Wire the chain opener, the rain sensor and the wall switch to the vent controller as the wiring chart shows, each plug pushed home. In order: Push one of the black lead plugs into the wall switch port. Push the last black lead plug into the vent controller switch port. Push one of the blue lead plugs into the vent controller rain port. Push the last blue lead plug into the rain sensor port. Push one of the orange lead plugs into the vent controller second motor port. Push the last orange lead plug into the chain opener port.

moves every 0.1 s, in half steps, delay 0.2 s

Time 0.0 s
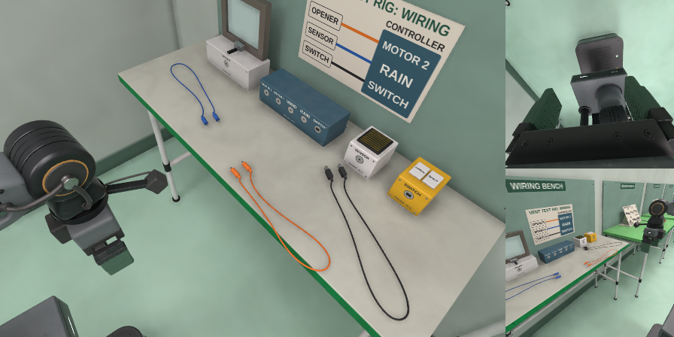C551 R443624307500600500559500419094e385580245

hold
B501500504
B505500514
B509500529
B513501543
B517501555
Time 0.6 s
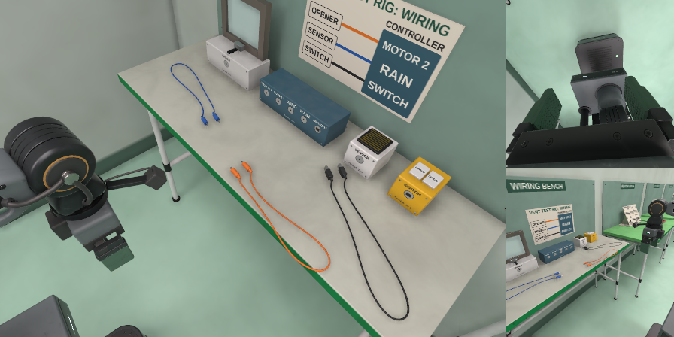C551 R443624309500600500561500421094e386580246

R500500502 B520501563
B522501568
R498500500 B523502571
B523502572
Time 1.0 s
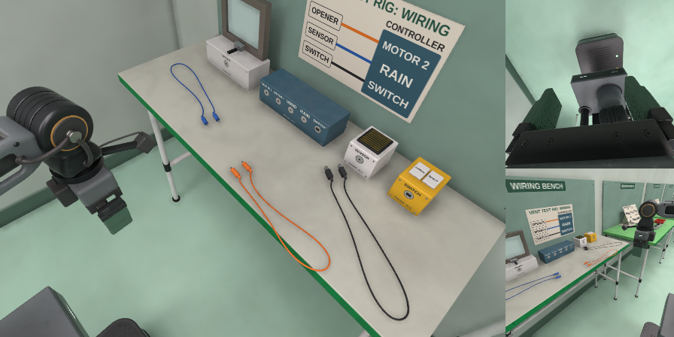C551 R436624325500600500574500433094e391580251

B522502568
B520501562
B517501554
B514501544
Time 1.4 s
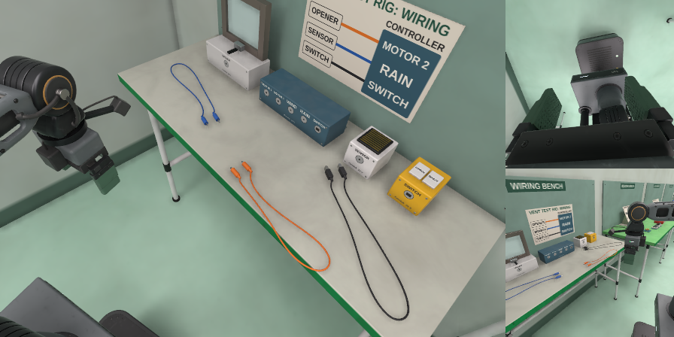C551 R424624342500600500587500451094e396580260

B510501531
B506500517
R502500498 B504500504
B509500496
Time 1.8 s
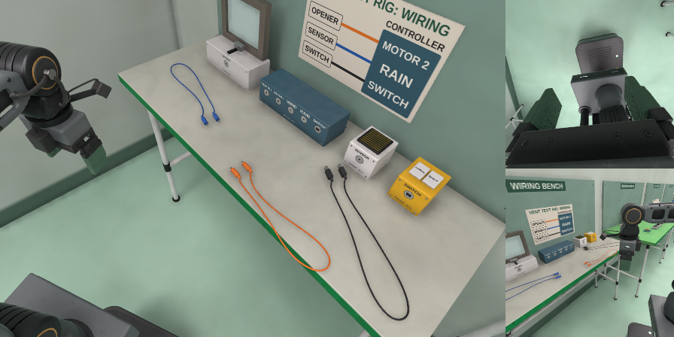C551 R416624350500600500592500461094e398580267

B519500490
B530500485
B540499479
R502500502 B549499475
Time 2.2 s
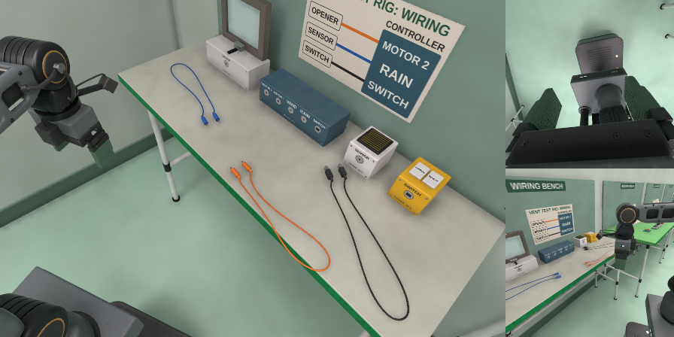C551 R421624357500600501591500460094e401580274

B556499474
B561499473
B564498470
B565498469
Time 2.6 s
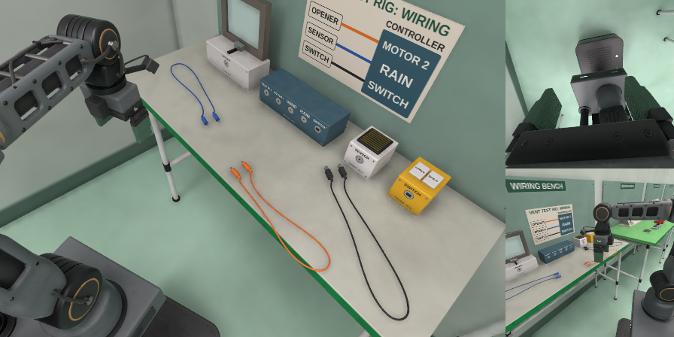C551 R436624374500600500589500454094e409580290

B565498470
B562498472
B558499474
B552499478
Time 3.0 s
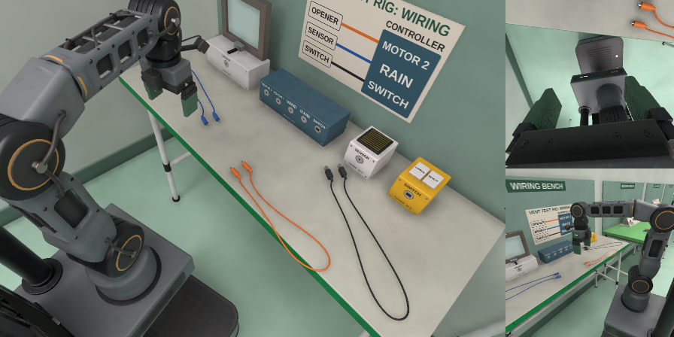C551 R458624395500600500584500445094e423580314

B544499480
B535499484
B524500490
B513500495
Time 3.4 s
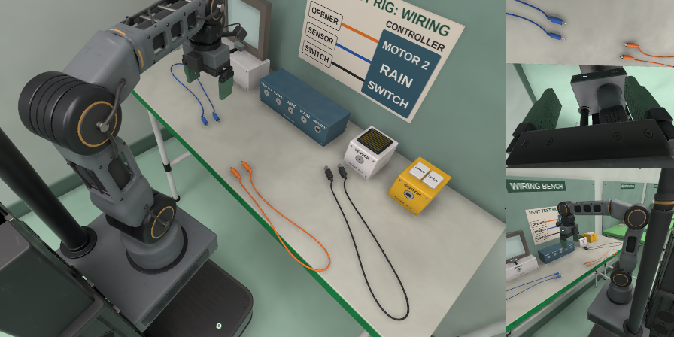C551 R477624410500600500580500440094e437580333

hold
hold
hold
hold
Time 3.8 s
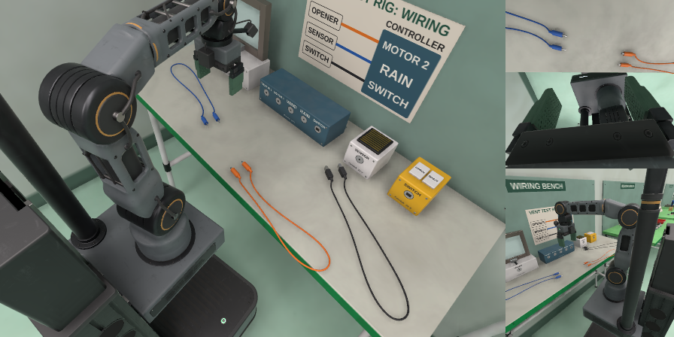C551 R481624413500600500579500438094e441580338

R514506493500500500460
R533512484500498500460
R558522473500492500460
R576530466500484500460
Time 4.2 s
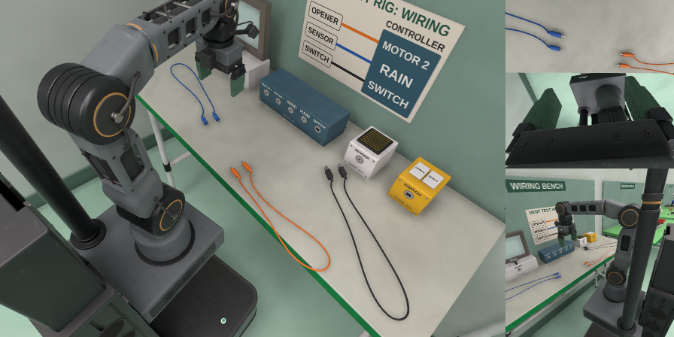C551 R483625412500600500579500439094e441580338

R588534459500476500460
R597538453500470500460
R599538451500466498500
R601538454498462498500
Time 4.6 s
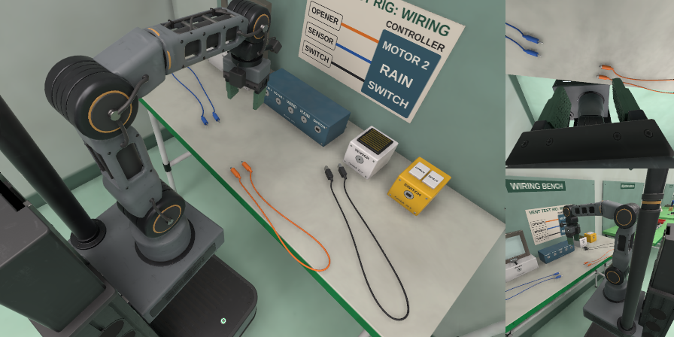C551 R500631404499600501587501451058e442579342

R601538454498458498500
R601540452500458500500
R601538452500458500500
R601540454498458498500
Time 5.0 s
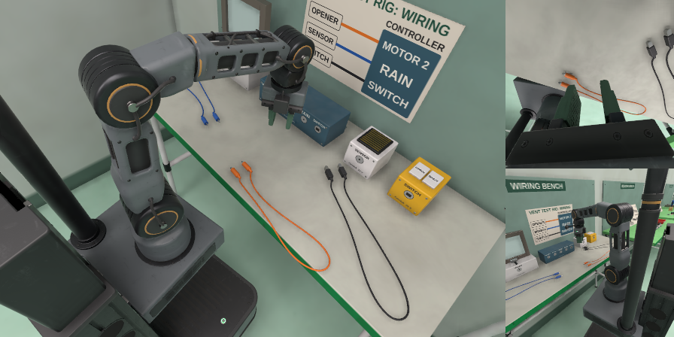C551 R522640394499600500598501478032e449579348

R597546455500462498500
R591552457500466498500
R578564464500470498500
R560570473500478498500
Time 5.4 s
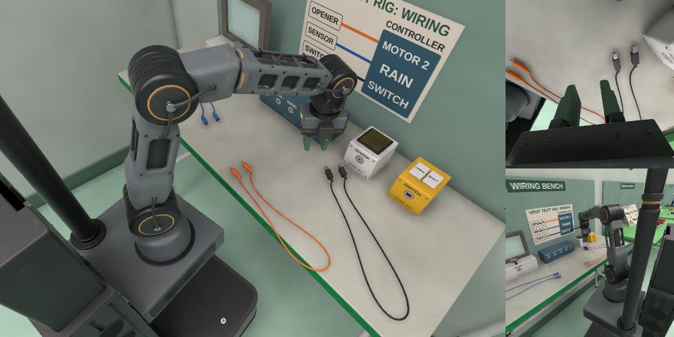C551 R544649383499600501600501508032e464582353

R535560484498486498500
R516544495
R504524500500498498500
hold
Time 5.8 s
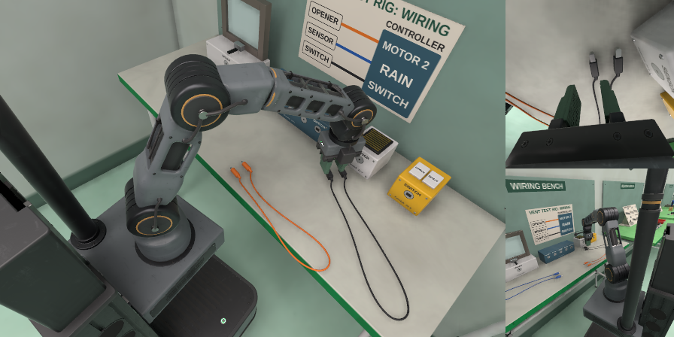C551 R554663378499600500597501522032e477587355

R500500500
hold
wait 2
R506512500500500500493
R510524503500502500500
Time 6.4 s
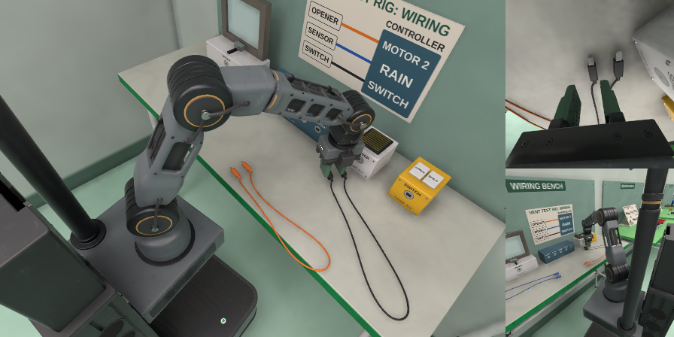C551 R555665378500600500597500523032e478587355

R510528503
R506528500500502500500
R502524500
R500520500
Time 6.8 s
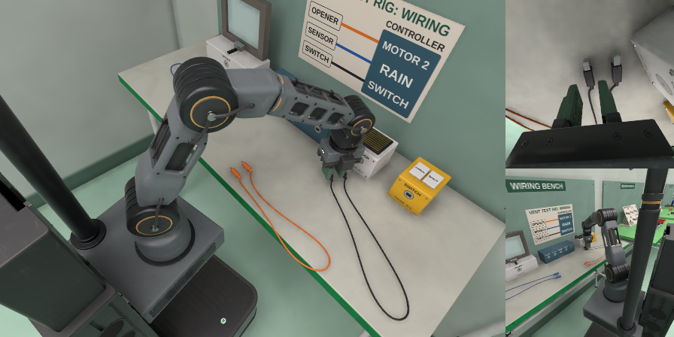C551 R556669379500600500598500522025e480588356

R500516500
R500512500
R500510500
R498510500
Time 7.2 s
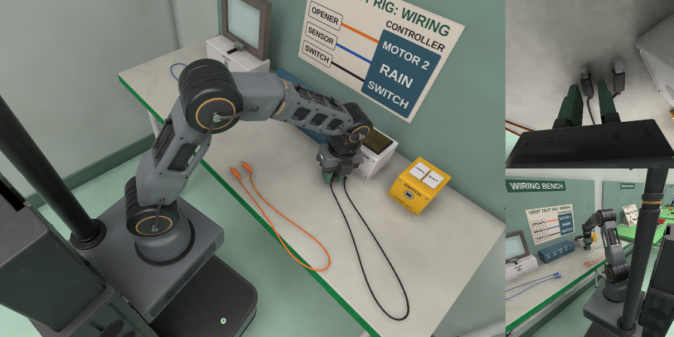C551 R557674379500600500598500521025e482589357

R488506497
R476500495
R472500494
R476498495
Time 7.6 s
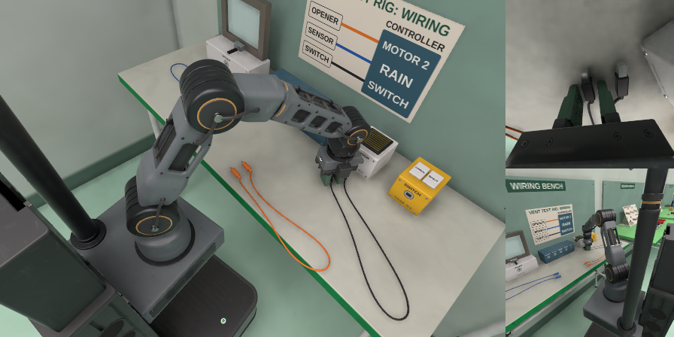C551 R556676378500600500598500521025e482589357

R486484497
R496470500500500500507
R502466500
R502468500
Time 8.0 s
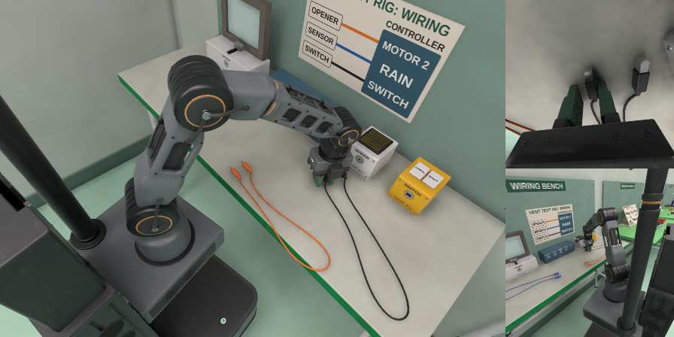C551 R551674377500600500598500521025e478587355

R502480500
R500494500
hold
hold
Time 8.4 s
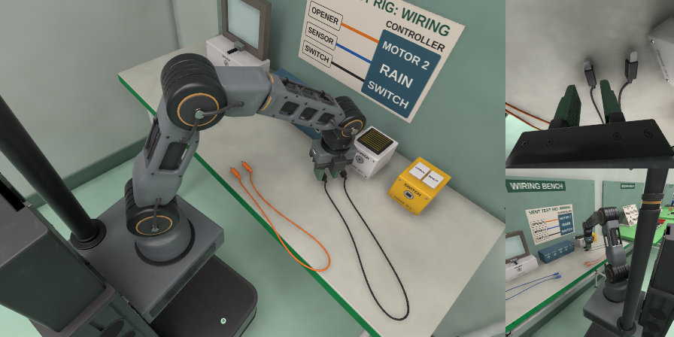C551 R551668377500600500598500521032e476586355

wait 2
R502502500500500504487
R504504502497500510500
R504506502497498514500
R504508502497498514500
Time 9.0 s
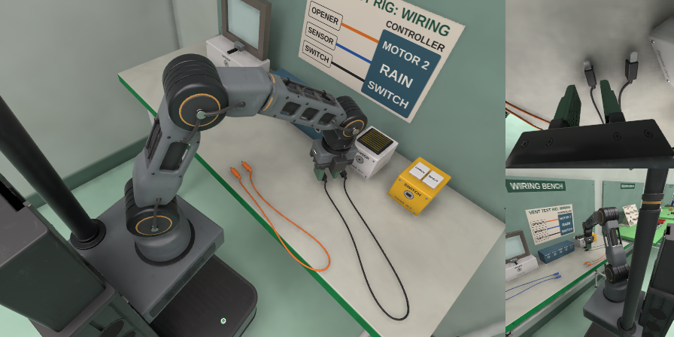C551 R551668377498600500598502521032e476586355

R506508500497500514500
R506508500497498514500
R504508502495498514500
R504506502495500516500
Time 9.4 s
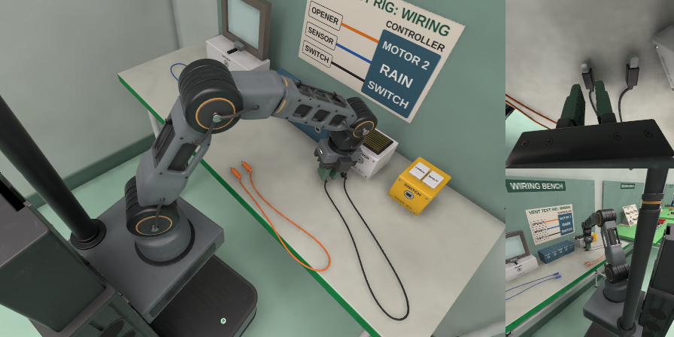C551 R552670378487599497597513522019e482589357

R504508502497500516500
R504508500497498516500
R504508500497498510500
R504510500
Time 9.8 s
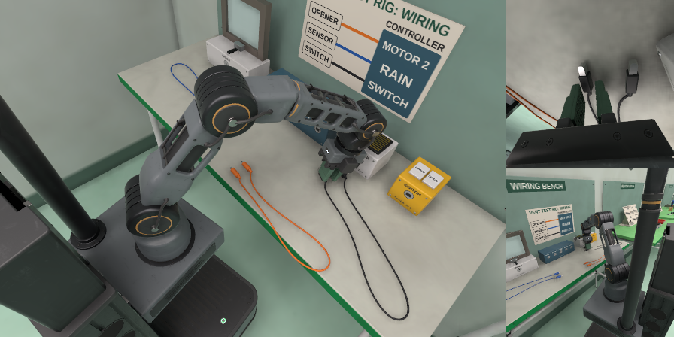C551 R553672378475597494594525522019e488593358

R500510500500500502500
R498512500
R494510500
R488510497
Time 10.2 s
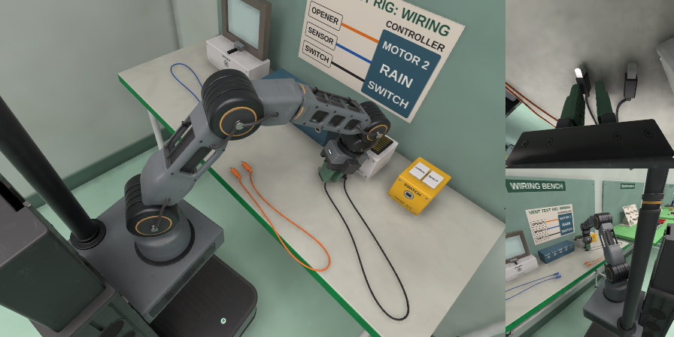C551 R554673378472596494593529523019e491596359

R486512497
R486514497
R490516497
R492516500500500498495
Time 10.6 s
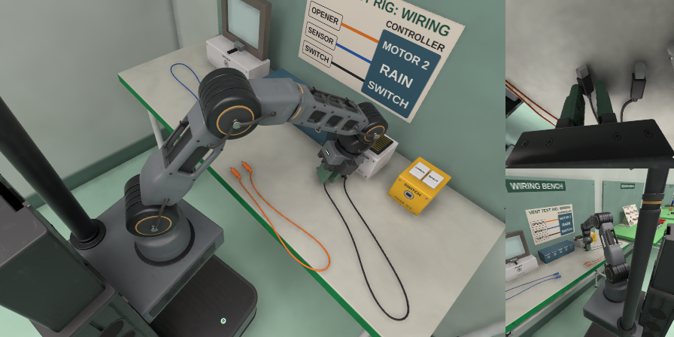C551 R552673378472596494593529523019e490595359

R494506500
hold
R496506500498500502505
hold
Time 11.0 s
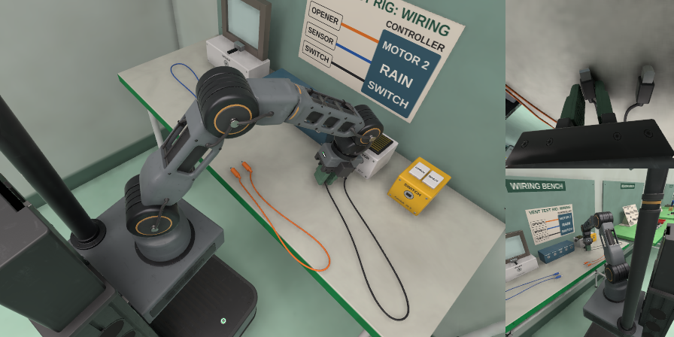C551 R551674378473596494593528523019e489594359

hold
R496504500500500500500
R494506500502500494500
R492506500503500488500
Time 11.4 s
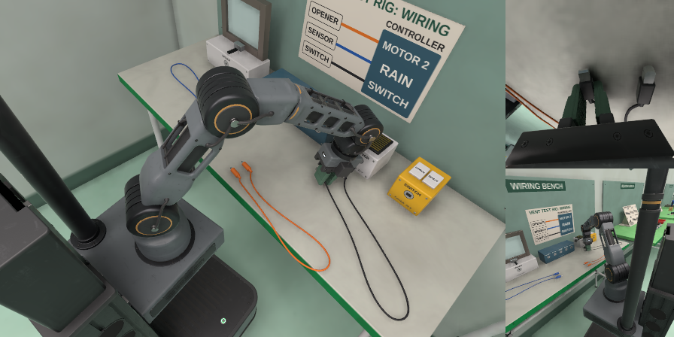C551 R550675378473596493593528523016e489594359

R488506499503500484500
R488506497503500484500
R488508497503498482500
R492510500505498480500
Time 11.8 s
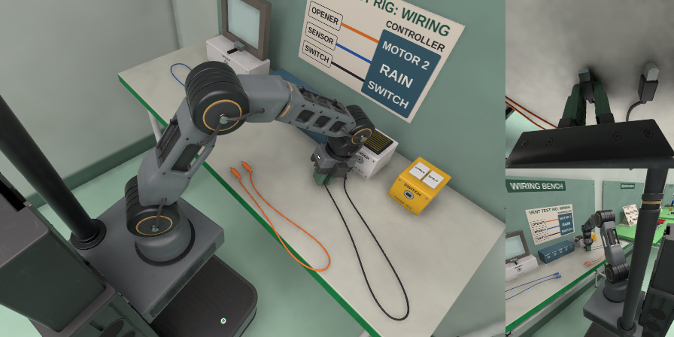C551 R549675377483598496596517523016e484591357

R490510497505500482500
R492510498503500484490
R492510498
hold
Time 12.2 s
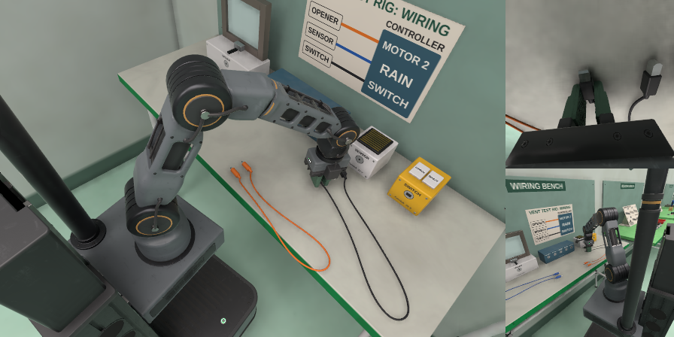C551 R548676377499600500597501524016e477587355

hold
hold
hold
R496492498
R498474496500502502500
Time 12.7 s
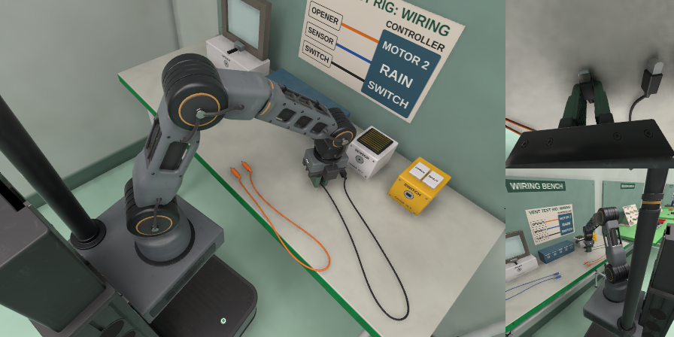C551 R548676377500600500597500524015e476586355

R509444490500514500500
R521428481500526500500
R536430466500542500500
R551442451500552500500
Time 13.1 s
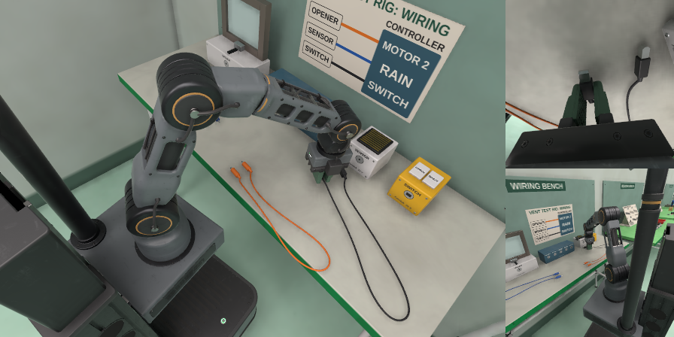C551 R549667375500600500599500516015e474585354

R559462443500556500500
R561482441498558500500
R563496441498558500500
R565502444500558498500
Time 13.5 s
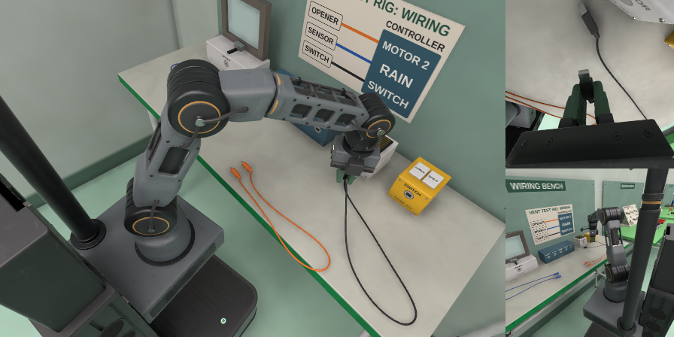C551 R560656364499600500597501477015e478587351

R571510446500556498500
R575516452498552500500
R568524472498540500500
R555528491500526498500
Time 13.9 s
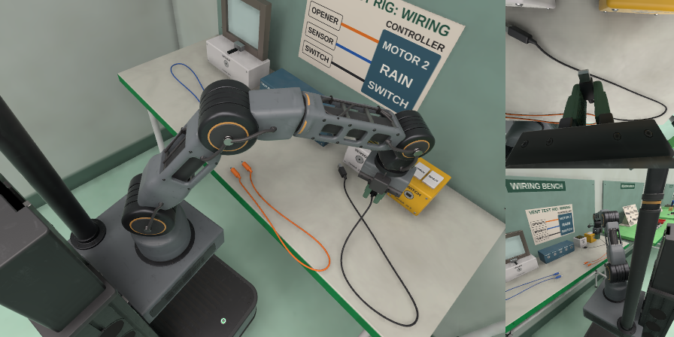C551 R576657352499600500578501438015e490593348

R538524504500514498500
R524520509
hold
R502504502
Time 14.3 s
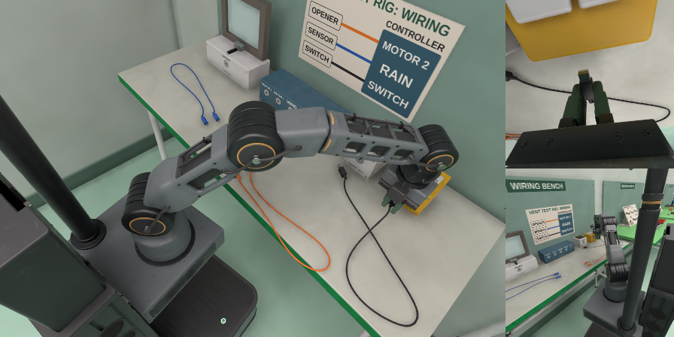C551 R586663350499600500566500424015e502603347

R500500500
hold
hold
R504502500
R508502500
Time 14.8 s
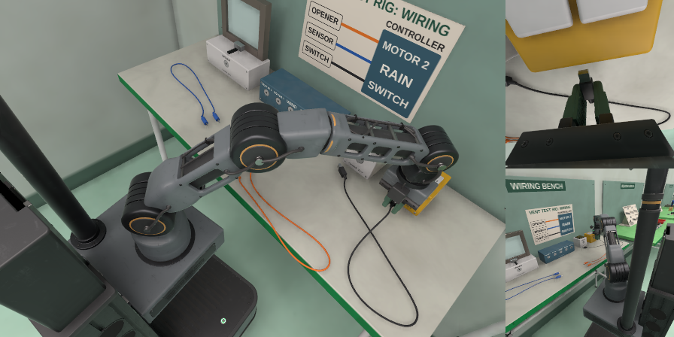C551 R587664351500600500566500425015e503605348

R510504503
R510504503
R510504503
R510504501
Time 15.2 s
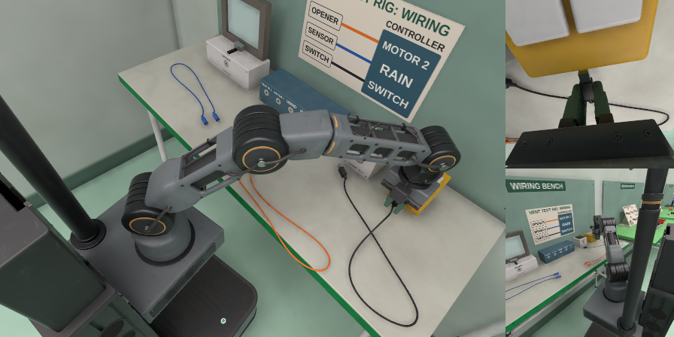C551 R589664351500600500566500425015e504606348

R510504503
R510504503
R510502505
R508500506
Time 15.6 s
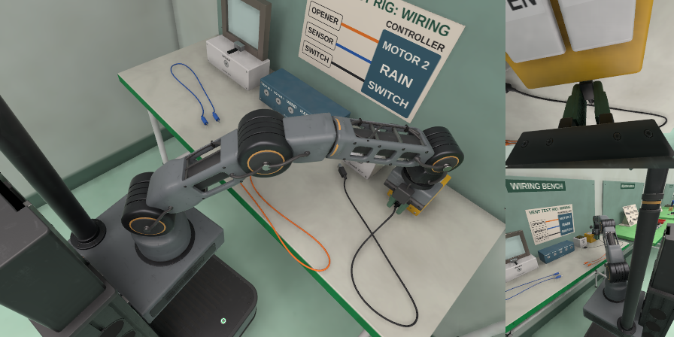C551 R591665351500600500566500425015e506609348

R508500506
R508500506
R510500509
R510502509
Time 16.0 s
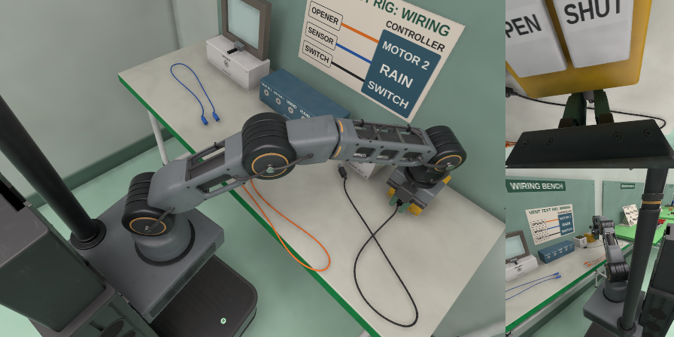C551 R592665352500600500566500425015e508611349

R509502511
R511502513
R513502513
R513502513
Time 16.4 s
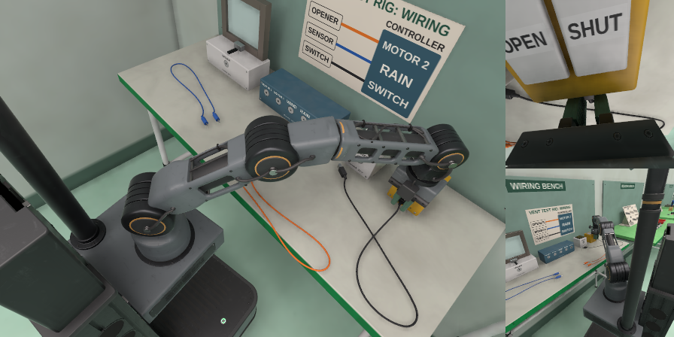C551 R594665353499600500566500425015e510613349

R513502513
R517502515
R502502502500500498500
hold
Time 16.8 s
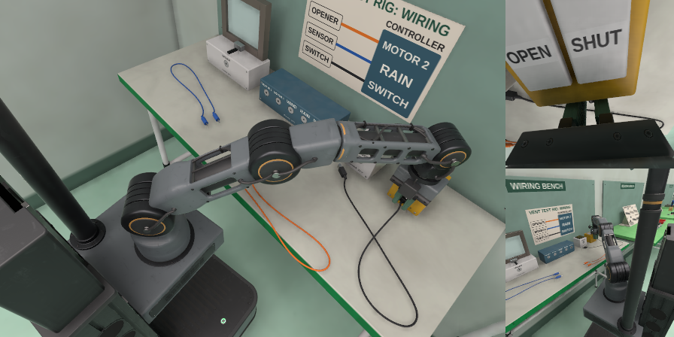C551 R595665354498600499566501425015e511616350

hold
hold
hold
R504502504
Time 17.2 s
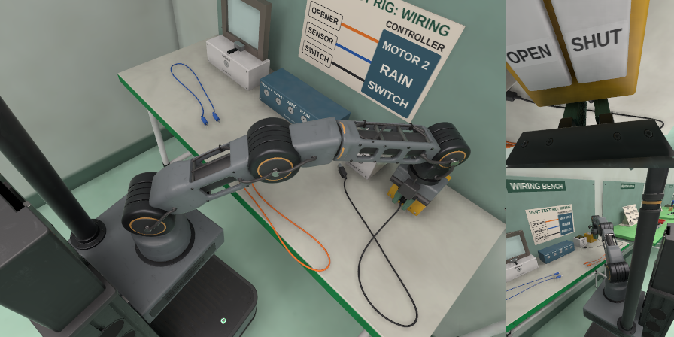C551 R595665354499600499566500425015e511615350

R502502502502500498500
R498502500
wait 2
R496502498500500500517
hold
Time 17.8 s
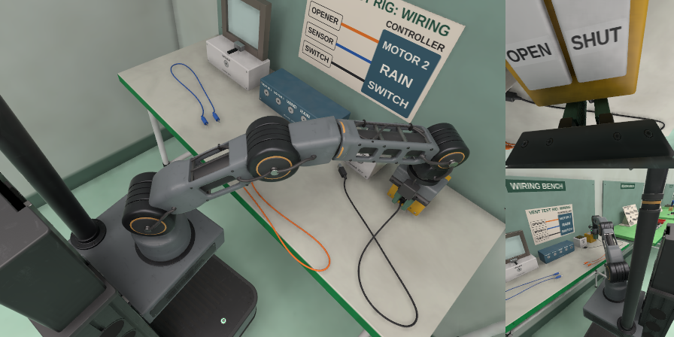C551 R595665354500600500566500424015e510614349

hold
hold
hold
hold
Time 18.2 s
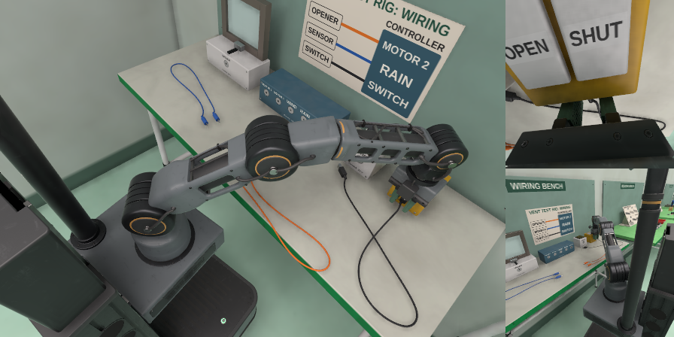C551 R594665354500600500565500424030e509613349

R500498502
R492486500
R480474497500498500500
R460464506500482500500
R443464521500464502500
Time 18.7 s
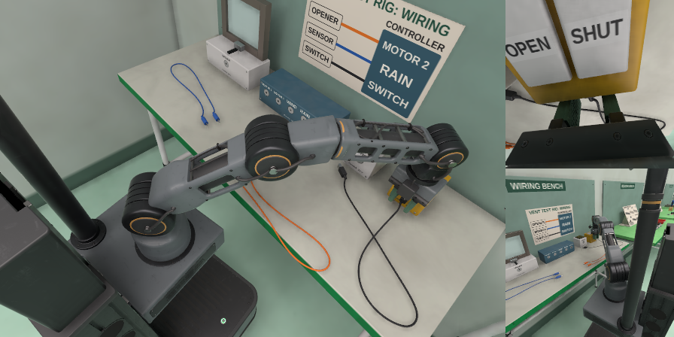C551 R593663354500600500566500425032e507610349

R436470538500452502500
R439484547500444500540
R443494549500440500540
R447496549500440500540
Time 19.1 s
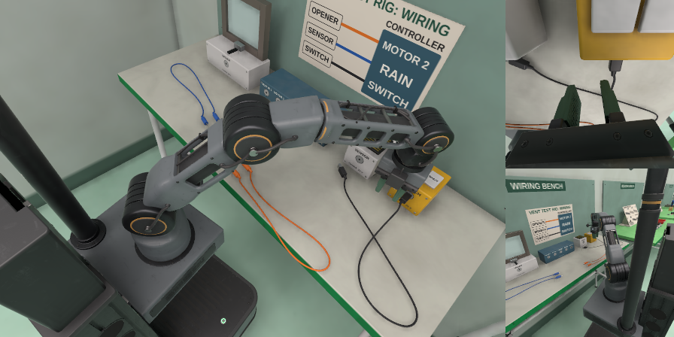C551 R582657358500600500582500442032e498600350

R449502551500440502540
R447508553500440502538
R447518551500446500500
R451528547500452500500
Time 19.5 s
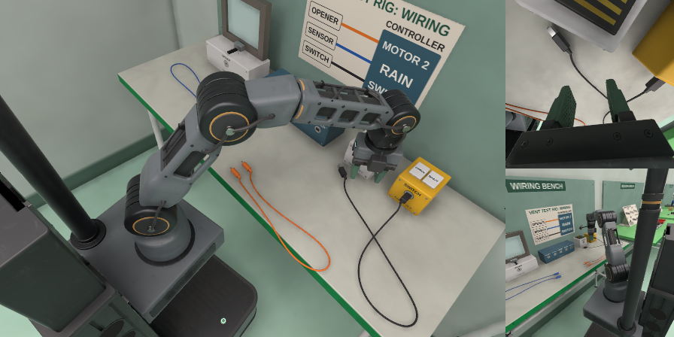C551 R570656369500600500599500485051e488592354

R466534532500468502500
R483534517502486502500
R494522506502496500500
hold
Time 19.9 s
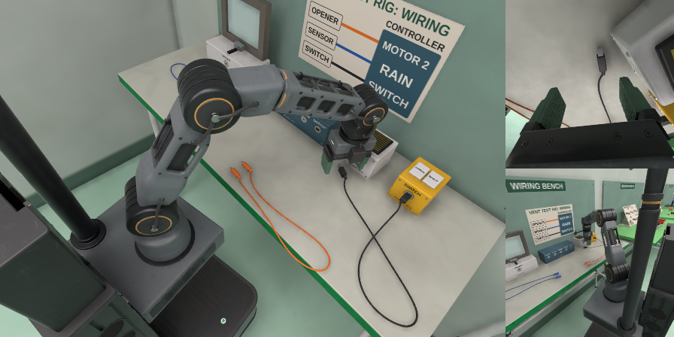C551 R560662379500600499598500520080e482589356

R500500500500500500500
hold
R502500500500500500492
R504510500
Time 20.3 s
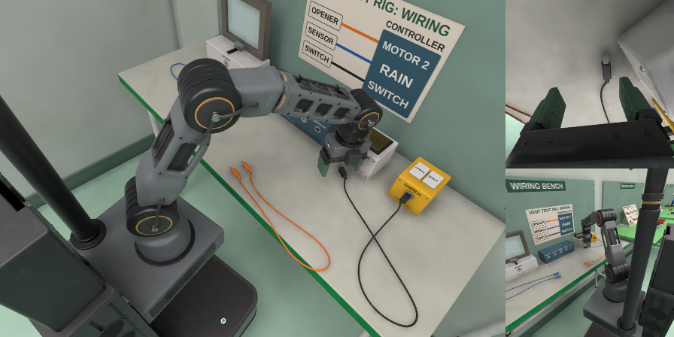C551 R559665380500600500598500522080e482589357

R506522502500502500500
R506526500
R504526500500502500500
R502524500
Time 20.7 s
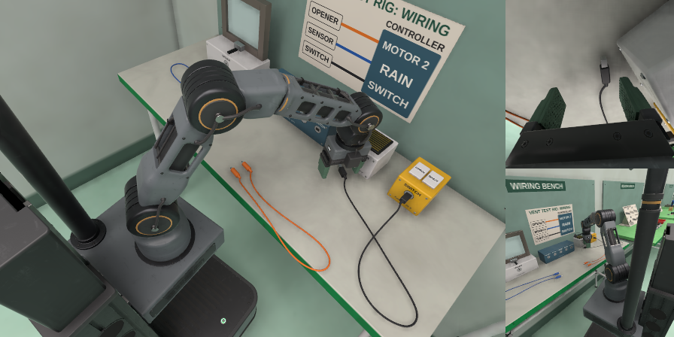C551 R560668380500600500598500521078e483590357

R500520500
R500516500
R500514500
R500512500
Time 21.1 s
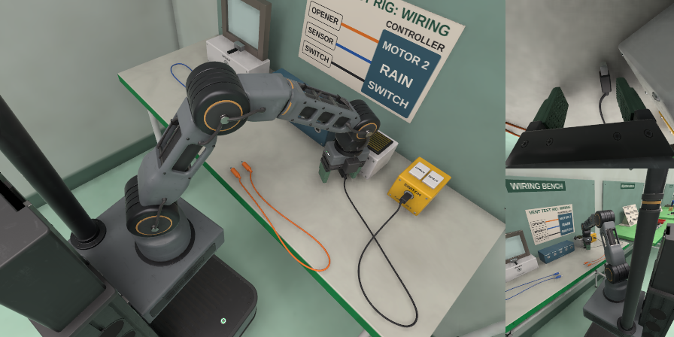C551 R560673380500600500598500521072e485591358

R498508498
R488506497
R476502495
R466500494
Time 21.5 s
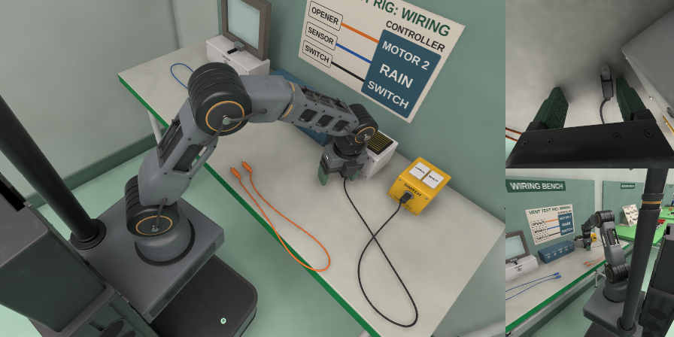C551 R560675380500600500598500521072e486592358

R460498492
R458498492
R458500492
R462500492
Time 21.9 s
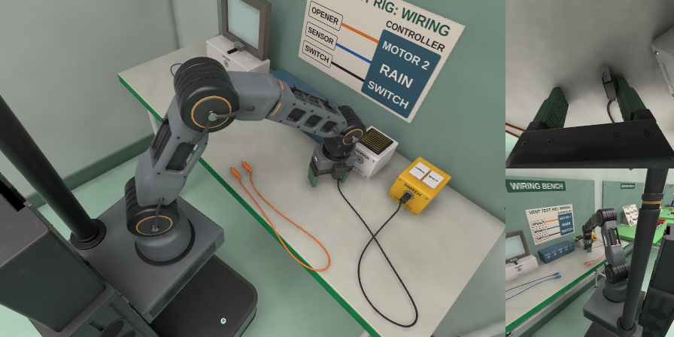C551 R551675378500600500598500521072e478587356

R468498494
R484488497
R498478500
R512470503
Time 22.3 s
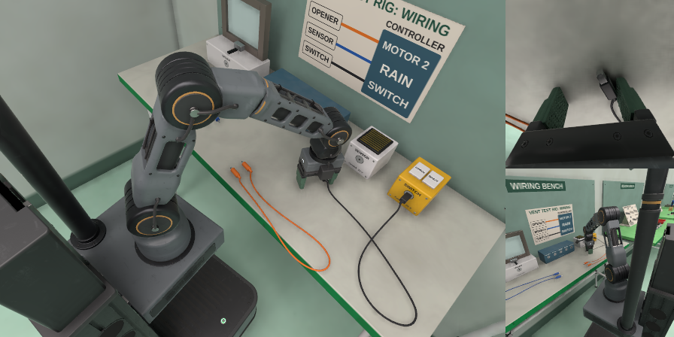C551 R545675377500600500598500521072e474585354

R522468505500502500460
R528476506
R526488505
R518496503
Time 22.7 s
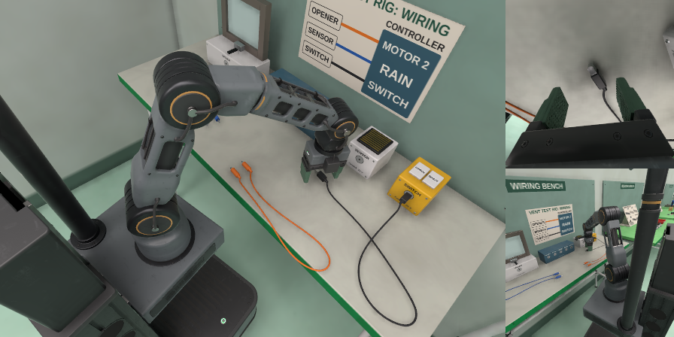C551 R548668377500600500598500520072e473585354

R506500500
hold
hold
hold
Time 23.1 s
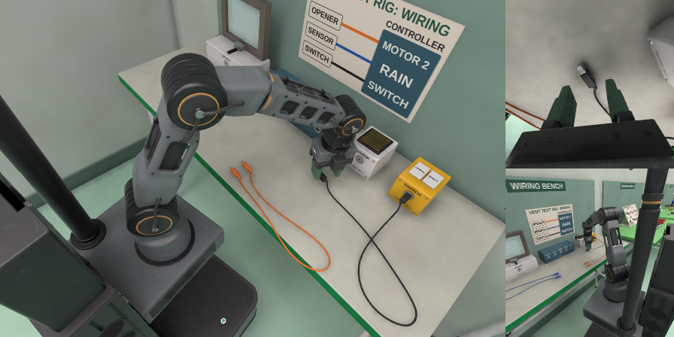C551 R551668378500600500598500520041e476586355

hold
R502500500500496502486
R504504500498490508500
R506508502497486512500
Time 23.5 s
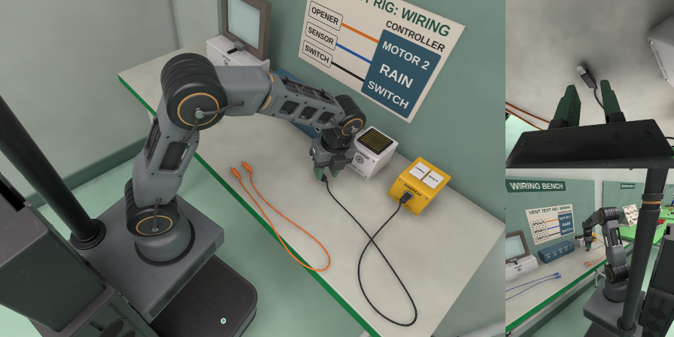C551 R551668378500600500598500520032e475586355

R506508502495482514500
R504506500495480516500
R504508500495478518500
R504508500493478518500
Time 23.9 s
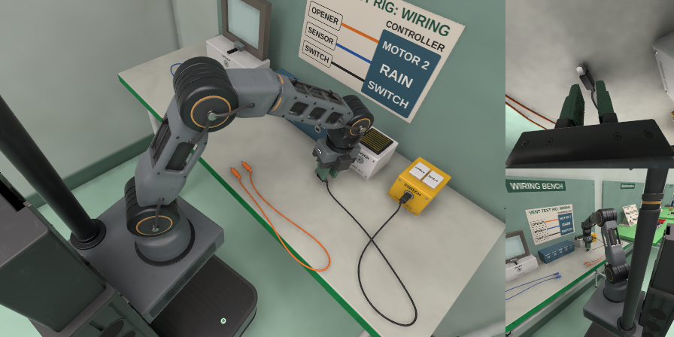C551 R552669378491600497594510532018e480588356

R506508500493482514500
R506508500493484512500
R504508500493484512500
R504508500495486510500
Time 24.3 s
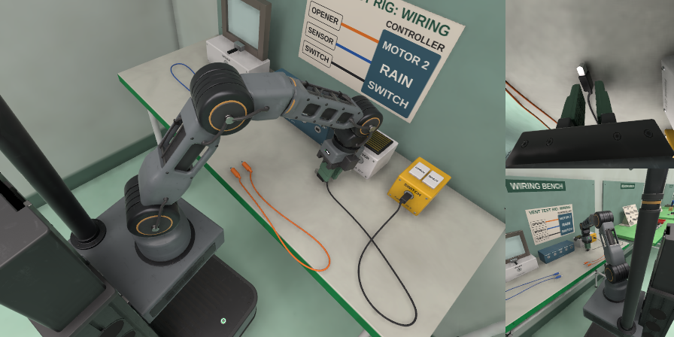C551 R553671378480597490587523545018e487592359

R502510500
R500510500
R498508498
R494508498
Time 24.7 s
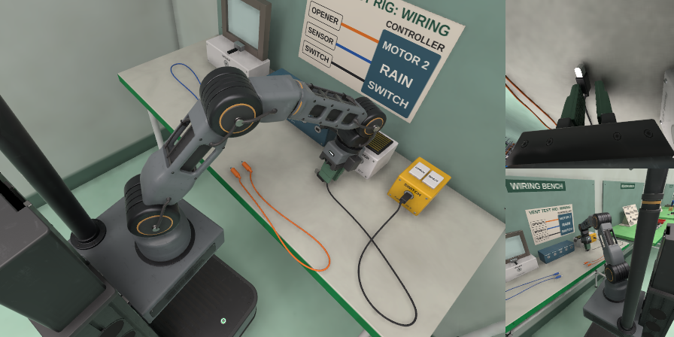C551 R554673378476596485581529551018e490595361

R490508495
R488508493
R488512493
R490514495
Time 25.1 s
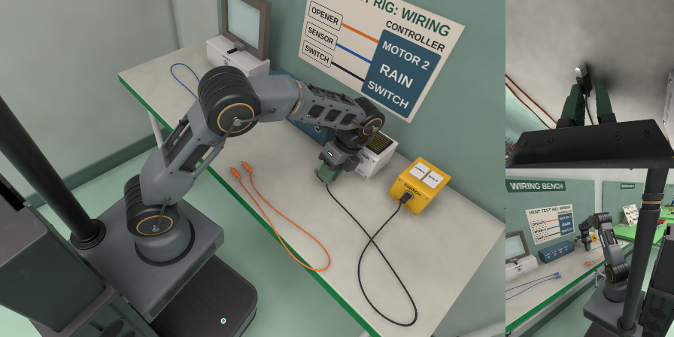C551 R553672378476596485581529551019e490595360

R492514496
R494510498500500500496
R496502498
R498502498
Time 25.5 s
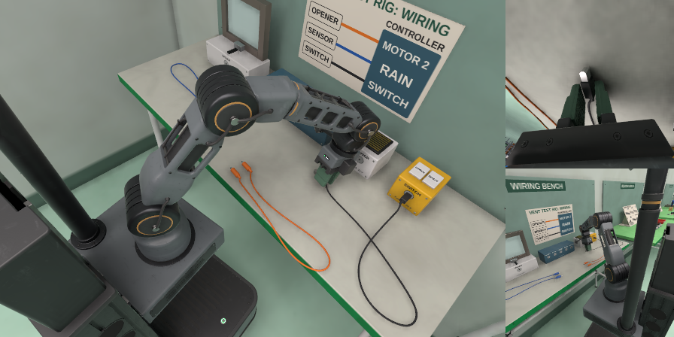C551 R551674377475596485581529551018e488594360

R498502498500502500506
hold
hold
R498502498500500496500
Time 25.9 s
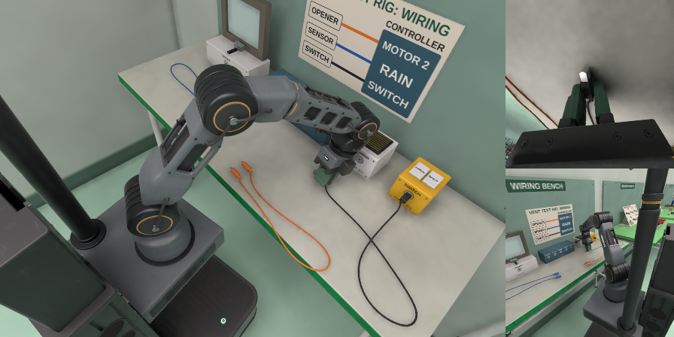C551 R550674376476596485582528550015e488594360

R496504496505500490500
R492504496509500484500
R492506496511500483500
R492506496511500483500
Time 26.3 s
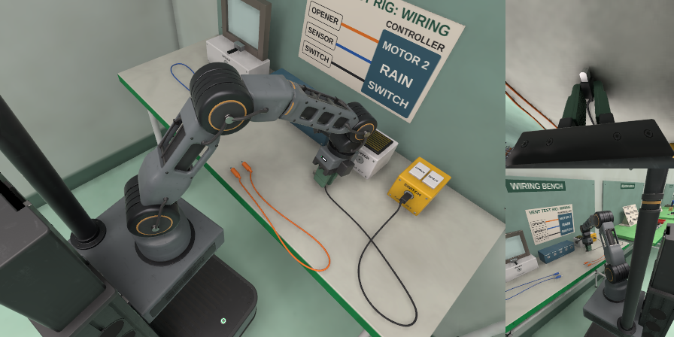C551 R550675376481597488583523551015e486592359

R494506496511500483490
R494508496511500483500
R494508496509500484500
hold
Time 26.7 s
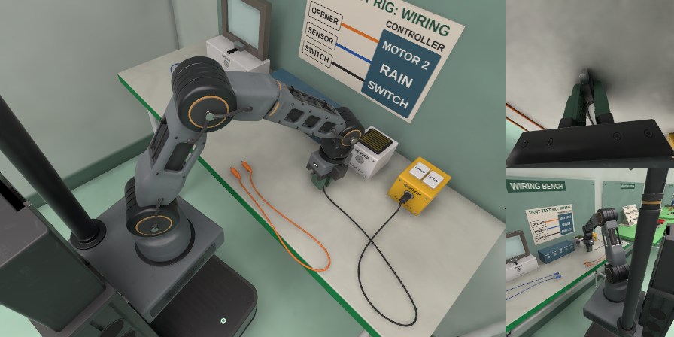C551 R549675375495600497585506552015e479588356

hold
R498506498498500502494
R498506498500500500494
R498506498500500502494
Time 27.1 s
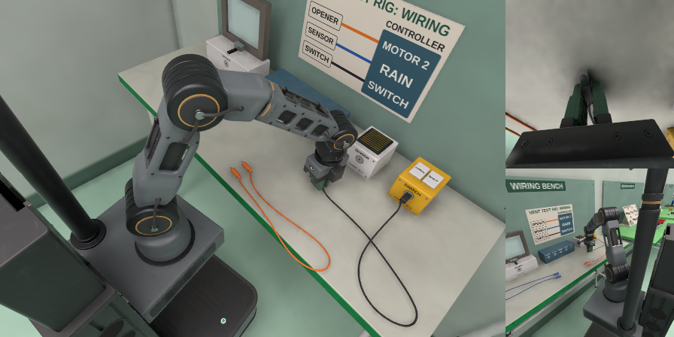C551 R548676375500600500585500552012e476586354

hold
hold
hold
hold
R500500500500500500500
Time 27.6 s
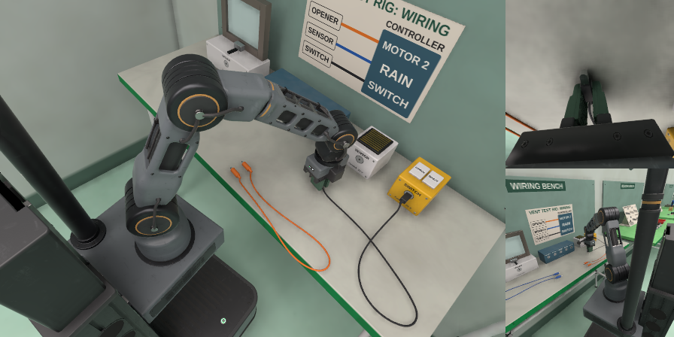C551 R548676375500600500585500552012e476586354

hold
hold
hold
R500500500500500500520
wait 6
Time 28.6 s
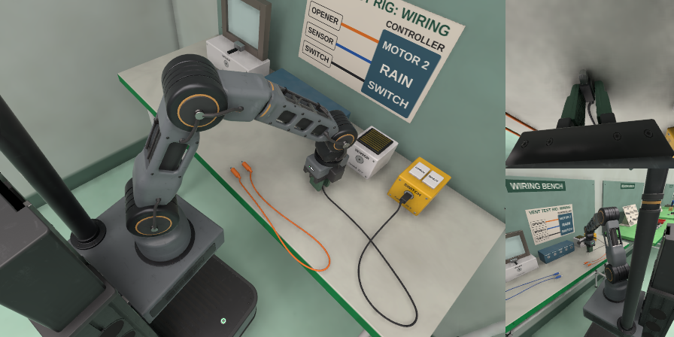C551 R548676375500600500585500552022e476586354

hold
R500498500
R500492500
R498484498
R496474498
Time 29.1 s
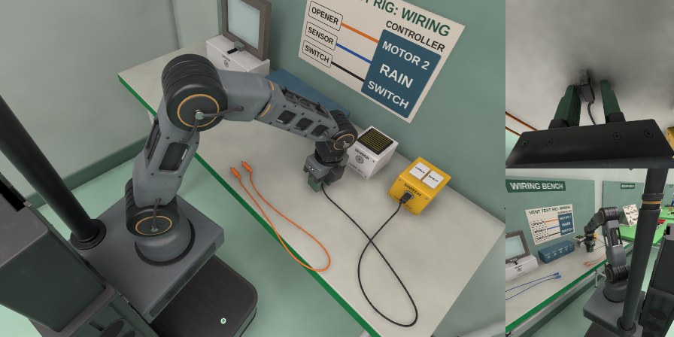C551 R548675375500600500585500552032e476586354

R496468498
R498470500
R498476500
R500486500
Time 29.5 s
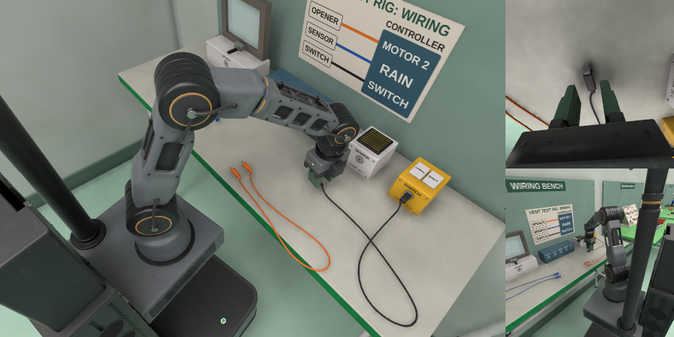C551 R548669375500600500585500552032e473585353

hold
hold
hold
R500500500498500502487
R502504500496498506500
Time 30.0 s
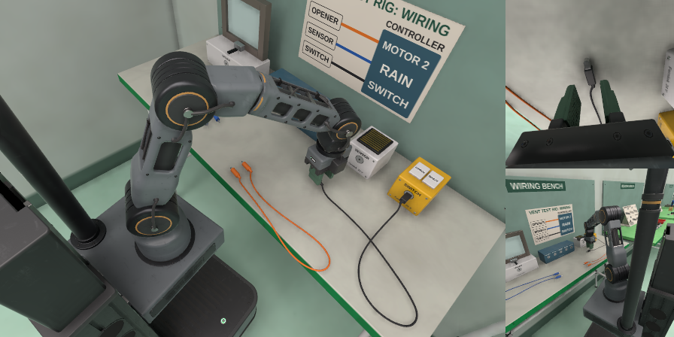C551 R548667374500600500585500552032e472584353

R504506502493498510500
R504508502493498512500
R504508502493498512500
R504508502493498512500
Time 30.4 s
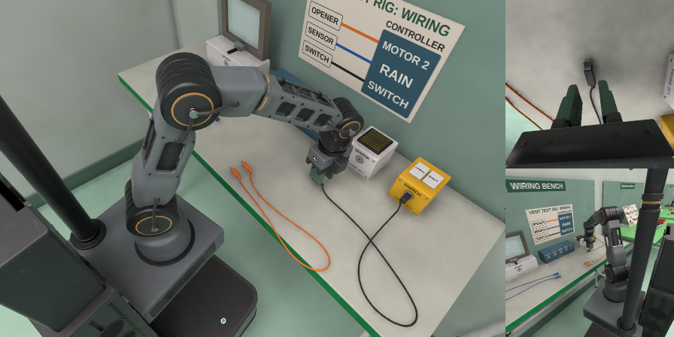C551 R548668375496600497585505553023e474585354

R506508502491498512500
R506508502491498512500
R504508502491498514500
R502508502491498514500
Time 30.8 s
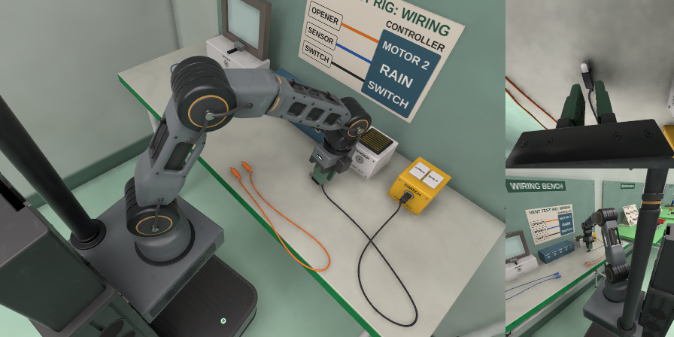C551 R549669375487599491583515554019e480588356

R504508502493498512500
R504510502496498508500
R502510502
R500510502
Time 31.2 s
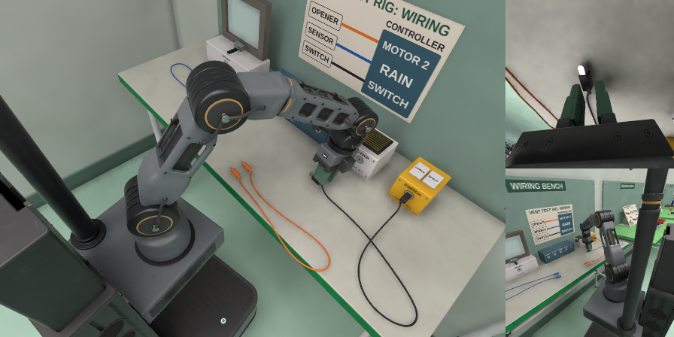C551 R550671376478596485580527554019e486592359

R498510498
R496508496
R492508494
R488508491
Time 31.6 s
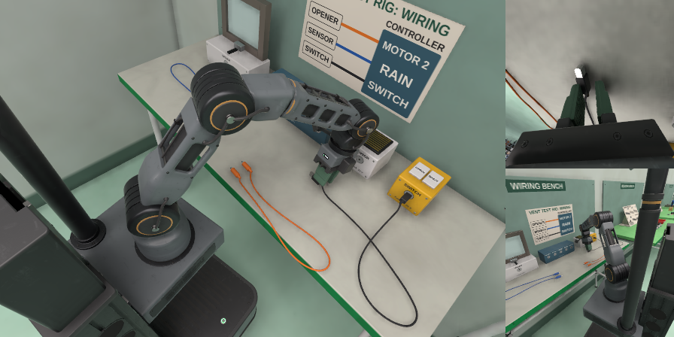C551 R550673376477596484579528554019e487593359

R488510491
R490512493498500500500
R492512494
R494512496500500500495
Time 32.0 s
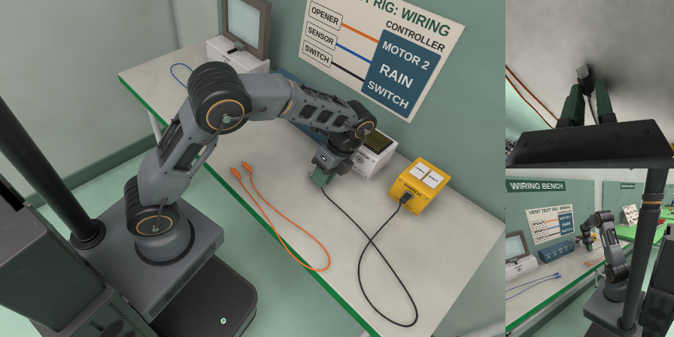C551 R548673375476596484579528554019e485592359

hold
hold
hold
hold
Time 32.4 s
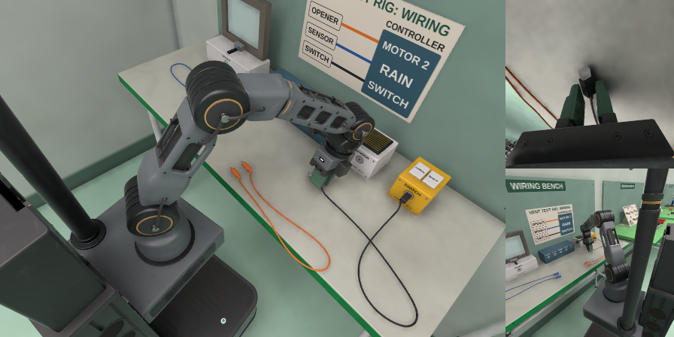C551 R547673374477596484579528554020e485591358

hold
R496506498502500498500
R494506496507500490500
R492506496509500486500
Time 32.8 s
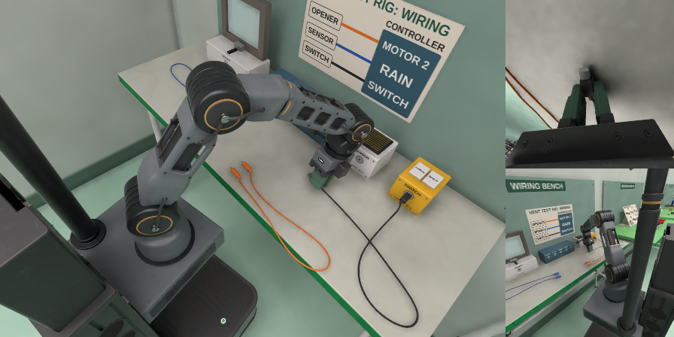C551 R547674374476596484579529554016e485591358

R492506496509500484500
R492508496511500485500
R492510494511500483500
R492512494511500483500
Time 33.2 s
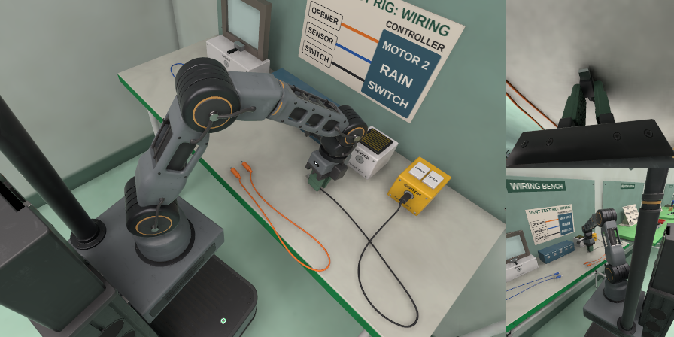C551 R546674373485598490582518555016e480588356

R492512496511500485492
R496508498507500490492
R498506498500500498492
hold
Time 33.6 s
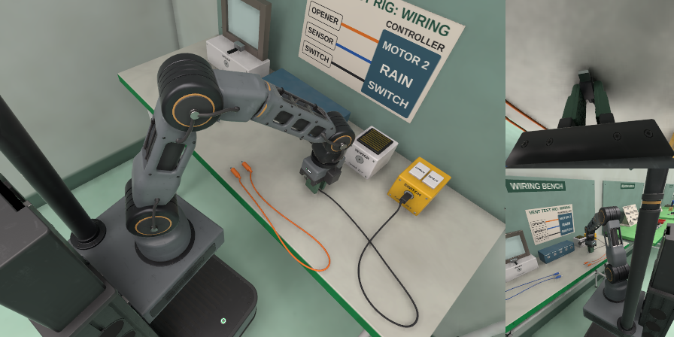C551 R545676372499600499583502556016e474585353

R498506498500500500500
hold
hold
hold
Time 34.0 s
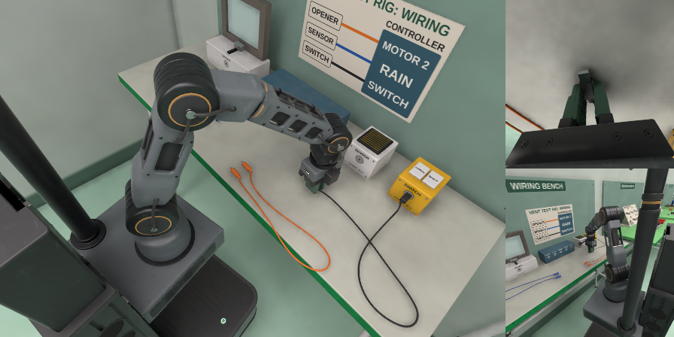C551 R545676372500600500583500556015e473585353

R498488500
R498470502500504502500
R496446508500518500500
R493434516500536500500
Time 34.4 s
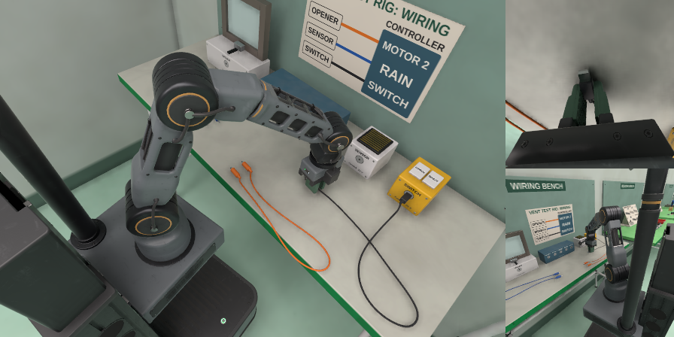C551 R545674372500600500583500556015e472585353

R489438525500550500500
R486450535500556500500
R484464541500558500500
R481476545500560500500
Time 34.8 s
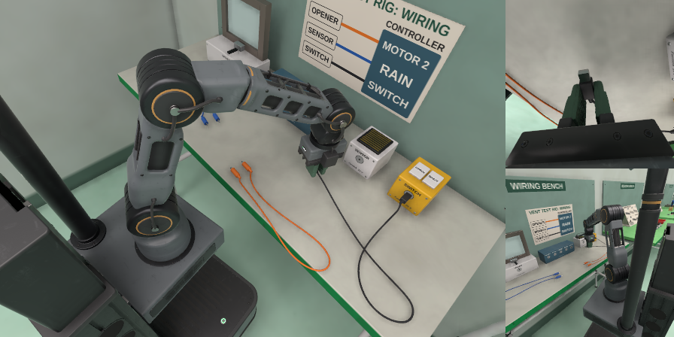C551 R543661377500600500596500528015e467583352

R481488549500560500500
R481494551500560500500
R481500551500560500500
R483506553500558500500
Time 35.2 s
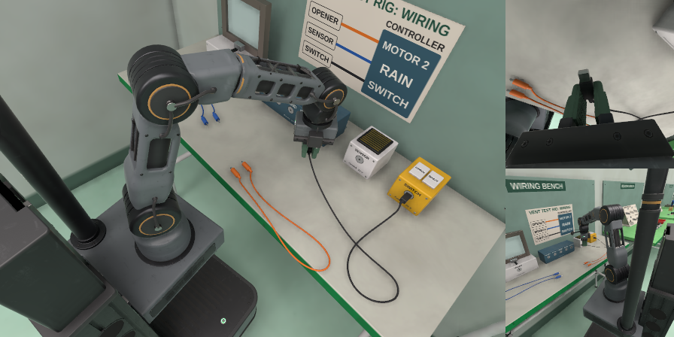C551 R538656387500600499599500483015e464582354

R489514555500558500500
R497520556500556500500
R505524550502546500500
R512528543502536500500
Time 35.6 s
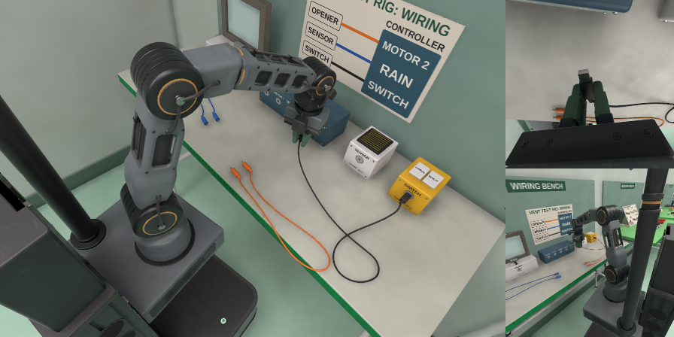C551 R535658399500600499581500442015e465583357

R514526531500522500500
R513520519500508500500
R508510508
hold
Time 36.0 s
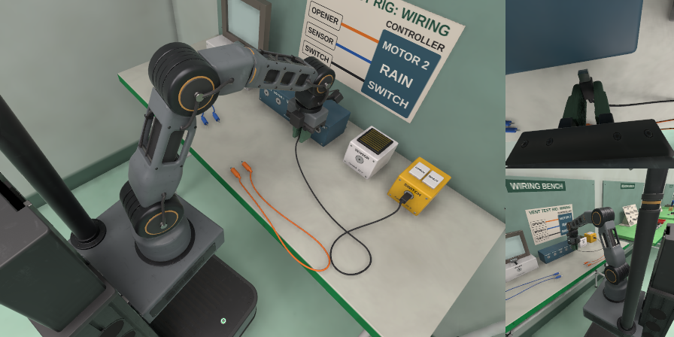C551 R538664408499600499566500425015e471586363

R500500500
hold
R502500500
R506500500
R508500500
R510500501
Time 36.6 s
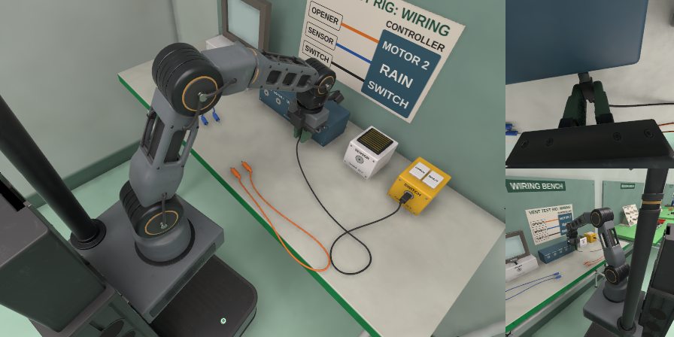C551 R539664408499600500566500425015e472586364

R512502501
R512502501
R510502501
R508500502
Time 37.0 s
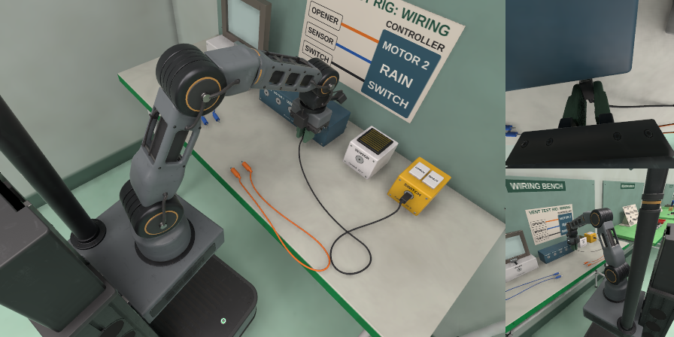C551 R541665408499600500566500425015e474587364

R510500505
R510500507
R508500506
R508500508
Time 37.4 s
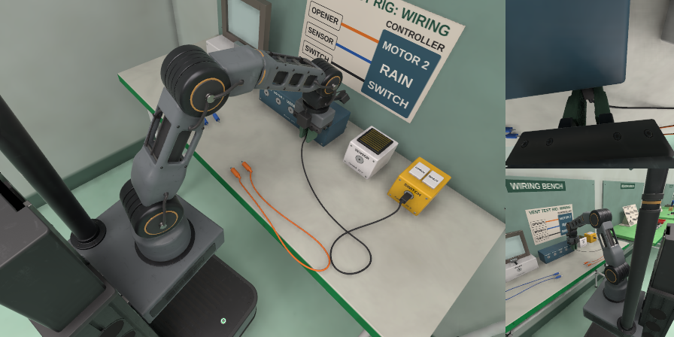C551 R543665409499600500566500425015e475588365

R510500509
R509500511
R511502511
R513502513
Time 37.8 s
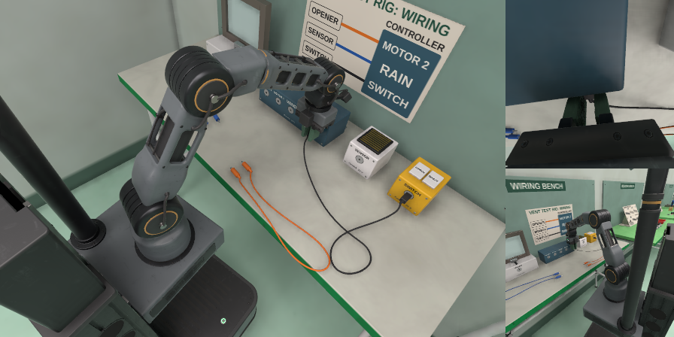C551 R544665410499600499566500425015e477589366

R513500513
R515502513
R502502502500500500500
R502502502502500498500
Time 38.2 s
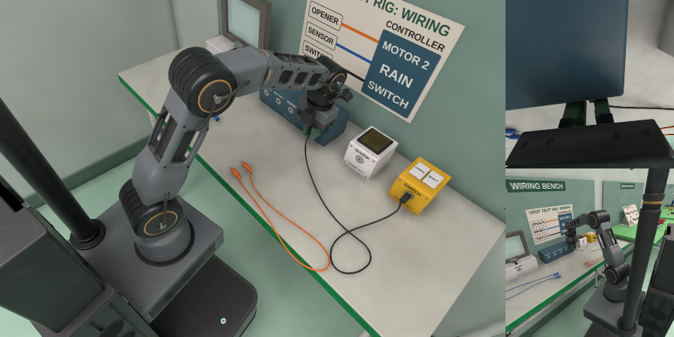C551 R545665411498600499566500425015e478590367

hold
hold
hold
hold
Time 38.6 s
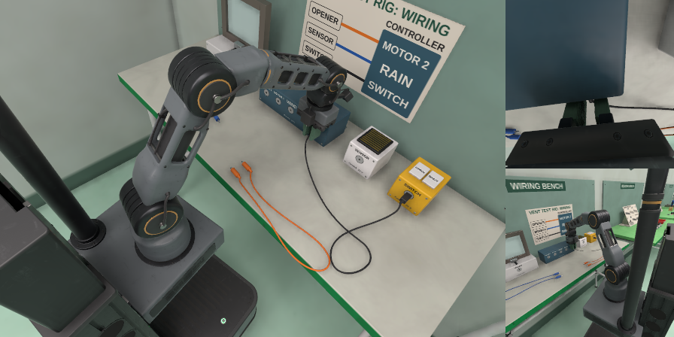C551 R545665411499600499566500425015e478590367

R500502502502500498500
R498502500
hold
hold
R498500498500500500517
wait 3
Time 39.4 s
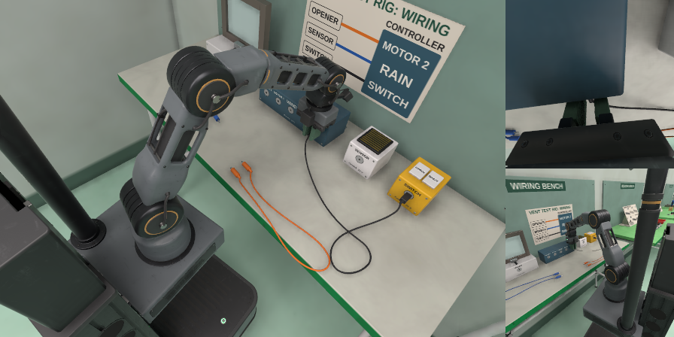C551 R545665411500600500566500425015e477589367

hold
hold
hold
hold
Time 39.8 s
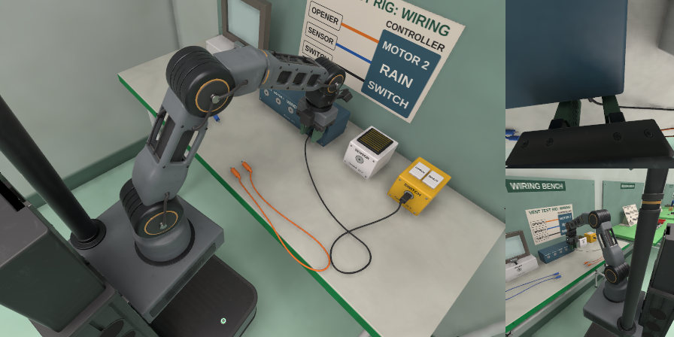C551 R545665411500600500566500425032e477589366

R494492498
R484480495
R462470498500510500500
R436464506498526500500
R419466517498542500500
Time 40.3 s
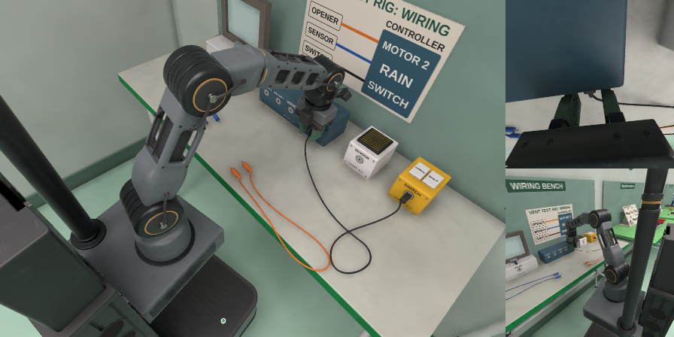C551 R543663410500600500566500425032e475588365

R414478529500554500500
R416490535500560500500
R420496538500562500500
R426500538500562500500
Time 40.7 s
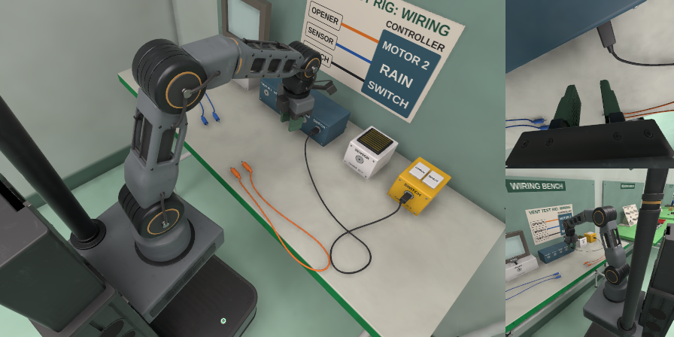C551 R527656414500600500541500409032e464583361

R432500536500562502500
R434500536500562502500
R432500534500562500500
R430500536502562500500
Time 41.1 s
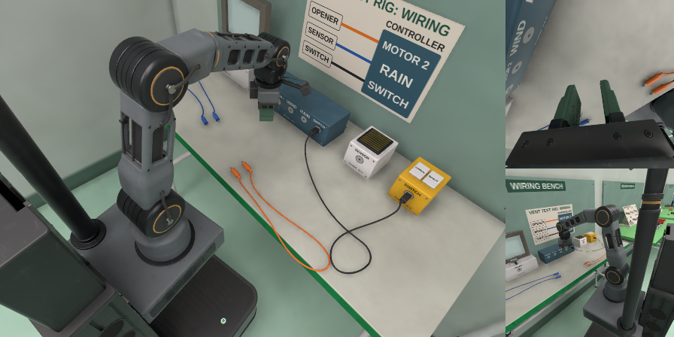C551 R510656422500600499494499400032e457582360

R430500536502562500500
R428502538500564500500
R424504540500564500500
R422512542500558500500
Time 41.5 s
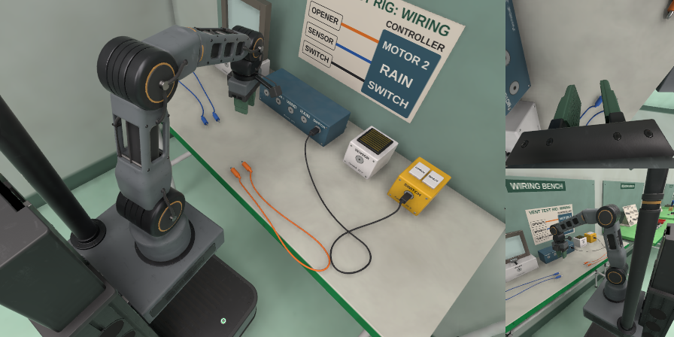C551 R495656430500600500449500414032e453581360

R422524542502552500500
R438534533502538502500
R465538518500520502500
R486530507500510500500
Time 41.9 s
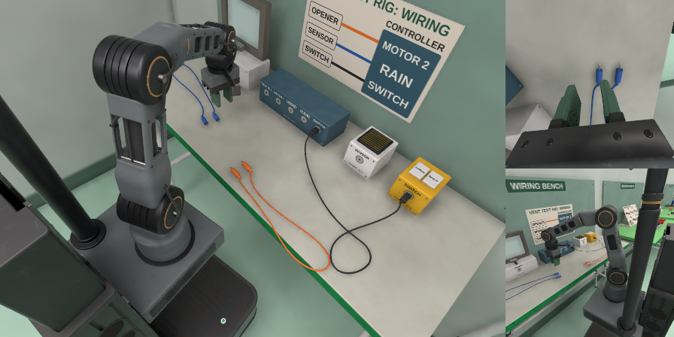C551 R477659439501600500417500444032e451581363

hold
hold
hold
R500500500
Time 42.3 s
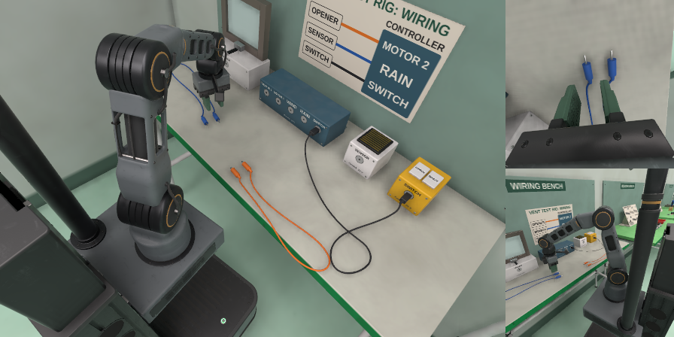C551 R472665441500600500412500453032e451582366

R500508500500500500490
R502522500500502500500
R502530498
R502532498500502502500
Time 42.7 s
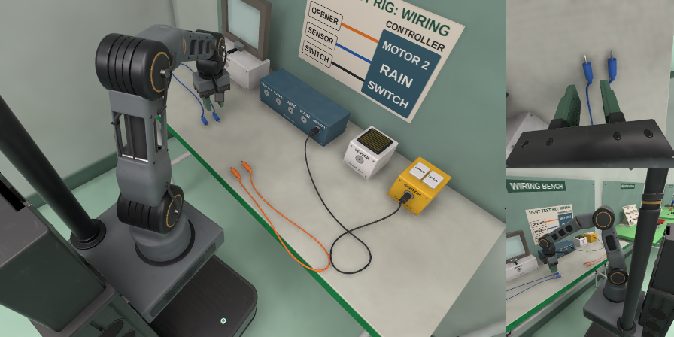C551 R472665441500600500412500453032e451582366

R502530500
R500524500500502500500
R500518498
R500514500
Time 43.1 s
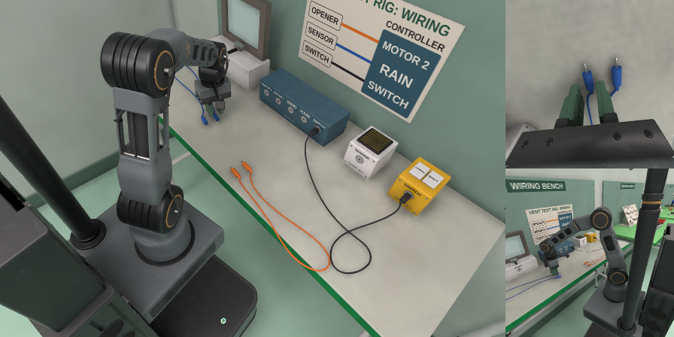C551 R473672441499600500411499455022e452583369

R500512502
R500510500
R500506500
hold
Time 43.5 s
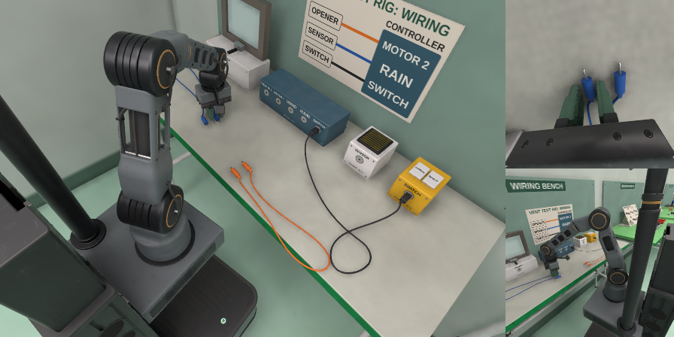C551 R473675441500600500411499455022e452584370

R500506500500500500478
hold
hold
hold
hold
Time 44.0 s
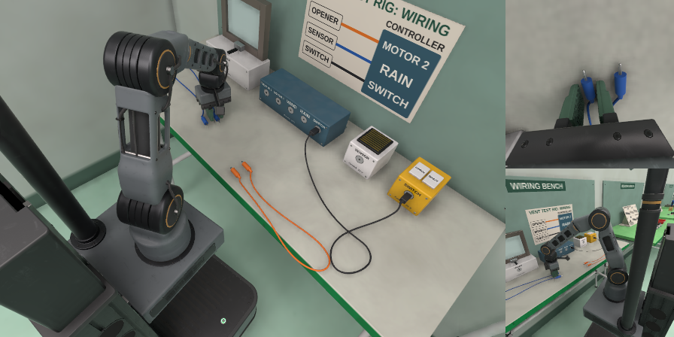C551 R473676441500600500411500455021e452583370

hold
hold
hold
R500486498
R502464496498496500500
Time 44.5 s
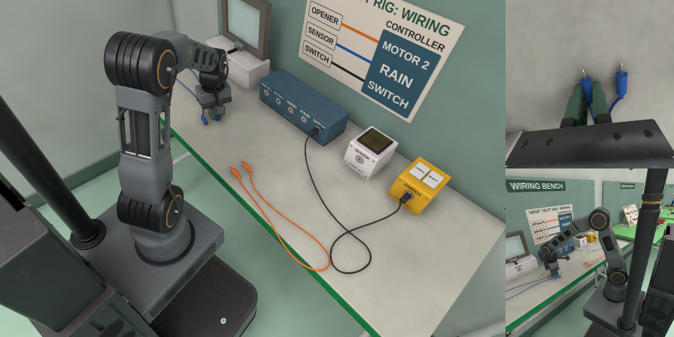C551 R473676441500600500411500455012e452584370

R515438491500478500500
R529424482500460500500
R546432473500446500500
R558450469500438500500
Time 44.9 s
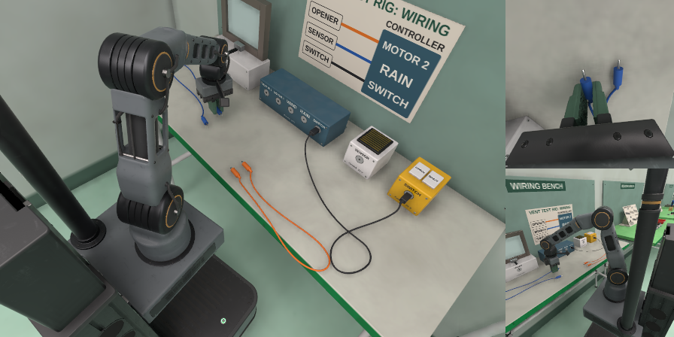C551 R476664439500600500419500441012e451582364

R562470467498436500500
R562484465498436500500
R562494465500436500500
R560498465500436500500
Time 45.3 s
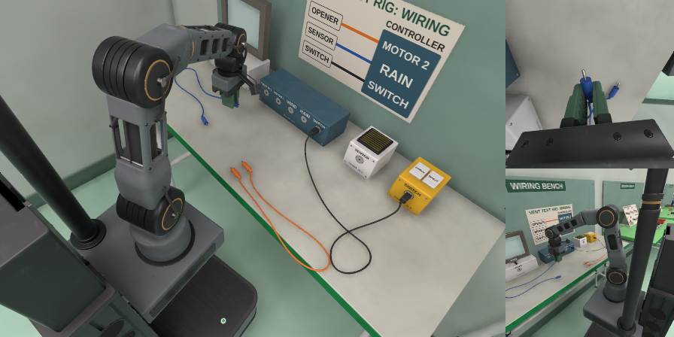C551 R488656433500600500450500413012e452581360

R558500465500436500500
R560502465500436500500
R564502468500436500500
R566504468500436500500
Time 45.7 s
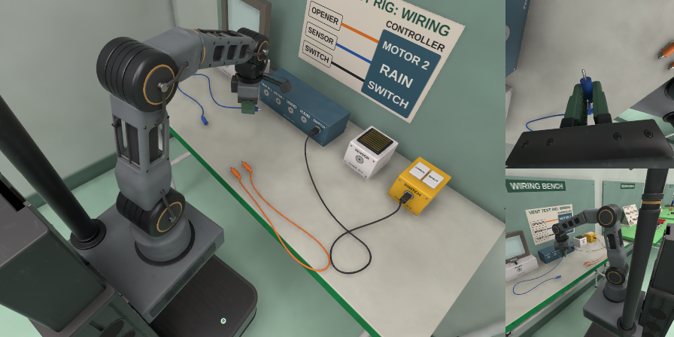C551 R501656425499600500497500400012e454581359

R570510470500436498500
R575516476500440498500
R573522488498448500500
R562528497498460500500
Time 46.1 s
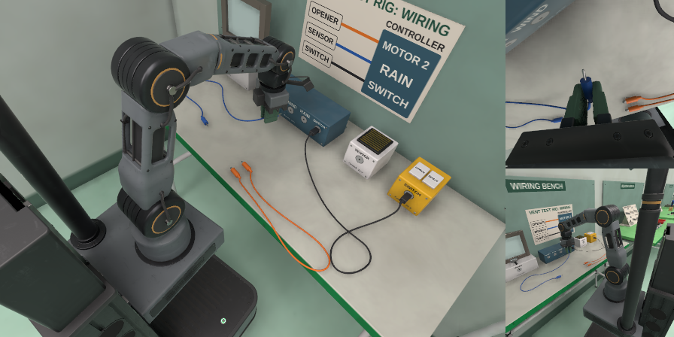C551 R516657418500600500544501410012e459582360

R544528506500476498500
R526522509502490498500
R512512509
R504502504500500500500
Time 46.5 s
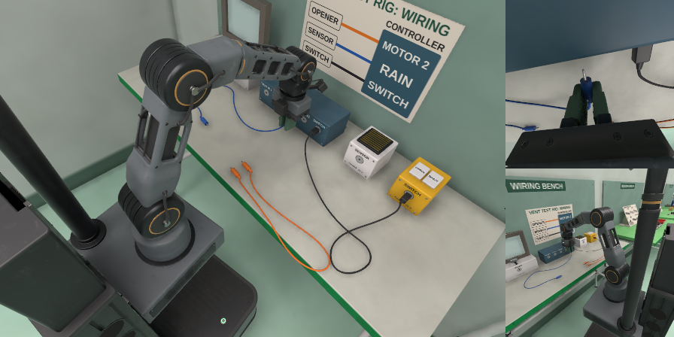C551 R528663418500600500565500424012e467585365

hold
hold
hold
R504502500
R508504498
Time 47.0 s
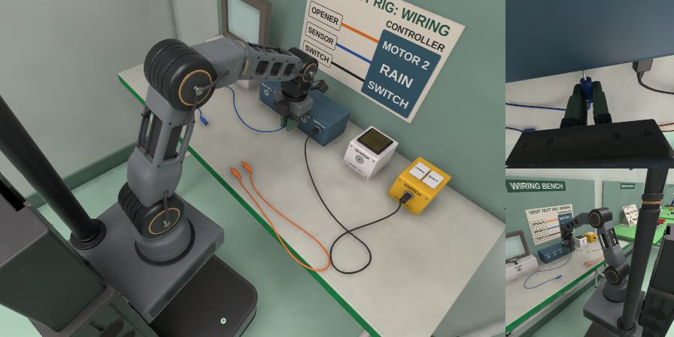C551 R529664419500600500566500425012e469586366

R510504499
R510502499
R510502499
R510502501
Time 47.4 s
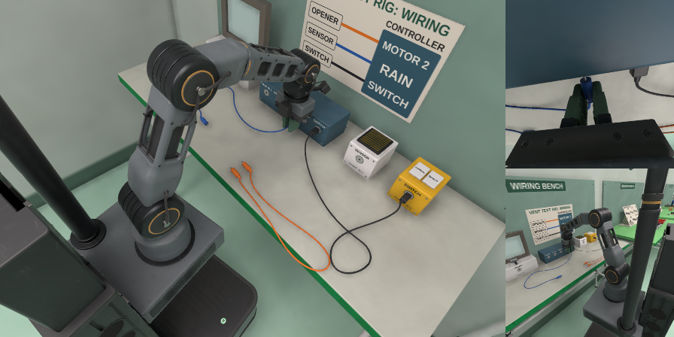C551 R531665418500600500566500425012e470586367

R510502505
R510502507
R508500506
R508500506
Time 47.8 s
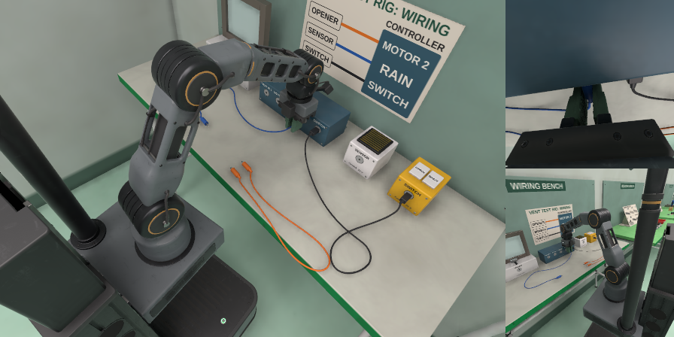C551 R533665419500600500566500425012e471587368

R510500509
R510502509
R510502509
R510502509
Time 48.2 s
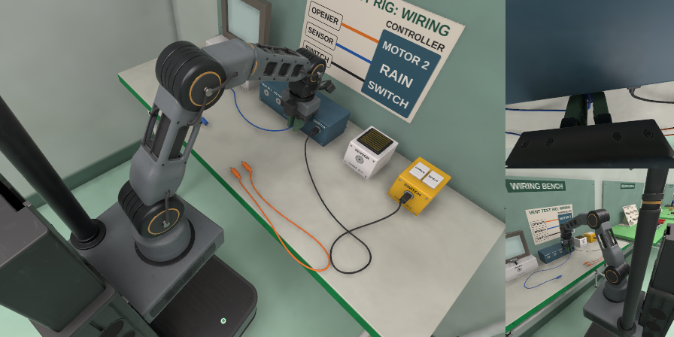C551 R535665420500600500566500425012e473588369

R511502511
R513502513
R513502513
R515502515
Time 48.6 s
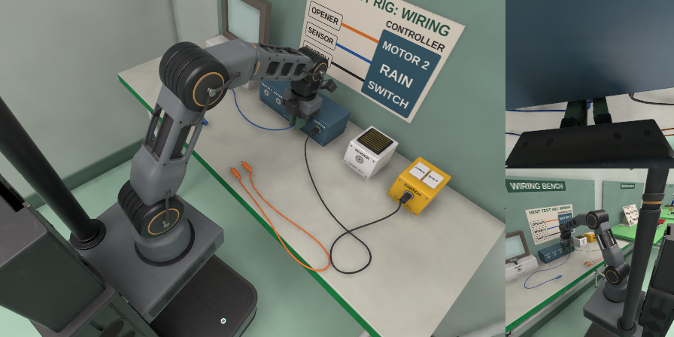C551 R536665421499600499566500425012e474589370

R502502502500500500500
R502502502502500498500
hold
hold
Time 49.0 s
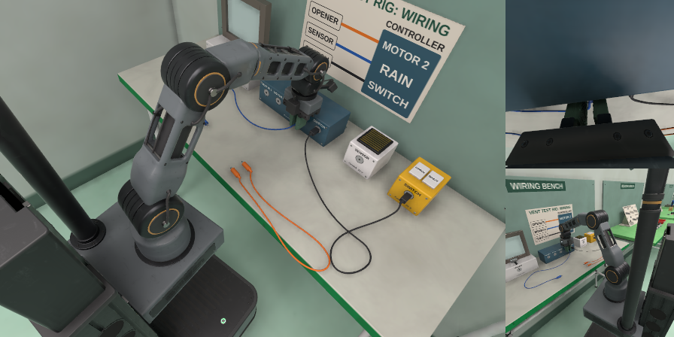C551 R536665421499600499566500425012e475589370

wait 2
R500500500502500498500
R498500498
R496500498
hold
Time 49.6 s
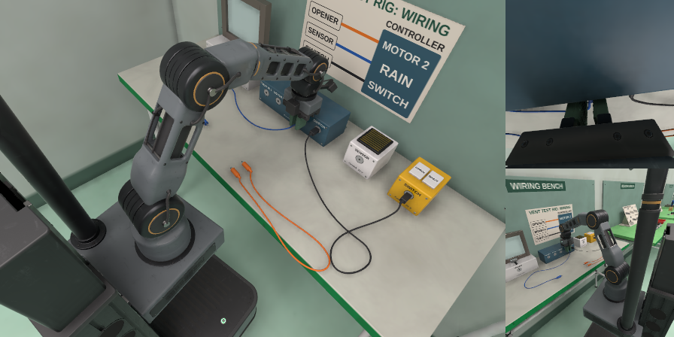C551 R536665421500600500566500425012e474589370

hold
R500500500500500500500
hold
hold
hold
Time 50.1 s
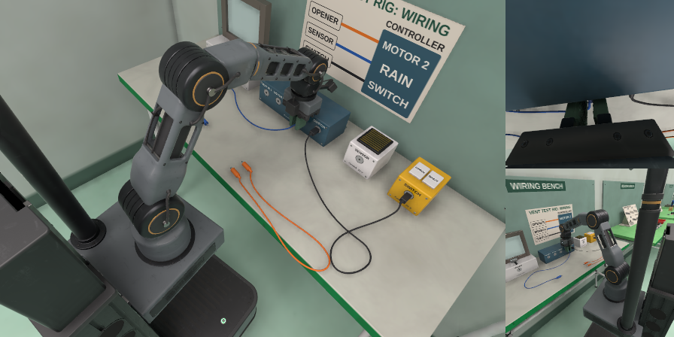C551 R536665421500600500566500424012e474589370

R500500500500500500520
hold
hold
hold
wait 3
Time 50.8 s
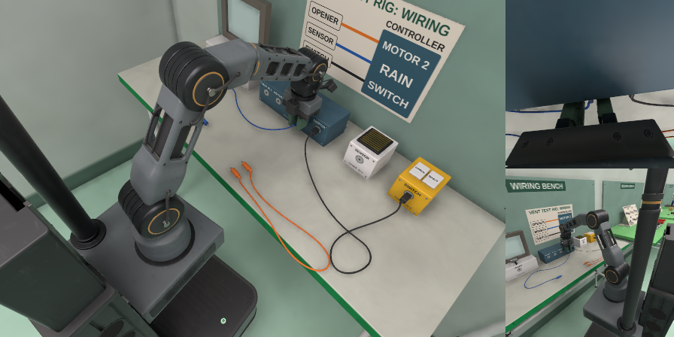C551 R536665421500600500566500425024e474589370

hold
R494494498
R482482491
R463468490500506500500
R434462494498524500500
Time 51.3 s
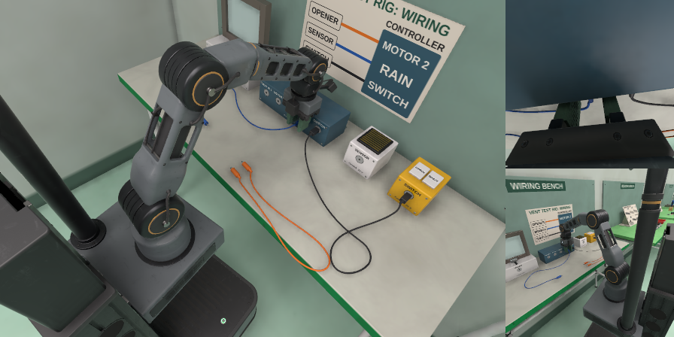C551 R536665421500600500566500424032e473589369

R414466503498544500500
R407476513500556500500
R409488519500562500500
R413496523500566502500
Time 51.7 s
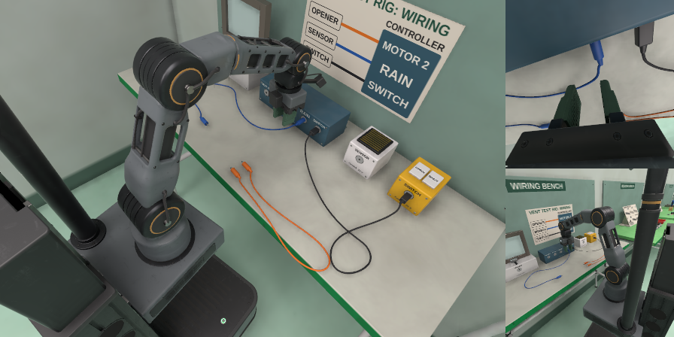C551 R522657420500600500551499414032e464584364

R417500523500566502500
R421500524500566500500
R421500524500564500500
R421500524500564500500
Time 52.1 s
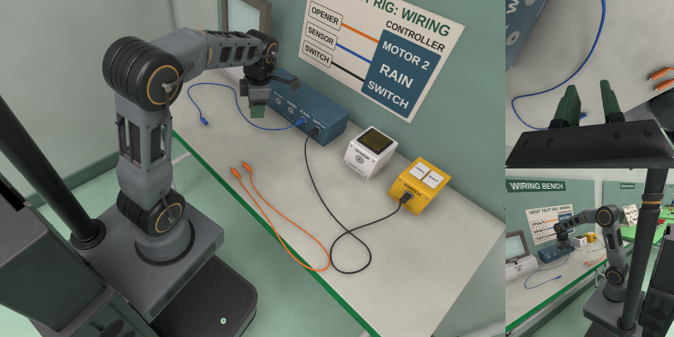C551 R503656425500600500505500400032e455581359

R419502523500566500500
R415504523502566500500
R410510525502562502500
R410520525500556502500
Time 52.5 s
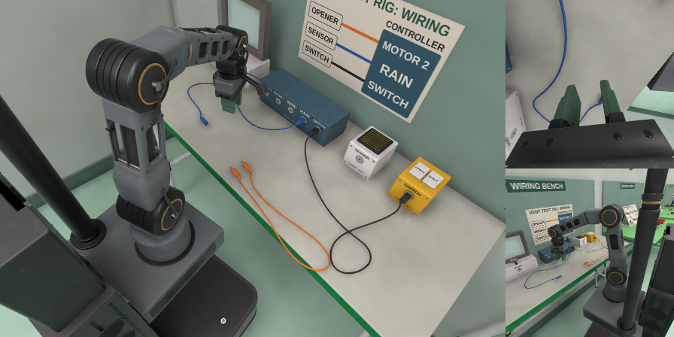C551 R485656430501600499456500410032e450580357

R423530524500546500500
R451538515500528500500
R478534507500512502500
R494518504
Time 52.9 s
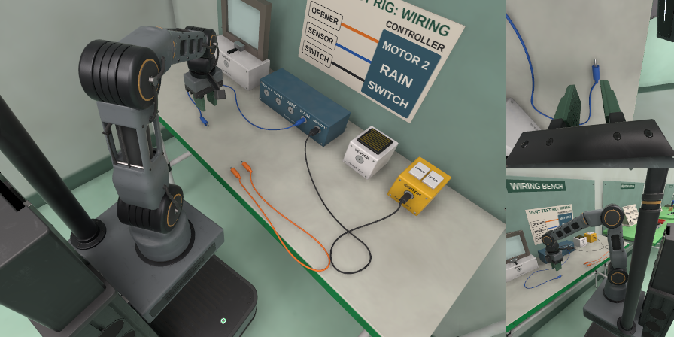C551 R466660435501600500423500436032e448580358

R498504500
hold
hold
R502514500500500500490
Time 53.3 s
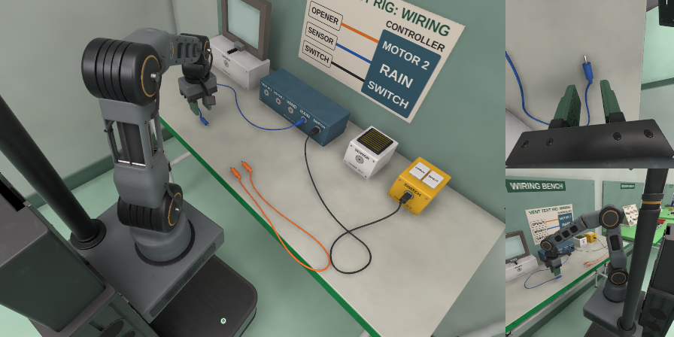C551 R463664436500600499420500441032e448581360

R502528500500502500500
R502534500
R502532500
R502526500
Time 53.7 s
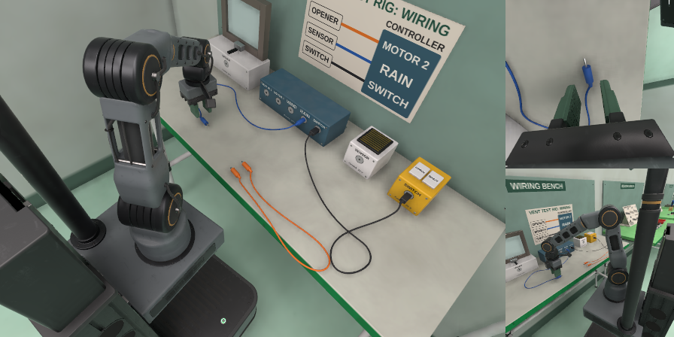C551 R463668436500600499419499441032e448581361

R500520500
R500516500
R500512500
R500510500
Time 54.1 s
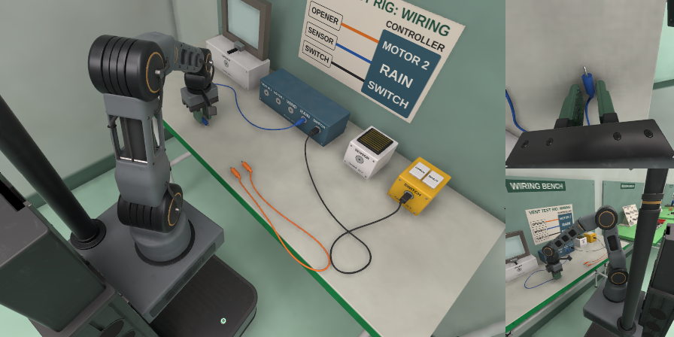C551 R463674436500600499419499441022e449581364

R500510498
hold
hold
R500506500500500500478
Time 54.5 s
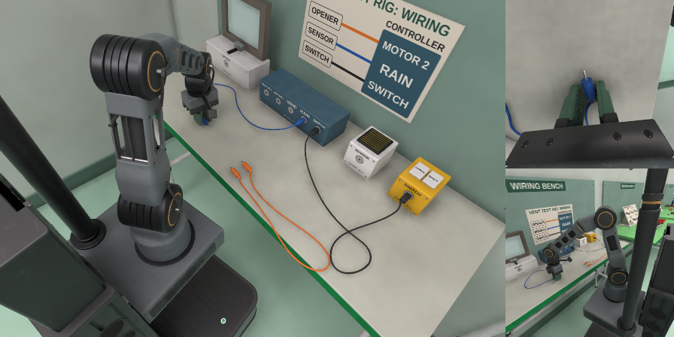C551 R463676436500600500419500441022e449582365

hold
hold
hold
hold
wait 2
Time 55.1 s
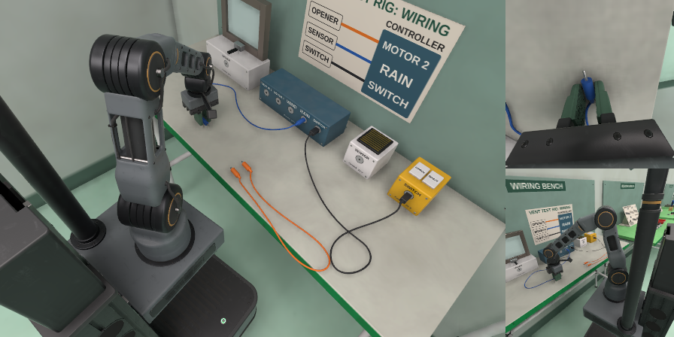C551 R463676436500600500419500441014e449582365

hold
R502488498
R504466496
R515436489500490500500
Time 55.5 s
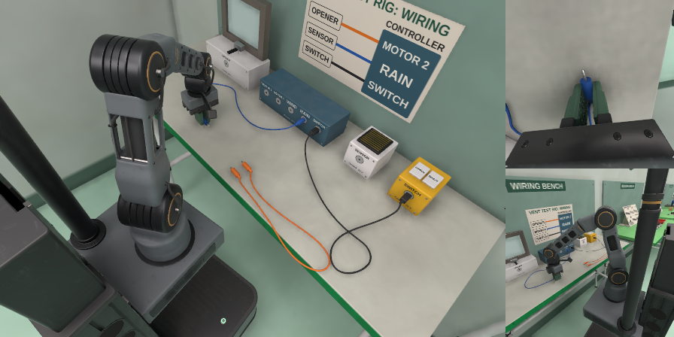C551 R463676436500600500419500441012e449582364

R531420480500480500500
R556428463500472500500
R579446448498464500500
R592470439498456500500
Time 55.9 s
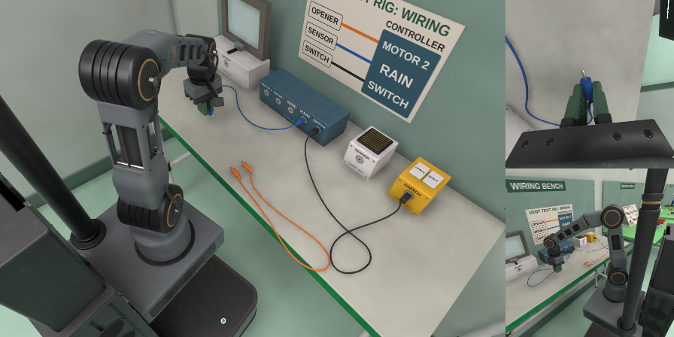C551 R469661432500600501426500433012e448580357

R596488435498452500500
R598498433498450498500
R600500434500448498500
R600502434500446500500
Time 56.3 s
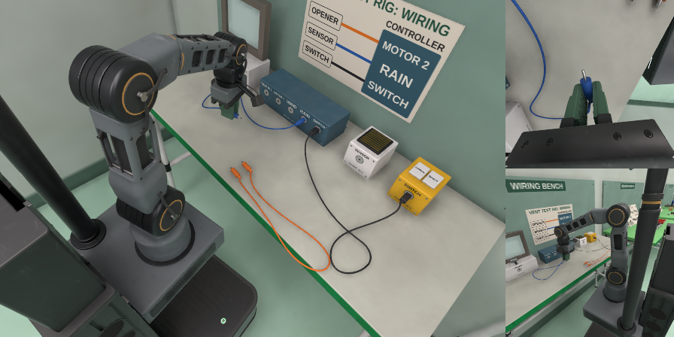C551 R489655419499600500452500412012e447579350

R600502434498444500500
R600502434498442498500
R600500434500442498500
R600500434500444500500
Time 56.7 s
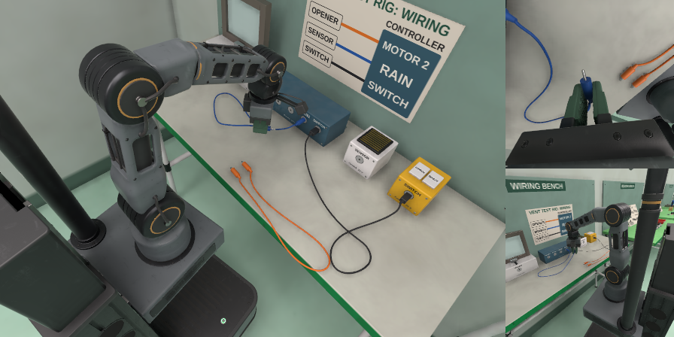C551 R511656404499600500492500400012e450579350

R600502436498446500500
R600502436498450498500
R602504436500452498500
R603510442500456498500
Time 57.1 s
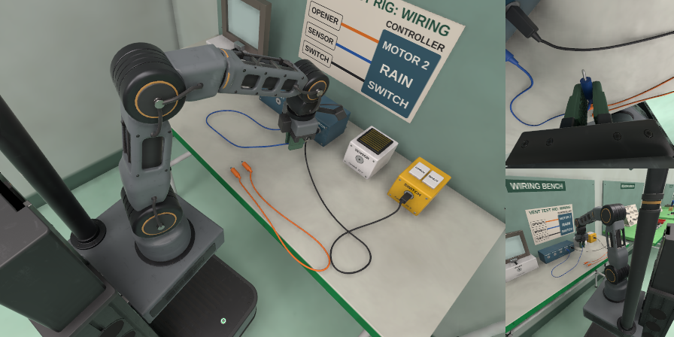C551 R532655390499600500533500406012e459581353

R601518454498464498500
R586528473498472498500
R569534492500480500500
R548530505500488500500
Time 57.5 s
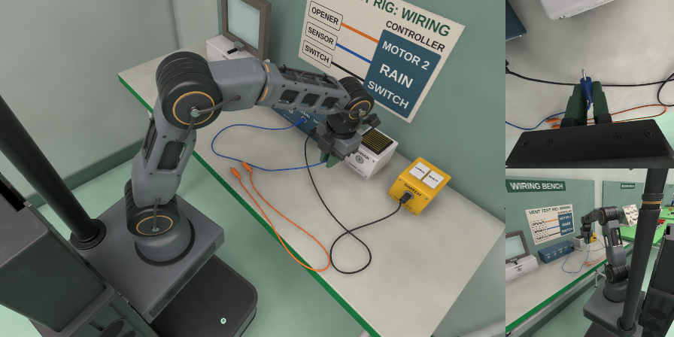C551 R554658379500600500560500420012e474585355

R530524510
R514512507
hold
R500500500
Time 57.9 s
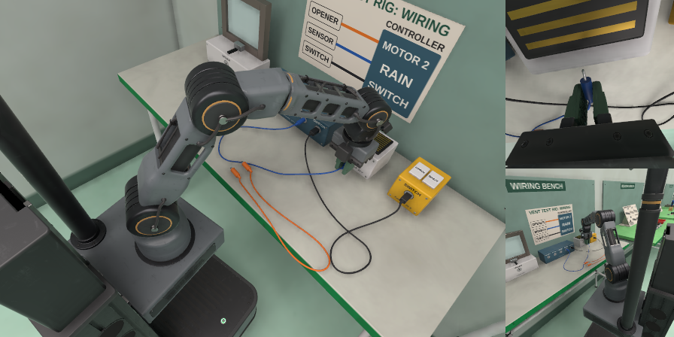C551 R563664379499600500566500425012e484591357

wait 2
R504502500
R508504500
R512504501
R510502501
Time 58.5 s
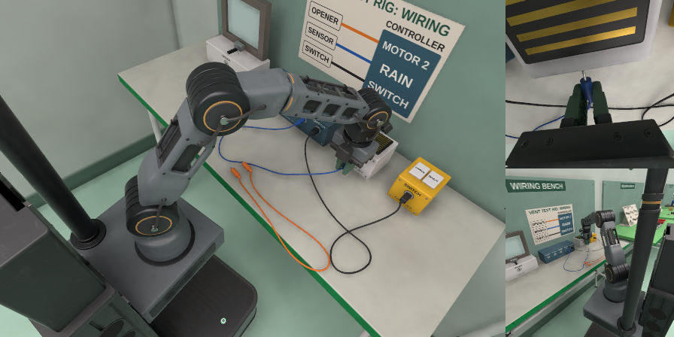C551 R564664380500600500566500424012e485591357

R510502501
R510502503
R510502505
R508502506
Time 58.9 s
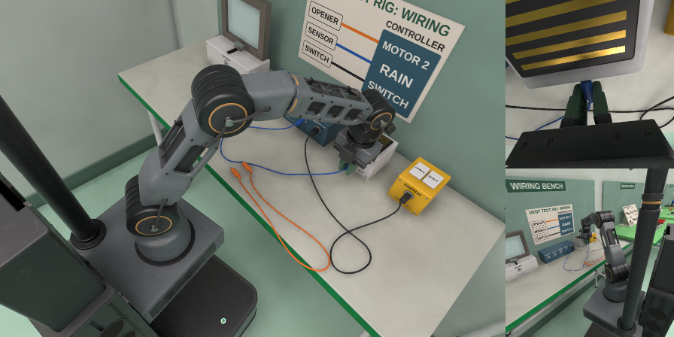C551 R566665380500600500566500424012e487593357

R508500506
R508500506
R510502509
R512500509
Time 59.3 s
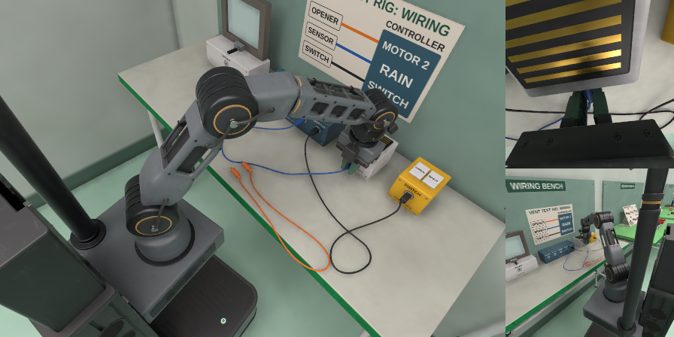C551 R568665381499600500566500424012e489594358

R512502509
R511502511500500498500
R513502511
R513502511
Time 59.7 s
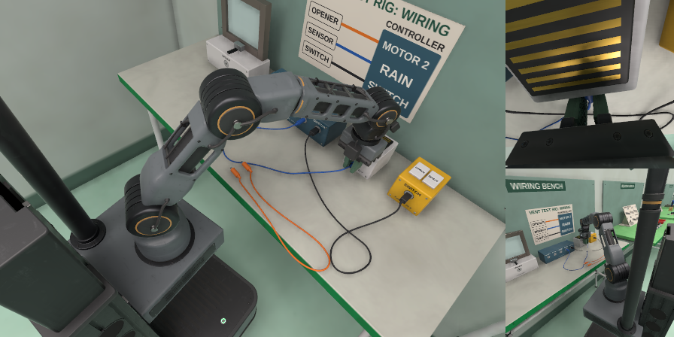C551 R569665382499600500566500425012e491595359

R515502513
R517502515
R502502502
R502502500502500496500
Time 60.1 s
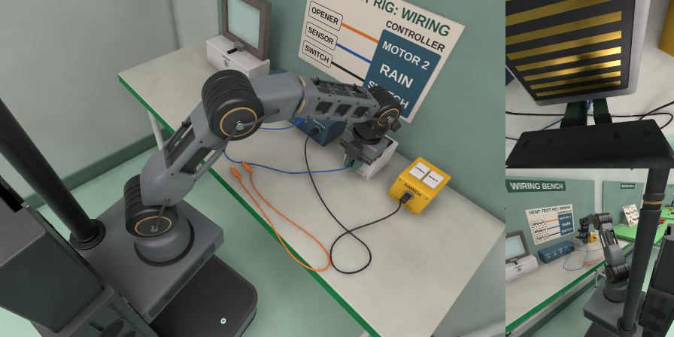C551 R570665383498600499566500425012e492596360

hold
R502500502
hold
hold
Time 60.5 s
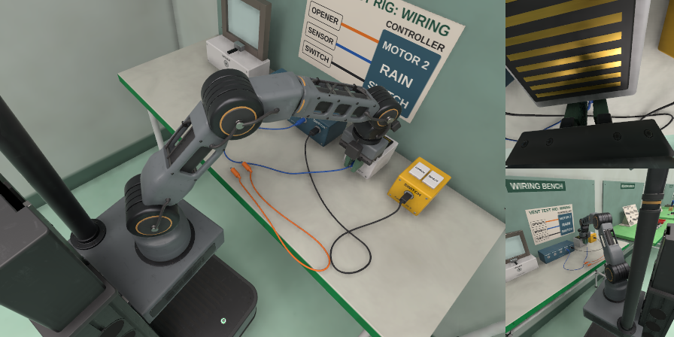C551 R570665383499600499566500425012e491596359

R498500502
R496500500
R496500498
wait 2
R504500504
R510500509
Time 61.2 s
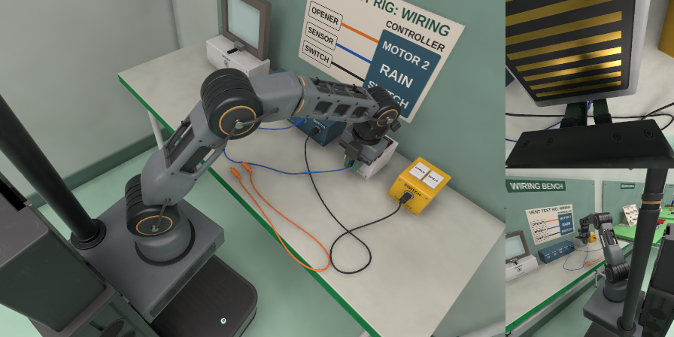C551 R570665383500600500566500425012e491595359

R508500506
R504500504502500498520
R504500502
hold
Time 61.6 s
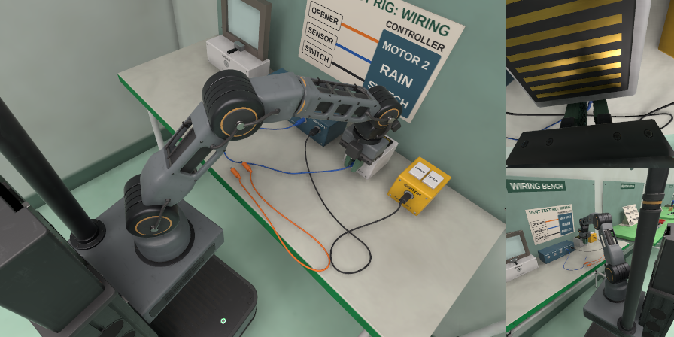C551 R570665383499600499566500425012e492596360

hold
R500500500500500498500
hold
R496498498
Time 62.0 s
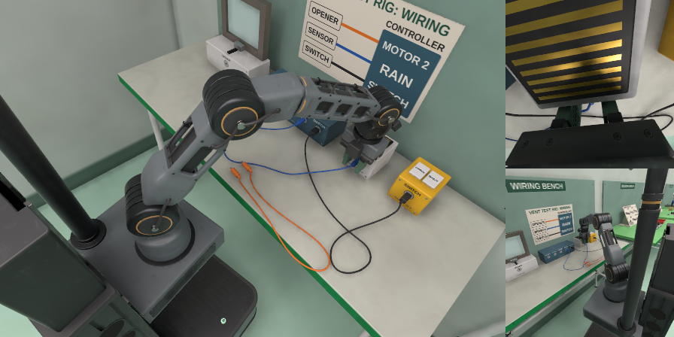C551 R571665383500600500566500425032e491596360

R486488491
R471476484500498500500
R449466485500486500500
R428464490500470500500
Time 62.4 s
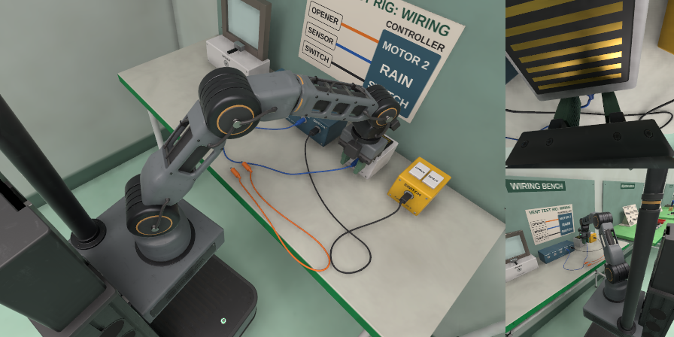C551 R568663382500600500566500425032e490595359

R412470495500454500500
R406482501500444502500
R407492507500440502500
R413496509500440502500
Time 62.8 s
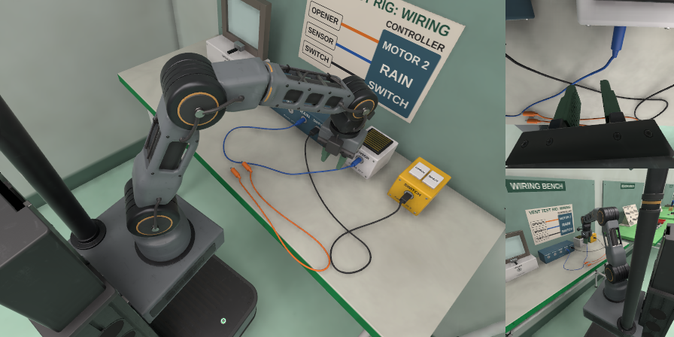C551 R552656380501600500583499445032e475586355

R417498507500438502500
R421500508500438502500
R419500509500440502500
R417500509500440502500
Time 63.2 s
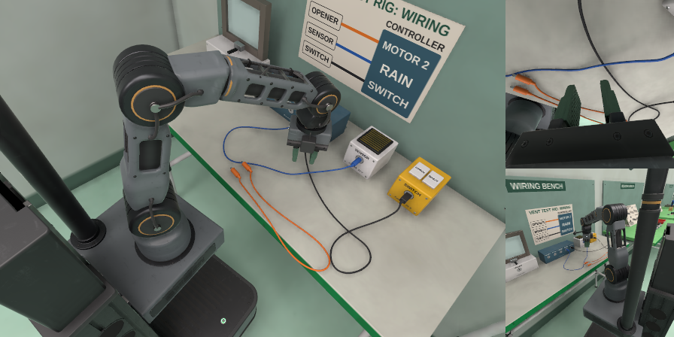C551 R533656381500600500599500488032e459581351

R413504509500440500500
R409508511500440500500
R411520511500446502500
R421530508500458502500
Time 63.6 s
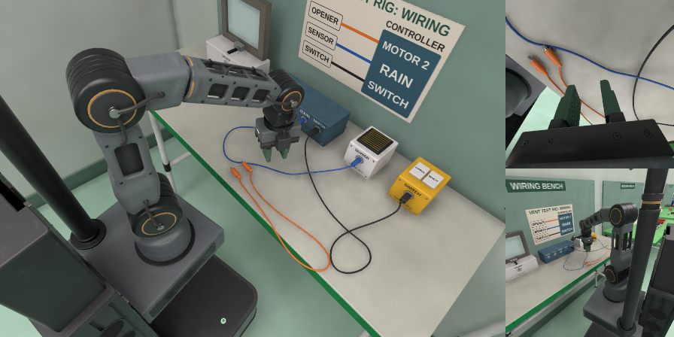C551 R514656383501600500594499533032e445579346

R448534505500474502500
R474532503500488502500
R492522502500496502500
hold
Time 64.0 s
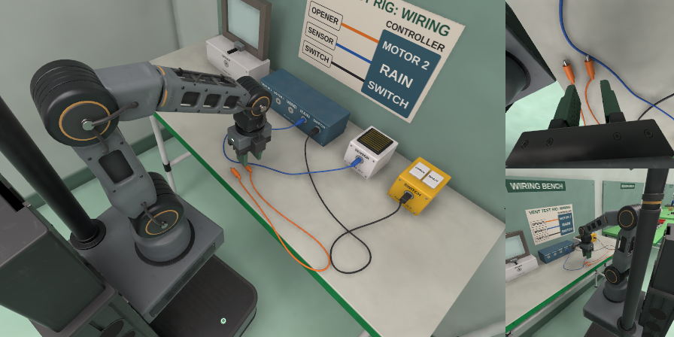C551 R500663385500600500582500557032e436580339

hold
hold
R506512496500500500494
R508526494
R508530494500498500500
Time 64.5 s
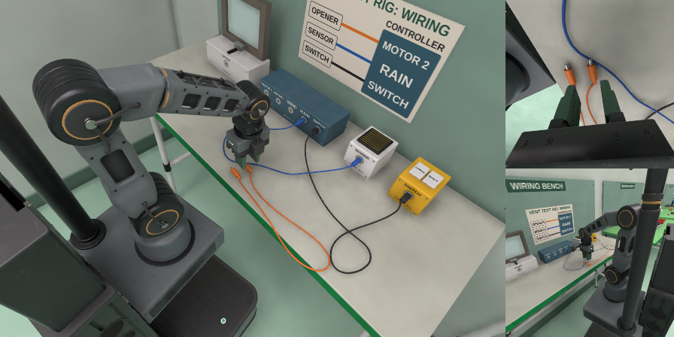C551 R499664385500600500581500558032e437580339

R504530496
R502526498
R500520500
R500514500
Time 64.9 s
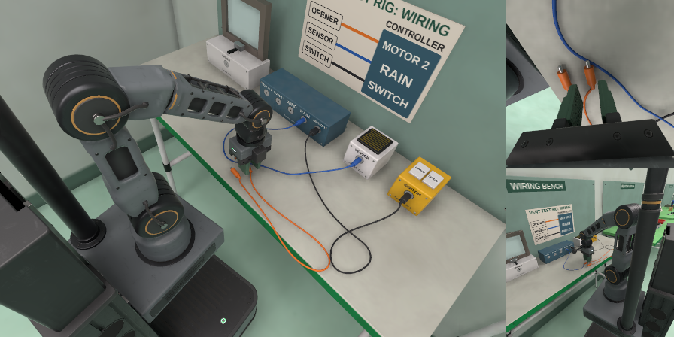C551 R501671384500600500581500559026e440579342

R500512500
R500512500
R500510500
R500506508
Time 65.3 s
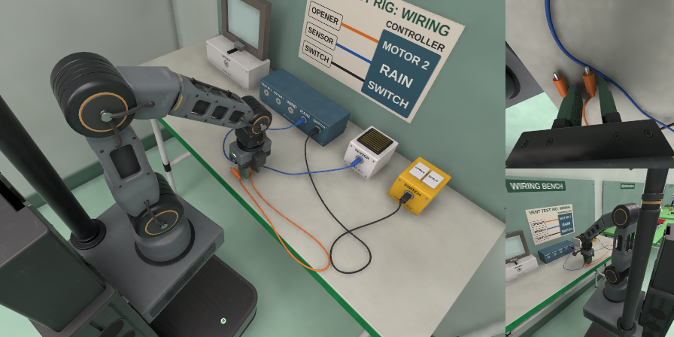C551 R501674384500600500581500559026e442579343

R499504514
R499504512
R500506506500500500474
hold
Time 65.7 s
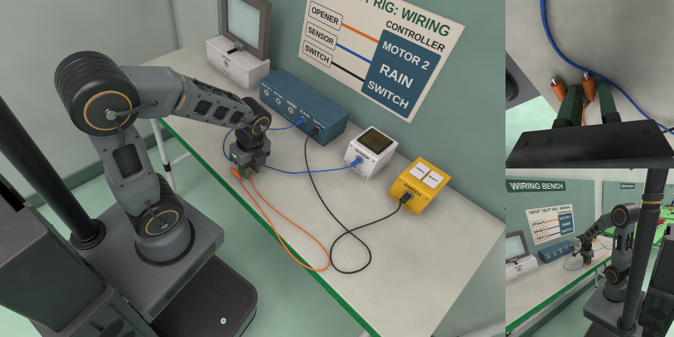C551 R501676385500600500581500559026e443579344

hold
hold
hold
hold
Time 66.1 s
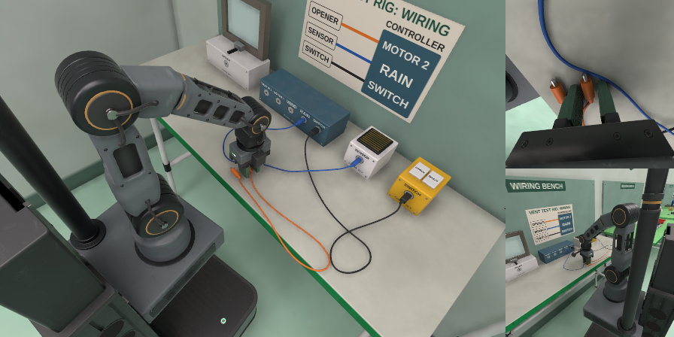C551 R501676386500600500581500559020e443579344

R498506500
hold
hold
R498490500
R498468504500502500500
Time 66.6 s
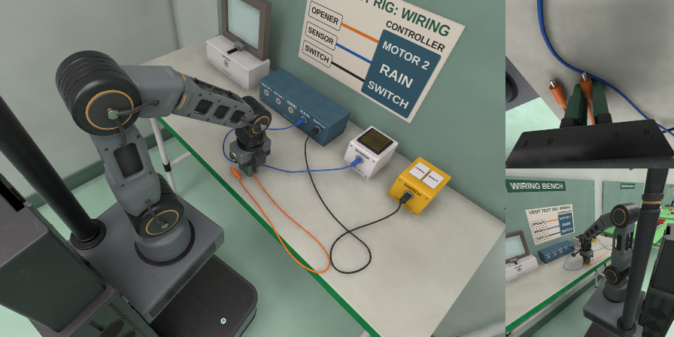C551 R501676386500600500581500559012e443579344

R501440518500518500500
R502426532500536500500
R505434550500550500500
R506448564500558500500
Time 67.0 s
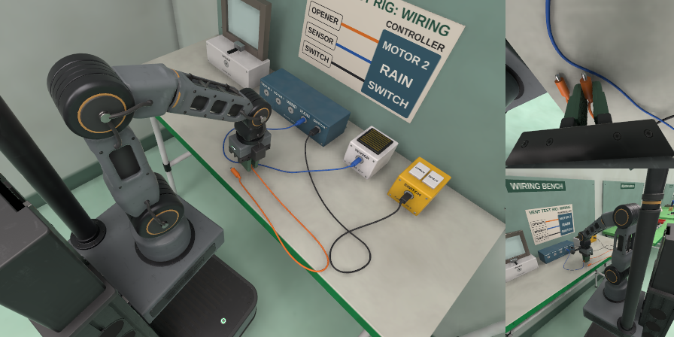C551 R501668387500600500584500554012e440579342

R508468575500562500500
R508484575500562500500
R508494573502562500500
R508498573502562500500
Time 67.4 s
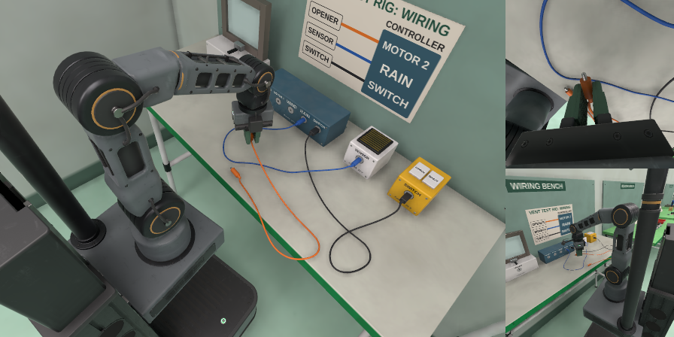C551 R502657401500600499599500514012e444579345

R510502575502562500500
R512506577500562500500
R516514577500560500500
R522520577502558500500
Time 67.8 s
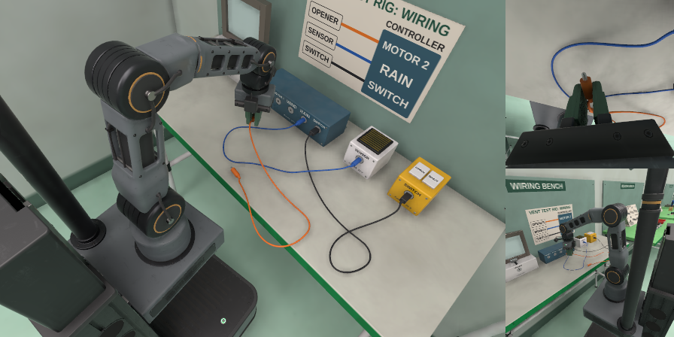C551 R504656417500600500595500468012e452580355

R526526570502548498500
R527530556502534498500
R522528537502520500500
R517522521500508500500
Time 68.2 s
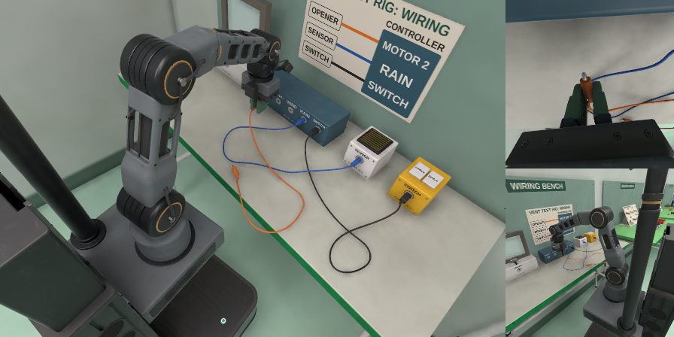C551 R508660434500600499573500431012e461584368

R510512509
R504504502
R502498500502500500500
hold
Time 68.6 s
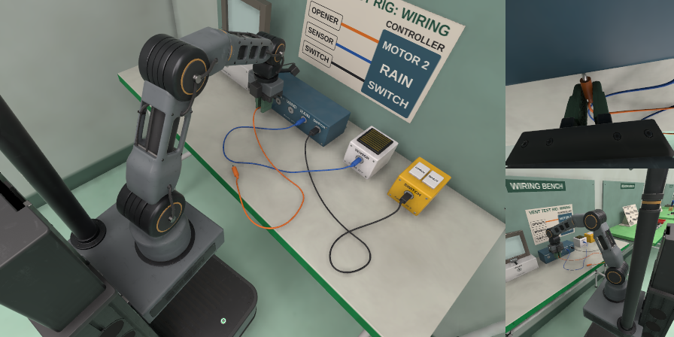C551 R511665439500600499566500425012e465587374

hold
hold
R504500500
R508500498
R510502499
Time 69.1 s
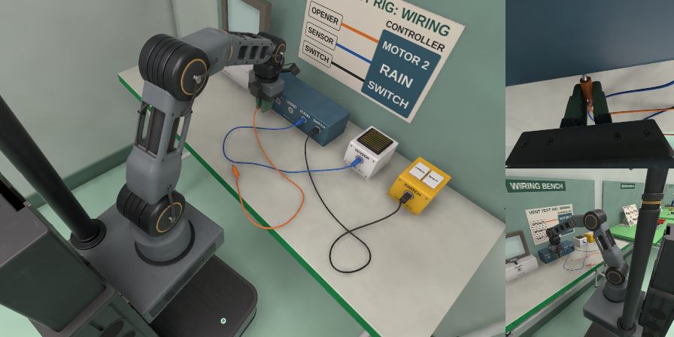C551 R512665439500600500566500425012e465587374

R510500501
R510500503
R510500501
R510502503
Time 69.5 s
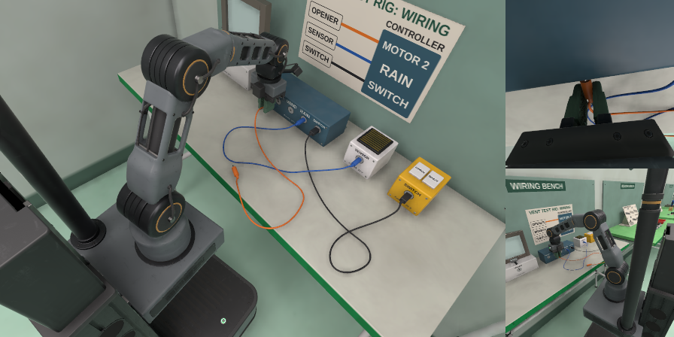C551 R514665439500600500566500425012e466588374

R508500504
R508500506
R508500506
R508500506
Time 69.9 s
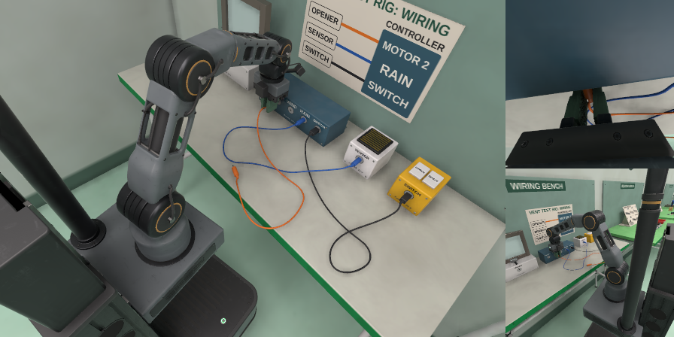C551 R516665440500600500566500425012e467589375

R510500509
R512502509
R511502511
R513502511
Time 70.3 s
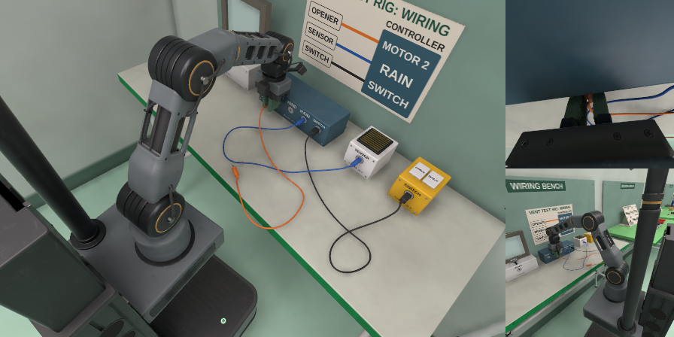C551 R517665441499600500566500425012e468590377

R513502511
R513502513
R502502502500500500500
hold
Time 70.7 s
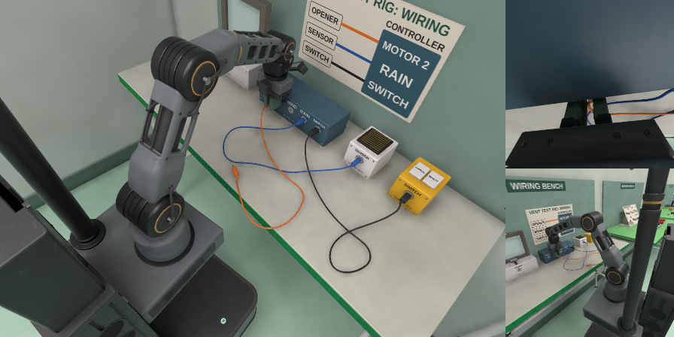C551 R518665442499600499566500425012e469590378

hold
R504502502
hold
hold
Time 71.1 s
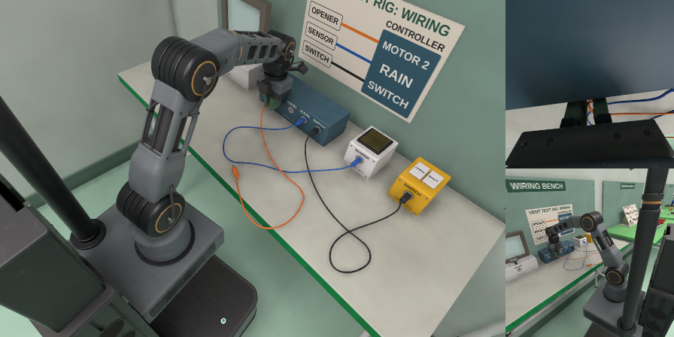C551 R518665442499600499566500425012e469590378

R504502502502500498500
R502502500
R498500498
hold
R498500496
hold
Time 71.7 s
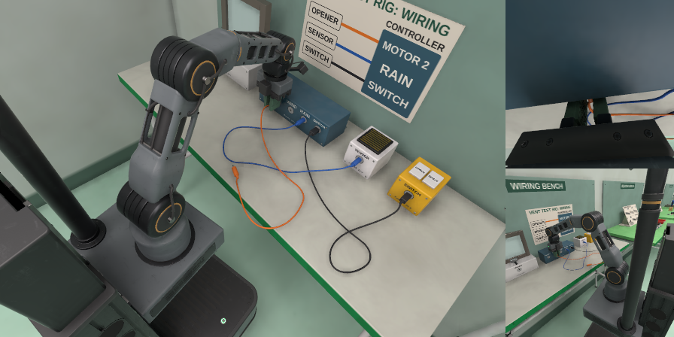C551 R518665442500600500566500425012e469590377

hold
R506500504
R512500509498502500500
R510500507
R506502504502500498520
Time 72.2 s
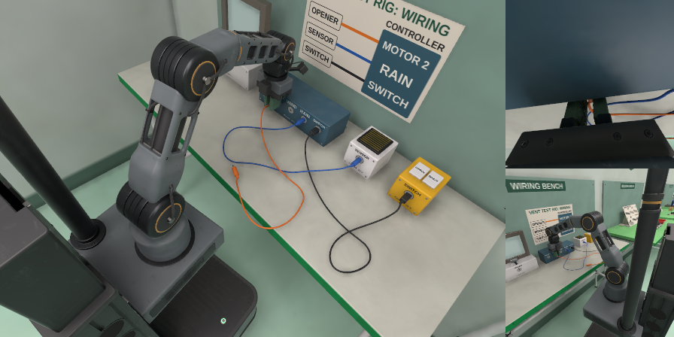C551 R518665442499600500566500425012e469590377

R504502502
hold
hold
hold
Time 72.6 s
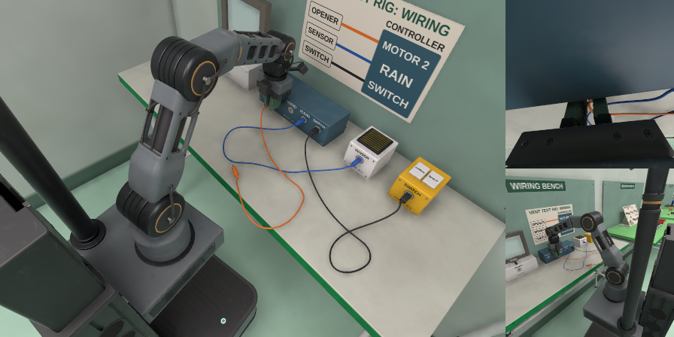C551 R518665442500600500566500425012e469590377

hold
R498498498
R489488489
R477476475500498500500
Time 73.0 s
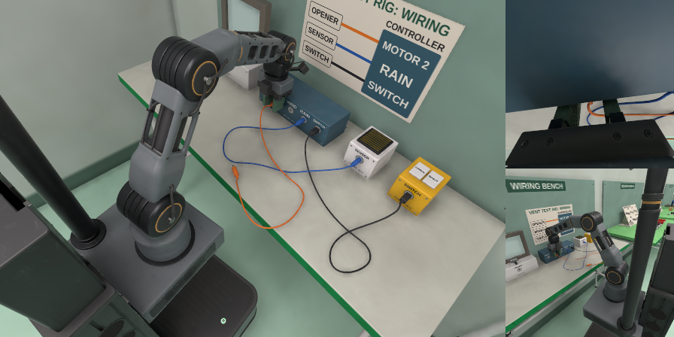C551 R519665442500600500566500425032e469590378

R469466454500484500500
R464464436500468500500
R462470424500454500500
R464482420500444500500
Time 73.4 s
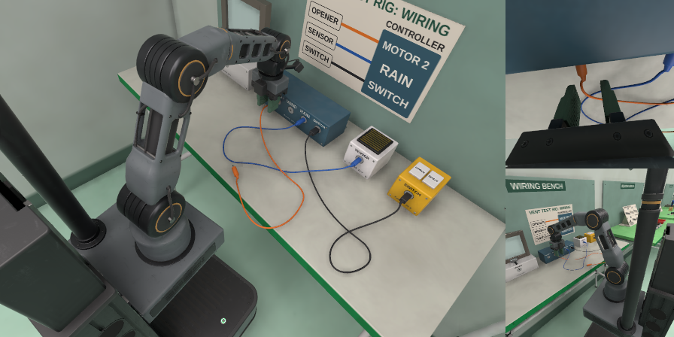C551 R513660435500600500572500431032e465586372

R468492422498440502500
R472496426498440502500
R474498428498440500500
R472500428498440500500
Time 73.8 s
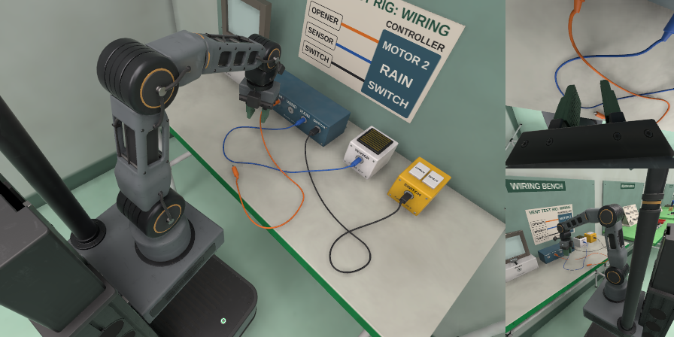C551 R506656417500600500594500466032e454581357

R474500428500440502500
R474500428500438502500
R472504424498440500500
R470508420498442500500
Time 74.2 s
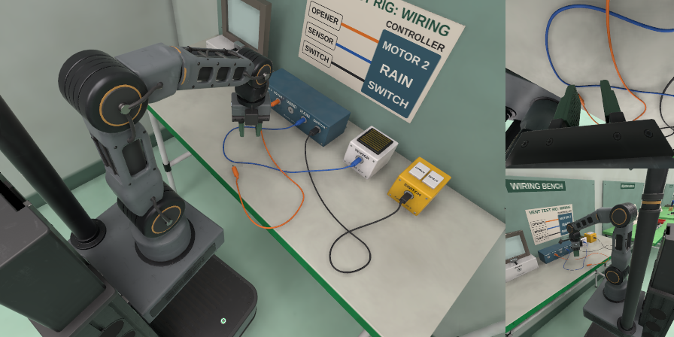C551 R500656402500600501599500512032e445579345

R470520420500446500500
R474530428500456500500
R483534453498472500500
R491532477498486500500
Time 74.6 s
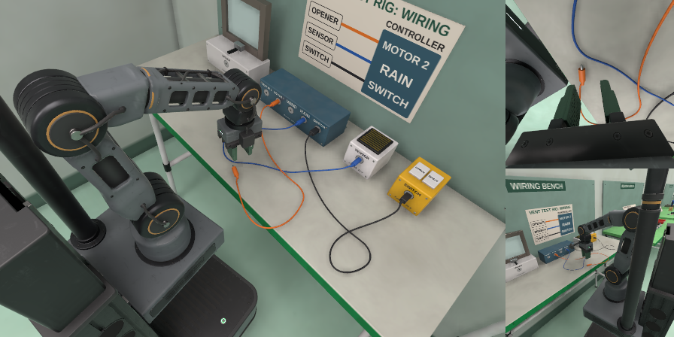C551 R493659384500600501586499552032e432581335

R498520492
hold
hold
R500500500
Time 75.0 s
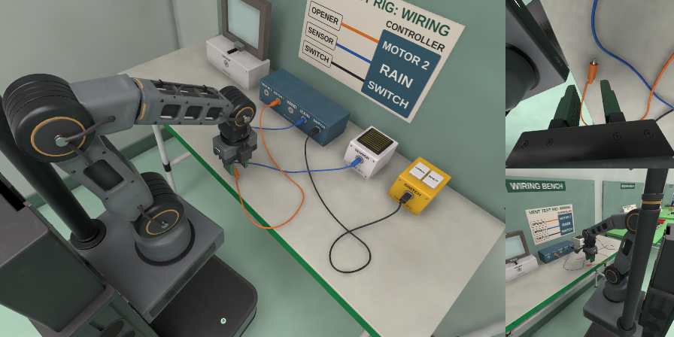C551 R492664380500600500580500560032e428582333

R500502500500504500490
R502514502500520500500
R502526504500536500500
R502532504500542500500
R500532502500538500500
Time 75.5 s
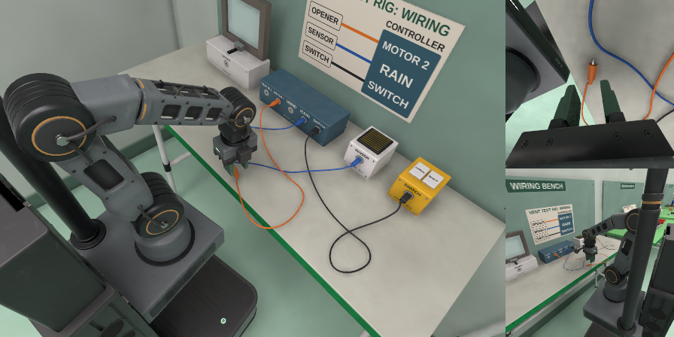C551 R492667380500600500586500551032e430581334

R500526502500522500500
R500520500
R500516500
R500512500
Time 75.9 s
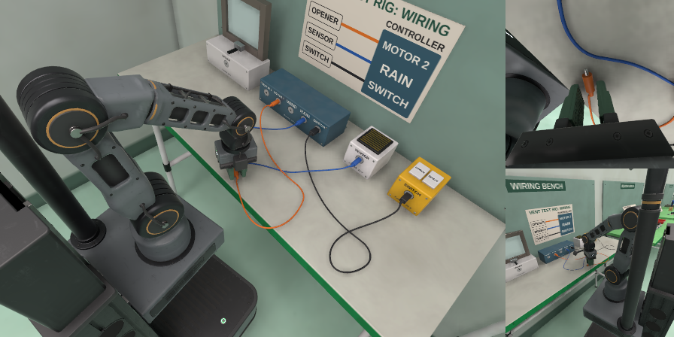C551 R492673380500600500595500531022e433581336

R500510500
R500510500500500500478
hold
hold
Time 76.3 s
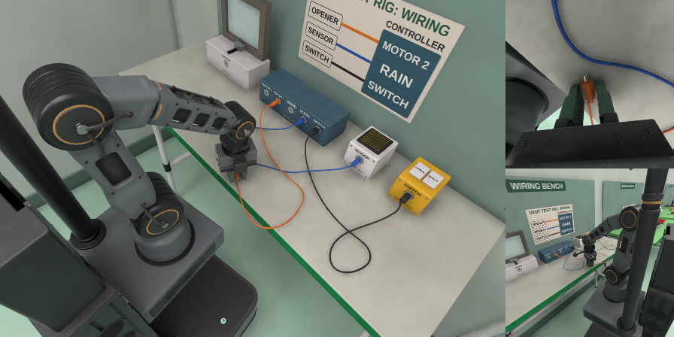C551 R492676380500600500595500531022e434580337

hold
hold
hold
hold
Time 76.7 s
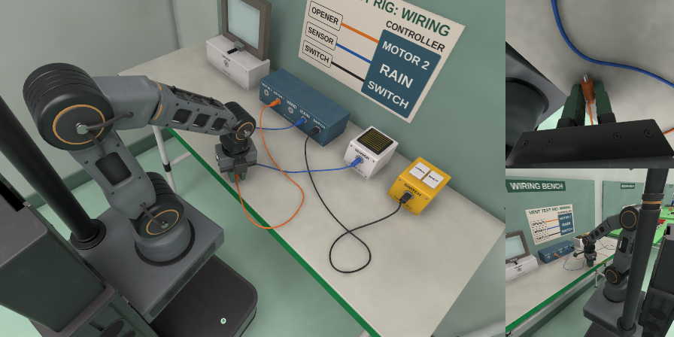C551 R492676380500600500595500531014e434580337

hold
R500488500
R500468504498502500500
R495440518500508500500
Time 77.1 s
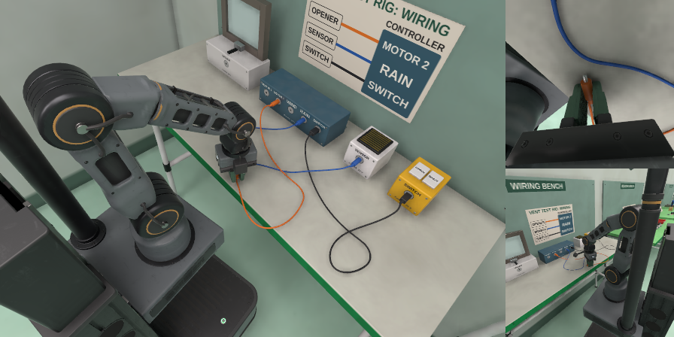C551 R492675380500600500595500531012e434580337

R490422535500514500500
R483428561500520500500
R477444587500524502500
R472468605500528502500
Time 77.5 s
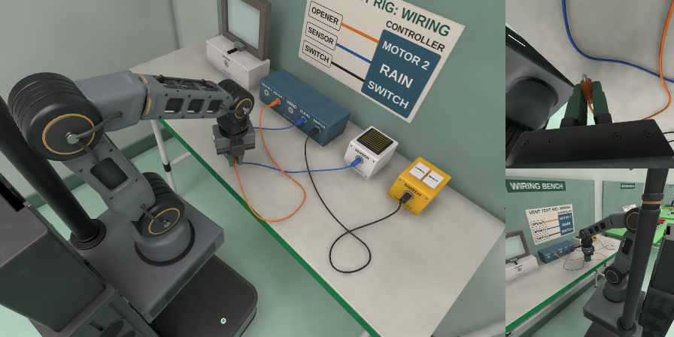C551 R490662386501600500597499523012e431581333

R470488610502532500500
R468498612502536500500
R468500614502538500500
R470502614502540500500
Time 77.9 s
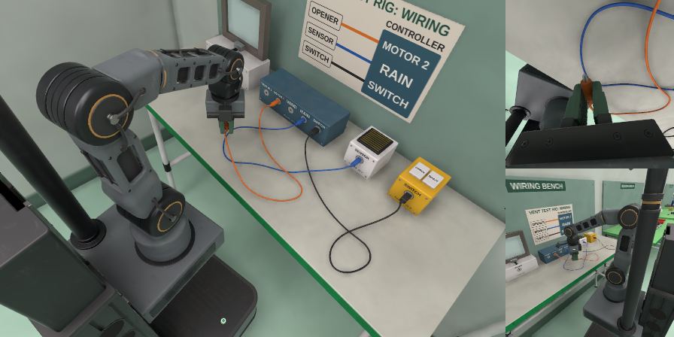C551 R484656409500600499600500500012e440580338

R468502614502540500500
R468500614502540500500
R468500614502540500500
R470502612502538500500
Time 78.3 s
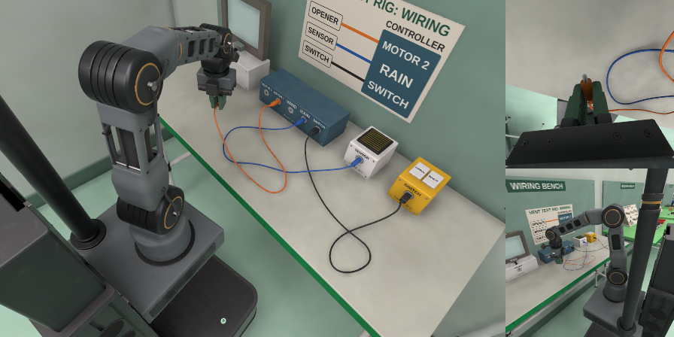C551 R477656434500600499596499471012e449580355

R470502614502538500500
R470502614502536500500
R472506613502532500500
R478514613502530500500
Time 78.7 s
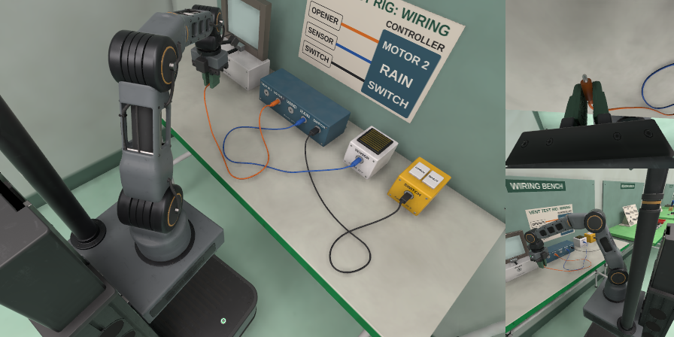C551 R470655459500600499583499444012e452585375

R488524607502526500500
R501532588502520500500
R512536565502514500500
R516532541502508500500
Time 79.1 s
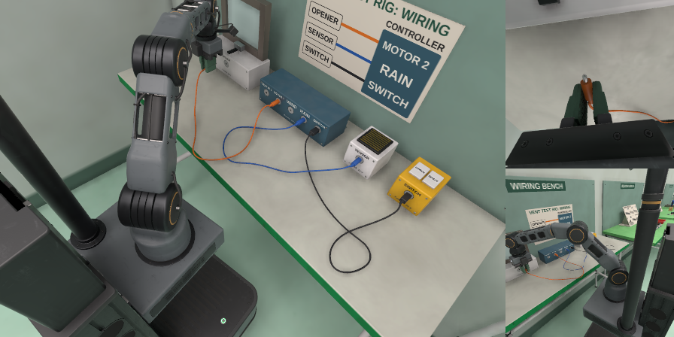C551 R466659482500600499570499428012e453598396

R515524525
R509512511
hold
hold
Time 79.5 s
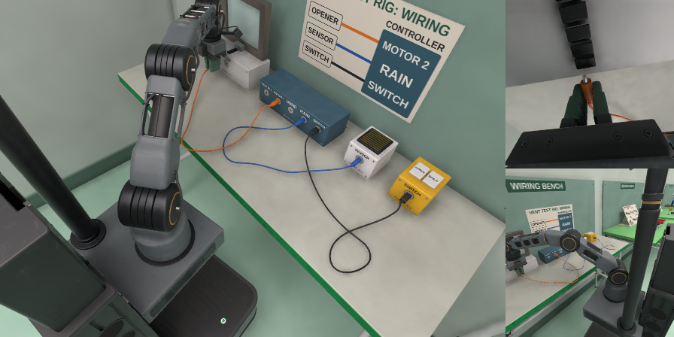C551 R468665490500600500566500425012e455609406

R500500500
hold
R504500500
R508500498
R510500499
R510500499
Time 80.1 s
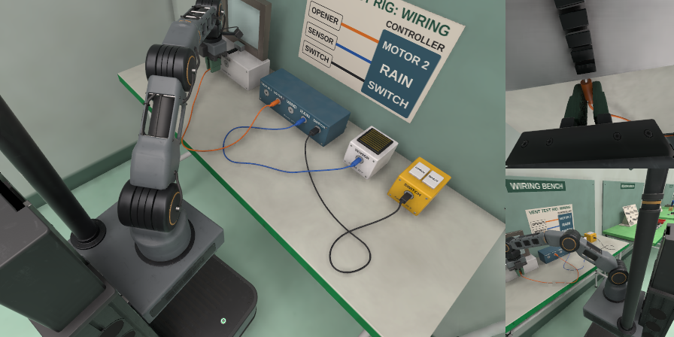C551 R469665490500600500566500425012e455609406

R510500501
R510500501
R510500503
R510500505
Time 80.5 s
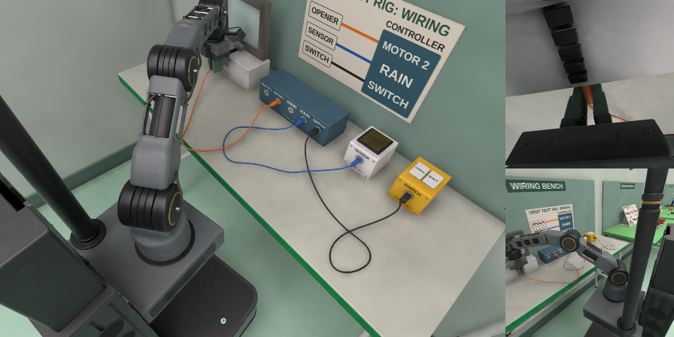C551 R471665490500600500566500425012e456610407

R510500507
R508500506
R508500506
R510500507
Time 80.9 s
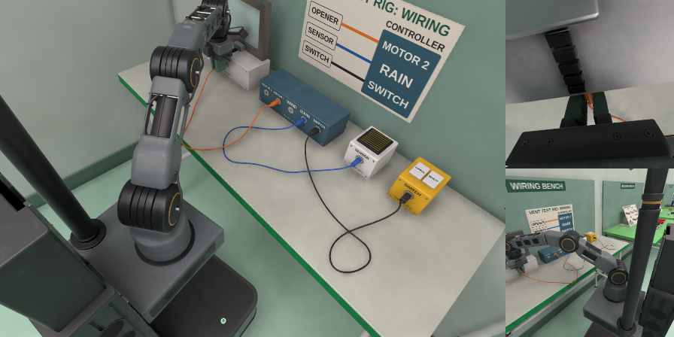C551 R473665491500600500566500425012e457611408

R510502509500500500500
R511502511
R513502513
R513502511
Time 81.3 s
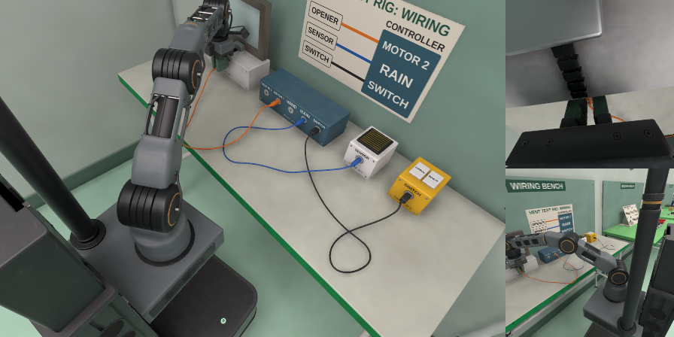C551 R474665492500600499566500425012e457613409

R513502513
R517502515
R502502502502500500500
hold
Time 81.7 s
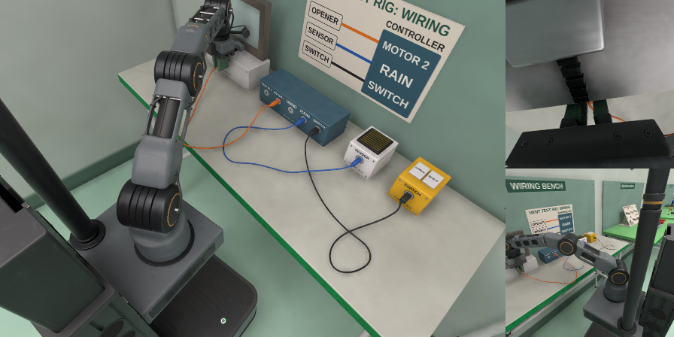C551 R475665492499600498566499425012e458616411

hold
hold
hold
hold
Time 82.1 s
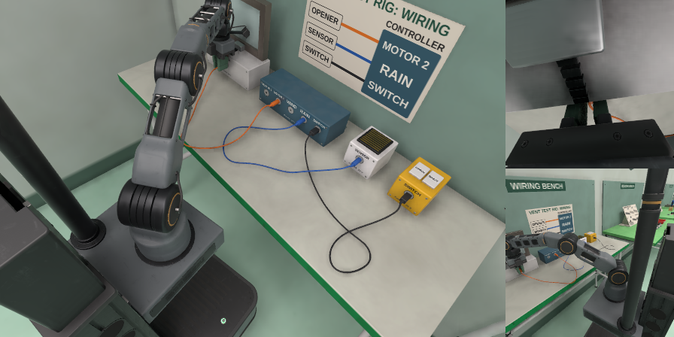C551 R475665492499600499566500425012e458615410

R500502500502500498500
R498502498
hold
hold
R500500500500500500500
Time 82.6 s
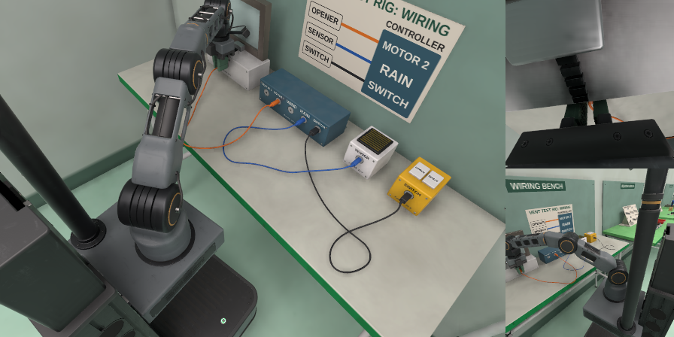C551 R475665492500600500566500425012e458613409

hold
hold
hold
R500500500500500500520
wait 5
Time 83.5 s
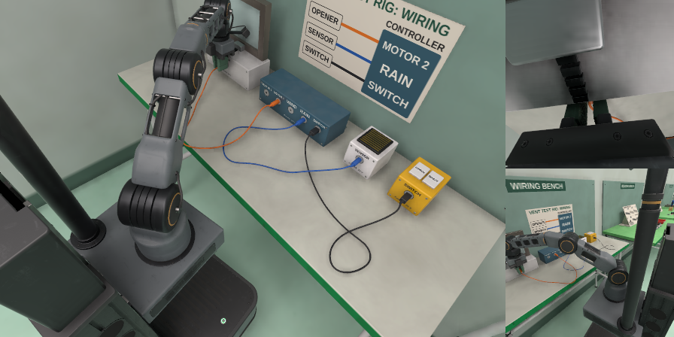C551 R475665492500600500566500425012e458613409

hold
hold
R500498498
R496488494
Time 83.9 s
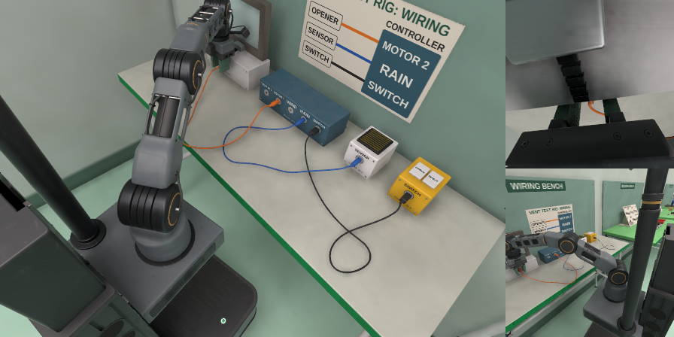C551 R475665492500600500566500425032e458613409

R490474491498502500500
R481454485
R473440476500500500528
R462426466
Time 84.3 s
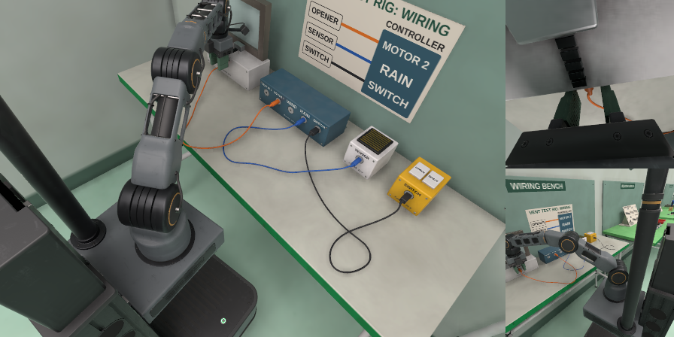C551 R473661491500600500565500424032e457612408

R454422459
R452426459
R456436461
R466452470
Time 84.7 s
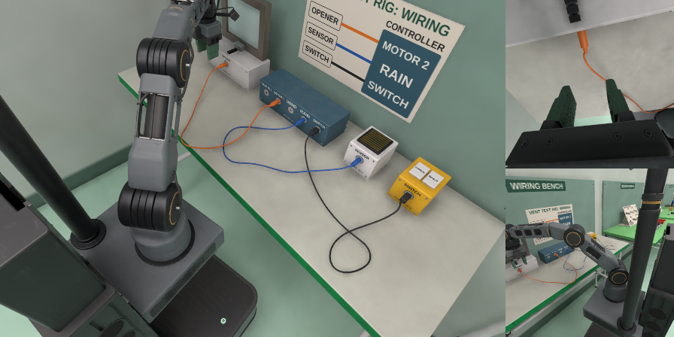C551 R464645483500600500566500424051e453602401

R475468479
R487482489
hold
hold
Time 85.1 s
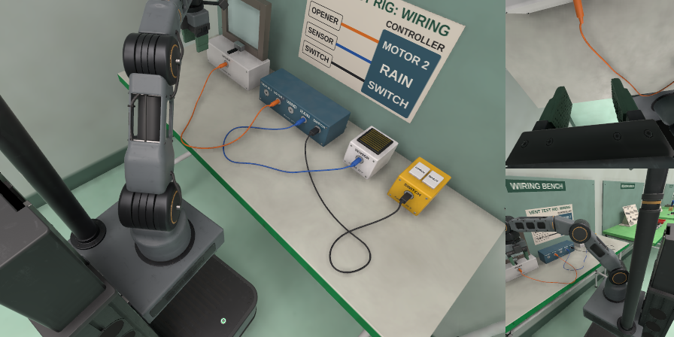C551 R457635477500600500565500424060e449596394

hold
hold
R502500500
hold
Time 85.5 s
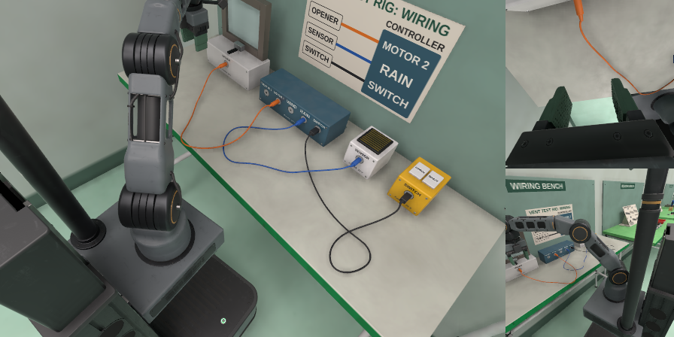C551 R457635477500600500565500424060e449596393

R502500500
hold
hold
hold
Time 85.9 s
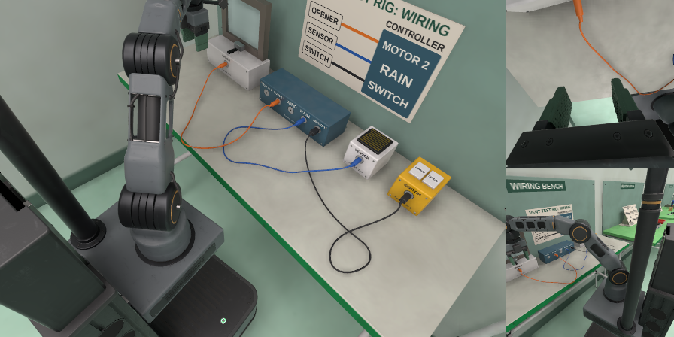C551 R457635477500600500565500424060e449596393

hold
hold
hold
hold
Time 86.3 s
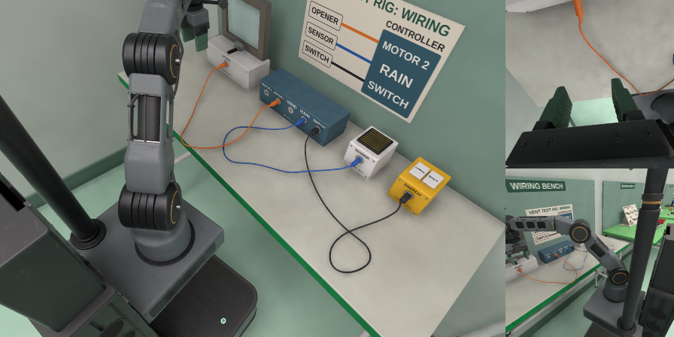C551 R458635477500600500565500424060e449596393

done
